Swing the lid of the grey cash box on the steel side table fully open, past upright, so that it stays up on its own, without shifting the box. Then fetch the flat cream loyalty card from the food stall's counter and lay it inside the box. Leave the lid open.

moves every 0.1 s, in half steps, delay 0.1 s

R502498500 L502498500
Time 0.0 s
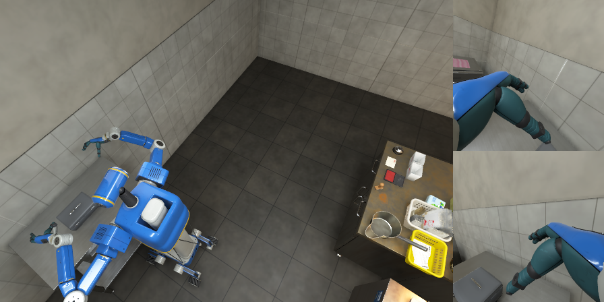C557 R238850485456562434410471532096t515488623i521606624m504606625e344883515 L206853349443543570580508560096t515512623i521394624m504394625e288856258

B500501494
B501502479
B503503461
B504504448
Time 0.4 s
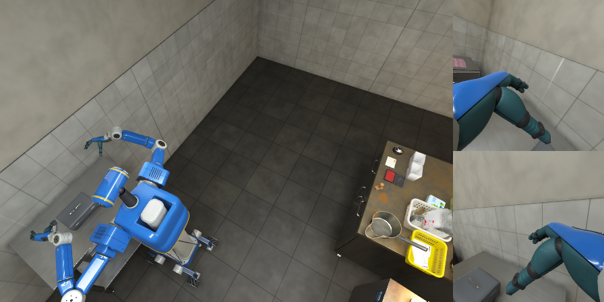C557 R244850490453562437412471537096t515488623i521606624m504606625e351883515 L204853357447543573583508555096t515512623i521394624m504394625e281856262

L502496502 B504505445
R502498502 B503505452
B502503467
hold
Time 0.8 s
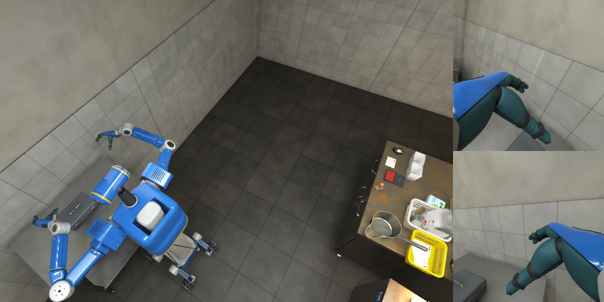C557 R258850504445562444418471549096t515488623i521606624m504606625e367883512 L200853377457543579590508544096t515512623i521394624m504394625e263856271

hold
hold
L502498500
hold
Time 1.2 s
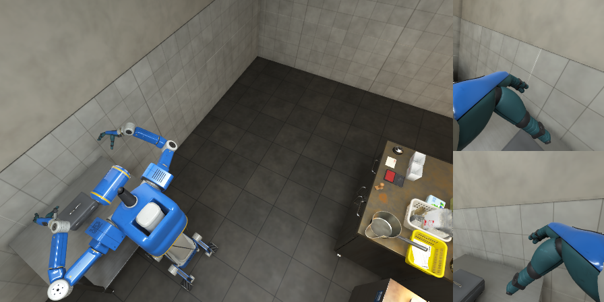C557 R258850504444562444418471549096t515488623i521606624m504606625e368883512 L200853377458543580590508543096t515512623i521394624m504394625e263856272

hold
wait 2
Lt509495502i500496498m500499500
Lt540471500i501488494m500489498
Lt558440485i504472483m500473493
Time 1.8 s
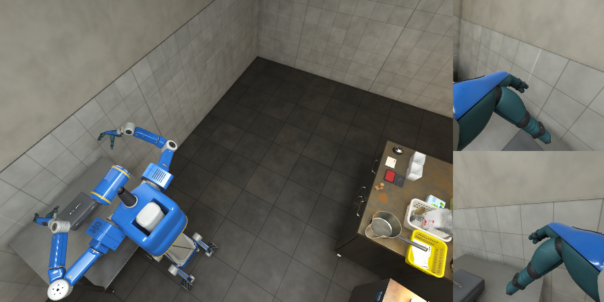C557 R258850504444562444418471549096t515488623i521606624m504606625e368883512 L200853377458543580590508543096t521509624i521394624m504393625e263856272

Lt548416465i505465474m500465486
Lt506412453i505471476m500470483
Lt482439464i502486486m500484488
Lt483472483i501495494m500491492
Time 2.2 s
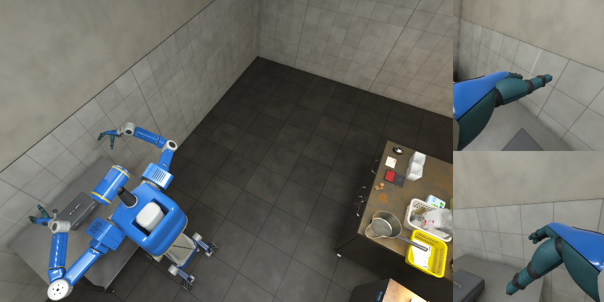C557 R258850504444562444418471549096t515488623i521606624m504606625e368883512 L200853377458543580590508543042t576415584i526360601m504355610e263856272

Lt491492496i500501500m500497497
Lt497499500i499521511m501512507
Lt500502502i498543511m501538514
Lt501503502i497550503m501555507
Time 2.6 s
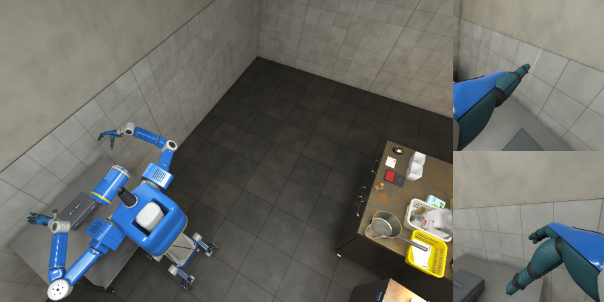C557 R258850504444562444418471549096t515488623i521606624m504606625e368883512 L200853377458543580590508543019t560399576i525372610m504358611e263856272

Lt505504502i498536493m500545498
Lm500526494
Li500507496
Lt500501502i500503498m500506497
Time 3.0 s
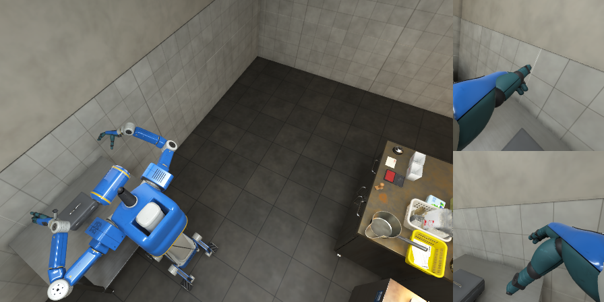C557 R258850504444562444418471549096t515488623i521606624m504606625e368883512 L200853377458543580590508543000t565403578i523417607m505412613e263856272

hold
L502498498
L495500495498500498500
L483502489492498500500e494508501
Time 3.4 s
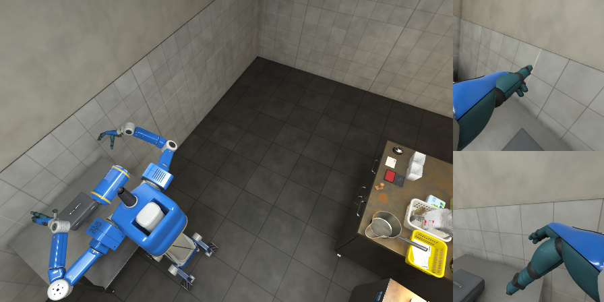C557 R258850504444562444418471549096t515488623i521606624m504606625e368883512 L200853377458543580590508543000t564404580i523419605m505416611e263856272

L472504483487498498500e491514504
L463508477483498495500e487518507
L453514471478498492500e485516507
L449520470474502491500e482522512
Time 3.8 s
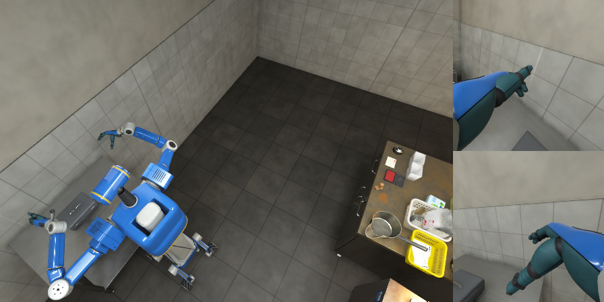C557 R258850504444562444418471549096t515488623i521606624m504606625e368883512 L193855373458552575590510543000t564404580i523420605m505416611e261859273

L446526468471506490500e479530515
L445532470469510488500e473534520
L446538474468514484500e468530525
L449540480466522483500e463530530
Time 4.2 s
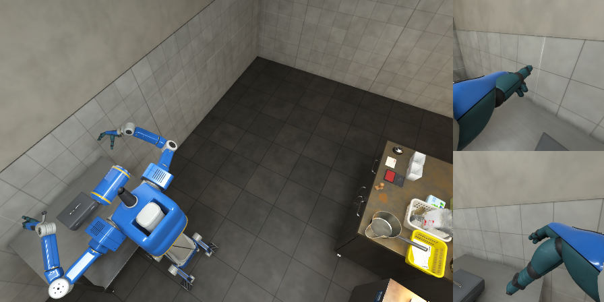C557 R258850504444562444418471549096t515488623i521606624m504606625e368883512 L183862367467569564592511537000t564404580i523420605m505416611e256865277

L456544487465530481500e460528535
L463544497468538482500e461526537
L469540506470544484500e456520544
L477538515472550485500e456522546
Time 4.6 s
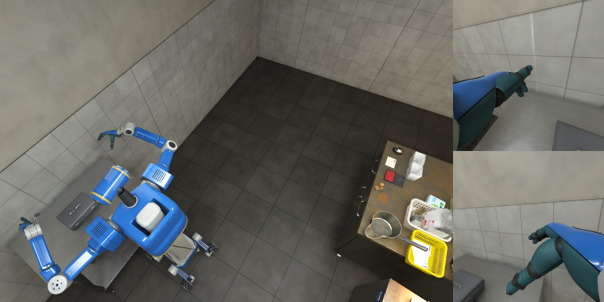C557 R258850504444562444418471549096t515488623i521606624m504606625e368883512 L174872365490585552599503514000t564404580i523420605m505416611e248871284

L482532522475554489500e453512550
L488524529480558492500e457508550
L492520532484558493500e459502549
L497512533487558497500e459498551
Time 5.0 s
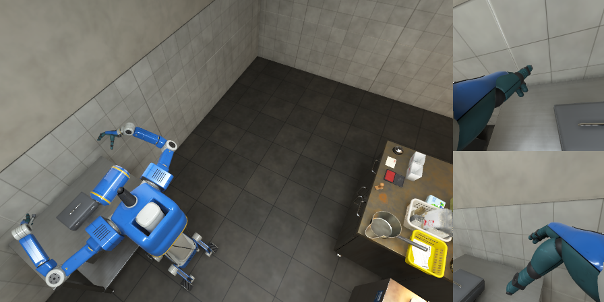C557 R258850504444562444418471549096t515488623i521606624m504606625e368883512 L171879369515592537597494476000t564404580i523420605m505416611e239873294

L499506533490554500500e465498548
L500500531494548501500e470496543
L502498528496542503500e475494538
L503496524498536502500e480496533
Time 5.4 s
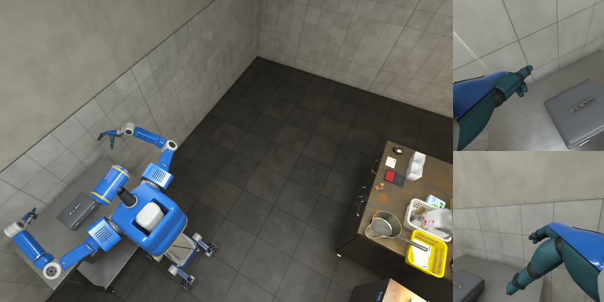C557 R258850504444562444418471549096t515488623i521606624m504606625e368883512 L171881375527594523582491444000t564404580i523420605m505416611e233872302

L502496520499528504500e485496526
L502496512500520502500e490498518
L503494505500510502500e494496509
hold
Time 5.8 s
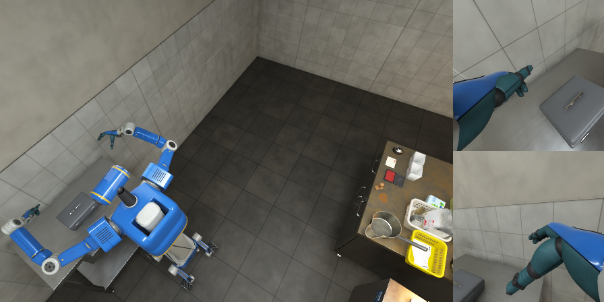C557 R258850504444562444418471549096t515488623i521606624m504606625e368883512 L171881379529594518571492430000t564404580i523420605m505416611e230871306

hold
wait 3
L504496499
L504494499
hold
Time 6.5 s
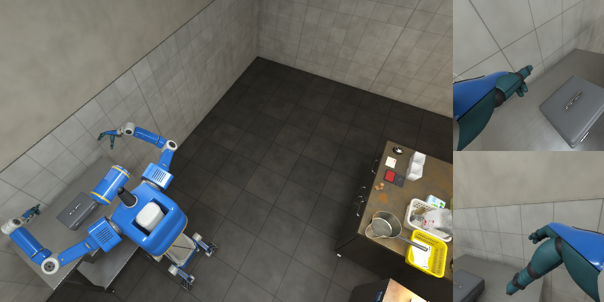C557 R258850504444562444418471549096t515488623i521606624m504606625e368883512 L171881379529594518571492430000t564404580i523420605m505416611e230871305

hold
hold
L503514514498502498500
L504532532495504495500
L507556554492504491500
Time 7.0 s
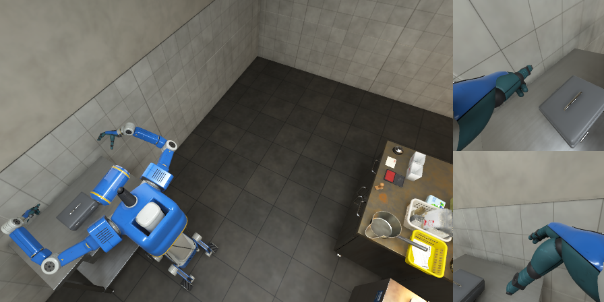C557 R258850503444562444418471549096t515488623i521606624m504606625e368883512 L171882380529594516570491429000t564404580i523420605m505416611e229872308

L508570568489504488500
L508580578487506488500
L508580580487506488500
L508580578487506488500
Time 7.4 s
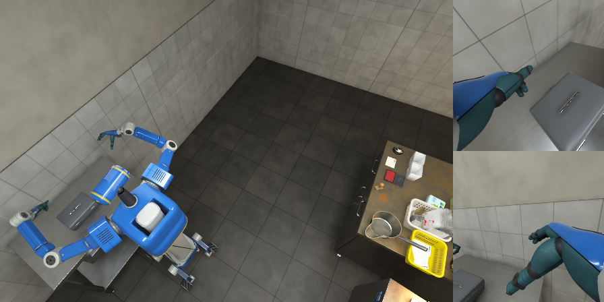C557 R258850504444562444418471549096t515488623i521606624m504606625e368883512 L172897393538592508566480428000t564404580i523420605m505416611e225877320

L509582574490506490500
L508582568492506491500
L506582560494504493500
L506582550495502497500
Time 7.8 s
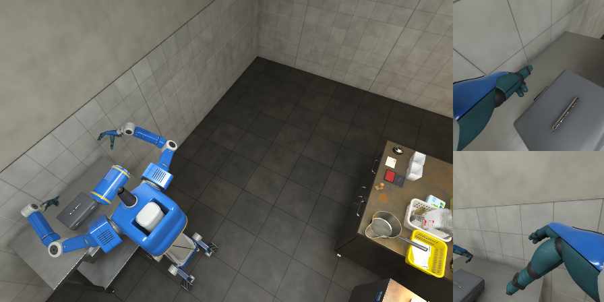C557 R258850504444562444418471549096t515488623i521606624m504606625e368883512 L174914408545589500561470427000t564404580i523420605m505416611e224882334

L503580536
L502578522500500500500
L502574512
L503560504
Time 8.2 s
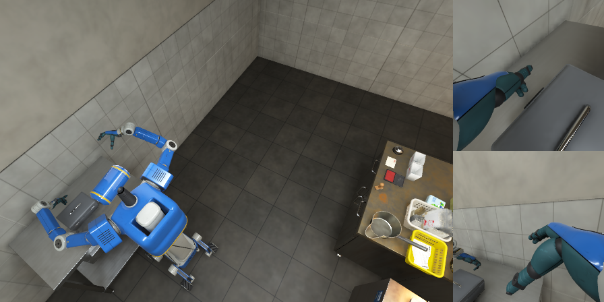C557 R258850504444562444418471549096t515488623i521606624m504606625e368883512 L174930415546589498560467427000t564404580i523420605m505416611e225888340

L502542500
L502520498
hold
hold
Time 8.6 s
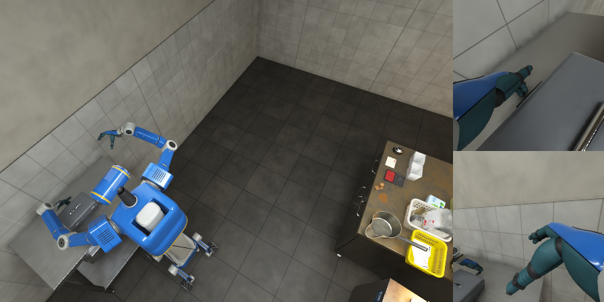C557 R258850504444562444418471549096t515488623i521606624m504606625e368883512 L174938415546589499560467427000t564404580i523420605m505416611e226890341

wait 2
L502498498
L502502498
L502506500
L502510500
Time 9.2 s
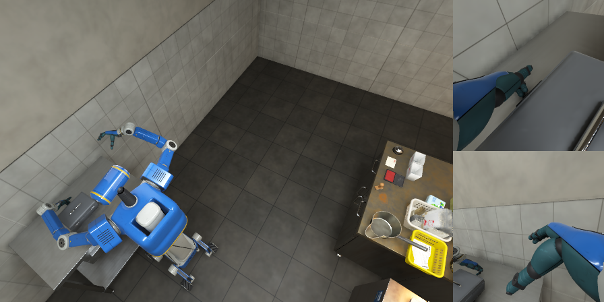C557 R258850504444562444418471549096t515488623i521606624m504606625e368883512 L174938415546589499560468427000t564404580i523420605m505416611e226891341

L502510500
L502510498
L502510498
L502510498
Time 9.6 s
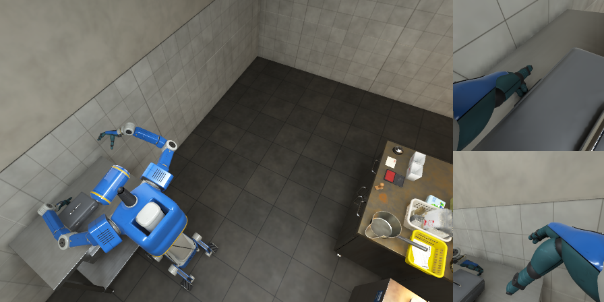C557 R258850504444562444418471549096t515488623i521606624m504606625e368883512 L174941415546589499560468427000t564404580i523420605m505416611e227892342

L502496498
Lm500499501
Lm500499501
hold
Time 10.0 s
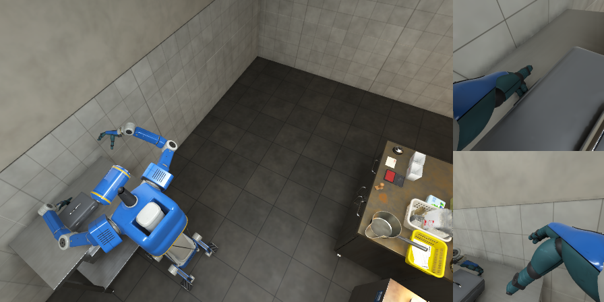C557 R258850504444562444418471549096t515488623i521606624m504606625e368883512 L174941415546589499560468427000t564404580i523420605m505416611e227892342

hold
hold
L516486490
L527476484
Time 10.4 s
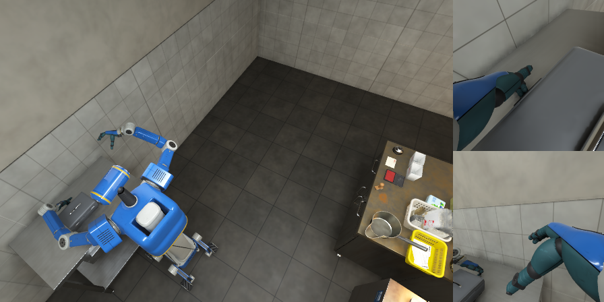C557 R258850504444562444418471549096t515488623i521606624m504606625e368883512 L174941415546589499560468427000t564404580i523420605m505416611e227892341

L523478485
L511486492
hold
hold
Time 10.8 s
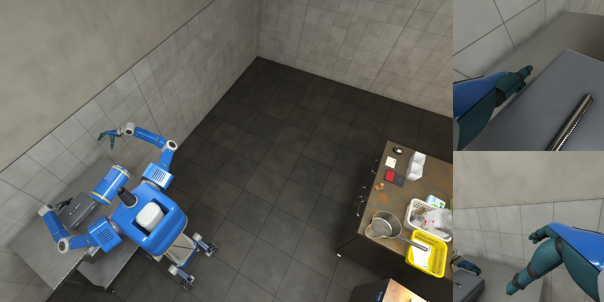C557 R259850504444562444418471549096t515488623i521606624m504606625e368883512 L178938413546589499560468427000t564404580i523420605m505416611e227892337

hold
hold
hold
L505498495
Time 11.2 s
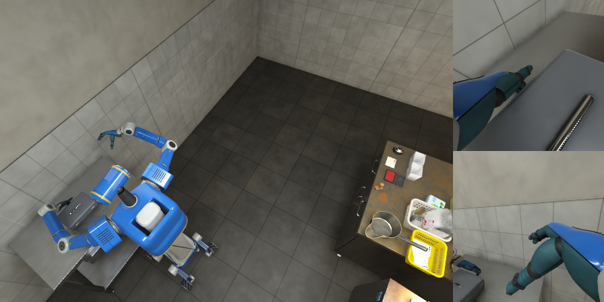C557 R258850504444562444418471549096t515488623i521606624m504606625e368883512 L178938413546589499560468427000t564404580i523420605m505416611e227892337

L509498494
L511498492
L511498492
L511498492
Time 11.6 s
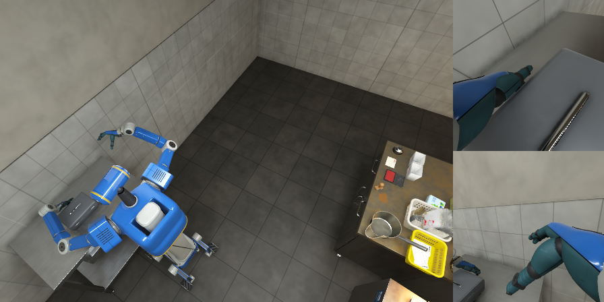C557 R258850504444562444418471549096t515488623i521606624m504606625e368883512 L179938412546589499560468427000t564404580i523420605m505416611e228893335

L511498494
L511496494
L502498500
L498498500
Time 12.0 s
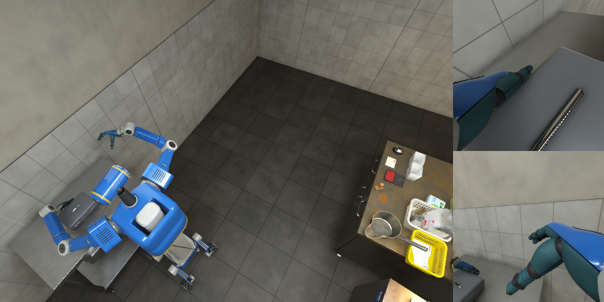C557 R258850504444562444418471549096t515488623i521606624m504606625e368883512 L180938412546589499560468427000t564404580i523419605m505416611e228893333

hold
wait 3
L500496500
L502480500
L518400490
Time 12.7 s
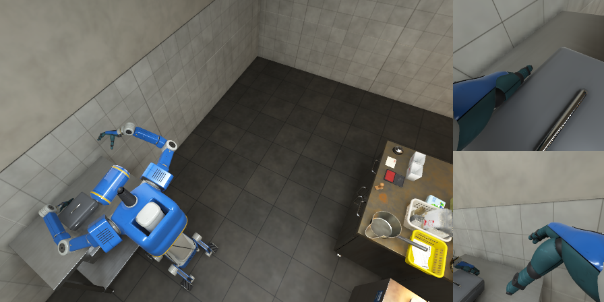C557 R258850504444562444418471549096t515488623i521606624m504606625e368883512 L180938412546589499560468427000t564404580i523419605m505416611e228893334

L534324479
L532350479
L518426488i500503498
hold
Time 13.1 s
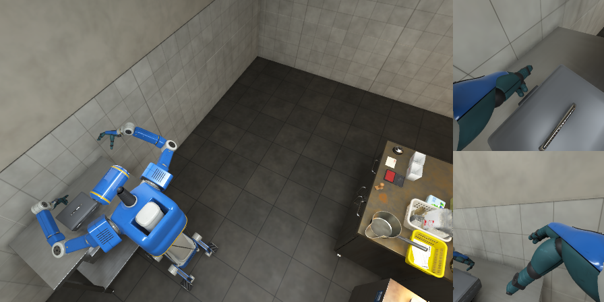C557 R258850504444562444418471549096t515488623i521606624m504606625e368883512 L184913409546589499561468427000t564404580i523419605m505416611e225885329

L498500500
hold
hold
hold
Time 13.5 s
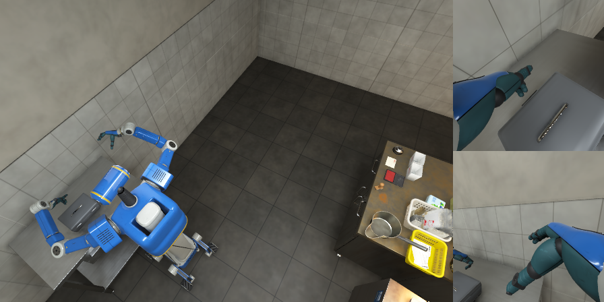C557 R258850504444562444418471549096t515488623i521606624m504606625e368883512 L184913409546589499560467427000t564404580i523420604m505416611e225885329

L503496495
hold
hold
hold
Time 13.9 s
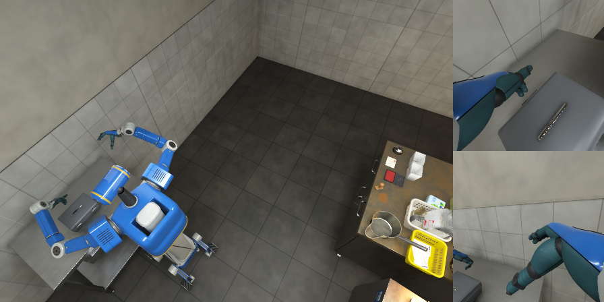C557 R258850504444562444418471549096t515488623i521606624m504606625e368883512 L184913409546589499560468427000t564404580i523420604m505416611e225885329

Rt505503501i500503499
Rt534524501i501513494m500508499
Rt557554489i503522488m500522494
Rt553580469i505532477m500536485
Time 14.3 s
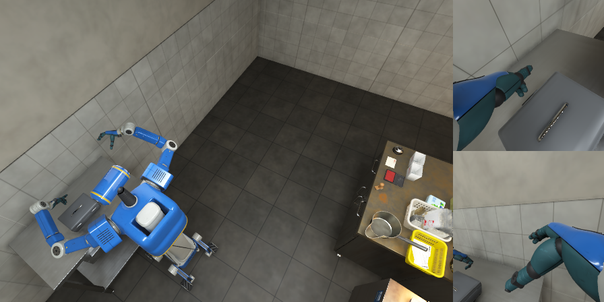C557 R258850504444562444418471549096t536500625i522613621m504611625e368883512 L184913409546589499560468427000t564404580i523420604m505416611e225885329

Rt516588454i504524481m500532483
Rt485567461i503514487m500521487
Rm500512490
Rt489510495i499498502m500505496
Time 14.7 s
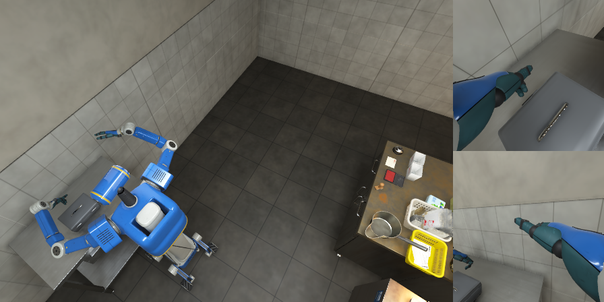C557 R258850504444562444418471549034t567595579i526640601m504648607e368883512 L184913409546589499560468427000t564404580i523420604m505416611e225885329

Rt496495505i493477518m500480513
Rt493480511i490445528m500431519
Rt483467511i493422521m501400487
Rt472458501i497432507m502419458
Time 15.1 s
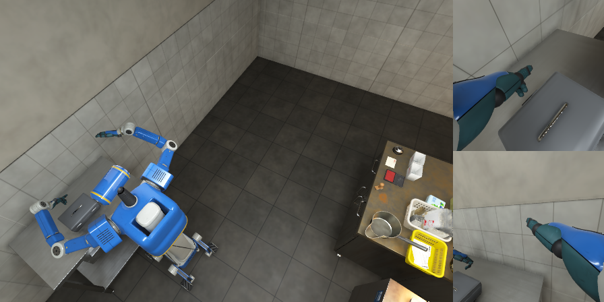C557 R258850504444562444418471549001t554589586i518605624m504604625e368883512 L184913409546589499560468427000t564404580i523420604m505416611e225885329

Rt471462493m501461456
Rt479474493i500488498
Rt490489496i500498499
Rt497497499i500498500m501499498
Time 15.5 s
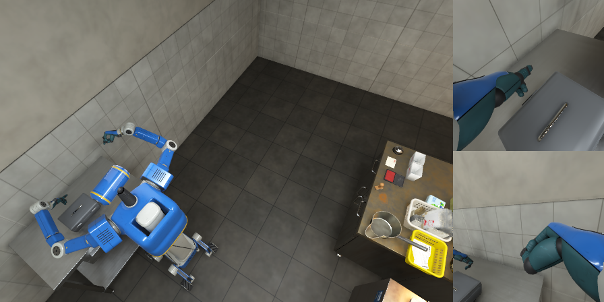C557 R258850504444562444418471549000t524547582i516553626m506543579e368883512 L184913409546589499560468427000t564404580i523420604m505416611e225885329

Rt498498499i501496499m501500496
R498496492496500501500
R492494483488498502500
R486490470476496505500e489506498
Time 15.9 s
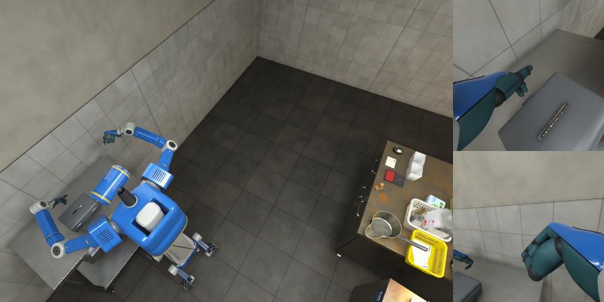C557 R258850503444560443418471550000t522544581i518549625m507543575e367884512 L184913409546589499560468427000t564404580i523420604m505416611e225885329

R479488459467494507500e487508498
R473484450456492507500e483510497
R469482441446490507500e474516495
R468474433436488505500e470516494
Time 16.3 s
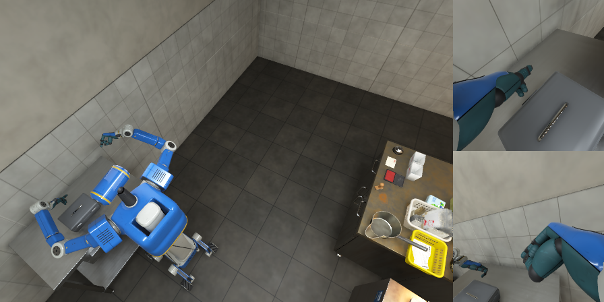C557 R253847494445542428417481552000t521544581i518548625m507543575e364886512 L184913409546589499560468427000t564404580i523420604m505416611e225885329

R467472427425486503500e468520492
R466468425416484501500e468518492
R466466425407482497500e463522489
R467464429400478492500e461524488
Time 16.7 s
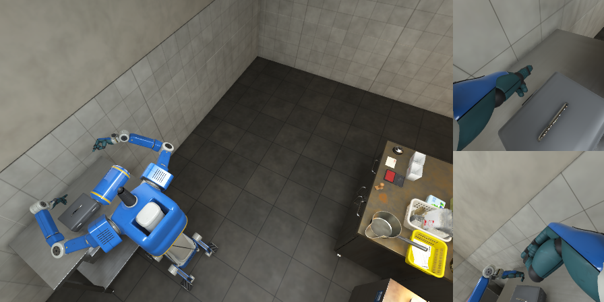C557 R247840479454498411412508546000t521544581i518548625m507543575e358889510 L184913409546589499560468427000t564404580i523420604m505416611e225885329

R468466433391474488500e456526485
R465470438384470481500e454526483
R464476444378466474500e451526479
R459488451377462468500e450524478
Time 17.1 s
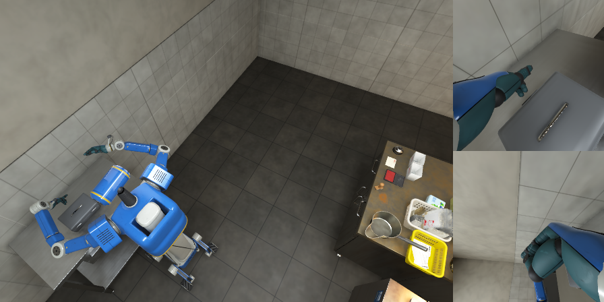C557 R240832467465439429409541510000t521544581i518548625m507543575e349894507 L184913409546589499560468427000t564404580i523420604m505416611e225885329

R456502454374458463500
R452518455371456457500
R450538453370454453500
R446556448373456449500e451520469
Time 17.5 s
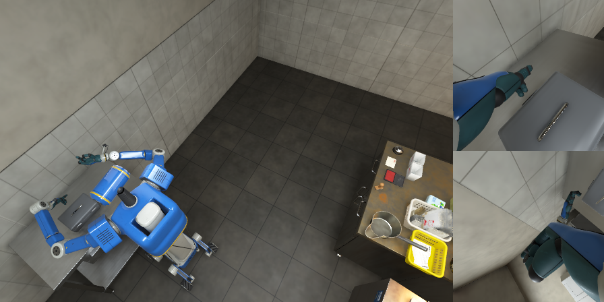C557 R230832460456411487429543445000t521544581i518548625m507543575e340899502 L184913409546589499560468427000t564404580i523420604m505416611e225885329

R448572437375456446500e451516469
R455584428376458444500e454510473
R461596420382462443500e455514470
R471606410388468441500e455510468
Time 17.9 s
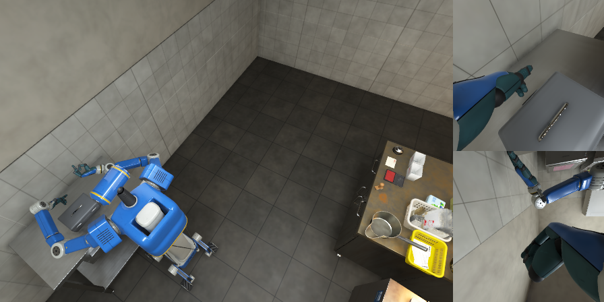C557 R219849449423447534461497408000t521544581i518548625m507543575e331903495 L184913409546589499560468427000t564404580i523420604m505416611e225885329

R482610404394474442500e459508470
R496612399400478441500e461506469
R508608400408482441500e465506470
R521606402417488444500e468504472
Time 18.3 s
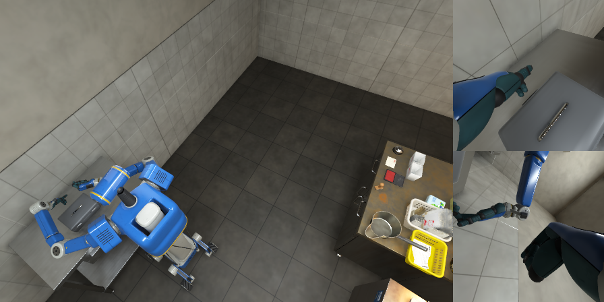C557 R215874429407510535465448422000t521544581i518548625m507543575e323905488 L184913409546589499560468427000t564404580i523420604m505416611e225885329

R530598408426494446500e470502473
R536588415437498450500e472502475
R540578424446500454500e475502477
R540568435455502458500e478500480
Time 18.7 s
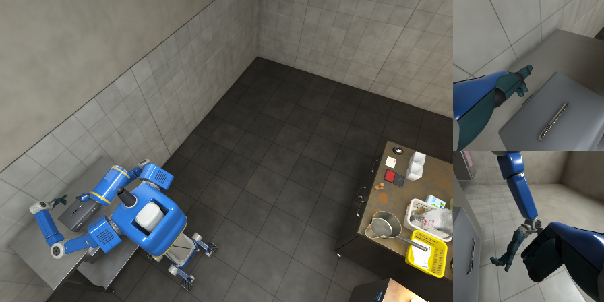C557 R221896410418556515445433450000t521544581i518548625m507543575e318906483 L184913409546589499560468427000t564404580i523420604m505416611e225885329

R540558445462504465500e482498481
R535548454471506469500e485498485
R532536465479506476500e487498486
R526526476484504483500e490500492
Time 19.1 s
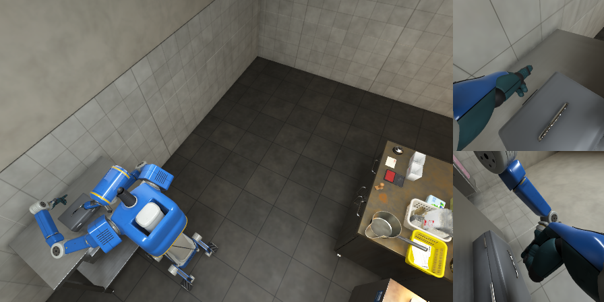C557 R228908399435576501428438468000t521544581i518548625m507543575e315906479 L184913409546589499560468427000t564404580i523420604m505416611e225885329

R517516484489502488500e493500495
R509506494e496498499
R504498499
hold
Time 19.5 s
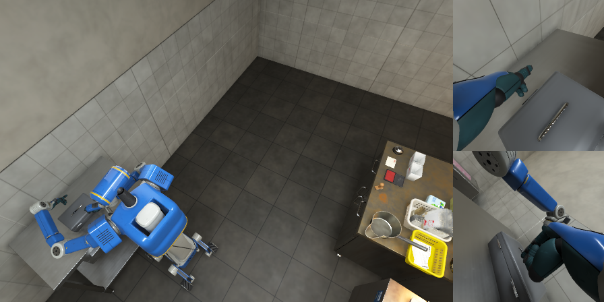C557 R231912396440580497423442473000t521544581i518548625m507543575e314906479 L184913409546589499560468427000t564404580i523420604m505416611e225885329

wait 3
R504496501
R506494501
hold
hold
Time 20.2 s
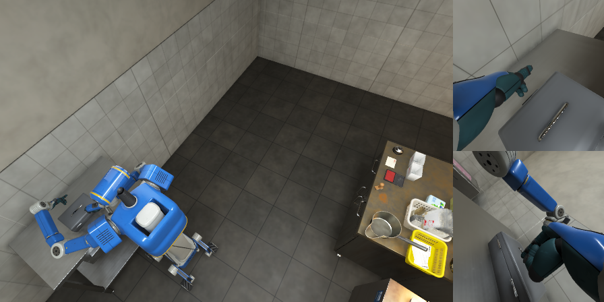C557 R232911396440580497423442473000t521544581i518548625m507543575e314906479 L184913409546589499560468427000t564404580i523420604m505416611e225885329

hold
R493512495 L493504507
R482528490 L482512514
R468548484 L472526522
R460558482 L468538523498500502500
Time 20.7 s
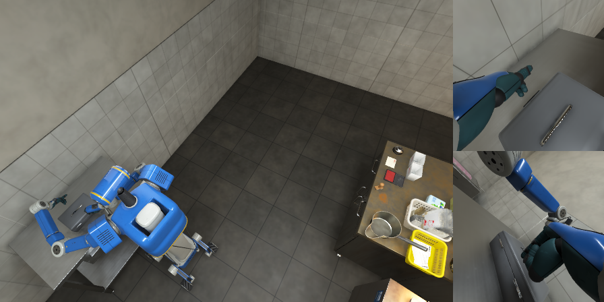C557 R228917394440580498423442473000t521544581i518548625m507543575e314908476 L181916411546589499560468427000t564404580i523420604m505416611e225885333

R459558488e494516473 L473550520
R464548493498500502500e496510478 L482552514
R472534502 L493556507
R479520506 L500552502
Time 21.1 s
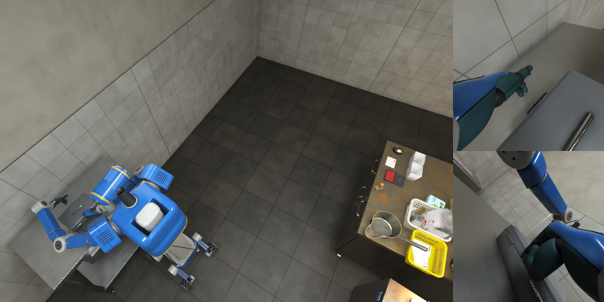C557 R220927393440580497423441473000t521544581i518548625m507543575e313910471 L176927414546589498560467427000t564404580i523420604m505416611e225887338

R484508510 L506548499
R486500511 L507542496
R488496511 L507534496
R486498513 L507522496
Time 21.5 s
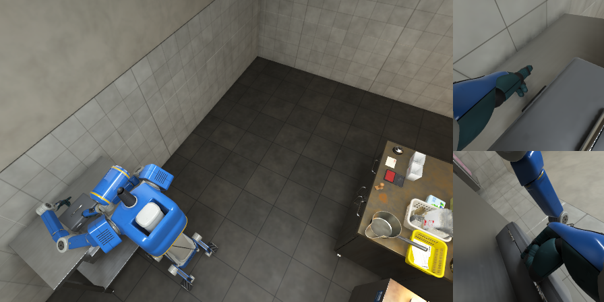C557 R217928394440580497424441473000t521544581i518546624m507543575e312910471 L177936413546589498560468427000t564404580i523420604m505416611e227892338

R485498515i499503501 L504510499
R483498516
R485498515i498505502
R490498512
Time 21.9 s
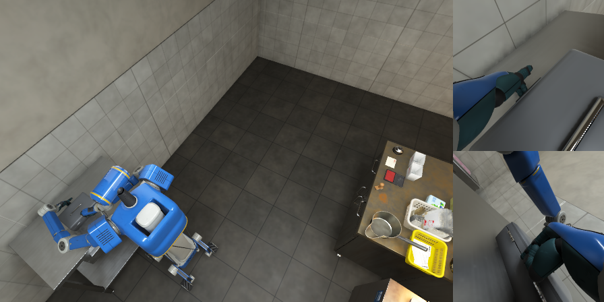C557 R214928395440580497424441473000t521544580i518545623m507543575e312909472 L177938413545589498561468427000t564404580i523420604m505416611e227892338

Ri498506502
R497498507
Ri498506502
hold
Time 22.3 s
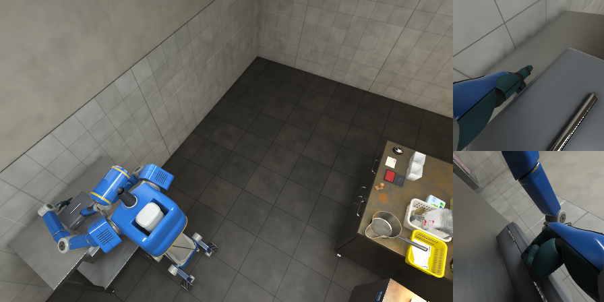C557 R213929396440580497424441473000t521544580i517547624m507543575e312909472 L177938413545589498561468427000t564404580i523420604m505416611e227892338

hold
Ri499505502
hold
L503498504
Ri499503501
Ri499504501
hold
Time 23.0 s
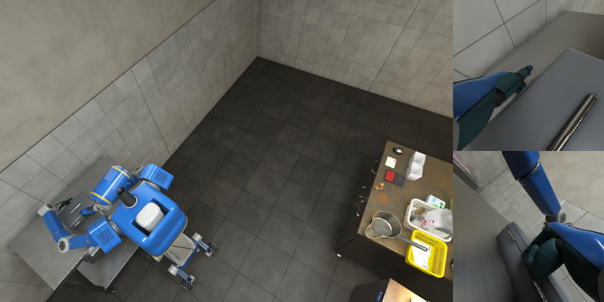C557 R213928396440580497424441473000t521544580i517548624m507543575e311909472 L177938414545589498561468427000t564404580i523420604m505416611e227892338

Ri499503501
R501498504i499504501
R503496504
R504492501 L504498499
R508482500i499505502 L506500499
R510470498500500498500i499503501 L505502497
R506462499i499502501e483478508 L505502497
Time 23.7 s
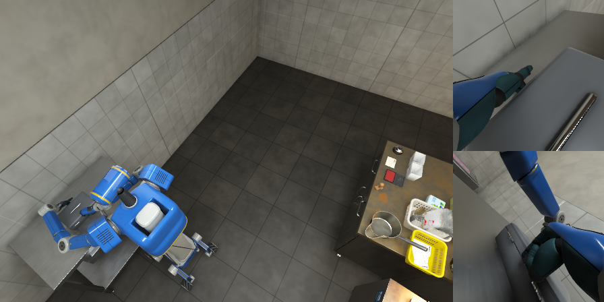C557 R214926396440580497423442473000t521544580i516552626m507543575e311908472 L177939413546589498561468427000t564404580i523420604m505416611e228893337

R498458502i500497499e481474508 L505500497
R489464508i501496499e483476508 L508500498
R480480514e487482505 L506500499502502500500
R481496516e490488502
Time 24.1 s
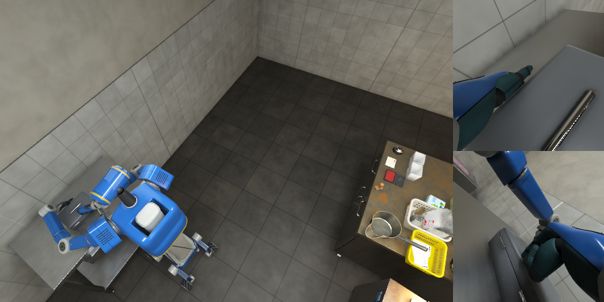C557 R212920397441580497423442473000t521544580i517549625m507543575e308904474 L178939413546589498560468427000t564404580i523420604m505416611e228893336

R486506513 L504498499500500500500
R493512507
R498512502
R500508502
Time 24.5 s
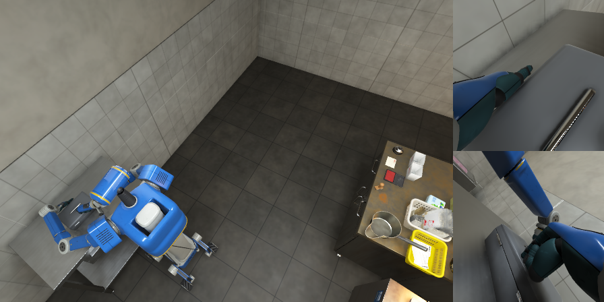C557 R209922399440580497423442473000t521544580i517548625m507543575e308903474 L178939413546589498560468427000t564404580i523420604m505416611e228894336

R500510502i500499500
R498510502
hold
hold
hold
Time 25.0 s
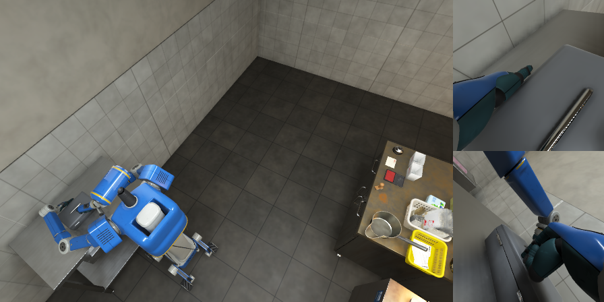C557 R209922399440580497424441473000t521544580i517548625m507543575e308904474 L178939412546589498560468427000t564404580i523420604m505416611e228894336

Ri500499500
L498498502
hold
Ri500498499
hold
Ri500497499
hold
R499514504
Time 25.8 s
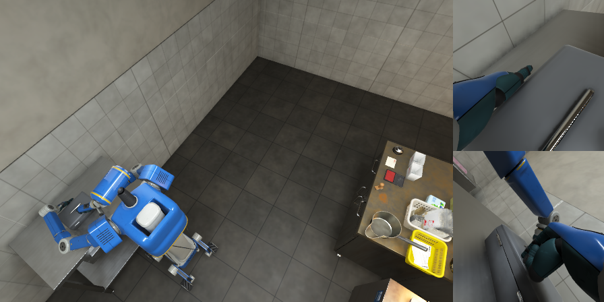C557 R209922399440580496424441473000t521544580i517549625m507543575e308904474 L178939413546589498560468427000t564404580i523420604m505416611e228893337

R495520505
R493528507502502498500
R490534510 L500500500
R488536511
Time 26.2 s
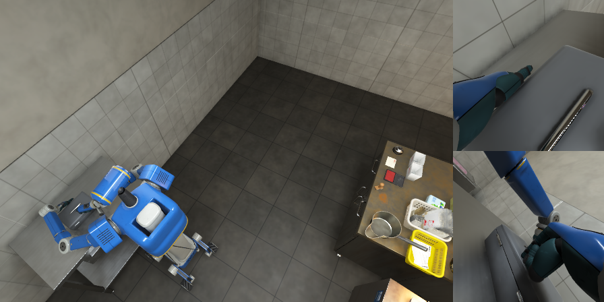C557 R209922399439579496424441473000t521544580i517549625m507543575e308904473 L179939413545589498560468427000t564404580i523420604m505416611e228893337

hold
R486536511
Ri500496499
hold
Ri500496499
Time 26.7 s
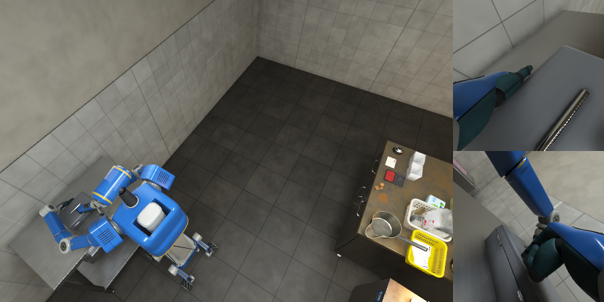C557 R209922399439579496425440473000t521544580i517548625m507543575e308905473 L179939413545589498560468427000t564404580i523420604m505416611e228893337

L492504502
L494486499
R489532508 L516398487
R493518506i501495498 L539314472e482436440
R513466493 L537338472i501504499e484440450
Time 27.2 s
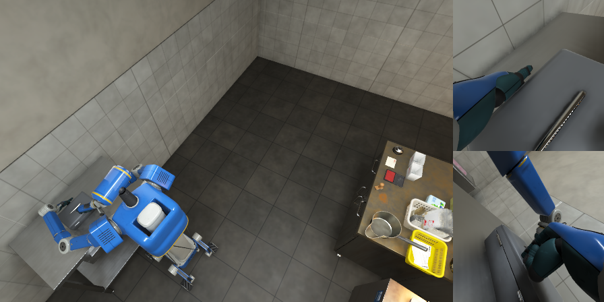C557 R209921399439579495425440473000t521544580i517549625m507543575e308904473 L181928411546589498560467427000t564404580i522414607m505415611e226888331

R529422490i500497499 L520416486i501507498m500503499
R527416484i500501501e477464509 Li501505499
R519454492i499503501 Li500504499
Li500504498
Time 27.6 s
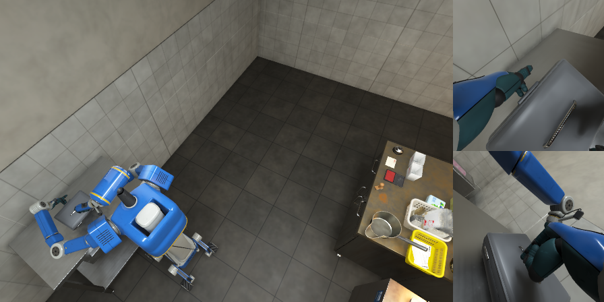C557 R212910397441581497423442474000t521544580i518545624m507543575e305899475 L184913408546589498560467427000t564404580i523419606m505416611e225884328

hold
hold
Li501503498
L502496502
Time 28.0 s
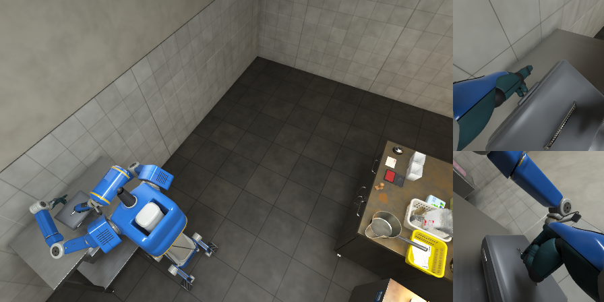C557 R213910397441581497423442473000t521544580i518545624m507543575e305899475 L184912409546589498560467427000t564404580i523420605m505416611e225884328

R508502498496504503500 L500502502
R515508495493508507500 L497510505
R522516487490512510500 L493522507i500498501
R525520485488516511500 L488528511502500500500
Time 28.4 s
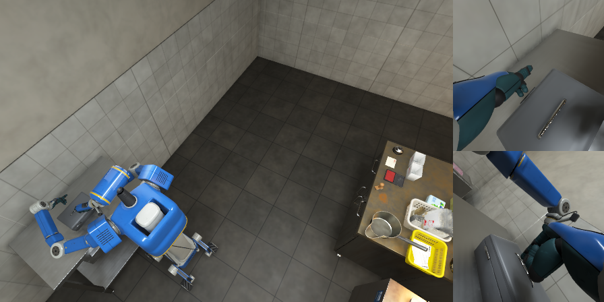C557 R214911396438579497424439478000t521544580i518545624m507543575e308904473 L183914409546589498560468427000t564404580i524423603m505416611e225885330

R527522484486518511500 L486534511
R527524484486518513500 L487536509i499499501
R522526487488514511500 L491534508
R514528491491510508500e520530478 L493530507
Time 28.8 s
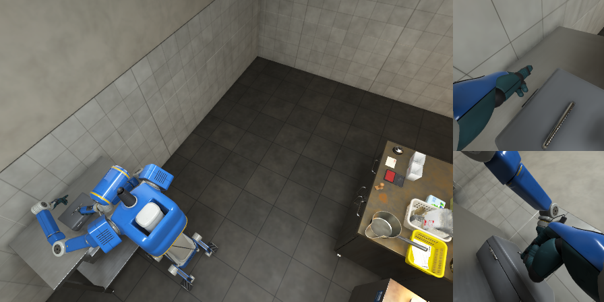C557 R219916393432574498427432493000t521544580i518545624m507543575e314915466 L180921411546589499560468427000t564404580i523420605m505416611e226887333

R507530494495506505500e513518485 L495528505
R502532498498504502500e510514490 L497528505
R498532500e509510492 L499526504
R496528501e505506495 L498522502
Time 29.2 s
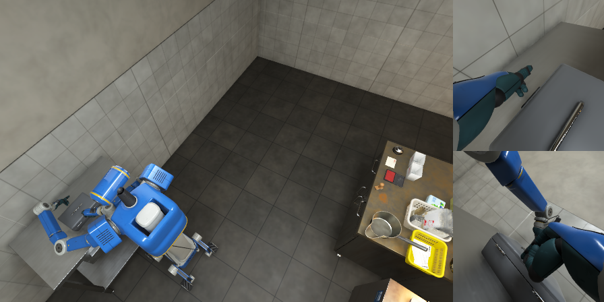C557 R220922392430572498428430498000t521544580i518545624m507543575e317918463 L179927412546589499560468427000t564404580i523420605m505416611e226889334

R493526504 L500516502
R493522504 L500514502
R491516508 L500510502
R489512508 L500506502
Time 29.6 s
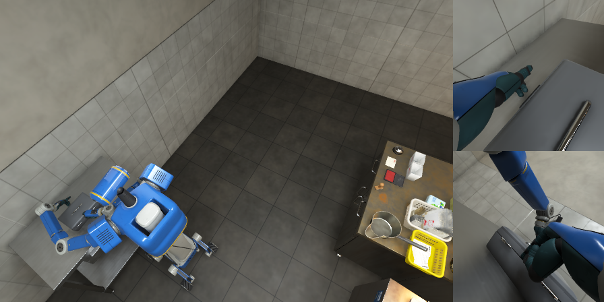C557 R218928392430572498428430498000t521544580i518545624m507543575e318919463 L178931413546589499560468427000t564404580i523420605m505416611e227890335

R489508508
R493504506
hold
Ri500502501
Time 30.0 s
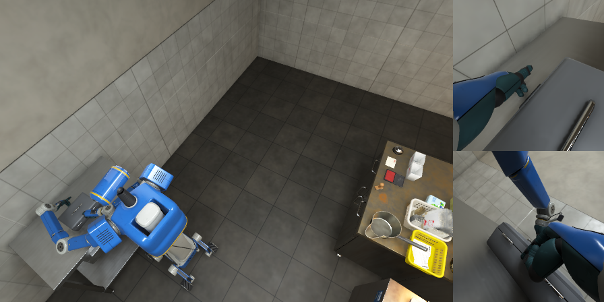C557 R215930394430572498428430498000t521544580i518545623m507543575e317919463 L178932413546589499560468427000t564404580i523420605m505416611e227890336

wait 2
Ri499504501
Ri499505502
Ri499504501 L504496499
hold
Ri499505502
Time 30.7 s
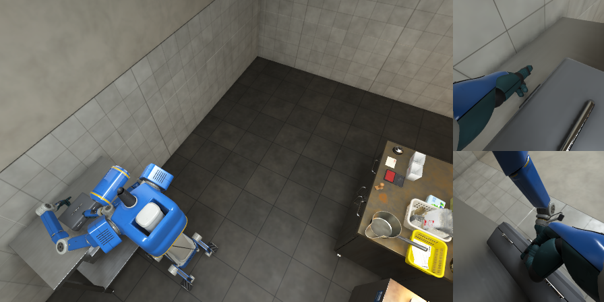C557 R216930394430572498428430498000t521544580i518545623m507543575e317919463 L178932413546589499560468427000t564404580i523420605m505416611e227891335

hold
hold
R497498505i499506502 L503498504497496505500
R493498507i499507502 L503498505496490509500
R489498508 L504498507493484514500
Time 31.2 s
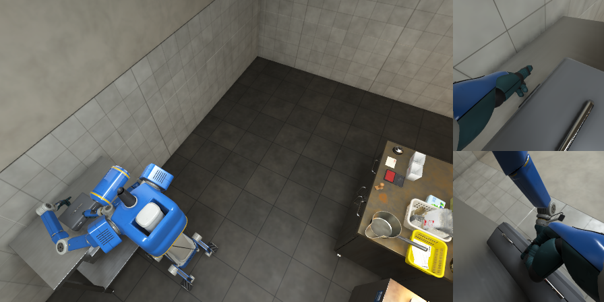C557 R215930394430572498428430498000t521544580i518545624m507543575e317919463 L178932413543590499563469429000t564404580i523420605m505416611e227891335

R490498510i498508502 L502498508491480516500
R489496508 L502498510490478518500
R491496508 L504500511488476521500
R495496505i498508502 L509502513486474521500
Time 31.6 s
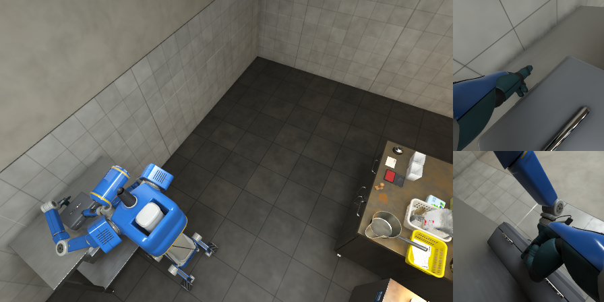C557 R213930395431572498428431498000t521544580i517546624m507543575e316918463 L178933415532595498576473441000t564404580i523420605m505416611e227891333

L511504512486474523500
Ri498509502 L511504512486474523500
L510504510486472523500
Ri498509502 L511504512486472523500
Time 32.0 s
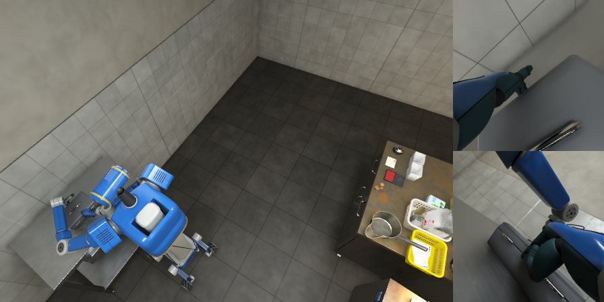C557 R212930396430572498428430498000t521544580i517547624m507543575e316918463 L179934417518598493589481460000t564404580i523420605m505416611e227892334

Ri498510502 L510504510486474523500
L514502507490480518500
L515500503493486514500
L516500497
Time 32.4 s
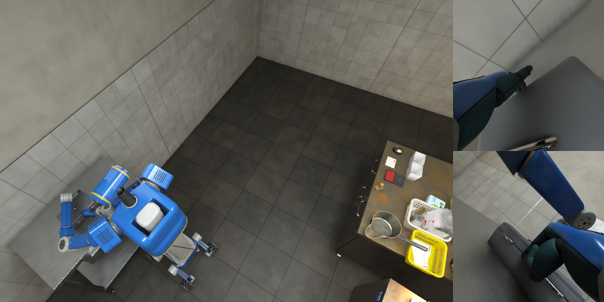C557 R212930396430572498428430498000t521544580i517548625m507543575e316918463 L180935418507599488596491474000t564404580i523420605m505416611e228893338

Ri498509502 L517500494498498502500
L513496493
L509494496
L507494496
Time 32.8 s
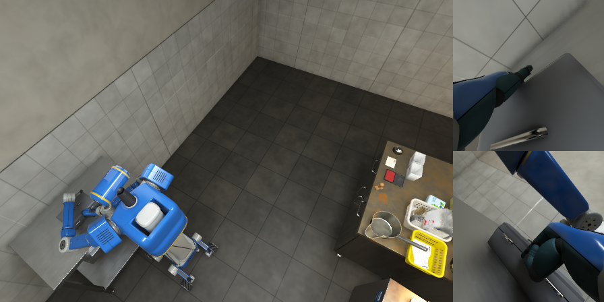C557 R212930395430572498428430498000t521544580i517548625m507543575e316918463 L182935417506599488597491475000t564404580i523419605m505414611e228894337

L508494498m500502500
R499498504 L512494498m500503500
R495498507 L516494499
R492498510 L520496498i500502499m500505500
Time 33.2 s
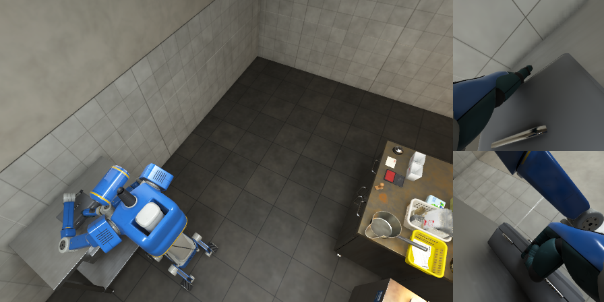C557 R212930395430572498428430498000t521544580i517547624m507543575e316918463 L183935417506599488596491475000t564404580i523417606m505412612e228894336

R492498510 L520496498i500504498m500507499
Ri498511503
R494502511i498511503 L514498497i500507498m500510498
Ri498512503e495494503 Li500508498m499511498
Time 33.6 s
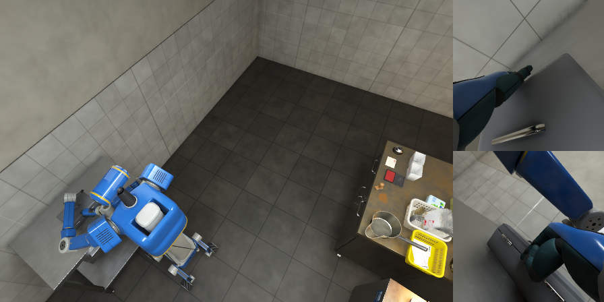C557 R211929395430572497428430498000t521543580i518543623m507543575e316918463 L184935417506599488596491475000t564404580i524415605m506410612e228894336

Ri498513503 Lm499512497
Li499509498m499513497
Ri497515504 Lm499514497
R500504508 L508496498498496500500i499509497m499514497
R503504505i497516504 L501498504494494501500i499509497m499514496
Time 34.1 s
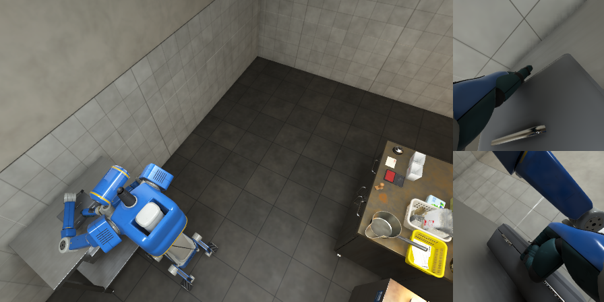C557 R211929395430572497428430498000t521543581i518542622m507543575e316917463 L184935417506599488596491475000t564404580i524417605m506412612e228894337

R507504505i497517504 L496498509488490502500m499514496
R505502503i497517504 L496496511482484502500i499506498m499513496
R505500503i497517503 L498494513476480503500
Ri497517503 L502494512472478502500i499501500m499509497
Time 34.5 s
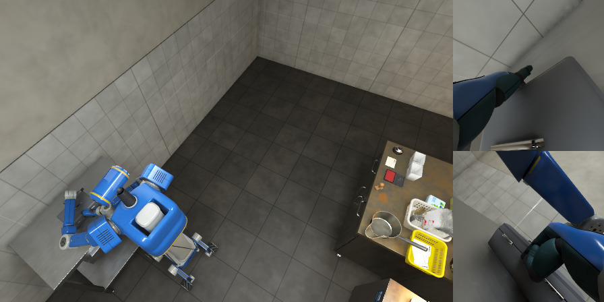C557 R212930395431572498428430498000t521544580i517547624m507543575e316918463 L182936419507597479598489483000t564404580i523425603m505418611e227892346

Ri497517503 L504494511472478502500i500496502m499508497
Ri497516503 L506492509474478503500i500494502m499507497
L507488505478482502500m499506498
L508486500486490503500m499506498
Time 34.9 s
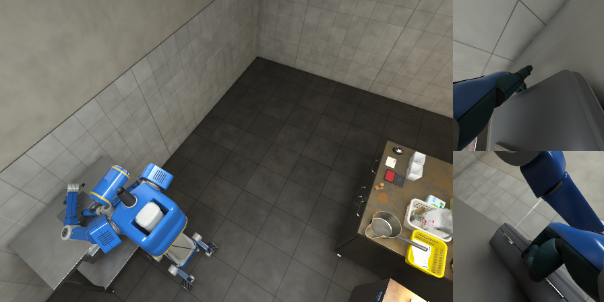C557 R213930395431572498428431498000t521544580i517549625m507543575e316918463 L182935420510592463599489499000t564404580i523421604m505418611e227890358

R499496504 L510486498492494502500m499506498
hold
R497496505 L511490494500498500500m499507497
R493496507 L516492490504498501500
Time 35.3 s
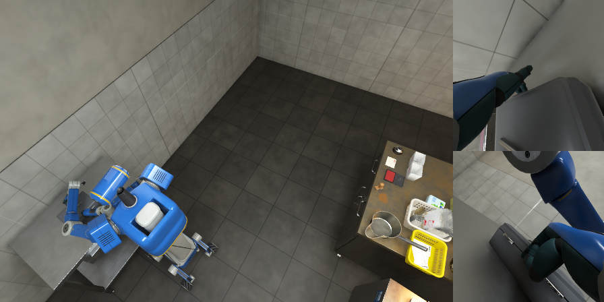C557 R213930395431572498428431498000t521544580i517549625m507543575e316918463 L182934420511591459599489503000t564404580i523420604m505415612e227889360

R492496510 L520492488510498500500
R492496512500502502500 L520494488514498497500e497506468
R492498512i497517503 L518494488514498497500i501500500m498514497
Lm498515496
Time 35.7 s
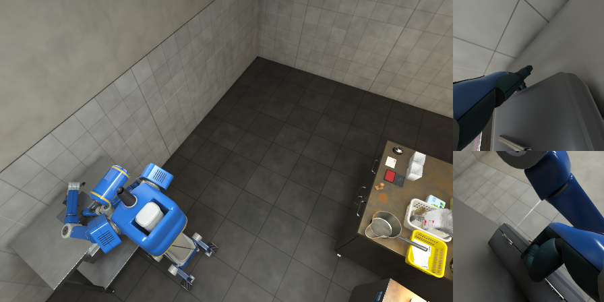C557 R212929395430572497428430498000t521544580i518545624m507543575e316918463 L184934419512593466599488501000t564404580i523419605m505410611e226890354

Ri497518504 Li500501500m498517496
Ri497518504 Lm498518496
Ri497518504 Li499502500m498519495
Ri497518504 L513496493500496500500m499520495
Ri497518504 L513496491508496500500m499521495
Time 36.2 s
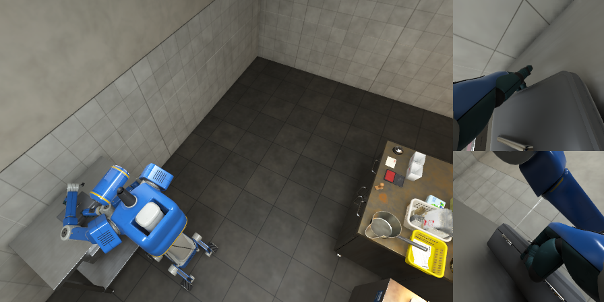C557 R212929395430572497428430498000t521544580i518543623m507543575e316918463 L184933419512594468599488500000t564404580i523419605m505410611e226890354

Ri497518504 L513496491516498501500i500502499m499522494
Ri497518504 L512494489525498501500i500502499
Ri497518504 L514494491527498503500m498522493
Ri497518504 L513494491531496502500
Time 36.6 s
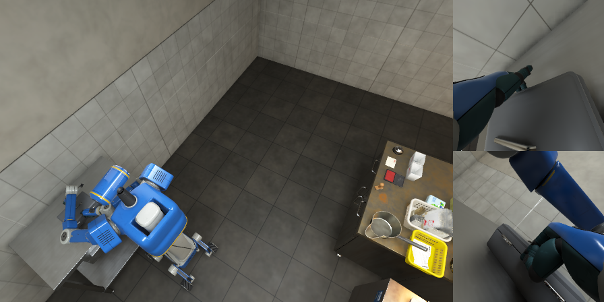C557 R212929395430572497428430498000t521543581i518542622m507543575e316918463 L184933419510598483599489497000t564404580i524419606m505413611e227893346

Ri497518504 L513496493530494498500m499521493
L513494491529492494500m499521493
L513492491529494490500i499503499
L510492490528494486500
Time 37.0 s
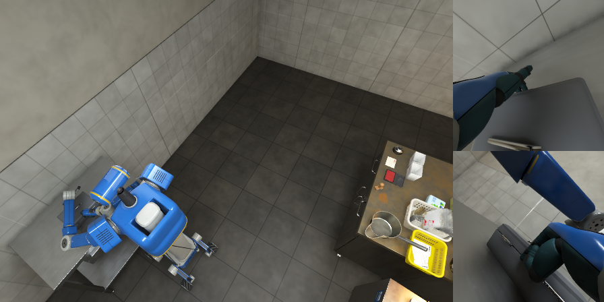C557 R212929395430572497428430498000t521543581i518541622m507543575e316918463 L184932420513599503599487496000t564404580i523419605m504415611e229896338

L510492490525496485500i499502499m500521493
L513492493516496489500
Lm500520492
hold
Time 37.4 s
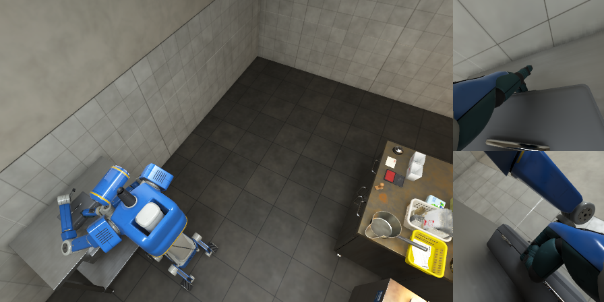C557 R212929395430572497428430498000t521543581i518541622m507543575e316918463 L184931420520597515598480494000t564404580i523420605m505416611e231898335

hold
R497504513 L510502498489496504500
R500504510 L505506503477496509500
R502504508 L501506506472500512500
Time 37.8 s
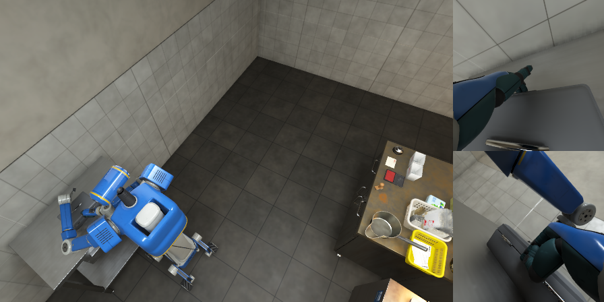C557 R213929395430572497428430498000t521543581i518542622m507543575e316918463 L183932420518598509598483496000t564404580i522421604m505418611e230897337

R504504507i497518504 L501508506470504512500
R501502506i497518504 L506506499471514510500i501499501m500514493
Ri497518504 L509504494475524505500m500511495
R499500506 L510500490482532500500m500509496
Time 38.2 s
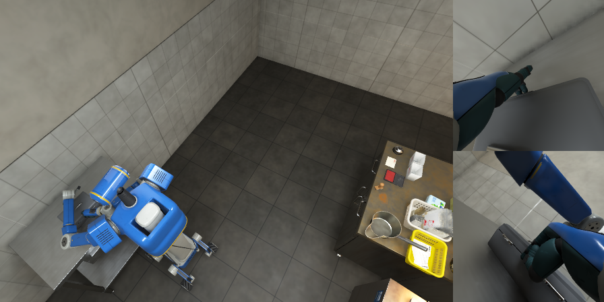C557 R213930395430572497428430498000t521543581i518545624m507543575e317919463 L182934420511599489599488489000t564404580i523421605m504424608e228894342

L509498486485534497500i500499500m500507497e491482486
L509496486487534497500m500506498
Ri497518503 L507494486485530497500m500505499
L509490492480518500500m499504499
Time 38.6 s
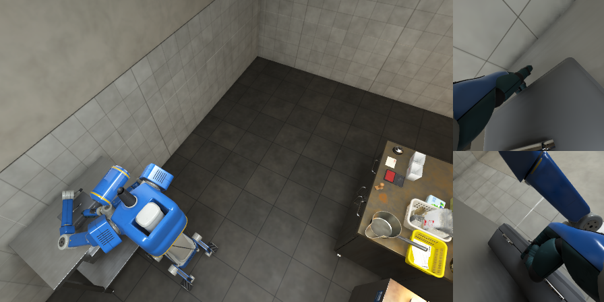C557 R214930395430572497428430498000t521544580i518546624m507543575e317919463 L183934417509597478593484468000t564404580i523420605m505422609e226891340

L507488496476506505500m499503499
R494498509 L510490500483496508500m499503499
R490498512i497517503e491490506 L512492500493488507500m500504499
R488498513i497517503 L516494497501486506500
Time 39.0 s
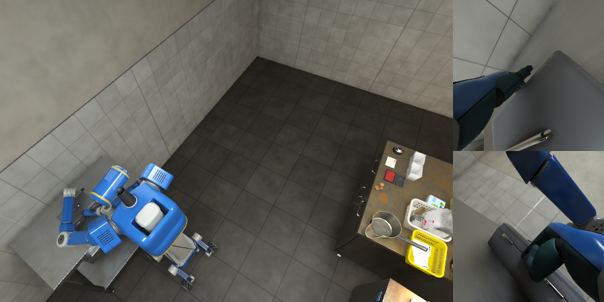C557 R213930395430572497428430498000t521544580i517547624m507543575e316918463 L183933417506594467594483469000t564404580i523419605m504416611e226889344

R488498513i497517503 L518496496504484507500m500507498
R490498512 L515496495i500503499
R492500512 Lm499511498
Ri497518504 L511496496500498502500i499505499m499513498
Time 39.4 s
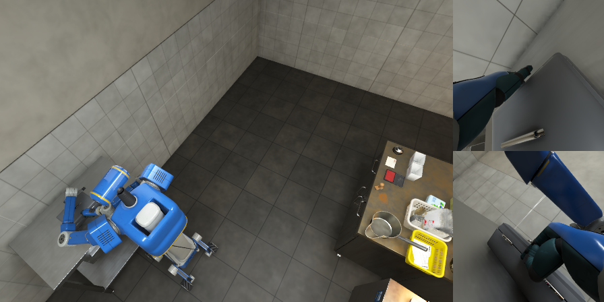C557 R212929395430572497428430498000t521544580i518545623m507543575e316917463 L184933417505595469596487475000t564404580i524416606m505411611e226890344

Ri497518504 Li499505498m499514498
Ri497518504 Li499506498m499515497
Ri497518504 Lm499516497
Ri497518504 Li499507498
Ri497518504 Lm499516497
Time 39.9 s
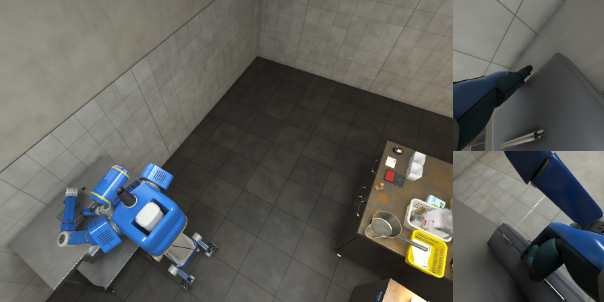C557 R212929395430572497428430498000t521544580i518544623m507543575e316917463 L184933417505595469596487475000t564404580i523418605m505413611e226890344

Ri497518504 Lm499517496
Ri497518504 Li499506498
Ri497518504 Li499506498m500517496
Ri497518504 L513498493504498499500m500517496
Ri497518504 L513498493510500500500m500517496
Ri497518504 L513498491516502501500m500517496
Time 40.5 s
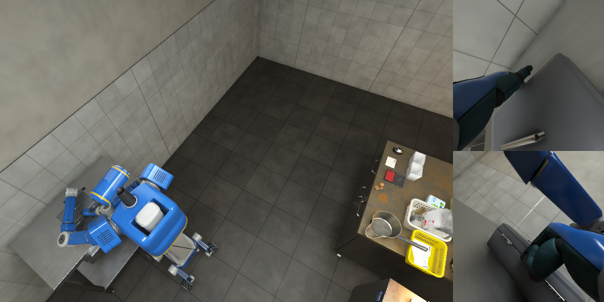C557 R212929395430572497428430498000t521543580i518543623m507543575e316917463 L184933417504596472596488474000t564404580i523420605m505414611e226891343

Ri497518504 L513496491521500502500i499506497m500517496
Ri497518504 L513498491525498501500m500517496
Ri497518504 L513498493529496500500
Ri497518504 L511498492531494500500i499505497
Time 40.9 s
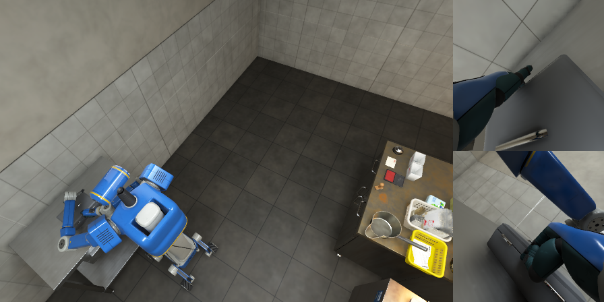C557 R212929395430572497428430498000t521543581i518542623m507543575e316918463 L184933417503599487596493472000t564404580i523420605m505416610e228893335

Ri497518504 L511496494530492498500
Ri497518504 L513496493529492494500i500504498
Ri497518504 L511494492528496488500
Ri497518504 L511492492527498484500m499515497
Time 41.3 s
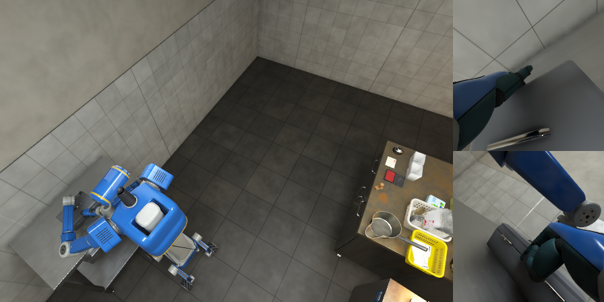C557 R212929395430572497428430498000t521543581i518542622m507543575e316918463 L184933418507600506596495474000t564404580i524421605m505416610e231896329

Ri497518504 L511492492527498482500i499503497
Ri497518504 L511492492527498480500e512506469
R493502514 L510492490524500479500
L509490492521502483500
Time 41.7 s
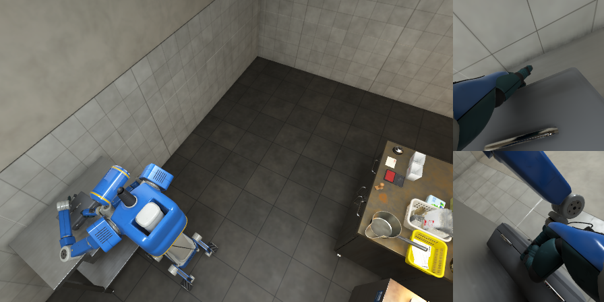C557 R212929395430572497428430498000t521543581i518542622m507543575e316917463 L184932418520595523595487471000t564404580i523420605m504416611e233897324

Lm500515497
L511496496505498497500
hold
hold
R498502511 L512500500495496507500
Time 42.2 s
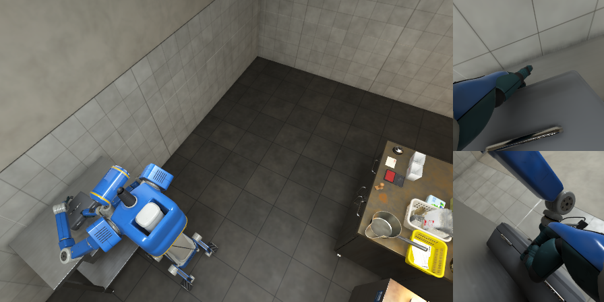C557 R212929395430572497428430498000t521543581i518542622m507543575e316917463 L184932417523593527594485470000t564404580i523420605m504416611e233898322

R502502508 L511506502487494515500
R503502505i497518504 L509510504482494522500m500514498
R505502505i497518504 L507512505481496526500i500502498
R503500504i497518504 L507512505482498530500
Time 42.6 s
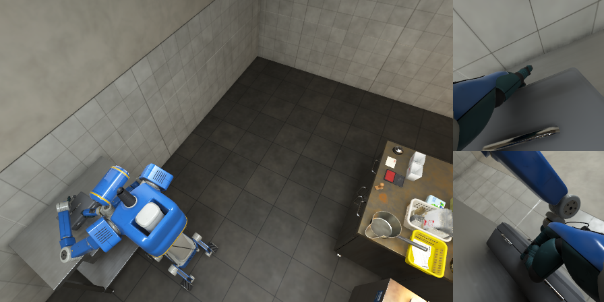C557 R213930395430572497428430498000t521543581i518544623m507543575e316918463 L183934418513597519596493473000t564404580i523421604m505419611e233898325

Ri497517503 L509508502480498533500m500510497
Ri497517503 L509504502480500533500i500500499m500508497
Ri497517503 L508504500482502530500m500506498
Ri497517503 L508500500488502521500m500505498
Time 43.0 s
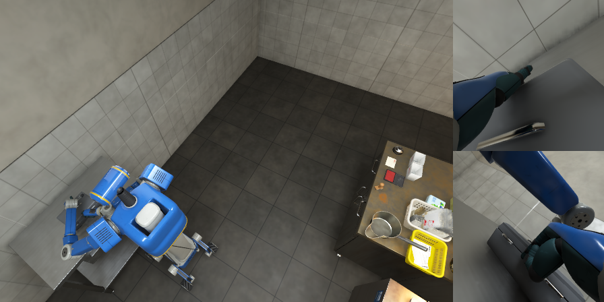C557 R213930395430572498428430498000t521544580i517547624m507543575e316918463 L182937418492600505596509473000t564404580i523421603m505421611e232899328

Ri497517503 L508494498494498509500i500499501m500504498
R497498507 L508492498499496504500m500503498
Ri497516503 L510490500501492506500m499503498
R494496509 L512490500501488506500i501500500m499503498
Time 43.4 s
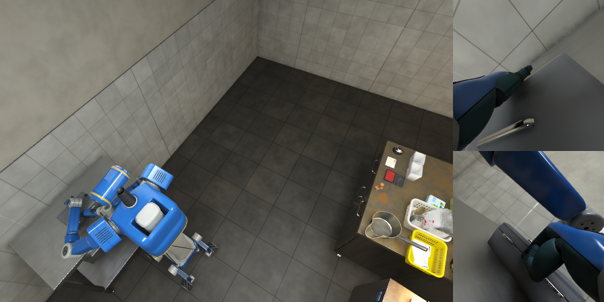C557 R213930395430572498428430498000t521544580i517548624m507543575e316918463 L182937418486599501595514473000t564404580i523420604m505419611e233899329

R492496512 L514492499501486504500i501500500m499503497
R488498513 L516492497500490502500t500500499
R489498515i497517503 L515492495i500502500
Lt500501500
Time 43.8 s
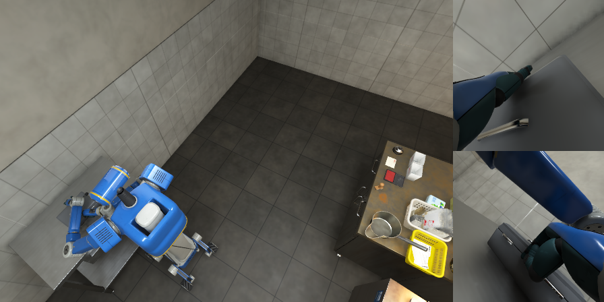C557 R212930395430572497428430498000t521544580i518545624m507543575e316918463 L183937418485599501597515480000t563403579i524417605m505413612e233901330

Ri497518504 Lt501502500i499504499m499509497
Ri497518504 L511496496i499505499m499510496
Ri497518504 Lt502502501i499506499m499511496
Ri497518504 L513496495
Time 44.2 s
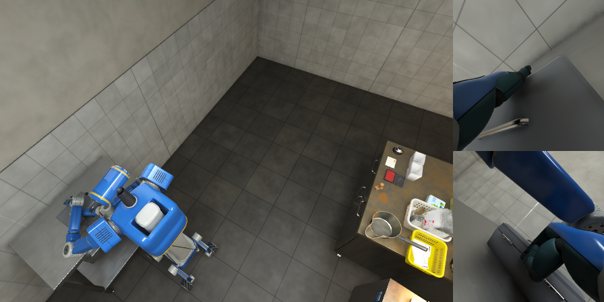C557 R212929395430572497428430498000t521544580i518544623m507543575e316918463 L184937418485599501597515480000t562403578i524417606m505413612e233900330

Ri497518504 Li499506498m499512496
Ri497518504 Li499507498
Ri497518504 Lt502502502m499512495
Ri497518504 L511494494500498502500i499507498m499512495
Ri497518504 L511492496511496496500t500501501i499507498m499513495
Ri497518504 L511490496522492489500t501501501i499507498e507504476
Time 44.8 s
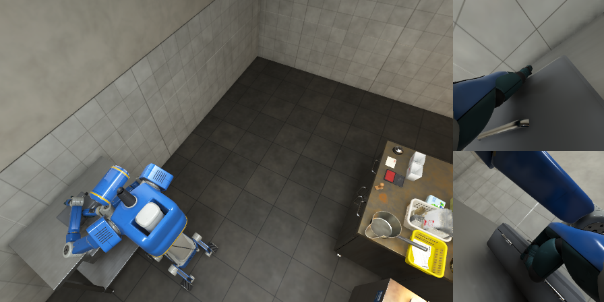C557 R212929395430572497428430498000t521543580i518543623m507543575e316918463 L184936418487599504597513481000t564405580i523418605m505414611e233901330

Ri497520504 L511488494531494483500
L511488492533496481500t501500500i499507498m499513495
L511488492534500479500
L509488492534500477500t499499499m499513496
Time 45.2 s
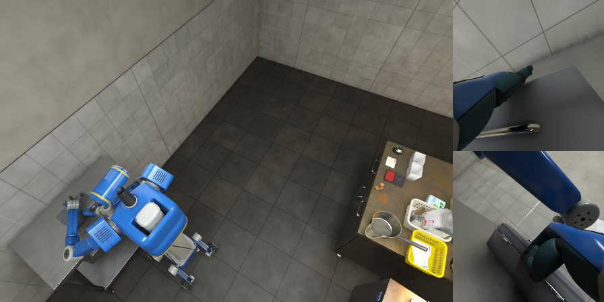C557 R212929395430572497428430498000t521543580i518543623m507543575e316918463 L184935419500597525599504484000t565405580i523420605m505415610e235902324

L508488490532502477500m499513497
L508488490529502480500i500505497
L511490492518500488500m500513498
L511492492509498494500
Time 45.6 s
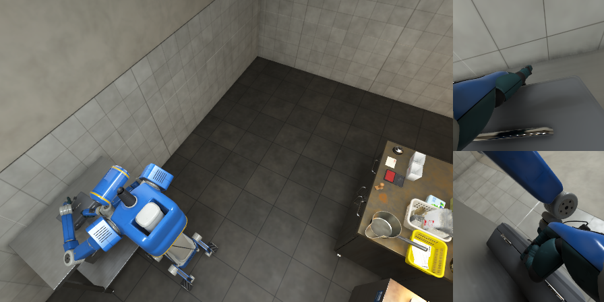C557 R212929395430572497428430498000t521543580i518543623m507543575e316918463 L184933419514590541598493481000t564404580i523420606m504415609e237903319

Ri496521505 Li500505496
Lm500513499
Li499505496
hold
Li499505496
L514498497495494503500
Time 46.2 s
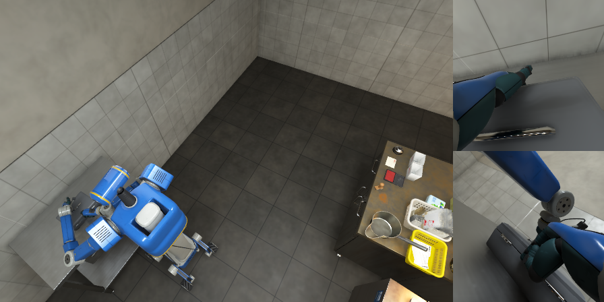C557 R212929395430572497428430498000t521543580i518543623m507543575e316918463 L184933419515590541598493481000t564404580i523420606m504415610e238903319

L515504503486486509500i499505496m500514498
L516506509476482513500i499505496
L517508513473480516500m500514498
L515506511477480515500m500514498
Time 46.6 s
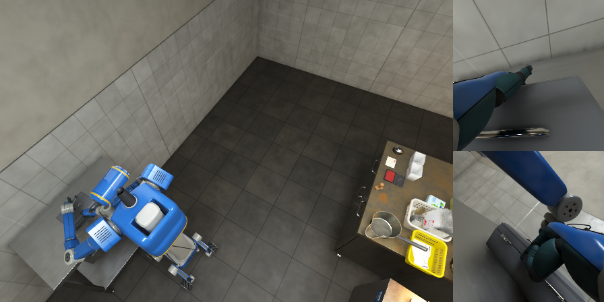C557 R212929395430572497428430498000t521543580i518543623m507543575e316918463 L184935420507595531599496489000t564404580i523420604m505415611e236903325

L514504507486484509500i500504497
L513502502493490506500
L512504500
L512506498i500502499
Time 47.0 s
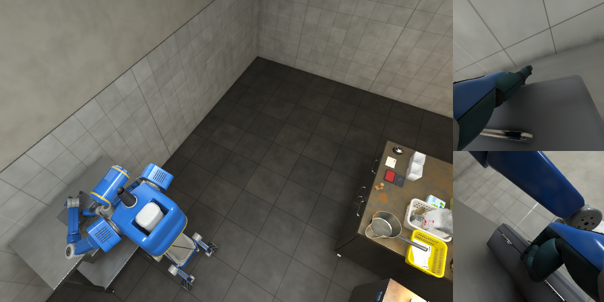C557 R212929395430572497428430498000t521543580i518543623m507543575e316918463 L184937421499597523600501497000t564404580i523422603m506416611e235904330

L512508498
Li500501500m498512497
hold
L509506496500496498500i500500501m498511497
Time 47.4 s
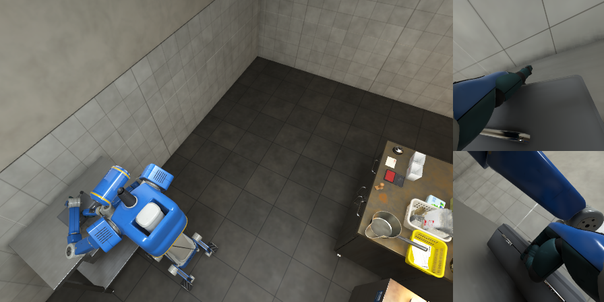C557 R212929395430572497428430498000t521543580i518543623m507543575e316918463 L185937421498597523600502497000t564404580i523422603m505417611e235904330

hold
Li500499501
L507508496m499510497
L507512496i501499501
L507516496i500499501
L509518496
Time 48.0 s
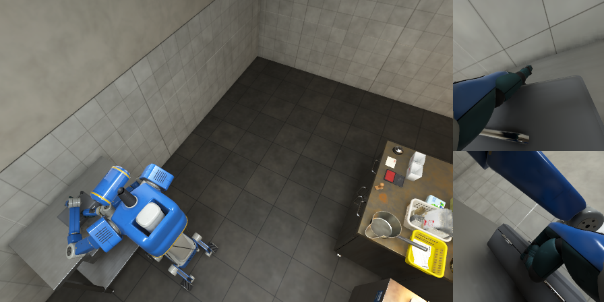C557 R212929395430572497428430498000t521543580i518543623m507543575e316918463 L185937421498597523600503497000t564404580i523421605m505417610e235904330

L507518496i500499500m498509498
L507516496
Lm498508499
Lm499508499
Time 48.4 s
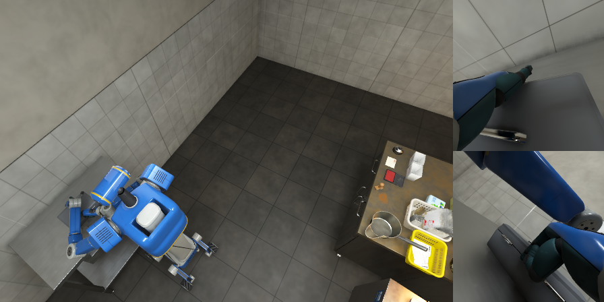C557 R213929395430572497428430498000t521543580i518543623m507543575e316918463 L185939421498597523600503497000t564404580i523420605m504417610e236905330

hold
Lm499507499
R491502514 L505508497m499507500
R494502511 L506506499
R500502508 L502502500
R507502503i497518504 L498496502m500507499
R516500497i497518504 L493490504
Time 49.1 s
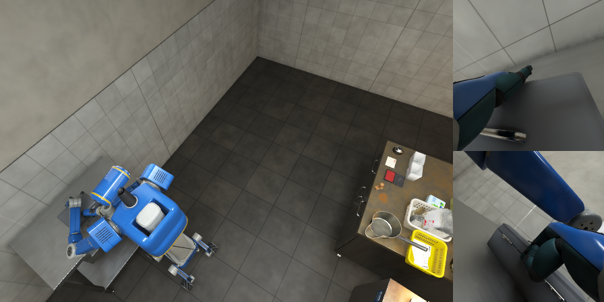C557 R213930395430572497428430498000t521544580i518545624m507543575e317918463 L184939421498597522600502498000t564404580i523420605m504418611e235904331

R525500491i497518503e506504499 L483484508500500498500m500504499
R530500486500502500500 L477474507497504495500
R529502484500504498500i499504501 L479466498493510487500m500497500
R527504482499506496500i501493498 L483460489490514480500m501494501
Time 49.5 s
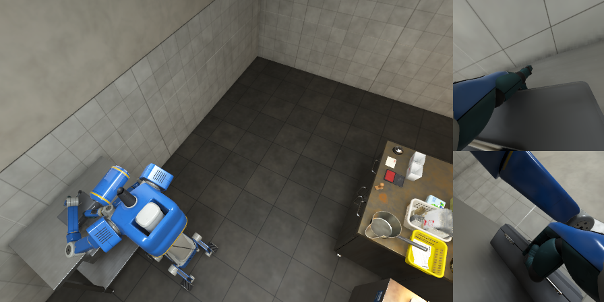C557 R217930393430572499428430499000t521544580i515558627m507543575e318920462 L181936422502598521600499496000t564404580i523420605m504422610e233901333

R523508485501508496500i501491498 L486456482487518476500
R524510487501510496500i501493498 L486454480484520473500
R522508487499510496500i501496499 L488454480484520473500
R522508487499510496500 L490454480484520473500m500499500
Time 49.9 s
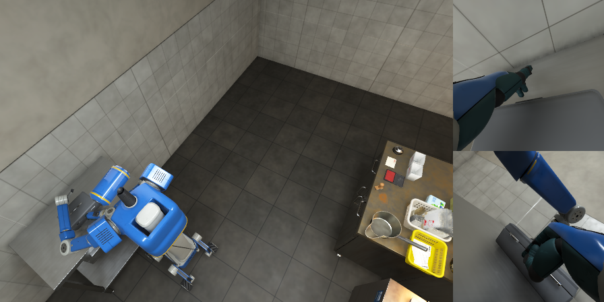C557 R222932390433574503426432503000t521544580i517550625m507543575e320923457 L178928418521597510597481485000t564404580i523420605m505417611e228892336

R522508487499508496500 L490454480484520473500
R522508487499508496500 L490454480482522473500
R517506492499506496500i500499500 L490454482482522473500
R511502494500504498500 L492460483485518475500
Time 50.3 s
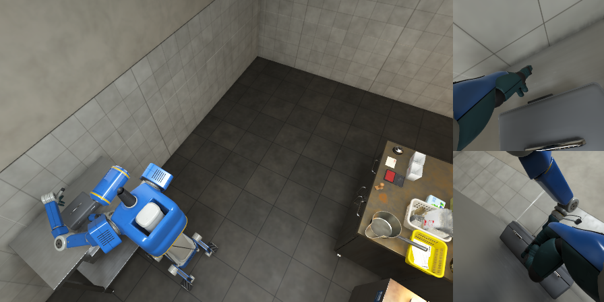C557 R225935388435576506425435508000t521544580i517548625m507543575e322925453 L176919414540592495588461474000t564404580i523420605m505416611e223883343

L493468487488514480500
R504498499 L498478492493510487500
hold
hold
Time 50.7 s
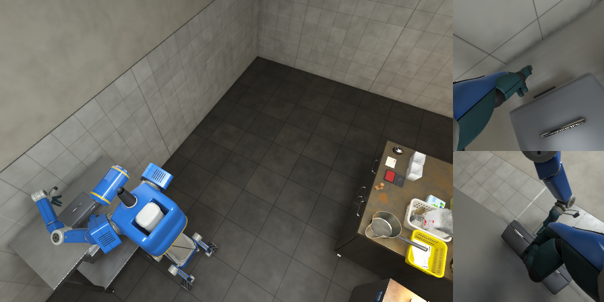C557 R226935387436576507424435509000t521544580i518547624m507543575e322925452 L175914411550585485580448470000t564404580i523420605m505416611e222878347

hold
Lt501500500
Lt508509505i499497506m500499501
Lt512537524i499490516m500497504
Lt495568540i499477517m499486511
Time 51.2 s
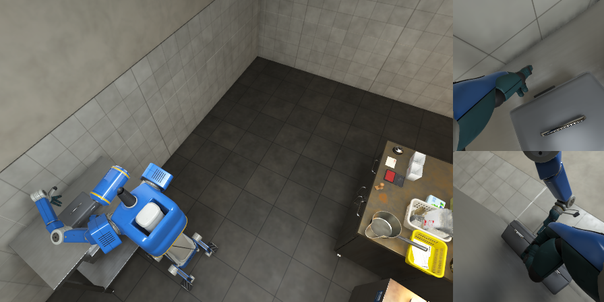C557 R226935387436576507424435509000t521544580i518547624m507543575e322925452 L175914411550585485580448470000t568409583i523417609m505415612e222878347

Lt457588538i499479511m499484511
Lt446573522i499490505m499484509
Lt457540506i499500502m500492504
Lt481521497i499500500m500495501
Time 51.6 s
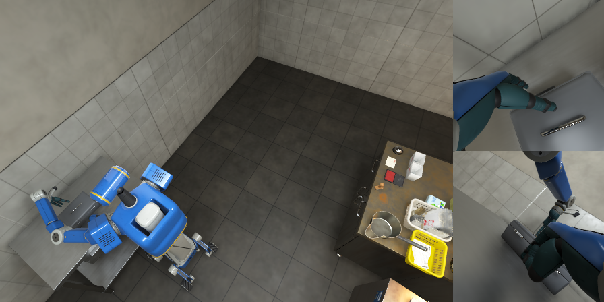C557 R226935387436576507424435509000t521544580i518547624m507543575e322925452 L175914411550585485580448470089t531499626i522394624m504396625e222878347

Lt489509497m500498500
hold
Rt501502501
Rt510511506i497530505m499502514
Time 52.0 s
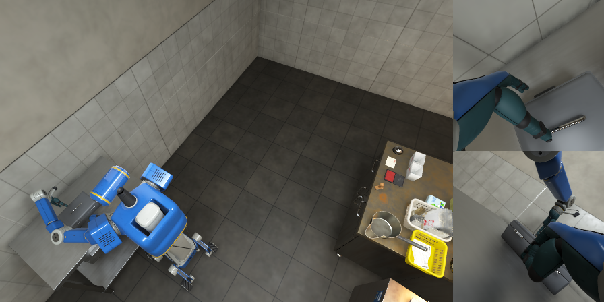C557 R226935387436576507424435509000t521544580i518547624m507543575e322925452 L175914411550585485580448470096t516512623i521398625m504394625e222878347

Rt524526508i499563498m497525543
Rt531538504i506585478m497576546
Rt526543493i508571466m499605511
Rt514537482i510540471m501584484
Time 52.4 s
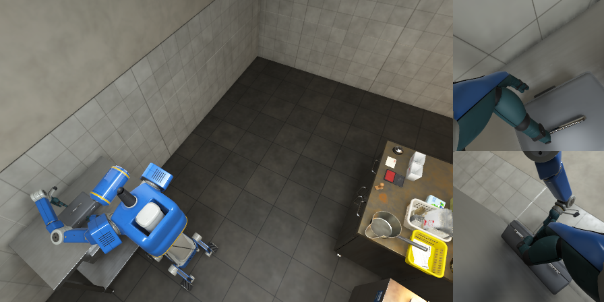C557 R226935387436576507424435509016t549574591i519619618m503590626e322925452 L175914411550585485580448470096t515512623i521398625m504394625e222878347

Rt501523485i506513487
Rt502508492i504500500m500506495
Rt500498503i502495505m500482513
Rt496489513i503486512m500425519
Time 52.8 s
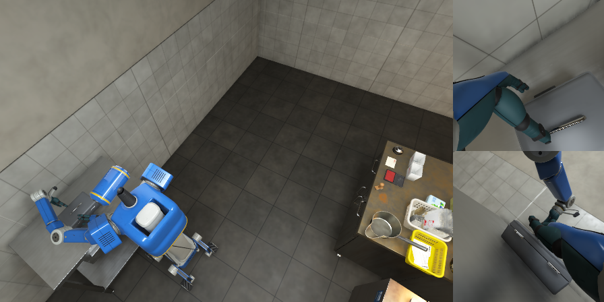C557 R226935387436576507424435509028t559602575i526640601m504649606e322925452 L175914411550585485580448470096t515512623i521398625m504394625e222878347

Rt485483517i503482514m501396482
Rt476481514i502480512m501416446
Ri501486507m501462446
Rt489493502i500493503
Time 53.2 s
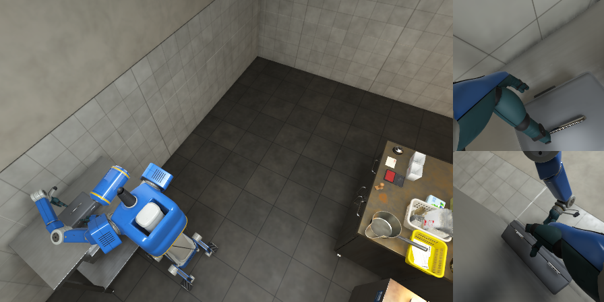C557 R226935387436576507424435509000t540584593i529615620m505541582e322925452 L175914411550585485580448470096t515512623i521398625m504394625e222878347

Rt496497500i500496501
Rt499498502i500502498m500501494
Rt499498501i500503498
hold
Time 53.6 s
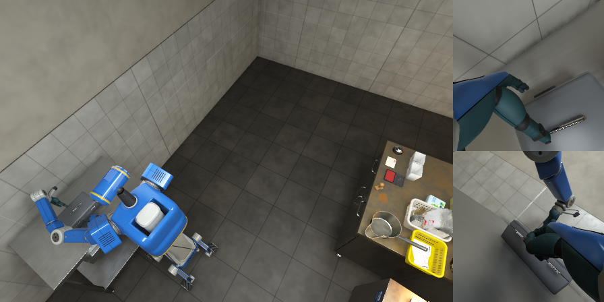C557 R226935387436576507424435509000t533579595i528606624m505540566e322925452 L175914411550585485580448470096t515512623i521398625m504394625e222878347

Ri501504497
hold
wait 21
R501506504e495496505 L507508505498502498500
R498514509 L514520507497504496500
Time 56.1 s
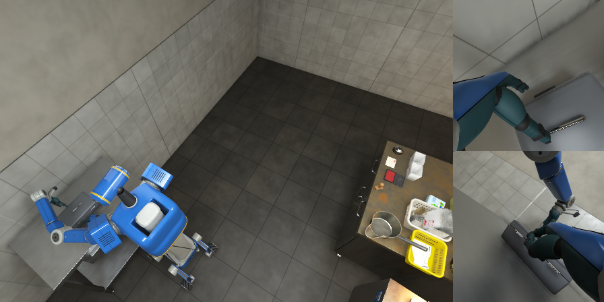C557 R226935387436576507424435509000t533578595i529606624m505540564e322925453 L175914411550585485580448470096t515512623i521397625m504394625e222878348

R492520512 L517532505
R488520513 L516536499499502496500
R490516510 L517532492499500494500
R491512508 L517522492e501508494
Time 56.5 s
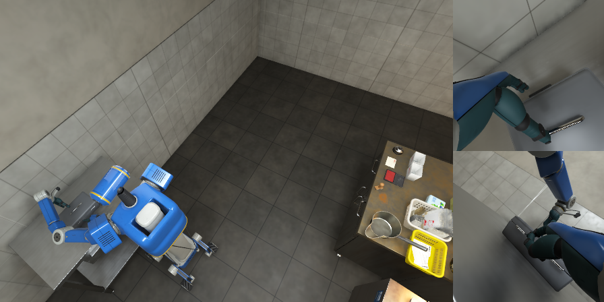C557 R224940389436576507424435509000t533578595i529606624m505540564e322925454 L178920411552583483577445469096t515512623i521396625m504394625e223882347

R493504506 L517510492500500498500
R493500506 L517502494
R495498505 L517496492
R495498505 L515496493
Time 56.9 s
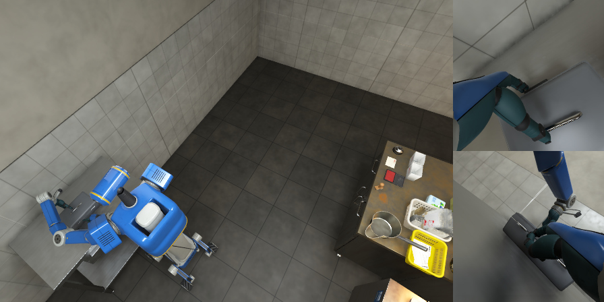C557 R222941391436576507424435509000t533578595i529606624m505540564e321925454 L181923410554583483577444469096t515512623i521396625m504394625e223883344

R493498507 L513498493
R490498510i500505497 L515500493
R486498513i499506496 L516502490
R482500514i499507495 L516502490
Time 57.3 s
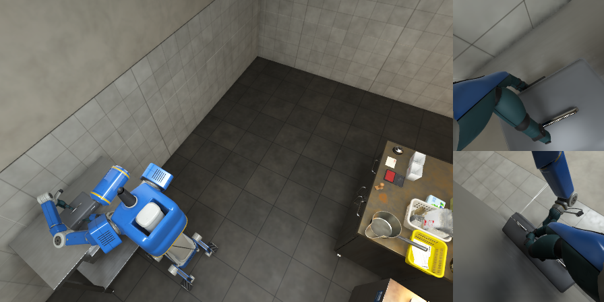C557 R221941391435576506425435508000t533578595i530604625m505540564e321924454 L182923409553583483577445469096t515512623i522390622m504391624e224884342

Ri498508494 L514504491497500496500i499507502m500505501
Ri498510495 Li499510504m500507502
Ri497509496 Li499512505m499509503
Ri497510497 Li498513505m499510503
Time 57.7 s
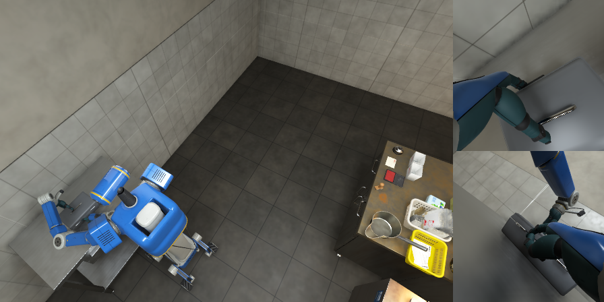C557 R220941391434575506425434507000t533578595i531603621m505540564e321924455 L183923409552584484578446468096t515513623i523388622m505388624e224884341

Ri496510497 Li498514505m499511503
Ri496512497 Li498515505m499512502
Li498516505m499513502
Ri495513497 Li497517505m499513502
Li497518505m498514502
R493500514i494513497 Li497518505
Li497518506m499514503
Ri493514496 Li498519505m499515503
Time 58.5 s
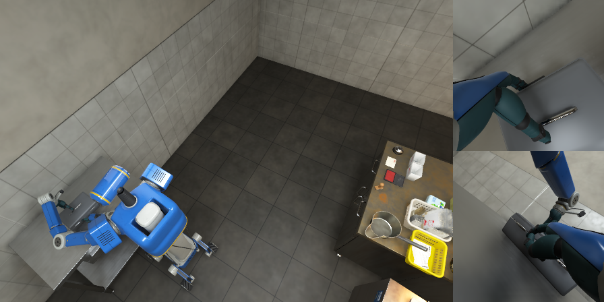C557 R220941391434575505425434506000t533578595i531603622m505540564e321924455 L183923409552584484578446468096t515512623i521390623m504391624e224885341

R493500516499508496500 Li498520506
Ri492515495 Li498520505m499515502
Ri492516495 Li498520505
Ri491516494
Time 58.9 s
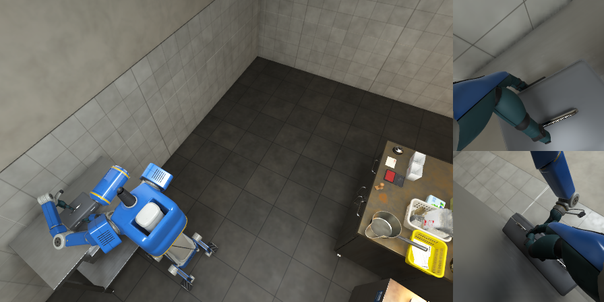C557 R220941391434575505425434505000t533578595i531604623m505540564e321924455 L182923409552584484578446468096t515512623i521392623m504392625e224884341

Ri491517494 Lm499515502
Ri490519492 Li498520505
Ri490519492 Li498521505
Ri489520491 Lm500515502
Ri489521491 Li498522506m500516502
Ri489521490 Li498523506
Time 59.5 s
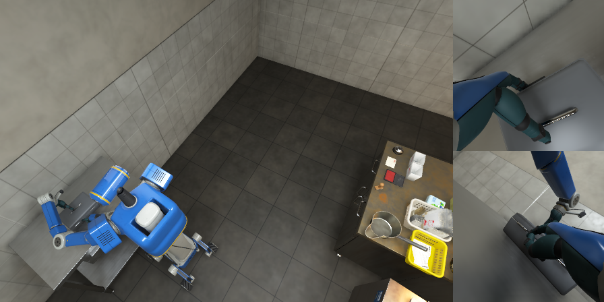C557 R220941390434575505425434505000t533578595i529606623m505540564e321924455 L182923409552584484578446468096t515512623i522392623m504392625e224884341

Ri489519491
Ri488521489 Li497523505
Ri488521488 Li497523505m499516501
Li497523505
Ri488522487 Li497524505
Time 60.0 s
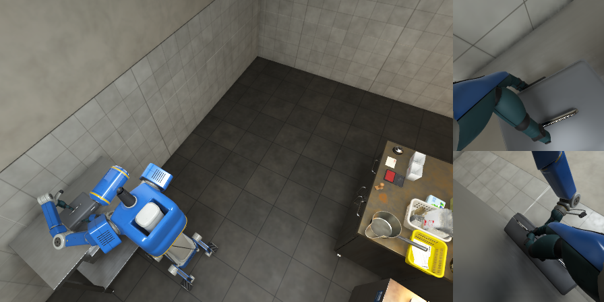C557 R220942390435576505425434504000t533578595i530608624m505540564e321924455 L182923409552584484578446468096t515512623i522393624m504393625e224884341

hold
Ri487521487
Ri487521486 Li497524505
Ri486520486
R488492521i486520486 Li497525505m499516502
Ri486520485
Ri486519486
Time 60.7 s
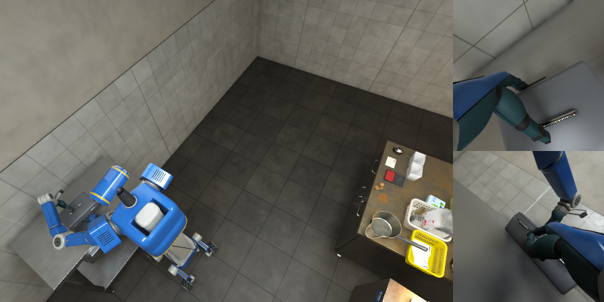C557 R220942390435576505425434504000t533578595i529609623m505540564e321924455 L182923409551584484578446467096t515512623i521393624m504393625e224884341

Ri486518487
Ri487520488 Li497525505
Ri488524487
Ri489521490
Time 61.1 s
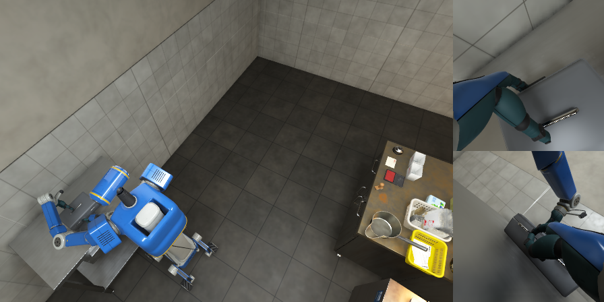C557 R220942390435575505425434504000t533578595i526606619m505540564e321924455 L182923409552584484578446468096t515512623i521393624m504394625e224885341

Ri490525488 Li497526505
Ri491521491
Ri491526488
Ri492522491
Ri492525488
Ri493521491
Ri493524489
Ri493521491 Li498525505
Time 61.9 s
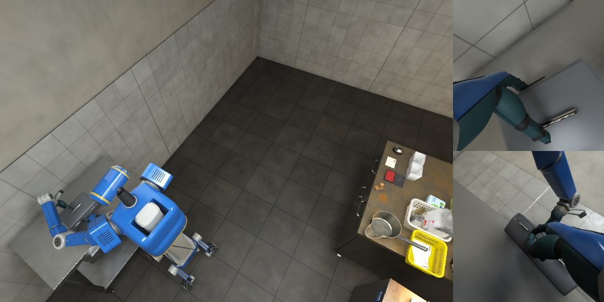C557 R220942390434575505425434505000t533578595i527607620m505540564e321924455 L182923409552584484578446468096t515512623i521393624m504394625e224884341

Ri493523490 Lm500515502
Ri492522490
hold
hold
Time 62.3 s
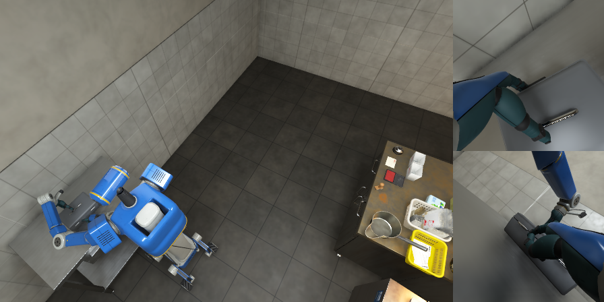C557 R220942390435575505425434504000t533578595i530609622m505540564e321924455 L182923409551584484578446467096t515512623i521393624m504393625e224884341

Ri490519490
Ri489518490
hold
Ri488519489
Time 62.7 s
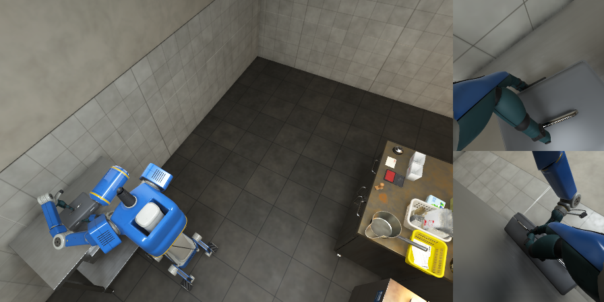C557 R220942390435575505425434504000t533578595i530607623m505540564e321924455 L182923409552584484578446467096t515512623i521393624m504393625e224884341

Ri488522488
Ri488523487
Ri488524487 Li497524505
Ri487524486
hold
Ri486523487
Ri486522488
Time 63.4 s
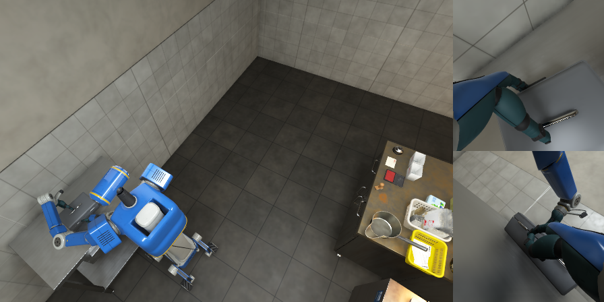C557 R220942390435576505425435504000t533578595i530609621m505540564e321924455 L182923409552584484578446467096t515512623i521393624m504394625e224884341

Ri485522487
hold
hold
Ri485520488
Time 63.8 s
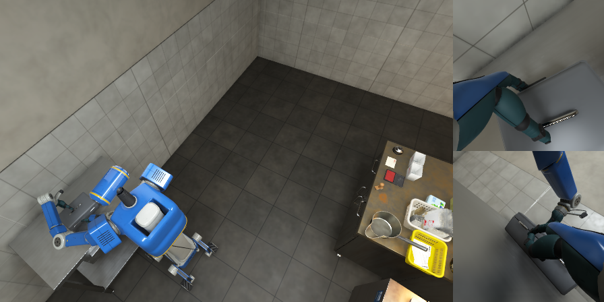C557 R220942390435575505425434504000t533578595i529610620m505540564e321924455 L182923409551584484578446467096t515512623i521393624m504394625e224884341

Ri485520489 L518502490
hold
L516500487502498489500
R489496525 L514498481514498481500m499516501
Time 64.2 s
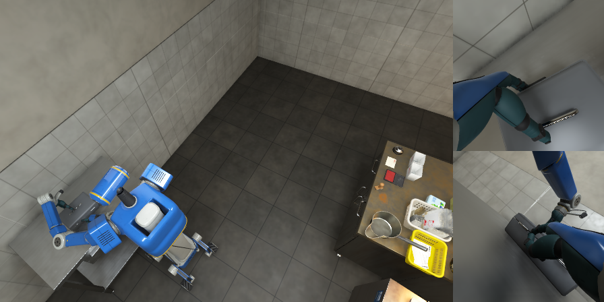C557 R220942390435575505425434504000t533578595i528609621m505540564e321924455 L182923409552584484578446467096t515512623i521393624m504394625e224885341

R491496524 L511498475525498474500
Ri487521489 L511500473529498472500
L511500475531498471500
L512500477530498469500m500515502
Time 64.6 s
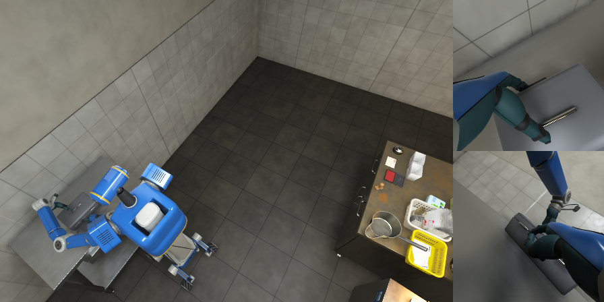C557 R221942390434575505425434504000t533578595i528609622m505540564e321924455 L181922407562579501571445457096t515512623i521393624m503394625e225888336

Ri487522487 L512502477532500469500
R487494525i488522487 L512504477530500469500
L514504481525500474500i498524505m500514502
Ri488522486 L518502486
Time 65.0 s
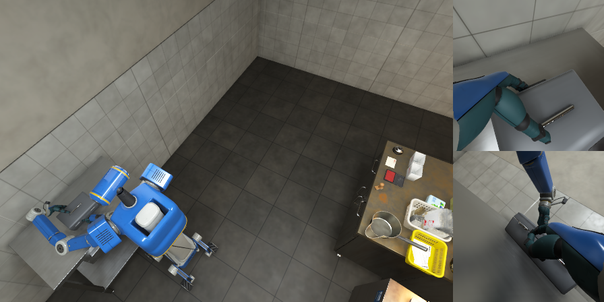C557 R221942390434575505425434503000t533578595i528610622m505540564e321924456 L179922405573566519563446444096t515512623i521393624m503394625e227891335

Ri488522486
Ri488519487 Li498526506m500515503
Ri487517488
Lm500515503
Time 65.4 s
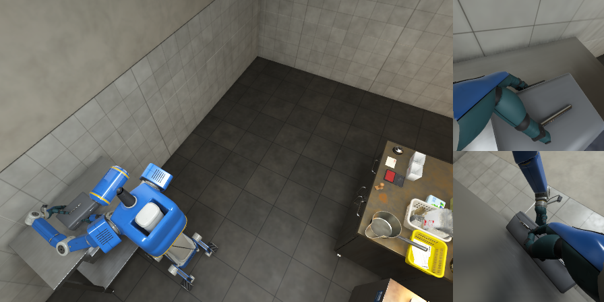C557 R221942390434575505425434503000t533578595i529614621m505540564e321924456 L179922405574563522562447442096t515512623i521392623m504393625e227892335

Ri487516489
Ri487518488
Ri487516489 Li497526506
Ri487517488 Li497527506
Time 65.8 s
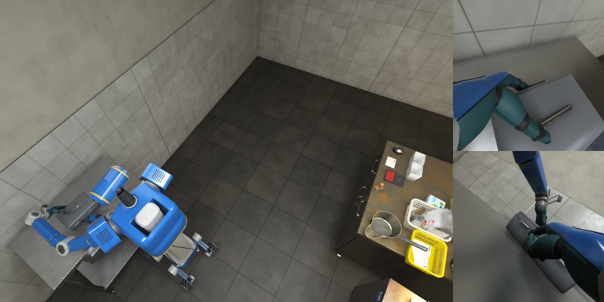C557 R221942390434575505425434503000t533578595i529612621m505540564e321924456 L179922405574563522562447442096t515512623i521392623m504394625e227892335

Ri488518487
Ri488519488 Li498527506m500514502
Ri488518489
Ri488519489 Li498527506
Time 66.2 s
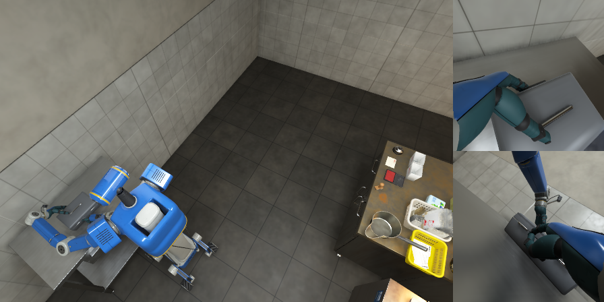C557 R221942390434575505425434504000t533578595i528608620m505540564e321924456 L179922405574563522562447442096t515512623i521393624m504395626e227892335

Ri489520489 L521500492
Ri489521490
Ri489523489 Lm500511501
Ri489521491
Ri489523490
Ri489521491 Lm500510501
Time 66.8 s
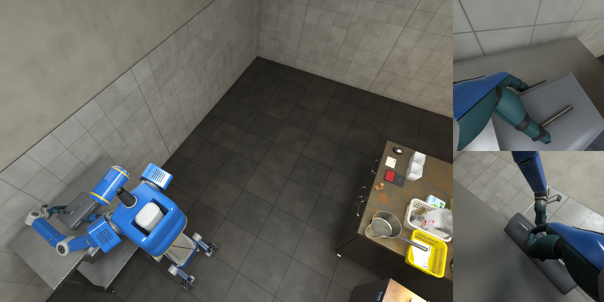C557 R221942390434575505425434504000t533578595i528608620m505540564e321924456 L179922405574563523562447443096t515512623i521395624m504396626e227892335

Lm500509501
Li497526505
Ri489520490 Lm500508501
hold
Ri490521490
Ri490520491 Lm500507501
Ri490519491
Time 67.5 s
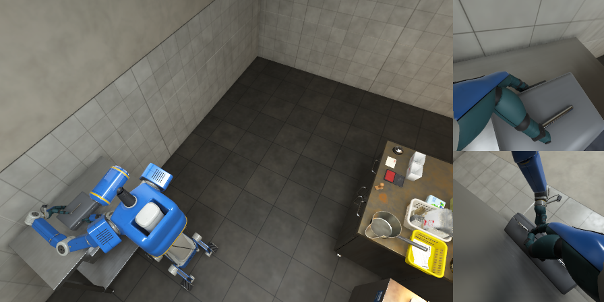C557 R221942390434575505425434504000t533578595i528608622m505540564e321924456 L179922405574563523563447443096t515512623i521394624m504395625e227892335

Ri490520490
Ri490521489 Lm500507501
Li497526504m500506501
hold
Li497525504
Ri490521489
Li497524504m500505501
Ri490522489
Li497523504
Li497522504m500505501
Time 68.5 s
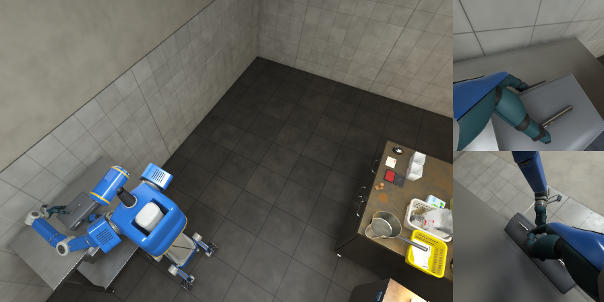C557 R221942390434575505425434504000t533578595i529609623m505540564e321924456 L179922405574563523563447443096t515512623i521394624m504395625e227892335

Ri489522487 Li497522504
Li497521504m500504501
Ri488520488 Li497521504
Ri487522487 Li497520504
Li497520504
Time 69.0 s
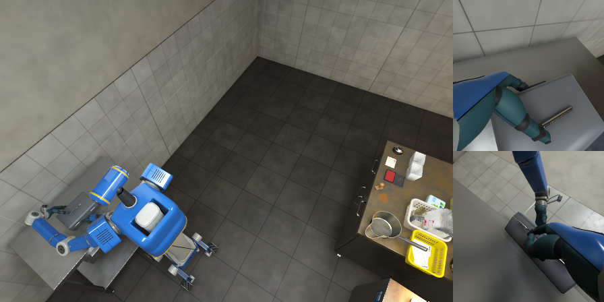C557 R221942390434575505425434503000t533578595i530610622m505540564e321924456 L179922405574563523562447443096t515512623i521394624m504394625e227892335

Ri487522486 Li497520504
Ri486520487 Li497520504
hold
Ri485518487
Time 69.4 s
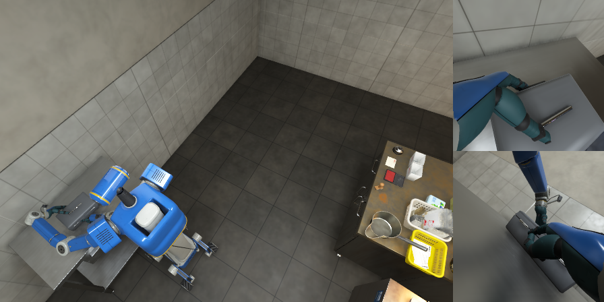C557 R221942390434575505425434503000t533578595i531614620m505540564e321924456 L179922405574563523562447442096t515512623i521392623m504393625e227892335

Ri485515489
Ri484517488
Ri484514489 Li497520504
Ri484516488 Lm499506501
Ri484513489 Li497519504
Ri484514488
Ri483514489
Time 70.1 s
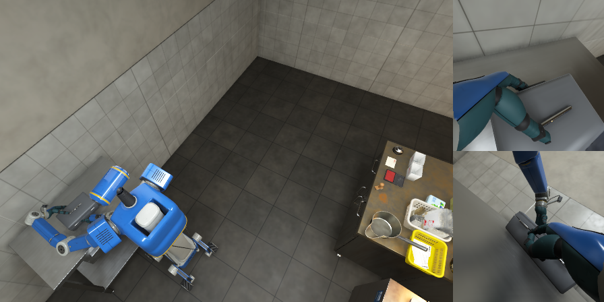C557 R220942390434575505425434503000t533578595i529609620m505540564e321924456 L179922405575563522562447442096t515512623i521392623m504393625e227892335

Ri485515489
L519498494491504498500i498519504
R491498526i488518490 L522498498480504504500m500507501
R495502526i489518493 L523498501468504513500m500507501
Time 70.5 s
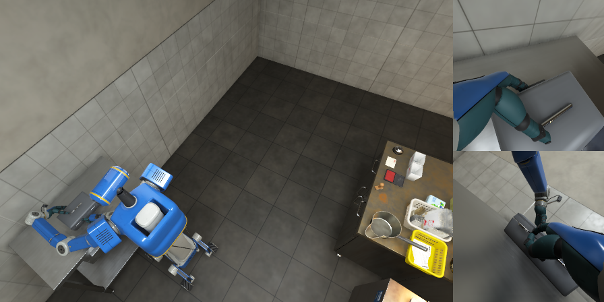C557 R220942390434575505425434504000t533578595i525606617m505540564e321924456 L180922405573565520563446445096t515512623i521392623m504393625e227891335

R497504527i489518493 L524500505462500516500m500507501
R497504525i489518494 L524500507460498514500i498518504m500507501
R496504519 L522504510462494512500m500507501
R495502515i491516494 L521506512461488510500
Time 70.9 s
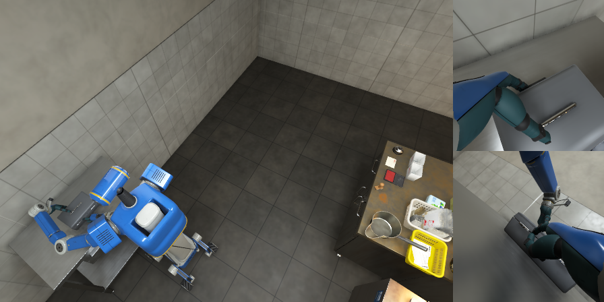C557 R222943391434575506425434505000t533578595i524610618m505540564e322925456 L180923407564577505572443460096t515512623i521393623m504394625e225888337

R492496512i492515494 L521510514469482506500i498517504
R492490510i493515494e486494493 L519512512474478503500m499506501
R491482506i494515494 L518512510480478502500i499514503
R491478506i496515494 L520512506486482501500i499512502
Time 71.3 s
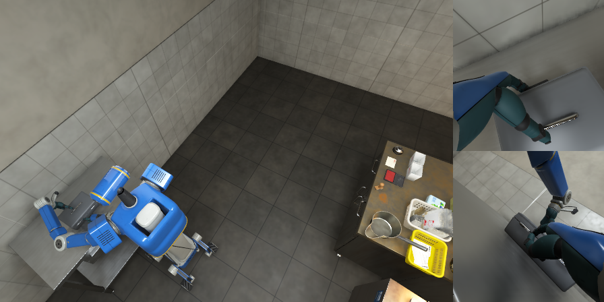C557 R222942391435575506425434506000t533578595i522609620m505540564e321924455 L181923410558581502580444480096t515512623i521398625m504396626e225886340

R489474506i498516494 L518510500491490498500i499509502m499503501
R489474508i499517493 Li498507501m499502501
Ri500520491 Li498506501m499502501
R490488510i500520491 Li498505500m499502500
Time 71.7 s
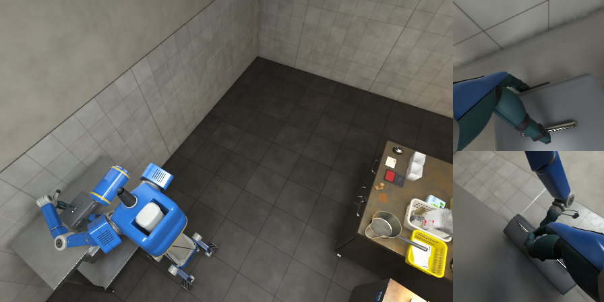C557 R222939390435576506424435507000t533578595i523605623m505540564e320924455 L181924411556583502582445484096t515512623i522398625m504395626e225887340

R490492510i501521490 Li498504500m499502500
Ri500522489 Li497503500m499502500
Ri501520489 Li497503500
Ri501518489 Li497503500
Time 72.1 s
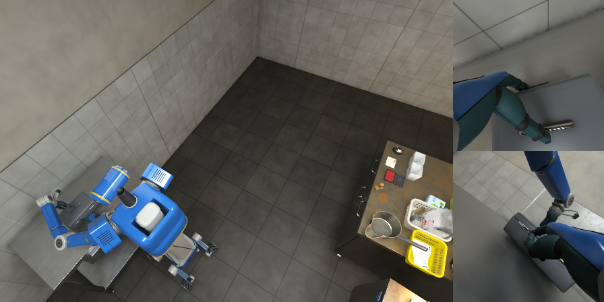C557 R222938390435576506425435507000t533578595i528613621m505540564e320924455 L181924411557582502582444484096t515512623i522395624m504393625e225887341

Ri500513492 L513508495i497503500
Li497503500m499504501
Ri497511492 Li497503500
Ri496509494
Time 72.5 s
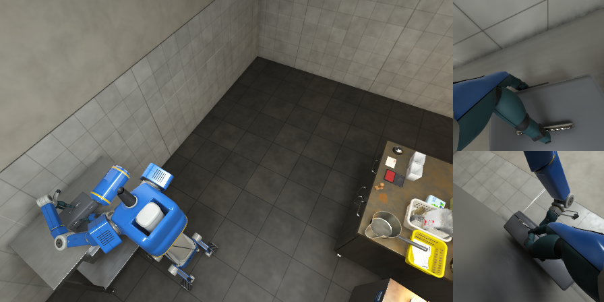C557 R221938390435575506425434506000t533578595i532615620m505540564e320924455 L182924410557582502581444484096t515512623i521394624m504393625e225887341

Ri495511492 Li498502500
Ri494508494 Li498501500m499505501
Ri494510492
Ri493506494 Li498500499
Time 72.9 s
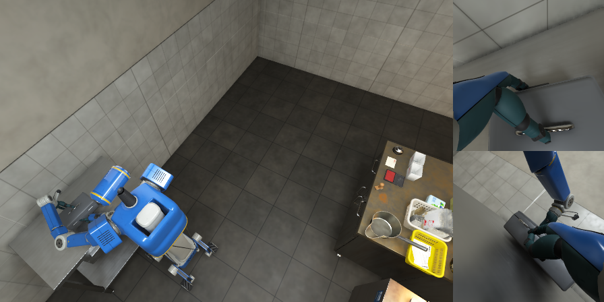C557 R221938390435575506425434506000t533578595i532616620m505540564e320924455 L182924410557582502581444484096t515512623i521395624m504393625e225887341

Ri493508493 Li498500499
Ri492508494 Li498499499
Ri492510495 Li498498498
R493500514i491509496
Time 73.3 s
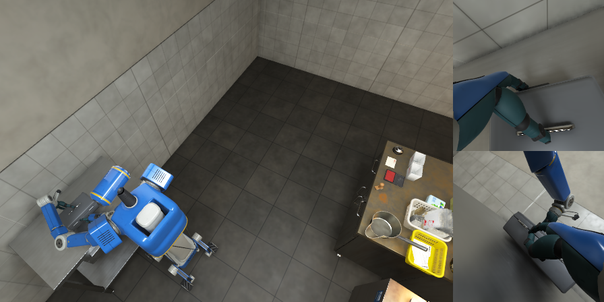C557 R221938390435575506425434506000t533578595i531613617m505540564e320924455 L182924410557582502581444484096t515512623i521395624m504394625e225887341

R493506514i492509497 Li498497498
R493512514i492509498
R493516514i493508498 Lm500505500
R494516511 Li499498498m500506501
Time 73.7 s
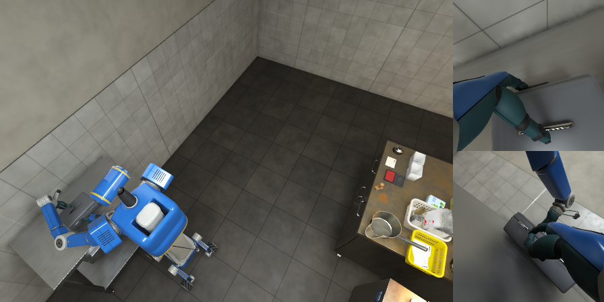C557 R221940390435576506425435506000t533578595i528610620m505540564e321924454 L182924410557582502581444484096t515512623i521392623m504392625e225887341

R494512511i494513494
R494510509i495513494 Lm499507502
R494512511i496511496 L509510496
R492514512i497513494 L509514496i499499499m498508502
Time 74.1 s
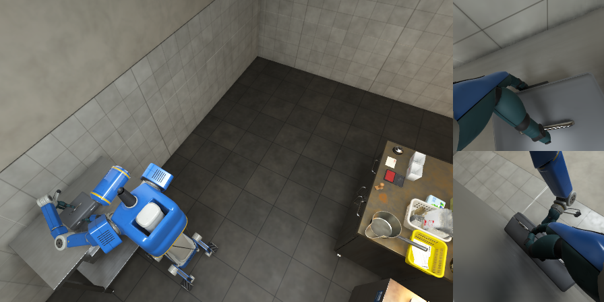C557 R222943390434575506425434506000t533578595i527613619m505540564e322925454 L182924410557582502581444484096t515512623i521391623m505391624e225887341

R492514512 L507520496m498509502
R490514510i497508496 L507524496m498510502
R490514510i497506498 L507526496
R490512510i497504499 L509522496i500500499m498510502
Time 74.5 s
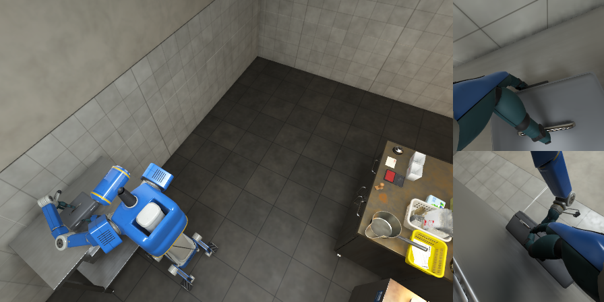C557 R222945390434575506426433506000t533578595i528619617m505540564e322925453 L182927410557582502581444484096t515512623i521391623m505392625e225888341

Ri497502500 Lm497510502
Ri497502499 Li500500499m497511502
Ri497500500
Ri497498501 Li500500499
Li500500499m497512502
Ri496497502
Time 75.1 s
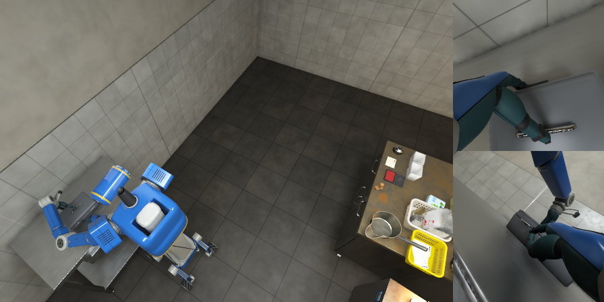C557 R221945390434574506426433507000t533578595i529617619m505540564e322926453 L182928411557582502581444484096t515512623i521392623m505392625e225888341

R494504509i496497502 Li500499499
Ri496496502
Lm497512503
Ri496497501
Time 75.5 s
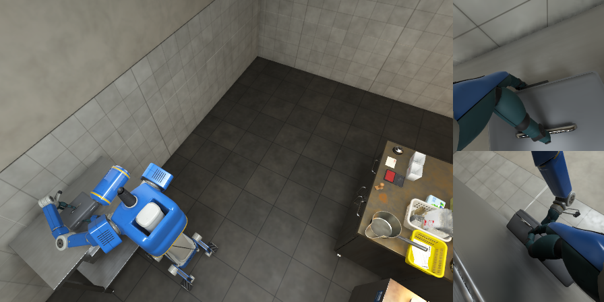C557 R221946390434575506425434507000t533578595i529612621m505540564e322925453 L182928411557582502581444484096t515512623i521393624m505393625e225888341

Ri496499500
Li500498498
Ri496500499 Li500497498
hold
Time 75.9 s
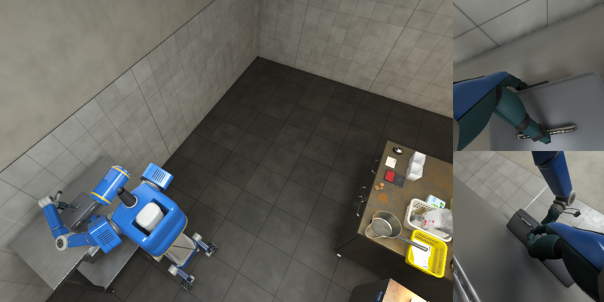C557 R221946390434575506425434507000t533578595i528607622m505540564e322925453 L182928410557582502581444484096t515512623i521394624m504394626e225888340

Ri497501499
Ri497501499 Li500496497m497511501
Ri497503499 Li500495497
Ri497504499
Li500499499m498510501
Ri498505499 Li500501500
Ri498506499 Lm498509501
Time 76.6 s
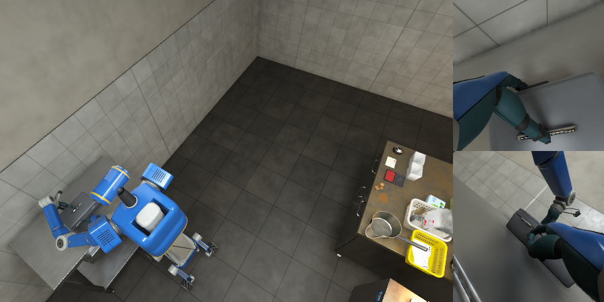C557 R221946390434575506425434507000t533578595i528606622m505540564e322926453 L182928410557582501581444484096t515512623i521395624m504395625e225889340

Ri498506498
hold
Ri498507497
Ri498508497 Li501497499m498508502
hold
Ri498509497 Li501496499
Li500497499m499508502
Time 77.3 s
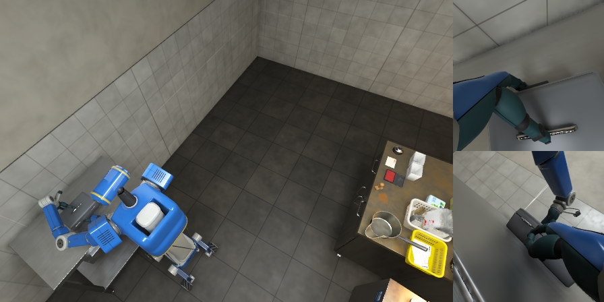C557 R221946390435575507425434507000t533578595i528607622m505540564e322926453 L182928410557582501581444484096t515512623i522395624m503394625e225889341

Ri498509497 Li500499499
Ri498508497 Li499501500
Ri498509497
hold
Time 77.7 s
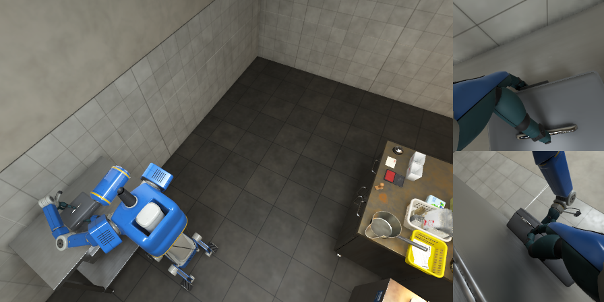C557 R221946390435576507425434507000t533578595i529608622m505540564e322926453 L182928410557582501581444484096t515512623i521394624m504393625e225889340

Ri497510497
Ri497510496 Lm498509501
R497496507 L506504499
R501492504i497510495e492496500 L502502502
R506486501 L499496504
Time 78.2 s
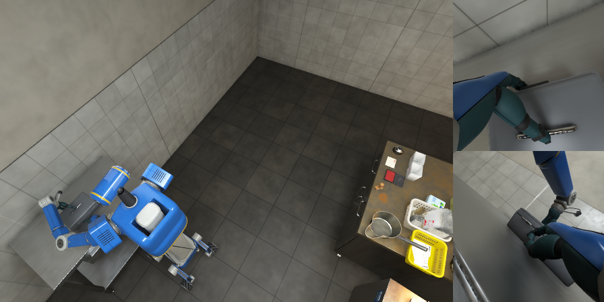C557 R221946390435576507424435507000t533578595i529608623m505540564e322925453 L182928410557582501581443484096t515512623i521394624m504394625e225888341

R512482498i497511494 L496492509
R520482498i498510494 L491484514498500498500
R524484499i499508494 L485474517500502500500m500503500
R528490507i501503498 L488464519504510501500m500499500
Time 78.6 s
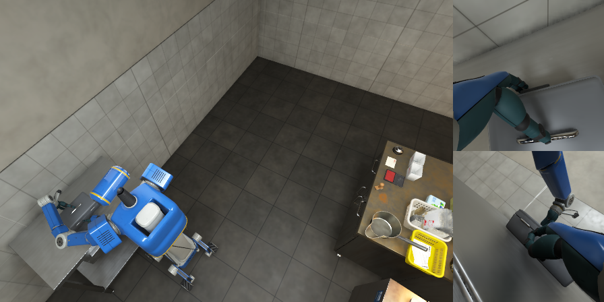C557 R223944390436576507424435508000t533578595i526615620m505540564e323926454 L180927412559581501580442485096t515512623i521394624m502401626e224886345

R528492515i503498500 L493458518511518502500m501494499
R528494527i502493503 L500454518515526505500m501493499
R527492531 L506458517517532505500
R526494536e520496537 L512470520519534504500
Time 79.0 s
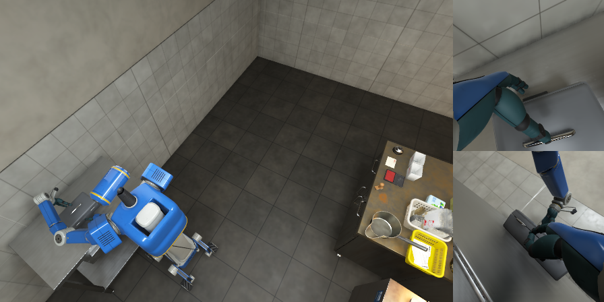C557 R228943393436576507424435509000t533578595i528613620m505540564e327927458 L178919416557582499578445470096t515512623i521394624m503395625e223883347

R526494536e520496537 L517484525521534504500m501499500
R526496538e522496536 L520494527521534504500
R526496536e523498534 L520498527519534504500
R523496532 L517498521515530503500
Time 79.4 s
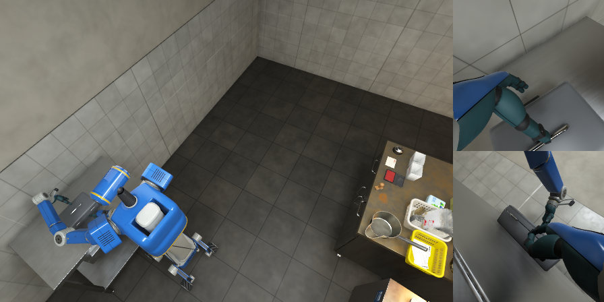C557 R233942400436576507424435509000t533578595i528610621m505540564e331926466 L181917420554584497569453445096t515512623i521394624m504394625e224885347

R519496525 L513498516513522503500
R513496514 L510496510509514502500
hold
hold
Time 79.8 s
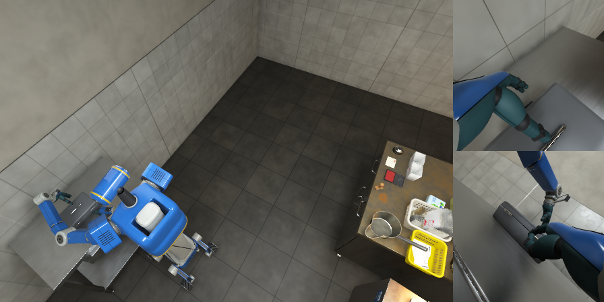C557 R236942405436576507424435509000t533578595i528610621m505540564e334926468 L183917423552585496561460432096t515512623i521394624m504394625e224886347

hold
hold
Lt509495502i501496499m500499500
R502496502 Lt539471501i502488495m500489498
Lt558441486i504474485m500476495
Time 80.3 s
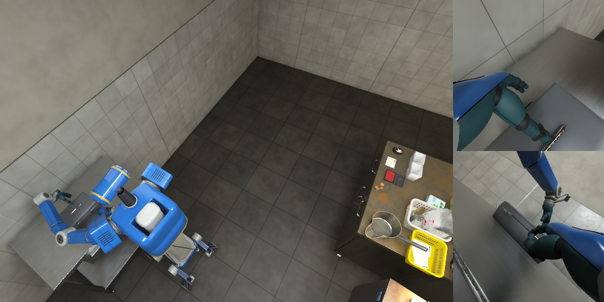C557 R236942405436576507424435509000t533578595i528610621m505540564e334926468 L182917423552585496561460432096t521510624i521391623m504393625e224886347

Lt548416465i505470477m500463484
Lt508412453i504477480m500467480
Lt482437463i502488488m500484488
Lt484472483i501495494m500492492
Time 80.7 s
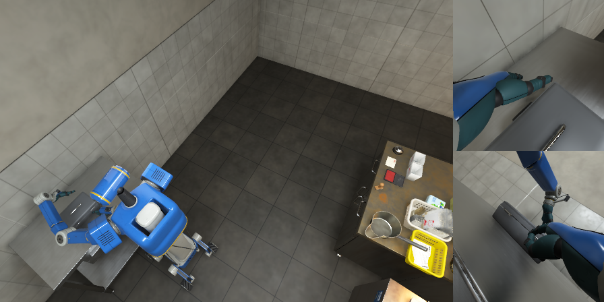C557 R236942405436576507424435509000t533578595i528610621m505540564e334926468 L182917423552585496561460432043t576415584i526362604m504353608e224886347

Lt489492497i500498498m500498498
Lt498500501i499519509m500511507
Lt501502502i497543510m500538515
Lt502504503i497553501m501553508
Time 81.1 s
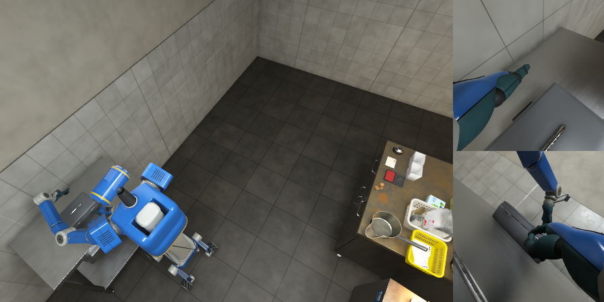C557 R236942405436576507424435509000t533578595i528610621m505540564e334926468 L182917423552585496561460432020t560400577i525372610m504357611e224886347

Lt504504502m501546499
Lm500527494
Li500505496m500511497
Lt501501501m500506497
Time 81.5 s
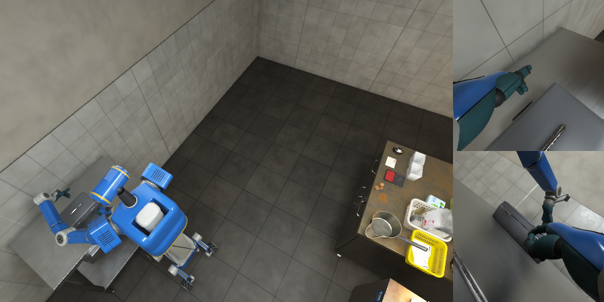C557 R236942405436576507424435509000t533578595i528610621m505540564e334926468 L182917423552585496561460432000t564404579i523417607m505412614e224886347

hold
R502498502 L506508501
R503498504 L508524500
R501498506 L510542500
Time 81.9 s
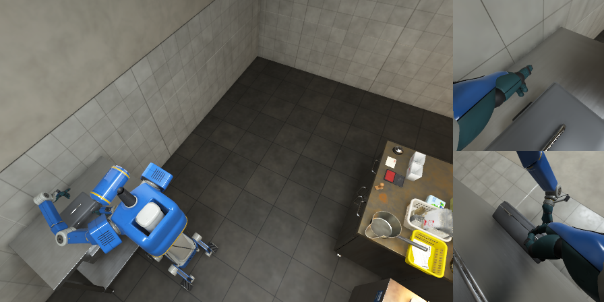C557 R236942405436576507424435509000t533578595i528610621m505540564e334926469 L183918423552585496561460432000t565404580i523419605m505416611e225887347

R499496506 L508552498
R495496505 L509548496500502500500
R493498506 L511538494
R495498505 L513520493e504508489
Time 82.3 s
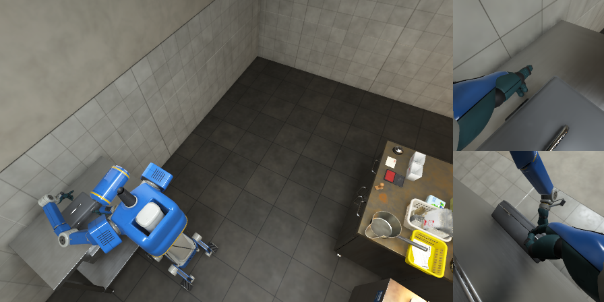C557 R235942406436576507424435509000t533578595i528610621m505540564e334926469 L184928423552585496561459432000t565404580i523419605m505416611e227892346

R497496505 L515508493e501504485
R495496505 L515496493
R493498506 L513494493
R491498508 L511494494
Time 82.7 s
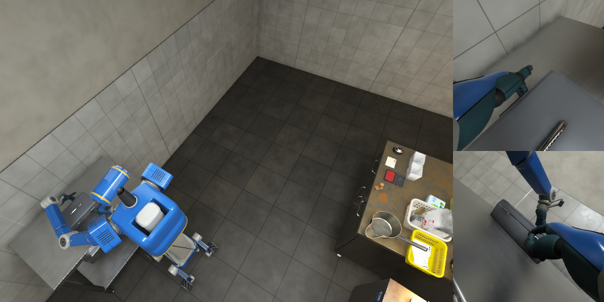C557 R233942407436576507424435509000t533578595i528610621m505540564e333925469 L186930421552585496561459431000t565404580i523419605m505416611e227892343

R491500508 L511498496
R490502510 L511500496
R486504513 L511500496i500502500
Li500504501
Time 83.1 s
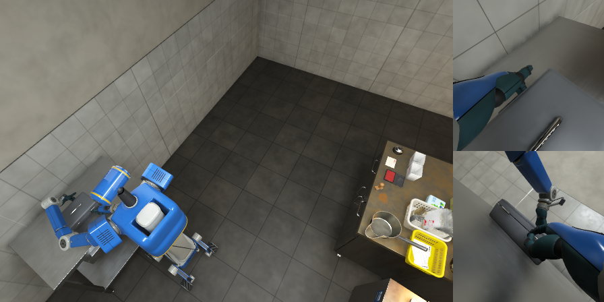C557 R232942407435576507425435508000t533578595i530606623m505540564e333925470 L187930421552586496561460432000t565404580i523416604m505415611e227893341

Ri498505498 L510502498
Ri498506498 Li501507500m500503499
Ri497508497 L510504498i501508500
R494500509 Li501509500m500504499
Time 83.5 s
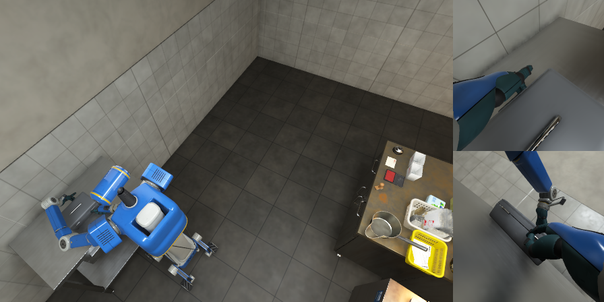C557 R231942408435575506425434507000t533578595i532606622m505540564e333925470 L187929421552586497562460432000t565404580i523415605m505414611e227893341

Ri496508497 Li500509500
Ri496508497 Li500510500m500504500
Ri495509497 Li500510500
Li500511499
Lm500504499
Ri494510497 Li499512499
hold
Ri493511496 Li499512498m500504499
Ri493513495 Li500513498
R494498511i492513495
Ri492514495 L513502493494502501500
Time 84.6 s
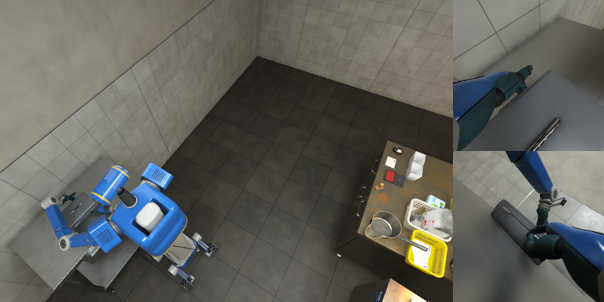C557 R231942407435575506425434506000t533578595i531607622m505540564e333925470 L187930421552586497562460432000t565404580i523417605m505416611e227893341

R493496514i491514494 L513502495485506507500i500513498
R491494514i491513494 L515502495477508515500i499514498
Ri491514493 L517504494473510518500i499514497
Ri491515492 L517504494469510519500
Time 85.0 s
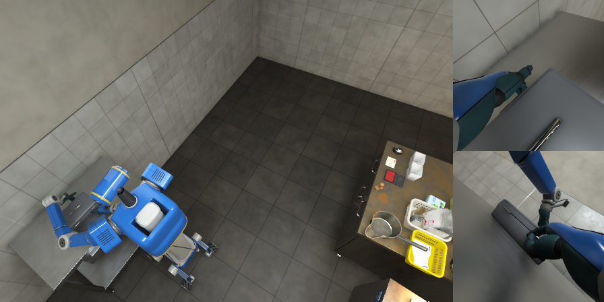C557 R231943407435576506425435506000t533578595i530606624m505540564e333925471 L187929421545588488563459435000t565404580i523418604m505417611e226890343

Ri490516492 L515504495469508517500
R489494517i490516491 L516504497470506514500i500514499m500502499
Ri490517491 L515504495481504508500
Ri490517490 Li500513501m500502498
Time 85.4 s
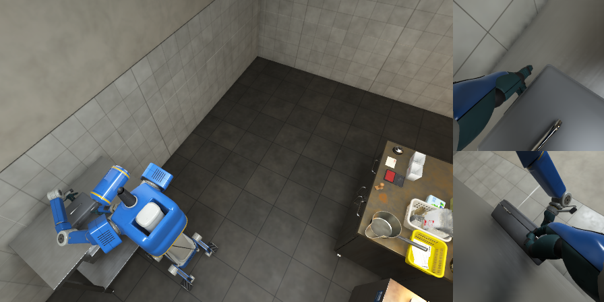C557 R232942407435576505425434505000t533578595i530606624m505540564e333924471 L187929421534589471566455441000t565404580i523420603m505417612e225887348

Ri490517489 Lm500502498
Ri489518489 Lm500502498
L516506490496502499500i499512501
Ri490519489 L519510492496498499500
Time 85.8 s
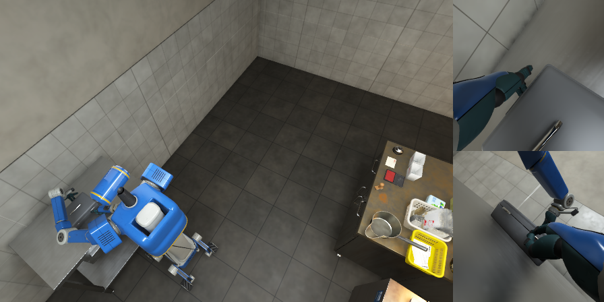C557 R231942407435575505425434505000t533578595i528606621m505540564e332924471 L186929421534589470567455441000t565404580i523420604m505416611e225887348

L519516494495494497500
Ri491521489 L521522494497490496500i500511500
Ri491523488 L521526494497490496500m501502499
Ri492520492 L519528494495494497500i501508501
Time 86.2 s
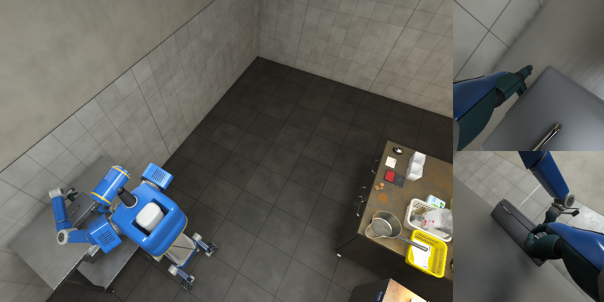C557 R232942407435576506425434505000t533578595i527606619m505540564e333924471 L187930421535590473571456446000t565404580i522423603m505417610e225888348

Ri492524489 L517528494i501507502
Li501505503m500500501
Ri493521492 L517524494495502495500i500503505m499499501
Ri493525490 Li500502505m499498501
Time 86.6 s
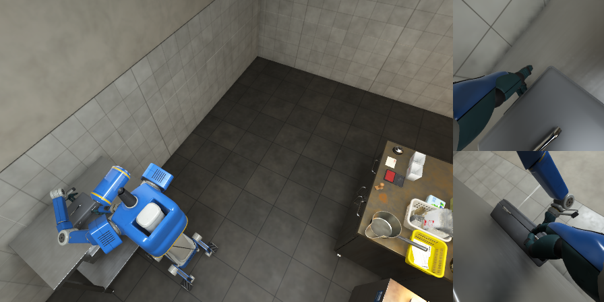C557 R232942407435575506425434505000t533578595i527606619m505540564e333925471 L187931421535590474573456448000t565404580i523425602m505418610e225889348

Ri493522492 Li500501506
Ri494524490 Li500501505
Ri494522491 Li500501506
Li500501505
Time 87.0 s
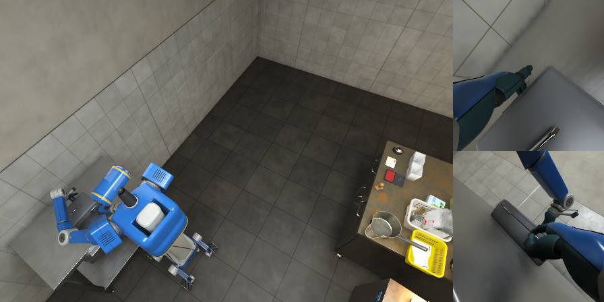C557 R232942407435575506425434505000t533578595i528608621m505540564e333925471 L187931421535590475573456448000t565404580i523422604m504416611e225889348

Li500501505
hold
Li500501504
hold
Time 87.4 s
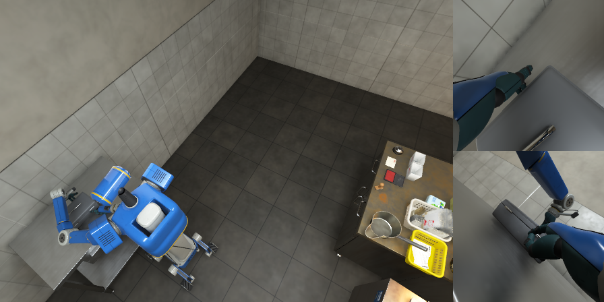C557 R232942407434575506425434505000t533578595i530614620m505540564e333924471 L188930421535590475573457447000t565404580i523420605m504415611e225889348

Lm501501500
Ri490512492
Ri489510493 Li501502505m501502500
Ri489507495 Lm500502500
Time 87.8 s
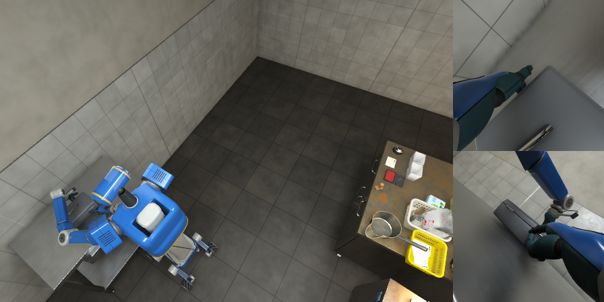C557 R232941407433574506426433504000t533578595i531619618m505540564e333924471 L188930421535590475573457447000t565404580i523419605m505415611e225889348

Ri489509494 Lm500502500
Ri489508495
Ri488508495 Li500501504m500502500
Ri488507496
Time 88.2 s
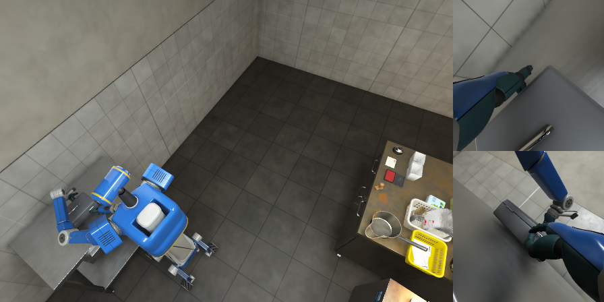C557 R232941406433574506426433504000t533578595i531618617m505540564e333924471 L188930421535590475573457447000t565404580i524420605m505415611e225889348

Ri488506497 Lm499502499
Ri487505498
Ri487505498
Ri487507497
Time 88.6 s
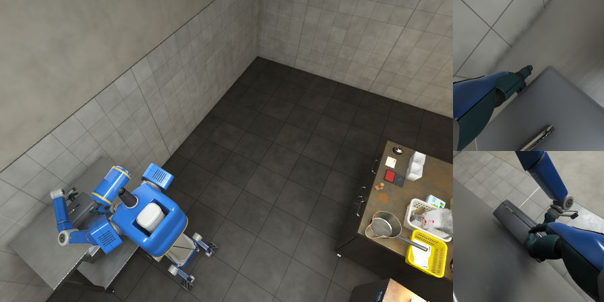C557 R232942406434575506426433504000t533578595i530613620m505540564e333924471 L188930421535590475573457447000t565404580i523420605m505416611e225889348

Ri488507497 Li500500504
Ri489509496
Ri490512495
L513524491491502494500
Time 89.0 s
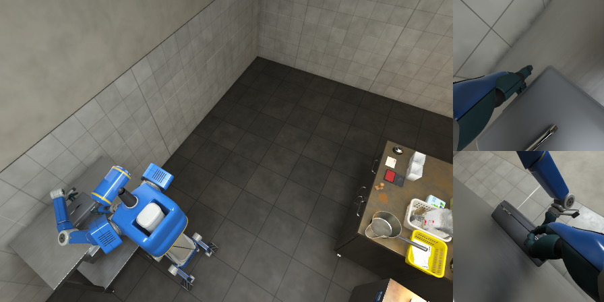C557 R232942407434575506425434505000t533578595i527606623m505540564e332924471 L188930421535590475573457447000t565404580i523420604m504417611e225889348

Ri491514494 L513520493480498502500
L514514497468496511500i500500505
Ri492515494 L514512499460494516500m501501500
Ri492516493 L514510499460496516500i499500505
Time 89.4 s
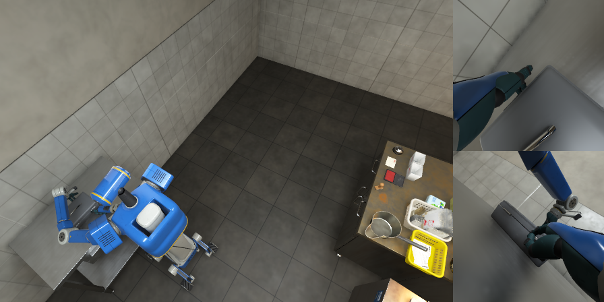C557 R232942407435575506425434505000t533578595i527605623m505540564e332924471 L188930422530589466577456453000t565404580i523419605m504415612e225886352

L514510497469498510500
Ri493518491 L513512493480500504500m500505497
hold
Ri493517492 Lm500507496
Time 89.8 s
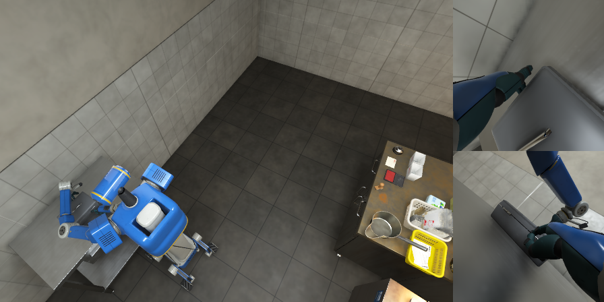C557 R232942407435575506425434505000t533578595i527606623m505540564e332924471 L188929422524586454582457462000t565404580i523418605m505412613e225885357

Ri493518491 Li500502504m500508496
Ri494519491 Lm500509495
hold
L510512490m500510494
Ri494519491 Li500502504
Ri495520490 L511512492487500497500m499510494
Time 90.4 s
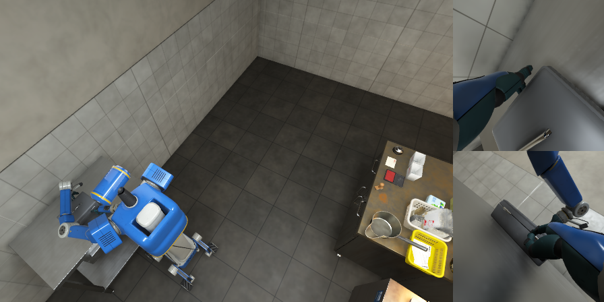C557 R232942407435576506425434505000t533578595i527607622m505540564e333925471 L188929422524586454581457462000t565404580i523419604m505413612e225885357

L511508494475500497500m499511494
L511506496465500497500i500502505
Ri495520490 L512504498461500498500m500511494
Ri495520490 L512508498461500498500
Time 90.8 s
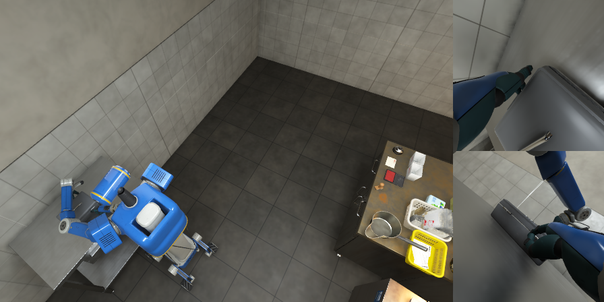C557 R232942407435576506425435506000t533578595i528608622m505540564e333924471 L188928423524577441582451470000t565404580i522419606m504420607e225881366

L509510496460500496500i501502503
L509512496468498494500m500502501
L509512492478498494500m500500501
Ri495519491 Li502502502m500499502
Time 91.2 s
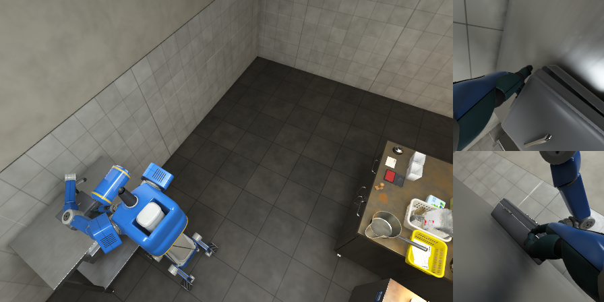C557 R232942408435576506425435506000t533578595i528609621m505540564e332924471 L189927423525565428582446480000t565404580i522419606m505421608e228878377

Lm500499501
Lm500499502
Ri495519489 Li502502501m500499501
Ri495518490 Lm500499501
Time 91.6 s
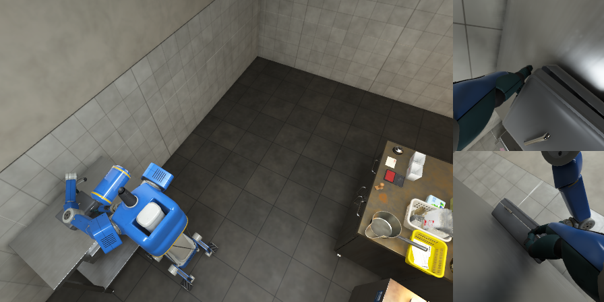C557 R232942408435575506425434506000t533578595i529613621m505540564e333925471 L188926423525565428582447480000t565404580i522418606m505418610e228878377

hold
Li503504501
Ri495513492
Li503505502m500501500
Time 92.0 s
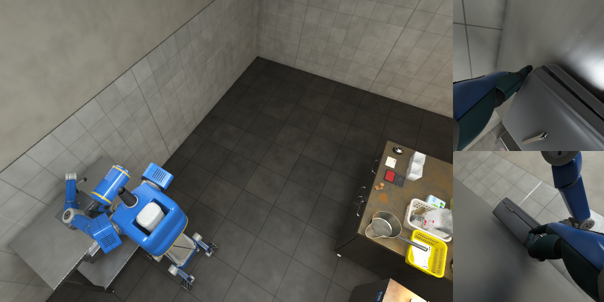C557 R232942408434575506425434506000t533578595i529617619m505540564e333925471 L188926423525565428582447480000t565404580i523418605m505416611e228878377

Ri495511493 L512512489
R493498507 L511508494i502505502
R497498505i495512492e493498497 L512504498i502506502
R498498502i495512492 L510500498m499501500
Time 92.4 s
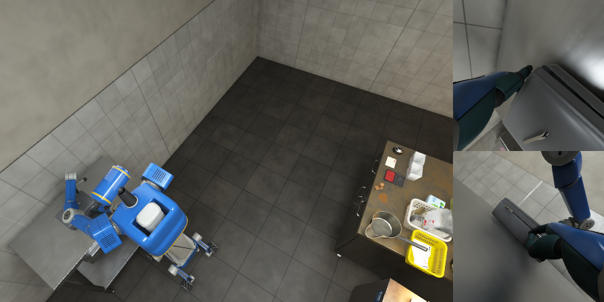C557 R232943408435576507425434506000t533578595i529617619m505540564e333925471 L189926423525564427582446481000t565404580i524421605m505416611e228878377

R502498500i496510493 L506494499m499501500
R504496499i496509494 L506490499502502498500
R504496499i497505497 L505486497506502501500i501500500
Ri498502499 L505484495511502502500i501499500m500501499
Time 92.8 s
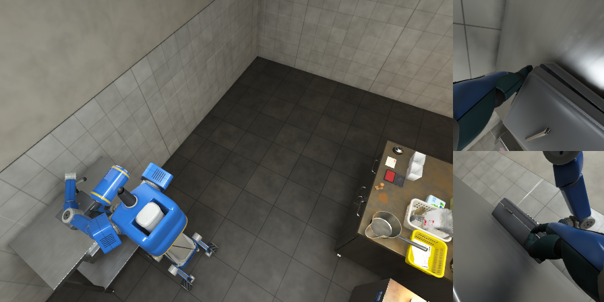C557 R232943408436576507424435508000t533578595i526619616m505540564e333925470 L189925423525565428581446480000t565404580i525423607m505415612e228878376

R505496497i498500500 L507484494513502502500i499497499
Ri498500500 L507484493513502503500i498497499m500502499
Ri499499501 L505486493513500503500
Ri504497502 L503490493
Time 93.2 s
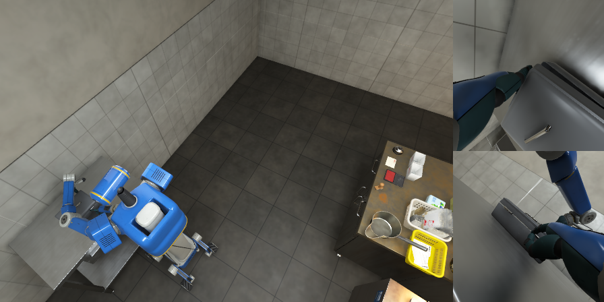C557 R232943407436576507424435509000t533578595i524619616m505540564e333925470 L189923422523571434582449474000t565404580i524420605m505415611e226879369

Ri505494503 Lm500503499
Ri504493504
Ri501494503
Ri500496502
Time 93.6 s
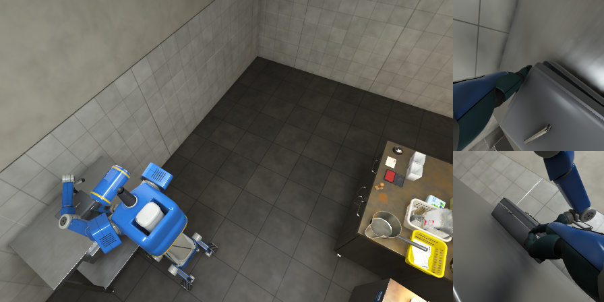C557 R232943407436576507424435509000t533578595i529612621m505540564e333925469 L189923422524572435582449474000t565404580i523420605m505416611e225879368

hold
hold
R504498499 Lm499502500
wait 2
R516492501 L501492494504500501500
R529488504 L498486488508502498500
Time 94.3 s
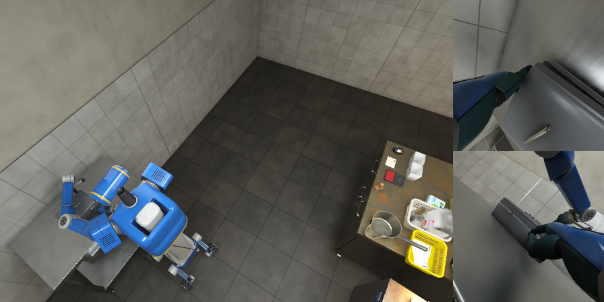C557 R233943407436576507424435509000t533578595i528610621m505540564e333925470 L189923422524572435582449473000t565404580i523420605m504417611e225879368

R544478517500502498500 L494480479511502496500
R554466534499506496500e532492534 L493476475517502494500m500500499
R559458549499508494500e537488543 L492474471525502491500
R559456557499510494500e540486545 L494470471532504487500
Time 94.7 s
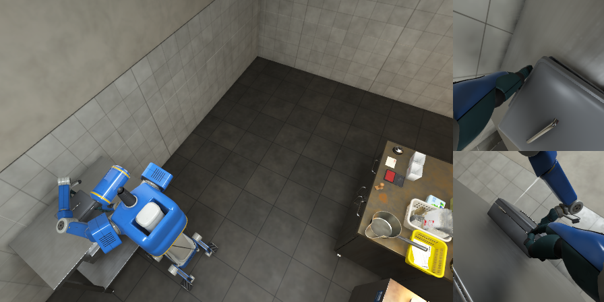C557 R243938414438578508423437512000t533578595i528610621m505540564e340924476 L188920418526579444579449466000t565404580i523420605m505416611e223879359

R554456566499512494500e542482546 L496468470536506486500e491502428
R550454575498512492500e543476550 L498466472540506486500
R548458582498512492500e546470554 L503466473540504486500i499500499
R545462589498512492500e549464557 L505468474540504486500m500499501
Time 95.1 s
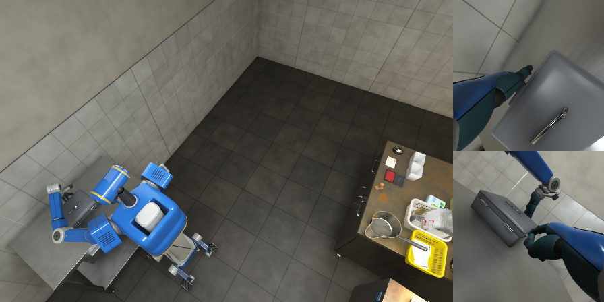C557 R253929429443581512421441518000t533578595i528610621m505540564e349920486 L187915413532588464573453450000t565404580i523419606m504417610e222881344

R540466596499510494500e555454560 L509468476540504484500
R537470599499510494500e560446561 L511468475540506484500i500501499
R535476601499508496500e565438560 L517466472540506486500
R533480601499508496500e569432555 L524462468538504488500
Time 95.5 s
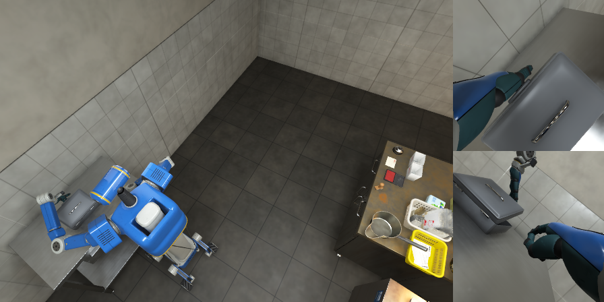C557 R260924448447583515420445524000t533578595i528610621m505540564e361910498 L189909409540591488566462435000t565404580i523419605m504416611e225885332

R532482604499508496500e574424550 L539456461534500497500
R532482604499508496500e572418542 L554454454530496508500
R532484606499508496500e573412536 L567458449530492518500
R532484604499508496500e569410529 L578466451529488523500i500502499
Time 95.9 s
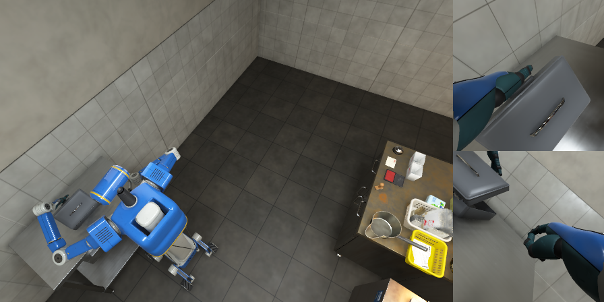C557 R266921470450585516420448529000t533578595i528610621m505540564e376893508 L198901402536593509568480430000t565404580i523419605m504416611e232890314

R530482604499508496500 L583476454528488527500
R530484606499506496500 L585484456526488529500
R532484606499506496500 L585494456526488527500e591550418
R532484606499508496500 L579498459523488524500i500500501
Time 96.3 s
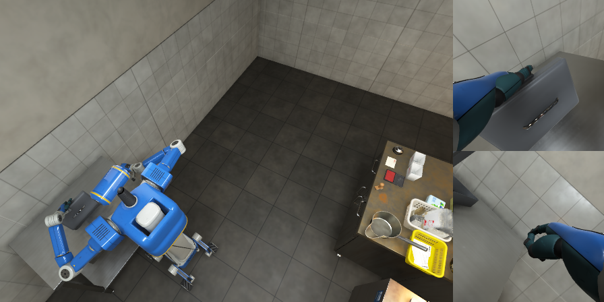C557 R271918491453587518420450533000t533578595i528610621m505540564e389875511 L214898394516594529576508435000t565404580i523421604m504416611e248897296

R530484606499508496500 L550502475515492515500i500499501
R528484605499508496500 L511498496508496509500
R528484607499508496500e527430492 L474494513505498505500
R528486605499506496500e516434490 L455484521506498507500
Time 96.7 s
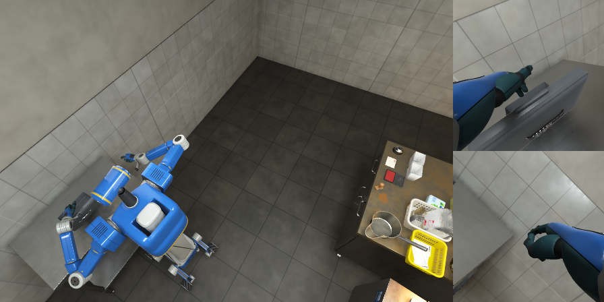C557 R277915512457588520420453537000t533578595i528610621m505540564e396860509 L218898392506592538577520440000t565404580i523420605m504416611e256902292

R524488585499506496500 L454466524506500511500
R518490560 L462450524508504517500
R511490532 L476438533504512522500
L491440547497522523500
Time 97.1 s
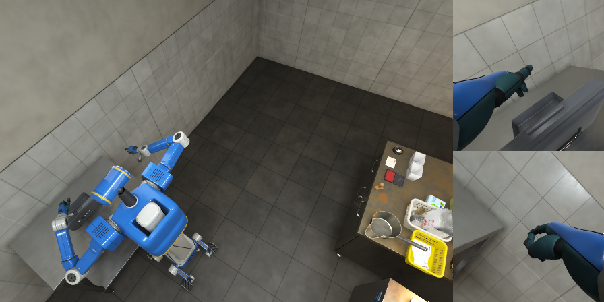C557 R280914526459589520420454539000t533578595i528610621m505540564e398853508 L209889398498591541573530438000t565404580i523420605m504416611e249900297

L501442557493530524500
L502444561491534526500
L504444560491534526500
L505444556493532524500
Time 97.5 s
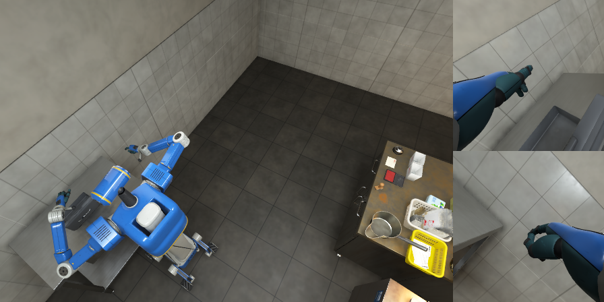C557 R280914526459589520420454539000t533578595i528610621m505540564e398853508 L209879410490593537551536422000t565404580i523420605m504416611e236891306

R504496497 L507454545494526520500
L505466534495520515500
L504480518498512509500
hold
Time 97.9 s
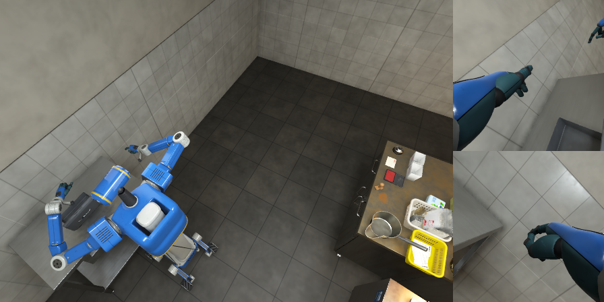C557 R281914526459589520420454539000t533578595i528610621m505540564e398853508 L209872417485593534535537414000t565404580i523420605m504416611e230885313

hold
hold
hold
hold
R500498498 L501498496
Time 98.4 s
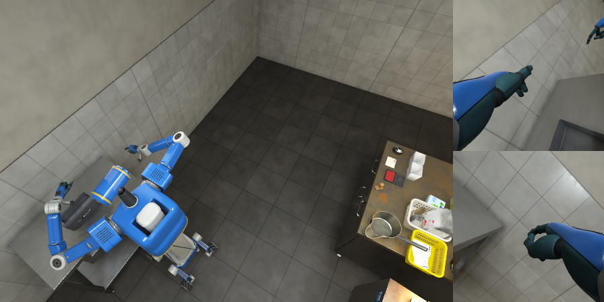C557 R281914526459589520420454539000t533578595i528610621m505540564e398853508 L209872417485593535535538414000t565404580i523420605m504416611e230885313

hold
hold
hold
Rt500499502m500500501
Rt499484516i498499501m500498512
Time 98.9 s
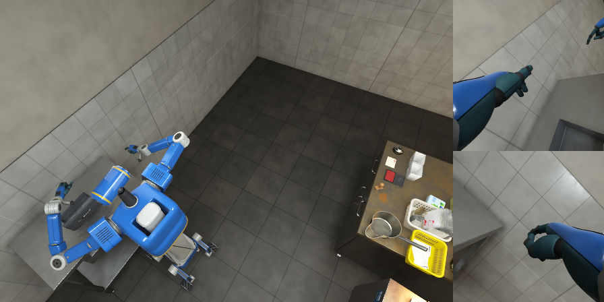C557 R280914526459589520420454539000t533578595i528610621m505540564e398853508 L209872417485593535535538414000t565404580i523420605m504416611e231885313

Rt494458529i495497502m500510541
Rt489432528i494496503m499541557
Rt486427513i495497502m499565546
Rt487450501i497498501m499556521
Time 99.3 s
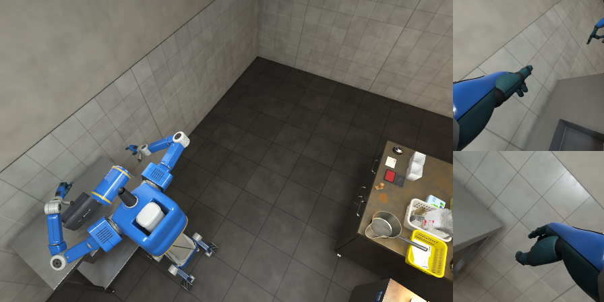C557 R280914526459589520420454539060t523516628i523607624m505574623e398853508 L209872417485593535535538414000t565404580i523420605m504416611e231885313

Rt492472496
Rm500511499
hold
B499498499
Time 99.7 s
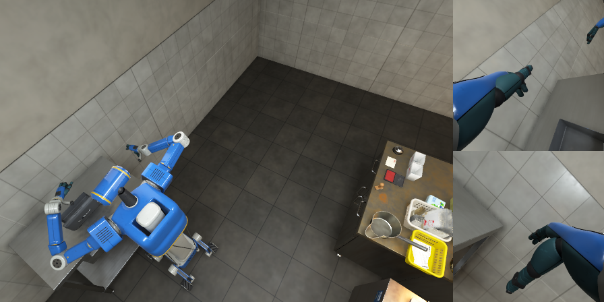C557 R280914526459589520420454539096t516488623i521606624m504605626e398853508 L209872417485593535535538414000t565404580i523420605m504416611e231885313

B497491495
B494480488
B491469482
B488459477
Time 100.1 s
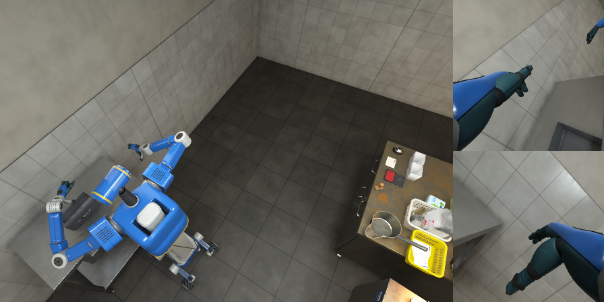C557 R289913531460589522421455542096t516488623i521606624m504606625e408853511 L214872424487592536533538414000t565404580i523420605m504416611e234885321

B485451472
B482445468
B480440465
R503496495500500500500 B479436462
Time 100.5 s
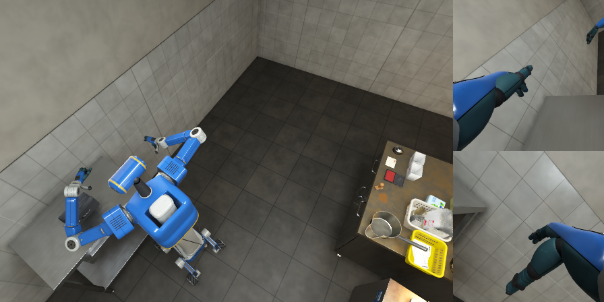C557 R324914552462589525426454549096t516488623i521606624m504606625e439853519 L240872452490593536524538411000t565404580i523420605m504416611e249885347

B479436461
B478435461
R502496498 B479437463
B481440465
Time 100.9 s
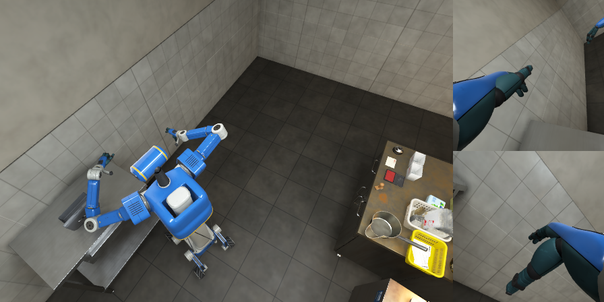C557 R367914570465589529432455557096t516488623i521606624m504606625e477853526 L272872481494593537514538408000t565404580i523420605m504416611e269885374

B482445467
B484452471
B487461476
B491471482
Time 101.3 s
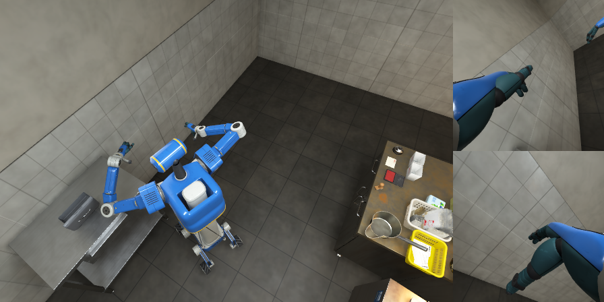C557 R402914581467589532437454563096t516488623i521606624m504606625e507853527 L300871501497593537506537407000t565404580i523420605m504416611e286885394

B494480488
B498490494
B501494495
B504491489
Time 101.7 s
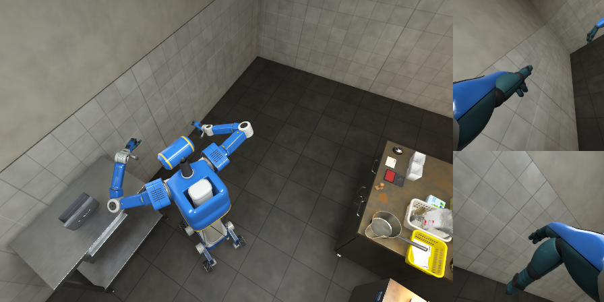C557 R411914583468589533439454564096t516488623i521606624m504606625e515853527 L307871505498593538504538407000t565404580i523420605m504416611e291885399

B507482479
B511472468
B514463458
B516456450
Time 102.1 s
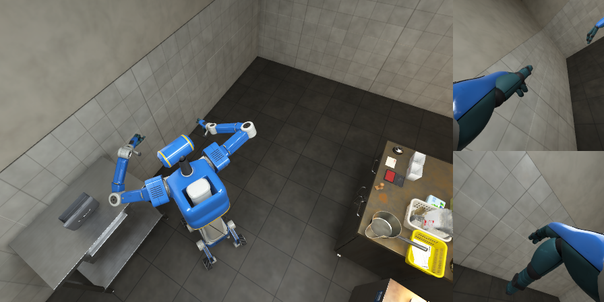C557 R429913592472589536444455569096t516488623i521606624m504606625e530853528 L318872523502592538496538408000t565404580i523420605m504416611e296885422

B518450442
B519444434
B521439428
B521437426
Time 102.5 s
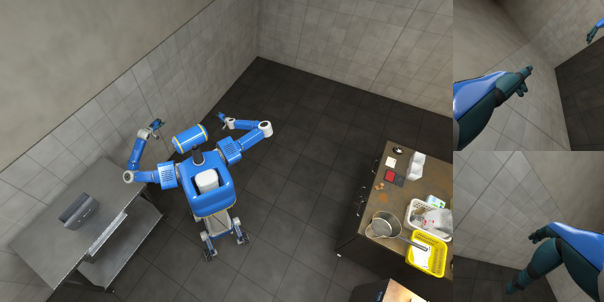C557 R477914609479589540458455579096t516488623i521606624m504606625e563852526 L355872562509593537479538410000t565404580i523420605m504416611e313885465

B522434422
B523432420
B523432421
B522433422
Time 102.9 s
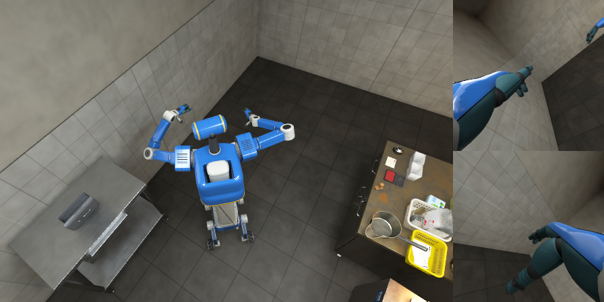C557 R536914616488589544477455586096t516488623i521606624m504606625e601852515 L407872598517593534459537417000t565404580i523420605m504416611e344885512

B522434422
B521438427
B519443433
B518447438
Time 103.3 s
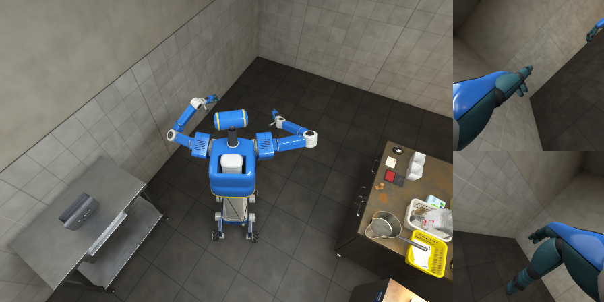C557 R593914609498589545496455589096t516488623i521606624m504606625e634852497 L464872619523593529442537428000t565404580i523420605m504416611e382885549

B516455446
B514462454
B512470464
B509478474
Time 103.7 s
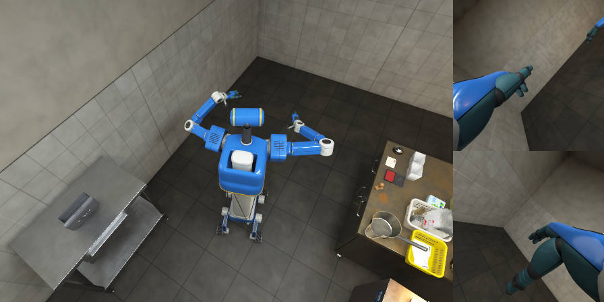C557 R628914598504589545509455589096t516488623i521606624m504606625e653853482 L502872626527593526432537437000t565404580i523420605m504416611e410885568

B505486483
B502495492
B505499494
B511500489
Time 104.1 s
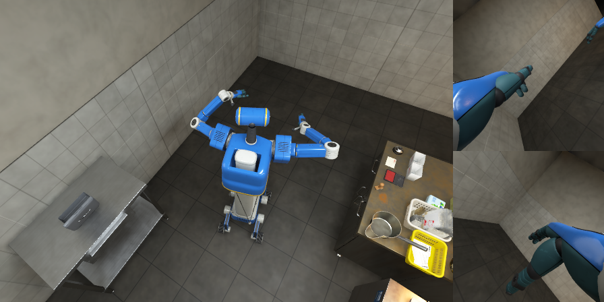C557 R635914594506589545512454588096t516488623i521606624m504606625e657853478 L510871627528593525430538439000t565404580i523420605m504416611e417885573

B518499480
B526498470
B533496462
B540495454
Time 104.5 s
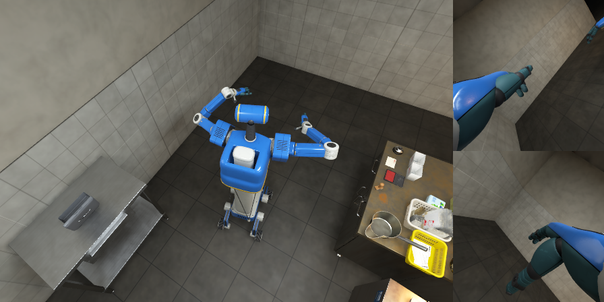C557 R647914594510589544519454587096t516488623i521606624m504606625e659853476 L523872637530593523426538445000t565404580i523420605m504416611e429885591

B546495447
B552495440
B556494434
B561492428
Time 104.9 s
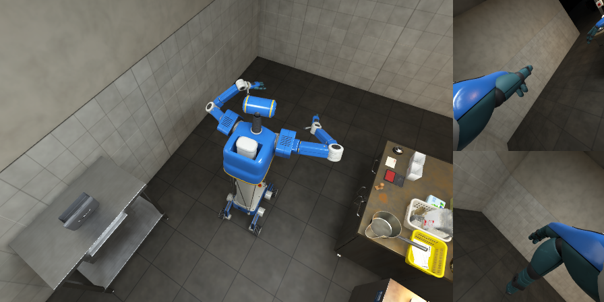C557 R673914590517589542533454583096t516488623i521606624m504606625e665853472 L558872653534593517417538458000t565404580i523420605m504416611e457885623

B565491423
B568491421
B570491418
B572490416
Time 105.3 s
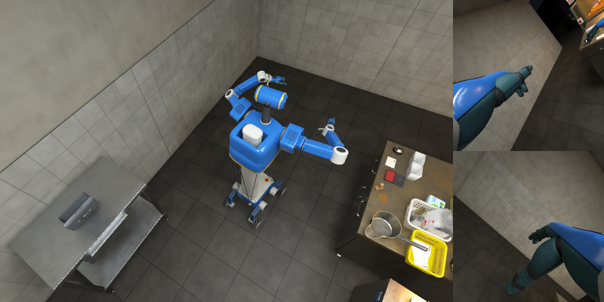C557 R706914578526589537551455573096t516488623i521606624m504606625e670853464 L609872665537593509410538478000t565404580i523420605m504416611e503885659

B572490415
B572490415
B573490414
B570490418
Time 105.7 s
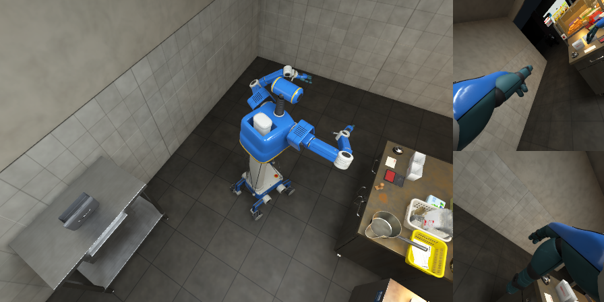C557 R737914556535589529568455558096t516488623i521606624m504606625e674853454 L665872664538593499407538502000t565404580i523420605m504416611e561885685

B567491421
B565492424
B561493428
B557493433
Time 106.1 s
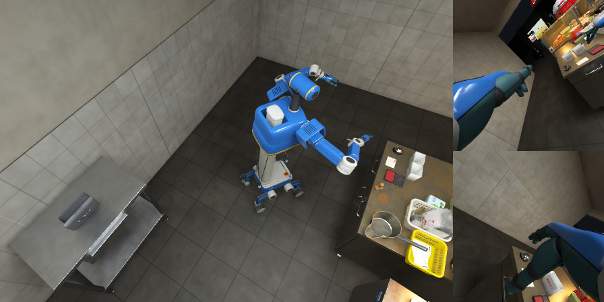C557 R760914530540589521579455541096t516488623i521606624m504606625e676852445 L714872652536593491410538522000t565404580i523420605m504416611e617885696

B551493439
B546494445
B539496454
B534497461
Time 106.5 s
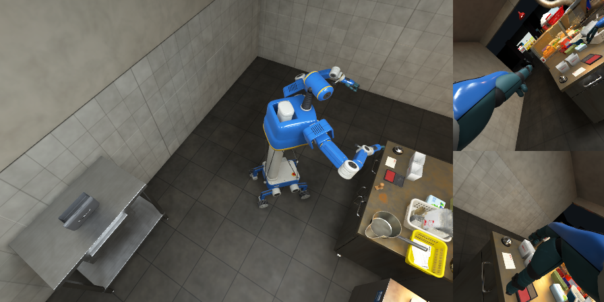C557 R772914508543589514585455528096t516488623i521606624m504606625e675853438 L747872636534593485415537537000t565404580i523420605m504416611e658885695

B527498469
B519499477
B511499486
B505500494
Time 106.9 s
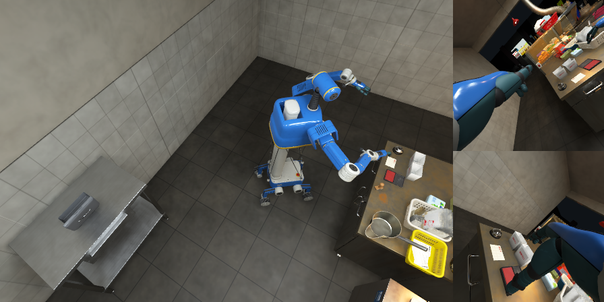C557 R777914498544589511587455521096t516488623i521606624m504606625e675852435 L761872627533593483418537543000t565404580i523420605m504416611e676885693

B504504496
B507510491
B513517484
B519525477
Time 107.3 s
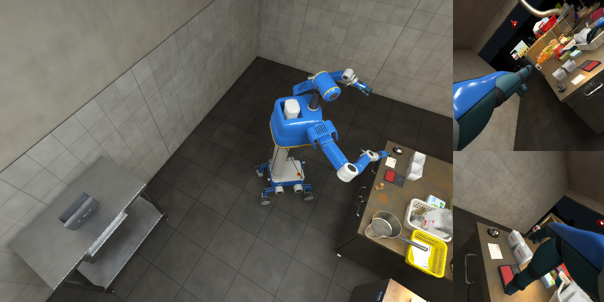C557 R776914497545589510587454519096t516488623i521606624m504606625e674853438 L763871626534593482419538545000t565404580i523420605m504416611e682885695

B524531471
B529537465
B533541460
B537545455
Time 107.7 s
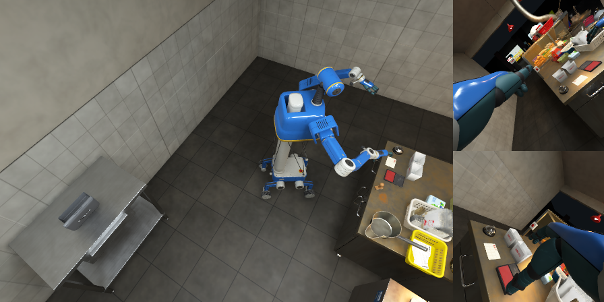C557 R780914500545589505588454510096t516488623i521606624m504606625e672853450 L780872630531593479424538552000t565404580i523420605m504416611e704885705

B541549451
B543551449
B546555446
B546555445
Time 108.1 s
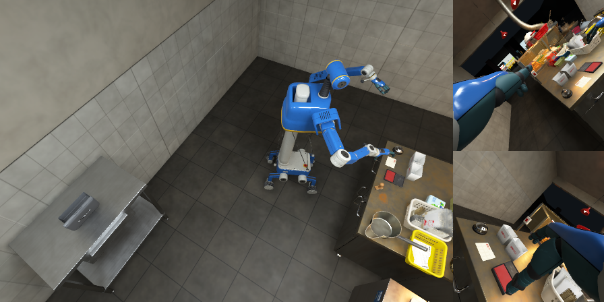C557 R784914500546589499589454497096t516488623i521606624m504606625e670853468 L804872629528593475432538563000t565404580i523420605m504416611e741885715

B546555445
B546555446
B545554447
B543552448
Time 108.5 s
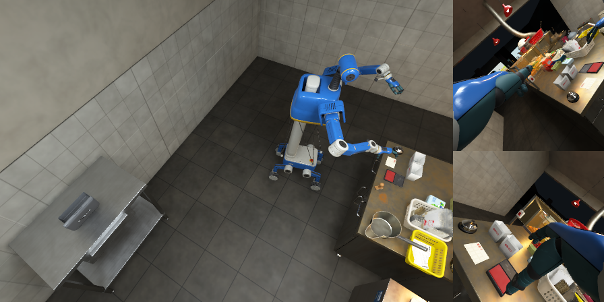C557 R790914501545589491587455483096t516488623i521606624m504606625e672853487 L829872625523593470443538573000t565404580i523420605m504416611e781885720

B541550450
B538547454
B534542460
B529536465
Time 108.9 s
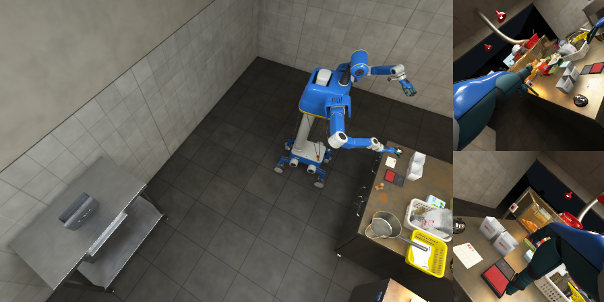C557 R795914501543589485584455471096t516488623i521606624m504606625e675853503 L851872619519593467454538580000t565404580i523420605m504416611e815885719

B524530470
B519524476
B514518483
B509511489
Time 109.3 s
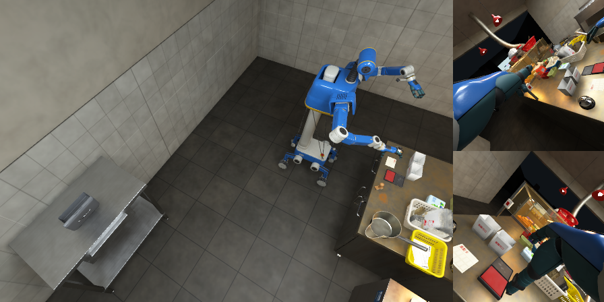C557 R797914501542589482582455465096t516488623i521606624m504606625e678852511 L861872614516593466460538583000t565404580i523420605m504416611e833885716

hold
hold
hold
hold
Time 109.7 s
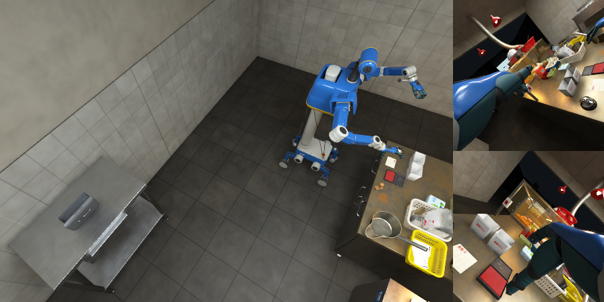C557 R796914500542589482582455465096t516488623i521606624m504606625e678852512 L862872613516593466461538584000t565404580i523420605m504416611e835885715

hold
hold
R509516514500502500500
R516536527500504500500
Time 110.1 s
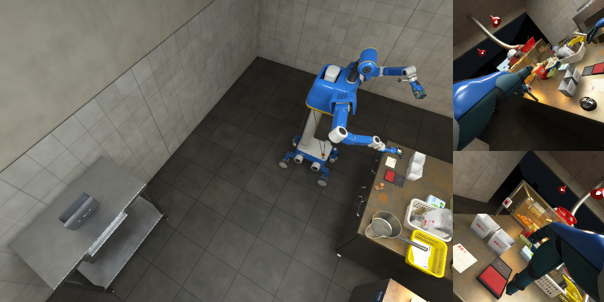C557 R797915501542589482582454464096t516488623i521606624m504606625e678854511 L862872613516593466460538584000t565404580i523420605m504416611e835885716

R527564543500506502500
R535582552500508502500
R543592559500508502500
R543594559500508502500e557620509
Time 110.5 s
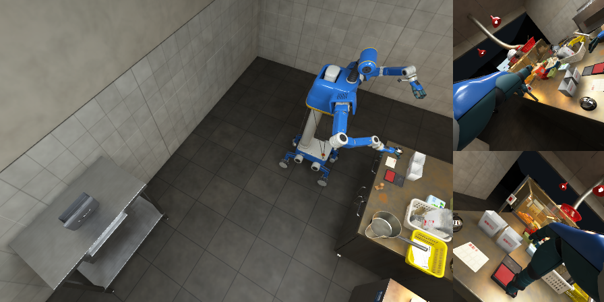C557 R803930510540590480580456460096t516488623i521606624m504606625e686874510 L862872613516593466460538584000t565404580i523420605m504416611e835885716

R543592561500508502500e563614518
R541590561500508502500e559608527
R538590555500508502500e556600533
R536588548500508502500e551590539
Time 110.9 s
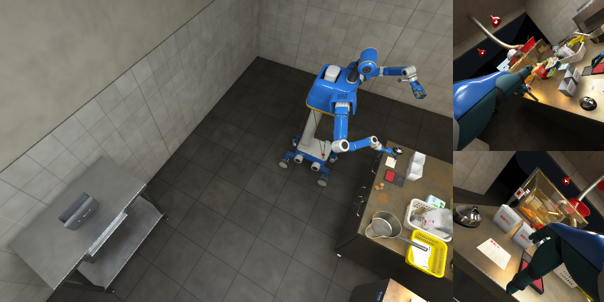C557 R812949522537590479579457455096t516488623i521606624m504606625e697896515 L862872613516593466460538584000t565404580i523420605m504416611e835885716

R535586540500506500500e547580541
R534582534500506500500e543568542
R524572519
R517556505
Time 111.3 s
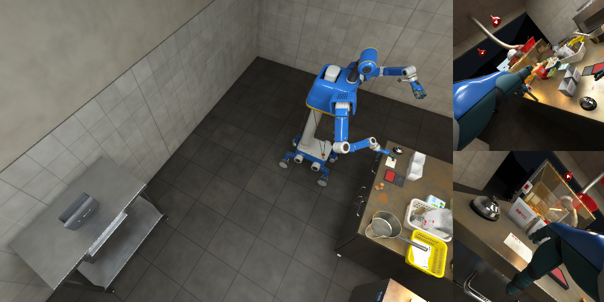C557 R819966528536591477577458452096t516488623i521606624m504606625e706910523 L862872613516593466460538584000t565404580i523420605m504416611e835885716

R507534496
R502514498
R498502498
hold
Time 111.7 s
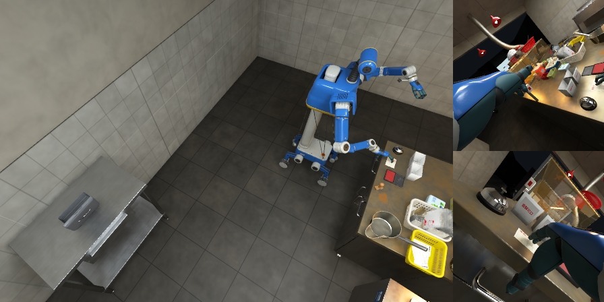C557 R820971528536591477577458452096t516488623i521606624m504606625e707912525 L862872613516593466460538584000t565404580i523420605m504416611e835885716

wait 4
R498496498
hold
hold
hold
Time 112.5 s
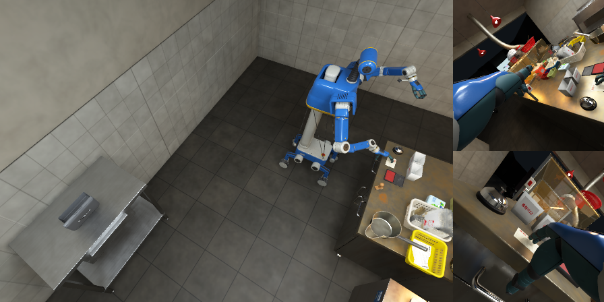C557 R820971527536591477577458452096t516488623i521606624m504606625e707912525 L862872613516593466460538584000t565404580i523420605m504416611e835885716

R500498498
R502502498
R504504497
R505506497
R505508497
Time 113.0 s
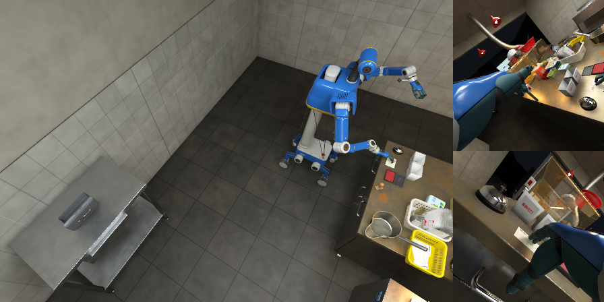C557 R820972527536591477577458452096t516488623i521606624m504606625e708913525 L862872613516593466460538584000t565404580i523420605m504416611e835885716

R502508498
R498496500
hold
hold
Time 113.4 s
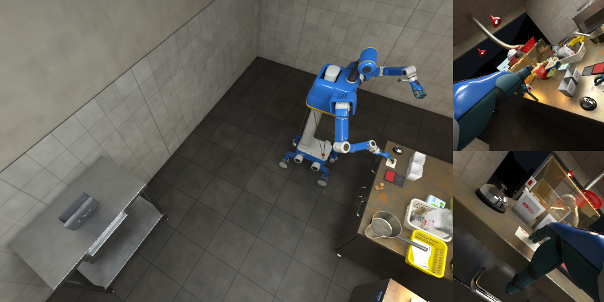C557 R821972526536590477577457452096t516488623i521606624m504607625e708913526 L862872613516593466460538584000t565404580i523420605m504416611e835885716

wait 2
R498498500
hold
R500500498
hold
R491500504
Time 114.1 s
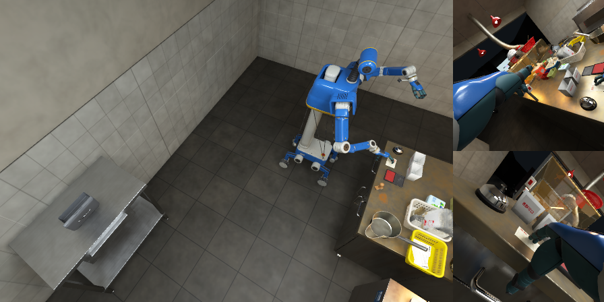C557 R821973526536591477577457452096t516488623i521606624m504607625e708913526 L862872613516593466460538584000t565404580i523420605m504416611e835885716

R480502512
R469502519m499499500
R466500521
R464498524
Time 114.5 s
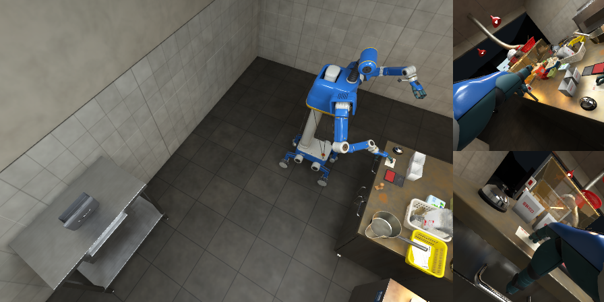C557 R817973529536590477577457452096t516488623i521607624m504608625e704914526 L862872613516593466460538584000t565404580i523420605m504416611e835885716

R464498522
R464500522i500499501m500497501e475496499
R466500521
R473500518
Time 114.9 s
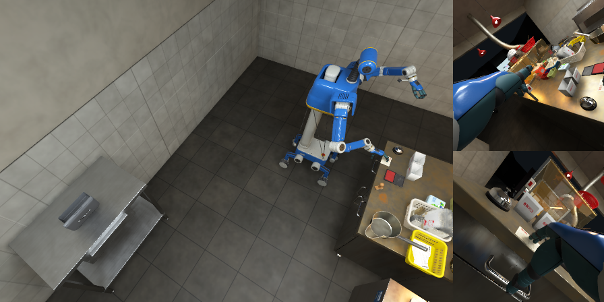C557 R810973533536590477577457452096t515488623i521606624m504607625e699913527 L862872613516593466460538584000t565404580i523420605m504416611e835885716

R482500510i500499500
R491488504
R496474501m501497500
R500466498m501499500
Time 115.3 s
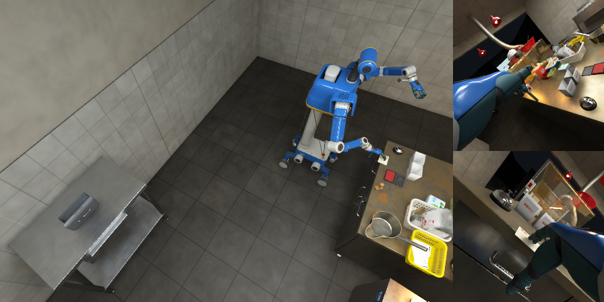C557 R807972535536590477577457452096t515488623i521602625m504605626e696913526 L862872613516593466460538584000t565404580i523420605m504416611e835885716

R502466498i500504499m500501500
R500478500i500505498
R500488500
hold
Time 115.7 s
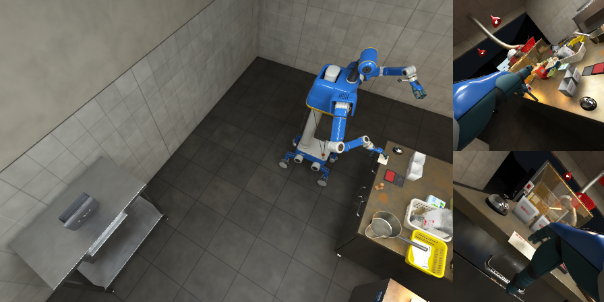C557 R808967534536591477577458452096t515488623i521603625m504606626e696911525 L862872613516593466460538584000t565404580i523420605m504416611e835885716

hold
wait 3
R500498502
hold
hold
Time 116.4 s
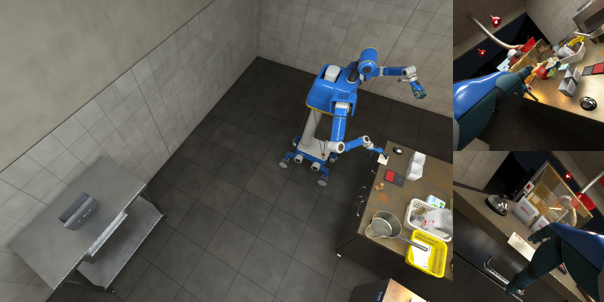C557 R808967534536591477577458452096t515488623i521601626m504606626e697911525 L862872613516593466460538584000t565404580i523420605m504416611e835885716

hold
R498498500497500496500t500501501i500502500
R498498500494500491500t500507502i500498501m500498500
R498502500490500484500t500504501i500498500m500496500
R498502500487500478500t500510501i500495500m500490500
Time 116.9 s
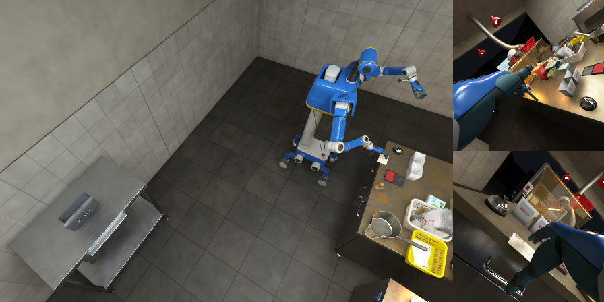C557 R808967534539589475575454453096t516491624i521601626m504605626e695913527 L862872613516593466460538584000t565404580i523420605m504416611e835885716

R498504500485500475500t500504500m500490499e485524528
R498502500485500475500t500509500i501492499m500492499
R498504500485500477500t500508500i501496500m500495500
R500504498485500477500i500491500m500495501
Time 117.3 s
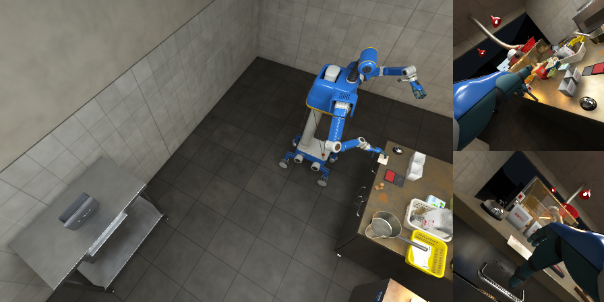C557 R809968534553578467566438459078t516500626i521593625m504594625e692918532 L862872613516593466460538584000t565404580i523420605m504416611e835885716

R500504498485500477500t499505498i500495500m500495500
R500502498485500477500t499509500i500490500m500490500
R500502500485500477500t500503500i500498500m500499500
R500502498485500477500t500510500i500493500m500496500
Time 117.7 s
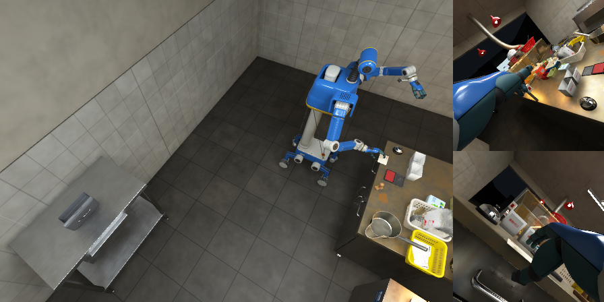C557 R809968533564565460555424466061t515509625i521585625m504586625e692922537 L862872613516593466460538584000t565404580i523420605m504416611e835885716

R502500500485500477500t500502500m500495500
R502500498485500477500t500510500i500488500m500488500
R502500498485500477500t500510500i500488500m500488500
R500500498485500477500t500510500i500488500m500488500
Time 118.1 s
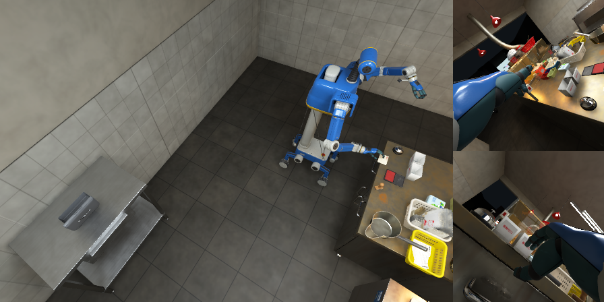C557 R810968533574549454542413474046t515516625i521576626m504578625e695925540 L862872613516593466460538584000t565404580i523420605m504416611e835885716

R500500500488500482500t500510500i500489500m500488500
R502498498491500487500t500510500i500494500m500495500
R500498498494500493500t500504500i500496500m500494500
Rt500503500m500499500
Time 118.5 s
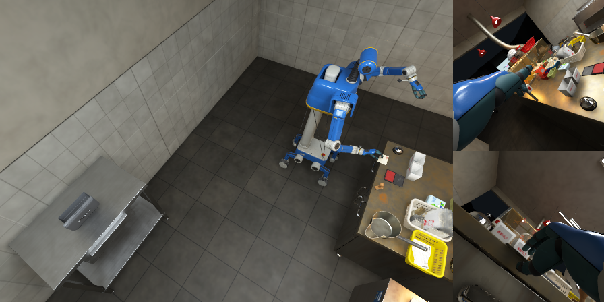C557 R811968532579537451531407481022t515528625i521564626m504566625e699927542 L862872613516593466460538584000t565404580i523420605m504416611e835885716

Rt500505498i500495499m500496499
R498498500t500501500i500499500m500499500
Rt500501500m500498500
Rt500503500i500496500m500496500
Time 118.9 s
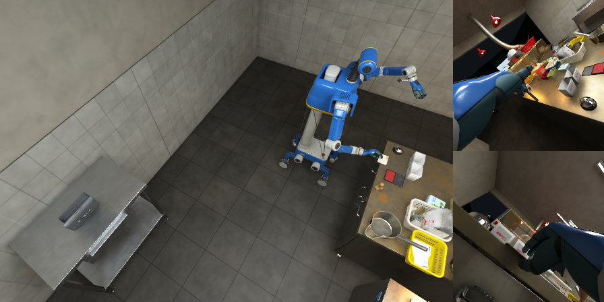C557 R811968532579536451531407481017t515531624i521561625m504563625e699927542 L862872613516593466460538584000t565404580i523420605m504416611e835885716

Ri500495500m500495500
Rt500505500i500494500m500495500
Ri500495500m500495500
Rt500503500i500494500m500495500
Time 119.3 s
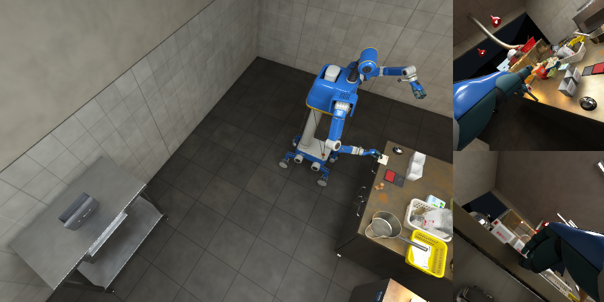C557 R811968532579536451531407481006t515535624i521555626m504557625e699927542 L862872613516593466460538584000t565404580i523420605m504416611e835885716

Rt500504500i500495500m500495500
Rt500504500m500495500
Rt499500500m500499500
Rt500506497i499493497m500499498
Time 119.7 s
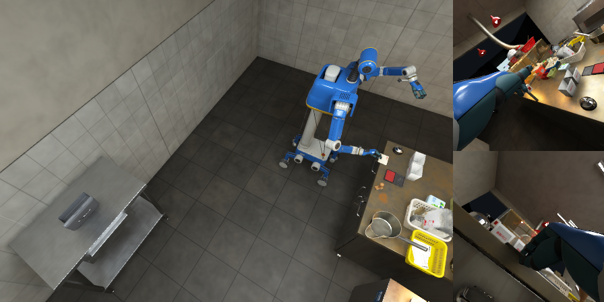C557 R811968532579536451531407481000t515537625i521552626m504552626e699927542 L862872613516593466460538584000t565404580i523420605m504416611e835885716

Rt501513495i499489496m500497498
Rt502518493i499488494m500495497
hold
Ri498488494
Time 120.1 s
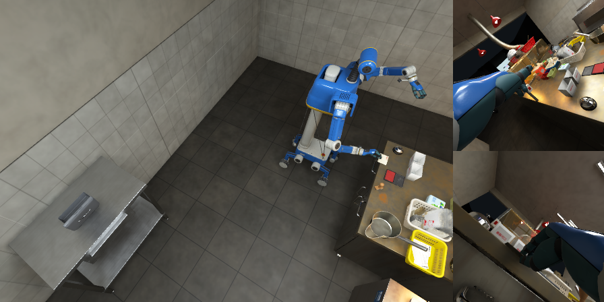C557 R811968532579536451531407481000t515539624i522550625m504551624e699927542 L862872613516593466460538584000t565404580i523420605m504416611e835885716

R500498502t502517494e488514523
Ri498488495e478522541
Re474526552
Re478524552
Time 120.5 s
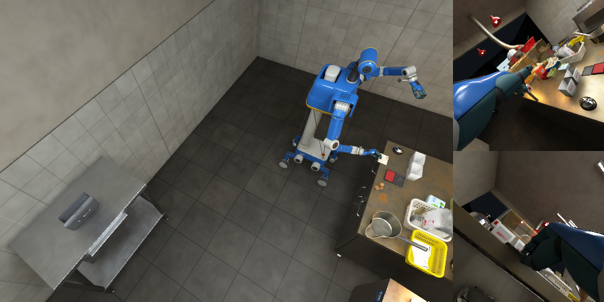C557 R811968532579536451531407481000t516539624i522551625m504551624e696930548 L862872613516593466460538584000t565404580i523420605m504416611e835885716

R498496500e482522551
R496488501e483512534
R494476501e482502512
R491460498502498500500e475492497
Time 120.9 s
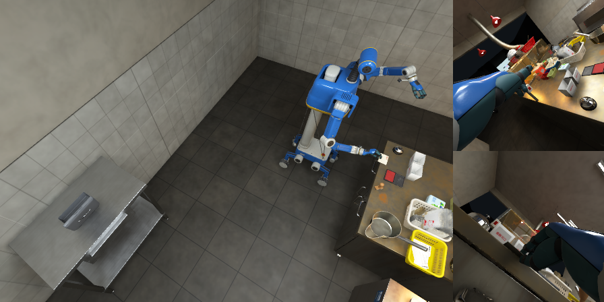C557 R811966533579536451531407481000t516540624i523550625m504551624e692933555 L862872613516593466460538584000t565404580i523420605m504416611e835885716

R488448490502498502500
R481438479503496505500
R477432468502492510500i497488495m501495498
R475428456505490513500
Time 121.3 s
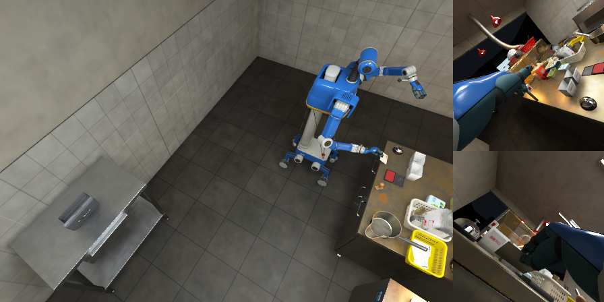C557 R808955529579540454535408480000t516540624i522550625m504552624e683929552 L862872613516593466460538584000t565404580i523420605m504416611e835885716

R473426446505488515500
R471422437508488517500
R467420429508486519500
R466418425508484521500
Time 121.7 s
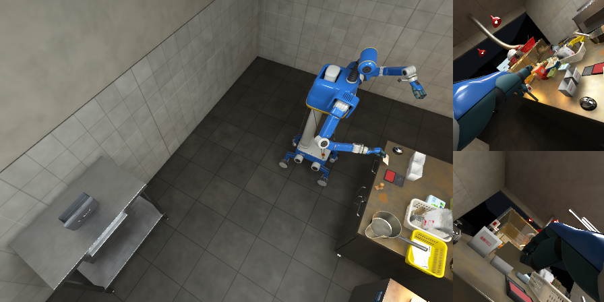C557 R802941517577552463548414480000t515540624i521550625m504552625e673918543 L862872613516593466460538584000t565404580i523420605m504416611e835885716

R466418423508484521500
R468420423508484521500e469370410
R468422423508484521500t502515494m500494496e479358417
R467420421509484523500e484356434
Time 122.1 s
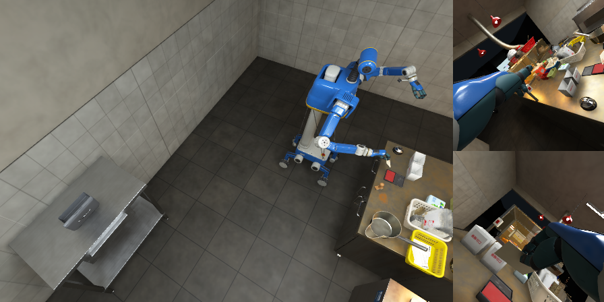C557 R796926502572565475562424482000t515540624i521550625m504552625e666894526 L862872613516593466460538584000t565404580i523420605m504416611e835885716

R468418423509486523500
R468418423509486523500
R469420427508486521500
R473432438508488517500
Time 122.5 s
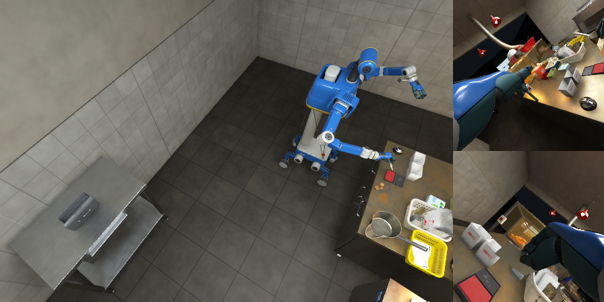C557 R790911487563577486575436485000t515540624i521550626m504551624e664872519 L862872613516593466460538584000t565404580i523420605m504416611e835885716

R479450455505490513500
R487472474
R494488491501498504500
R498496500
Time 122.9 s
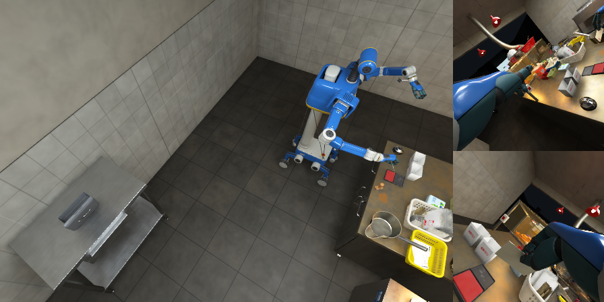C557 R787905480558581491580441487000t515540624i521550626m504551624e665867518 L862872613516593466460538584000t565404580i523420605m504416611e835885716

hold
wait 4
R499496504
hold
hold
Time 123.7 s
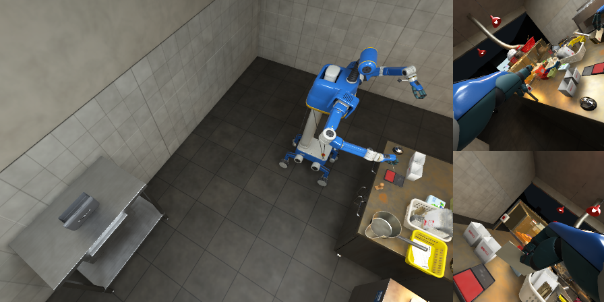C557 R787905481558581491580441487000t515540624i521550626m504551624e665866518 L862872613516593466460538584000t565404580i523420605m504416611e835885716

hold
B500498498
B499493493
B498485485
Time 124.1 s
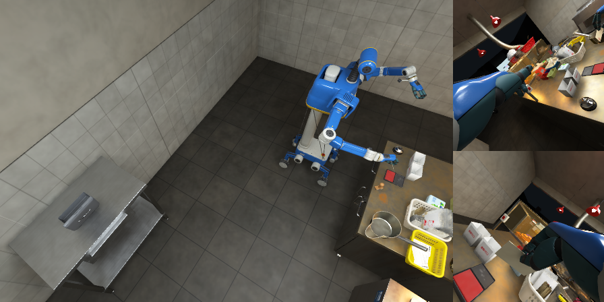C557 R785904480558581490580441486000t515540624i521550626m504551624e663866518 L862872611516593466461538584000t565404580i523420605m504416611e835885714

B497475477
B496466468
B494459460
B493452453
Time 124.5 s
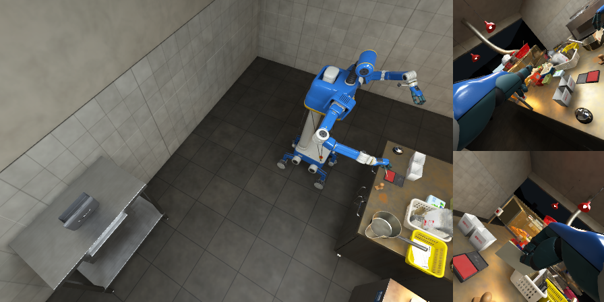C557 R762904465557581485578441479000t515540624i521550626m504551624e643867514 L850872589513593464469538587000t565404580i523420605m504416611e832885693

B492445447
B491440441
B489436437
B488433434
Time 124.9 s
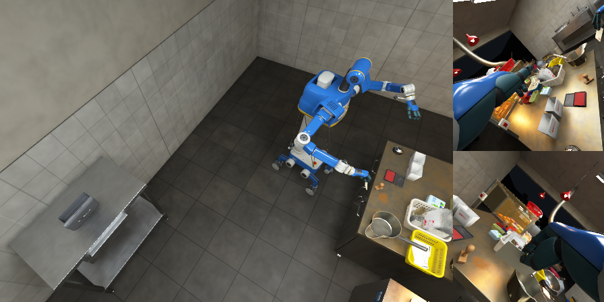C557 R714905441553581476573441466000t515540624i521550626m504551624e606867510 L822872549507593463484538591000t565404580i523420605m504416611e822885655

B488430432
B488429429
B488429430
B488430431
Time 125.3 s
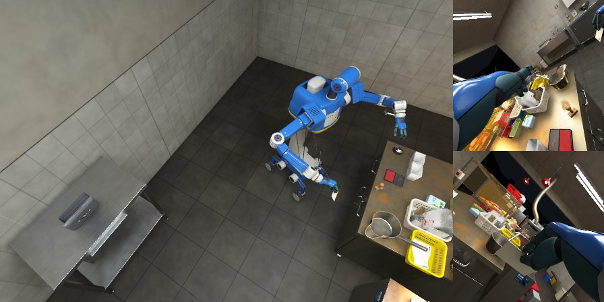C557 R653905424548581466565441452000t515540624i521550626m504551624e561866514 L779872508499593462503538593000t565404580i523420605m504416611e802885613

B488431432
B489435435
B490440441
B491445446
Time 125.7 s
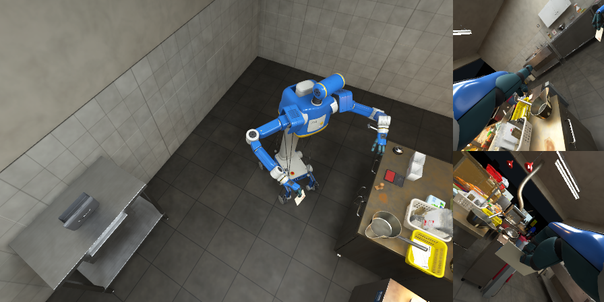C557 R592905421541581457555441441000t515540624i521550626m504551624e520866526 L732871479493593463520537591000t565404580i523420605m504416611e775885578

B492450451
B494458458
B496466466
R509494504 B497473474
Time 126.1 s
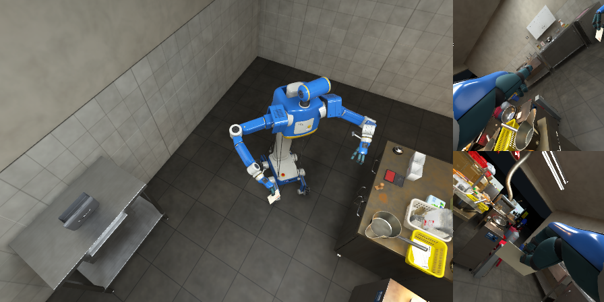C557 R553905425535581452547441434000t515540624i521550626m504551624e494866538 L700871465488593465531537587000t565404580i523420605m504416611e754885558

B498482482
B499491491
B501496495
B506495493
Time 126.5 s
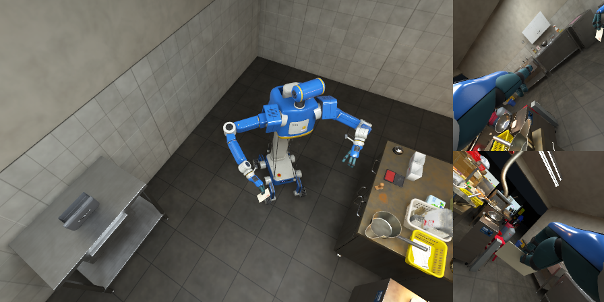C557 R543905427533581451544441433000t515540624i521550626m504551624e488866541 L690871462487593465534538586000t565404580i523420605m504416611e748885552

B512490487
B518484480
B523478473
B529473466
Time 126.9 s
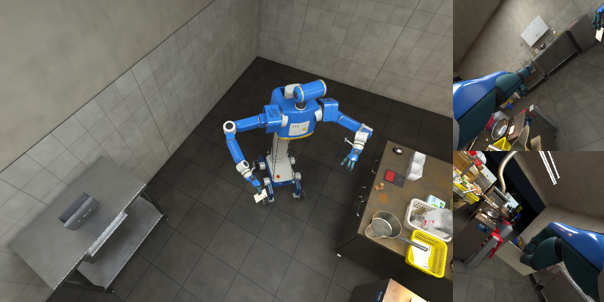C557 R532904424529581449541441430000t515540624i521550626m504551624e481866541 L681872450484592465539538584000t565404580i523420605m504416611e741885536

B534468460
B538464454
B540462450
B544458445
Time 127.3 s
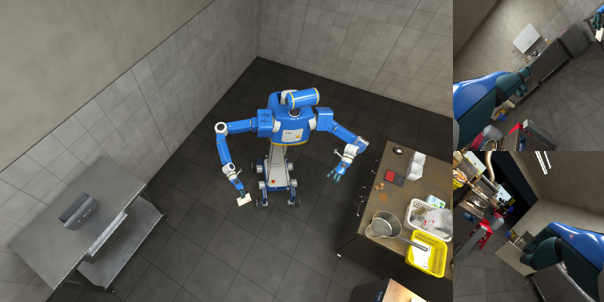C557 R498905418523581446531441425000t515540624i521550626m504551624e464867542 L650872425480593468550538578000t565404580i523420605m504416611e722885503

B547455443
B549452439
B551450436
B553448434
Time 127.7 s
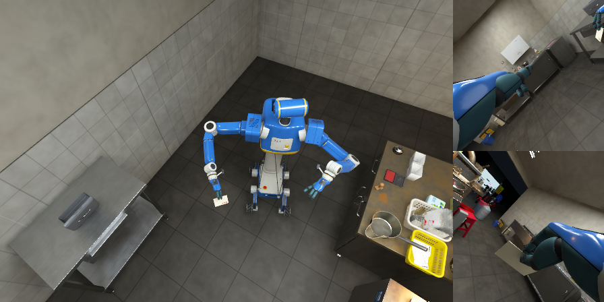C557 R455905418513581443518441421000t515540624i521550626m504551624e443867546 L606872398474593472563538568000t565404580i523420605m504416611e690885462

B554447434
B553447434
B552448435
B551450437
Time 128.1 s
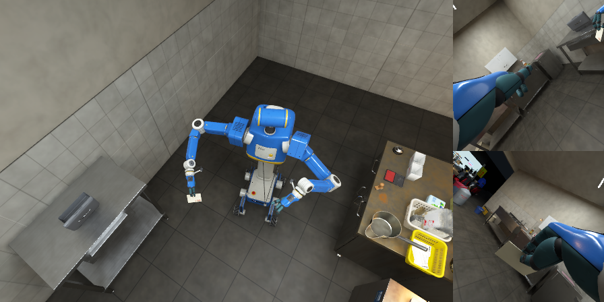C557 R407905427502581441502441419000t515540624i521550626m504551624e420867555 L551872378470593478575537555000t565404580i523420605m504416611e647885425

B549452439
B546455442
B544457445
B542460449
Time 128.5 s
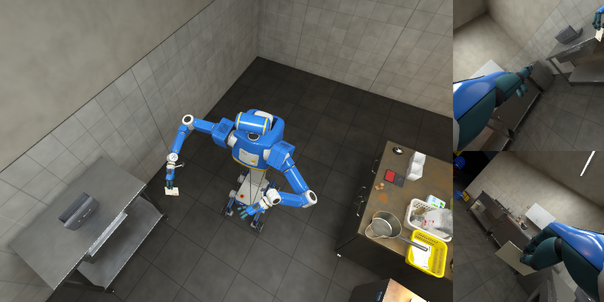C557 R367905443492581442488441420000t515540624i521550626m504551624e402866566 L500872371467593483583537541000t565404580i523420605m504416611e603885400

Rt501514494i498487494m501494497 B537465454
B533469459
B528473466
B524478472
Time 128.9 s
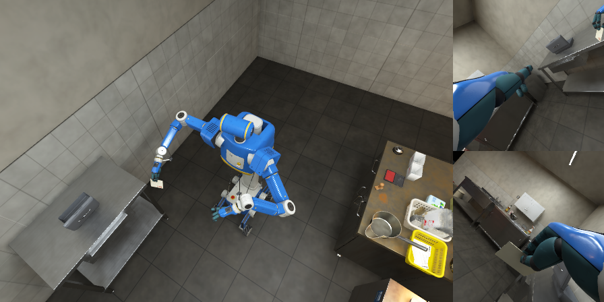C557 R340905458485581443478441422000t514540623i518550625m505551624e390866576 L463872370465593487587537531000t565404580i523420605m504416611e570885387

Ri502489495 B517484479
B512489485
B506495493
B504499497
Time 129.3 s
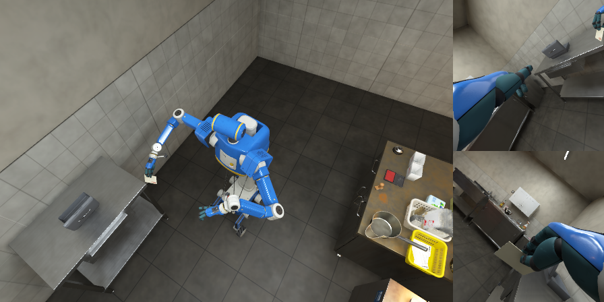C557 R330905465483581444475441423000t515540623i523549625m505551624e386866580 L450872371464593489589537527000t565404580i523420605m504416611e557885383

B507501496
B514502492
Rt503515495 B523502489
B530503485
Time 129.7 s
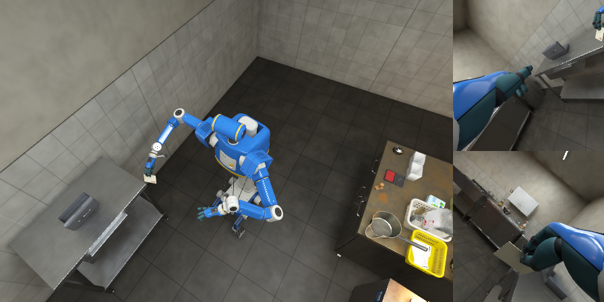C557 R328904464481581444474441424000t515539623i523549625m505551624e385866578 L446871368463592489589538525000t565404580i523420605m504416611e551885377

B538503481
B544504477
B549505475
B555505472
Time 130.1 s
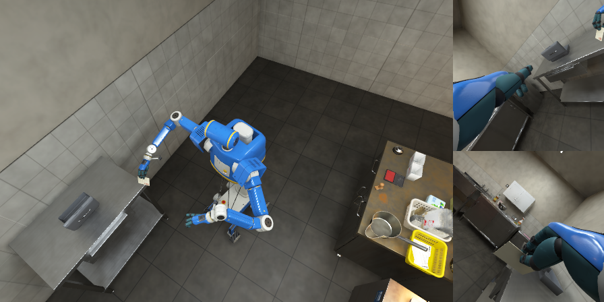C557 R315905461478581445469441426000t515539624i523549625m505551624e379867570 L426872357463593492591538519000t565404580i523420605m504416611e532885360

B560505469
B565505467
B568506465
B570506464
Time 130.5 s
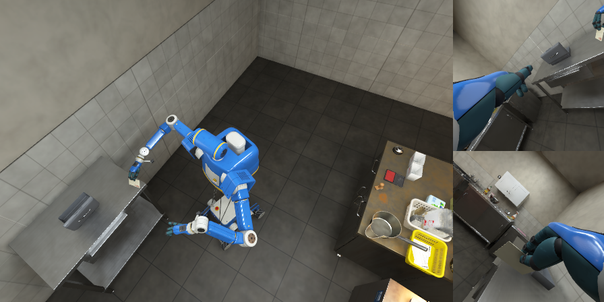C557 R296905456473581448462441429000t515539624i523549625m505551624e370866560 L396872343463593495592538511000t565404580i523420605m504416611e503885336

B573506462
B575506462
B573506462
Rt503515494i497488495m500493496 B574506462
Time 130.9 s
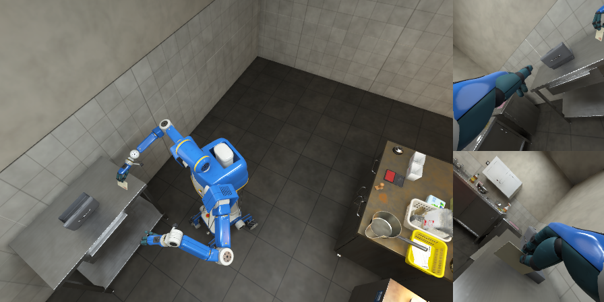C557 R273905455467581451454441433000t515539624i523549625m505551624e359866550 L361872331462593500593538500000t565404580i523420605m504416611e465885312

B572505463
B571505463
B569506464
B564506467
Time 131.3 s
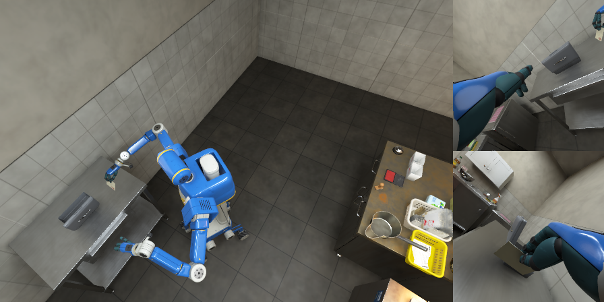C557 R251905456462581455447441439000t516539624i523549625m505551624e347866541 L324872323463593504592538490000t565404580i523420605m504416611e427885293

B560505470
B555504472
B548504475
B543504477
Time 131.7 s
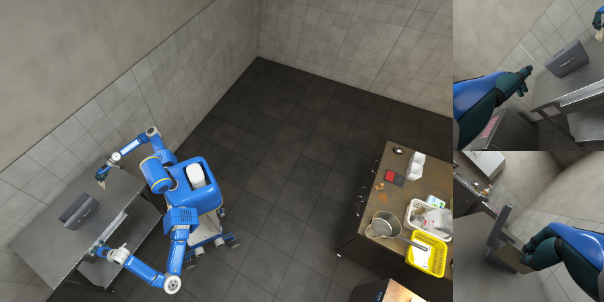C557 R233905458458581459442441443000t516539624i523549625m505551624e336866535 L295872319463593507591537483000t565404580i523420605m504416611e395885281

B537504481
Rt504516494 B530503485
B522502488
B515502492
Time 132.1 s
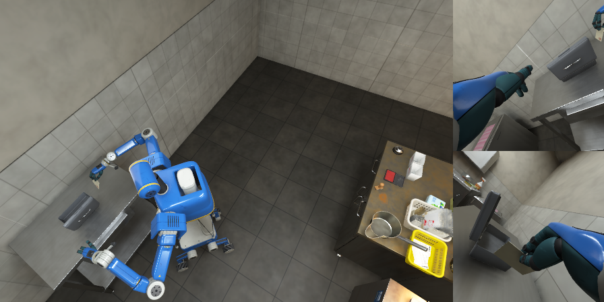C557 R224905460456581461439441446000t516539624i523549625m505551624e330866532 L279872318464593509590537478000t565404580i523420605m504416611e377885275

B507501496
hold
hold
hold
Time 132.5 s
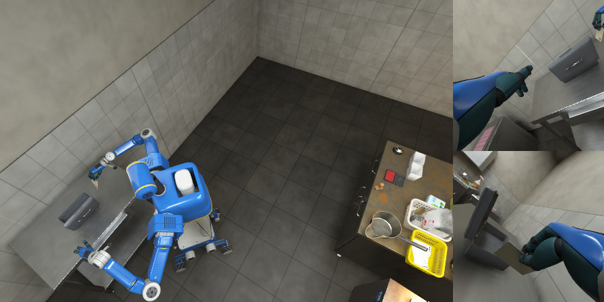C557 R223905460456581461439441447000t516539624i523549625m505551624e329866531 L278872319463593509590538478000t565404580i523420605m504416611e374885274

hold
hold
R490500482500496500500
R480502463498490502500
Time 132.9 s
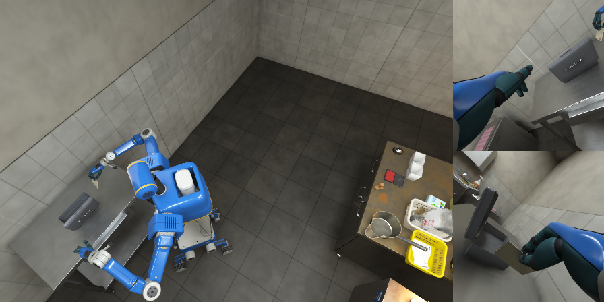C557 R222905460456581461439441446000t516539624i523549625m505551624e328867531 L277872319463593509590538478000t565404580i523420605m504416611e374885275

R465504440497484505500
R451508422495478505500
R445508411495476503500
R445510409495476503500
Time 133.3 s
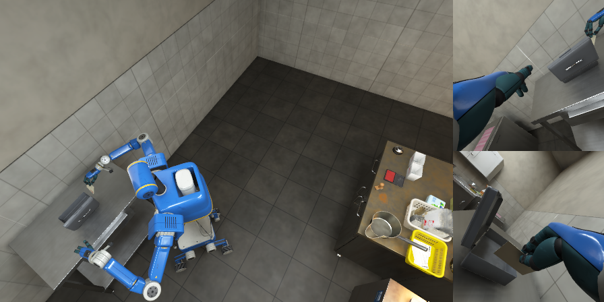C557 R214907445461579452449438441000t516539624i523549625m505551624e315878523 L277872319463593509590538478000t565404580i523420605m504416611e374885275

R449510412497478505500
R452514414497480505500
R455518421497484505500e434552418
R458526427496488503500
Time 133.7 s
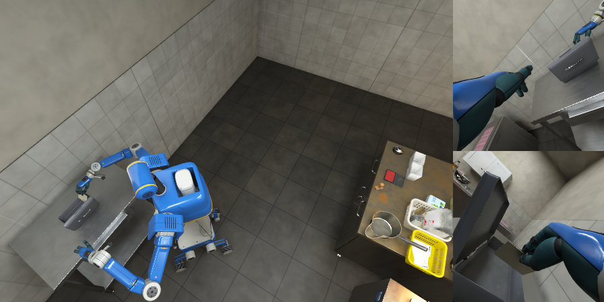C557 R203911428466576445459435435000t516539624i523549625m505551624e301889507 L277872319463593509590538478000t565404580i523420605m504416611e374885274

R464532434498492502500
R468538441
R473540450
R477540460
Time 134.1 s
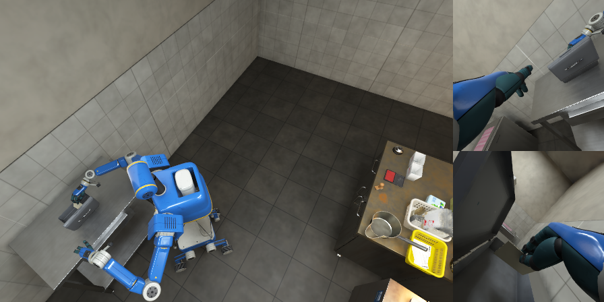C557 R196918415468576443462435434000t516539624i523549625m505551624e293895494 L277872319463593509590538478000t565404580i523420605m504416611e374885274

R483538469
R487536476
R493532485
R496530493
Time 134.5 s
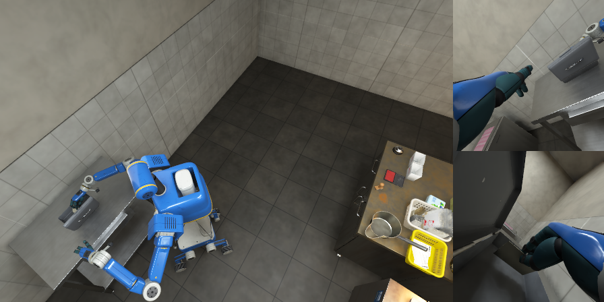C557 R193927410467576443462435434000t516539624i523549625m505551624e291899486 L277872319463593509590538478000t565404580i523420605m504416611e375885274

R499524496
R500516498
R502508498i496487494
hold
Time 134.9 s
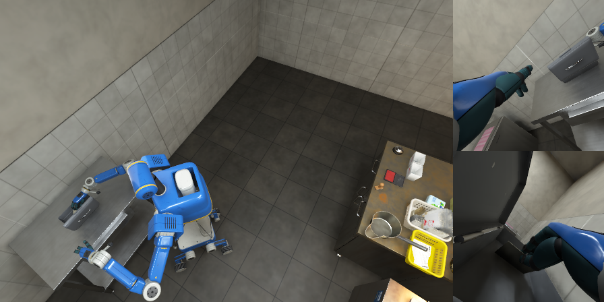C557 R193931409467576443462434435000t516539624i522549625m505551624e291901483 L278872319463593509590538478000t565404580i523420605m504416611e375885274

hold
Ri501490496m500495497
R502496502
hold
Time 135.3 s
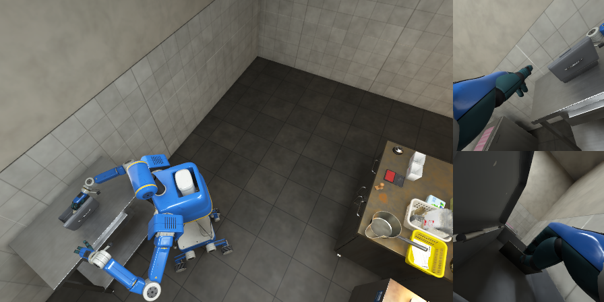C557 R193931409467576443462435435000t516539624i519550625m504549623e291901483 L278872319463593509590538478000t565404580i523420605m504416611e375885274

R502496502
R500496502
hold
R502494502
R502496502
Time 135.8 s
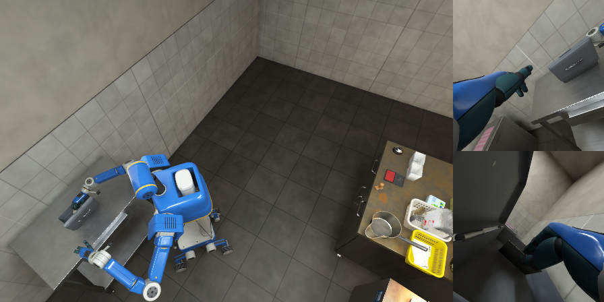C557 R193931409467576443462435434000t517539624i519550625m504550623e291901483 L278872319463593509590538478000t565404580i523420605m504416611e375885274

Rt502516494i500489495m500496498
hold
Rt501508497i500494498m500498499
Rt501500500i500500501m501500500
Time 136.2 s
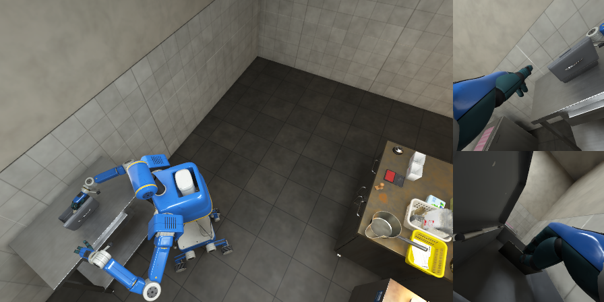C557 R193931409467576443462435434000t516539624i519550625m504550623e291901483 L278872319463593509590538478000t565404580i523420605m504416611e374885274

Rt500498500i500502500m500502500
Rt500496500i500505500m500504500
Rt500497500i499507501m500504500
Ri500507501
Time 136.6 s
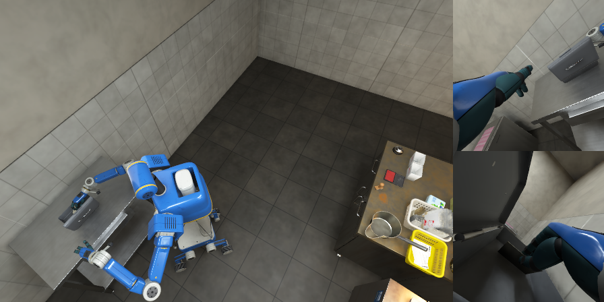C557 R193931409467576443462435434001t516535624i519551626m504553623e291901483 L278872319463593509590538478000t565404580i523420605m504416611e375885274

Ri500507500m500502500
Rt500501500i501508500m500503501
Rt499500500i501508500m500504501
Ri501503499
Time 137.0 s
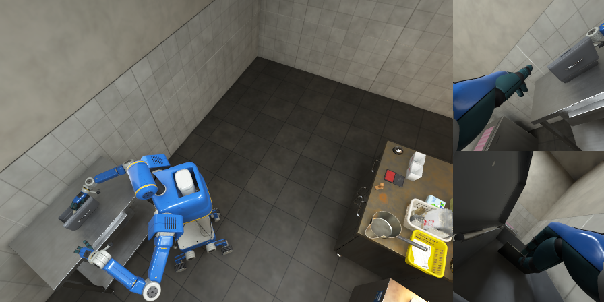C557 R193931409467576443462435435007t516535624i519558626m504556624e291901483 L278872319463593509590538478000t565404580i523420605m504416611e375885274

R504496501t499496500i501503499m500505501
R505494503m500504501
R508492511t500494500i501505500m500506501
R512488518t500496500
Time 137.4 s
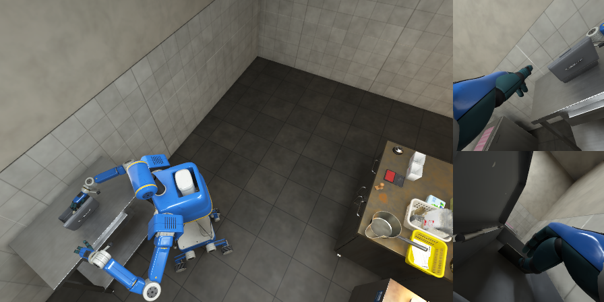C557 R193930410467576443462435434015t515532624i521562625m504561625e291901484 L278872319463593509590538478000t565404580i523420605m504416611e375885274

R517476525t500494500i500506500m500506500
R521460532
R525446540500502500500t500493500i500507500m500507500
R528440545502504498500t500495500
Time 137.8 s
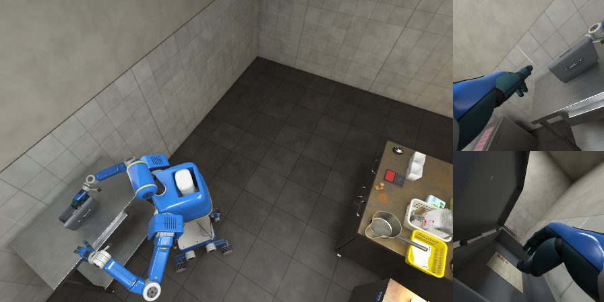C557 R196925415467576444462435435027t515526624i521568625m504568625e294898493 L277872319463593509590538478000t565404580i523420605m504416611e375885274

R531436551504506497500t500494500i500506500m500507500
R532432559505508497500i500504500e529448570
R536428566507510494500t500494500i500506500m500506500e533438573
R539430570507512493500e537424572
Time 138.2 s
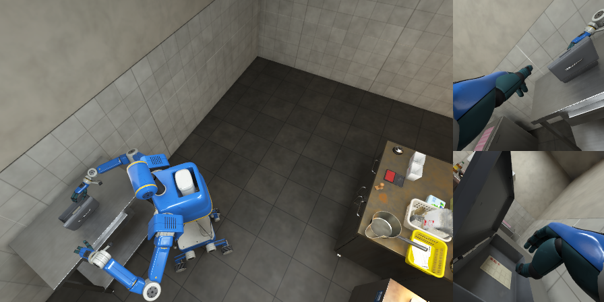C557 R201913426466578448457437435040t515520624i521574625m504575625e300887508 L277872319463593509590538478000t565404580i523420605m504416611e375885275

R540432574509514492500t500493500i500506500m500506500e541410569
R540434575509516492500m500504500
R536442568509514494500t500495500i500504500m500504500
R531456553507512494500
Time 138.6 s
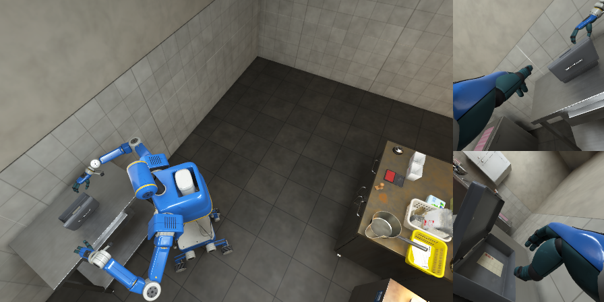C557 R209900441465583456448444436053t515513624i521581625m504581625e309869521 L278872319463593509590538478000t565404580i523420605m504416611e375885275

R519470535505508497500
R509484514i500501500
hold
hold
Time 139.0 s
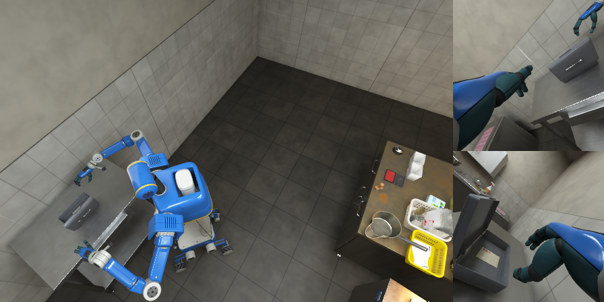C557 R212895447465585460444447437057t515511624i521582625m504583625e312862523 L278872319463593509590538478000t565404580i523420605m504416611e375885275

R502498500
hold
hold
hold
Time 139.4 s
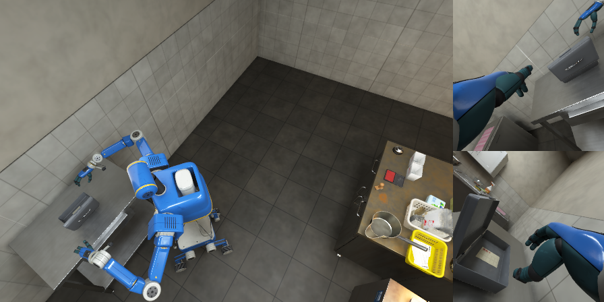C557 R212896447465585460444447437057t515510624i521583625m504583625e312862523 L277872319463593509590538478000t565404580i523420605m504416611e375885275

hold
hold
hold
hold
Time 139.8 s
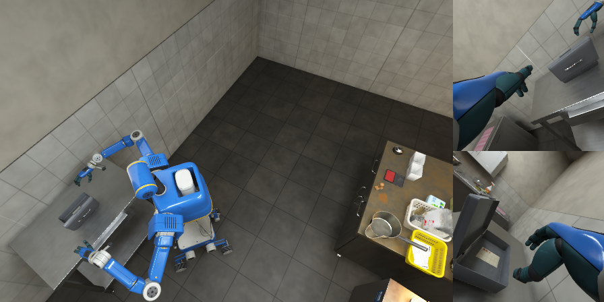C557 R212896447465585460444447437057t515510624i521583625m504583625e312862523 L277872319463593509590538478000t565404580i523420605m504416611e375885275

hold
hold
hold
hold
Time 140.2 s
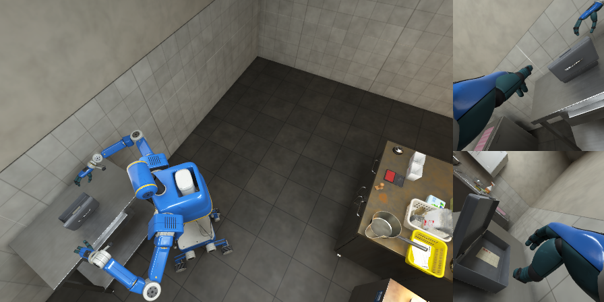C557 R212896447465585460444447437057t515510624i521583625m504583625e312862523 L277872319463593509590538478000t565404580i523420605m504416611e375885275

done
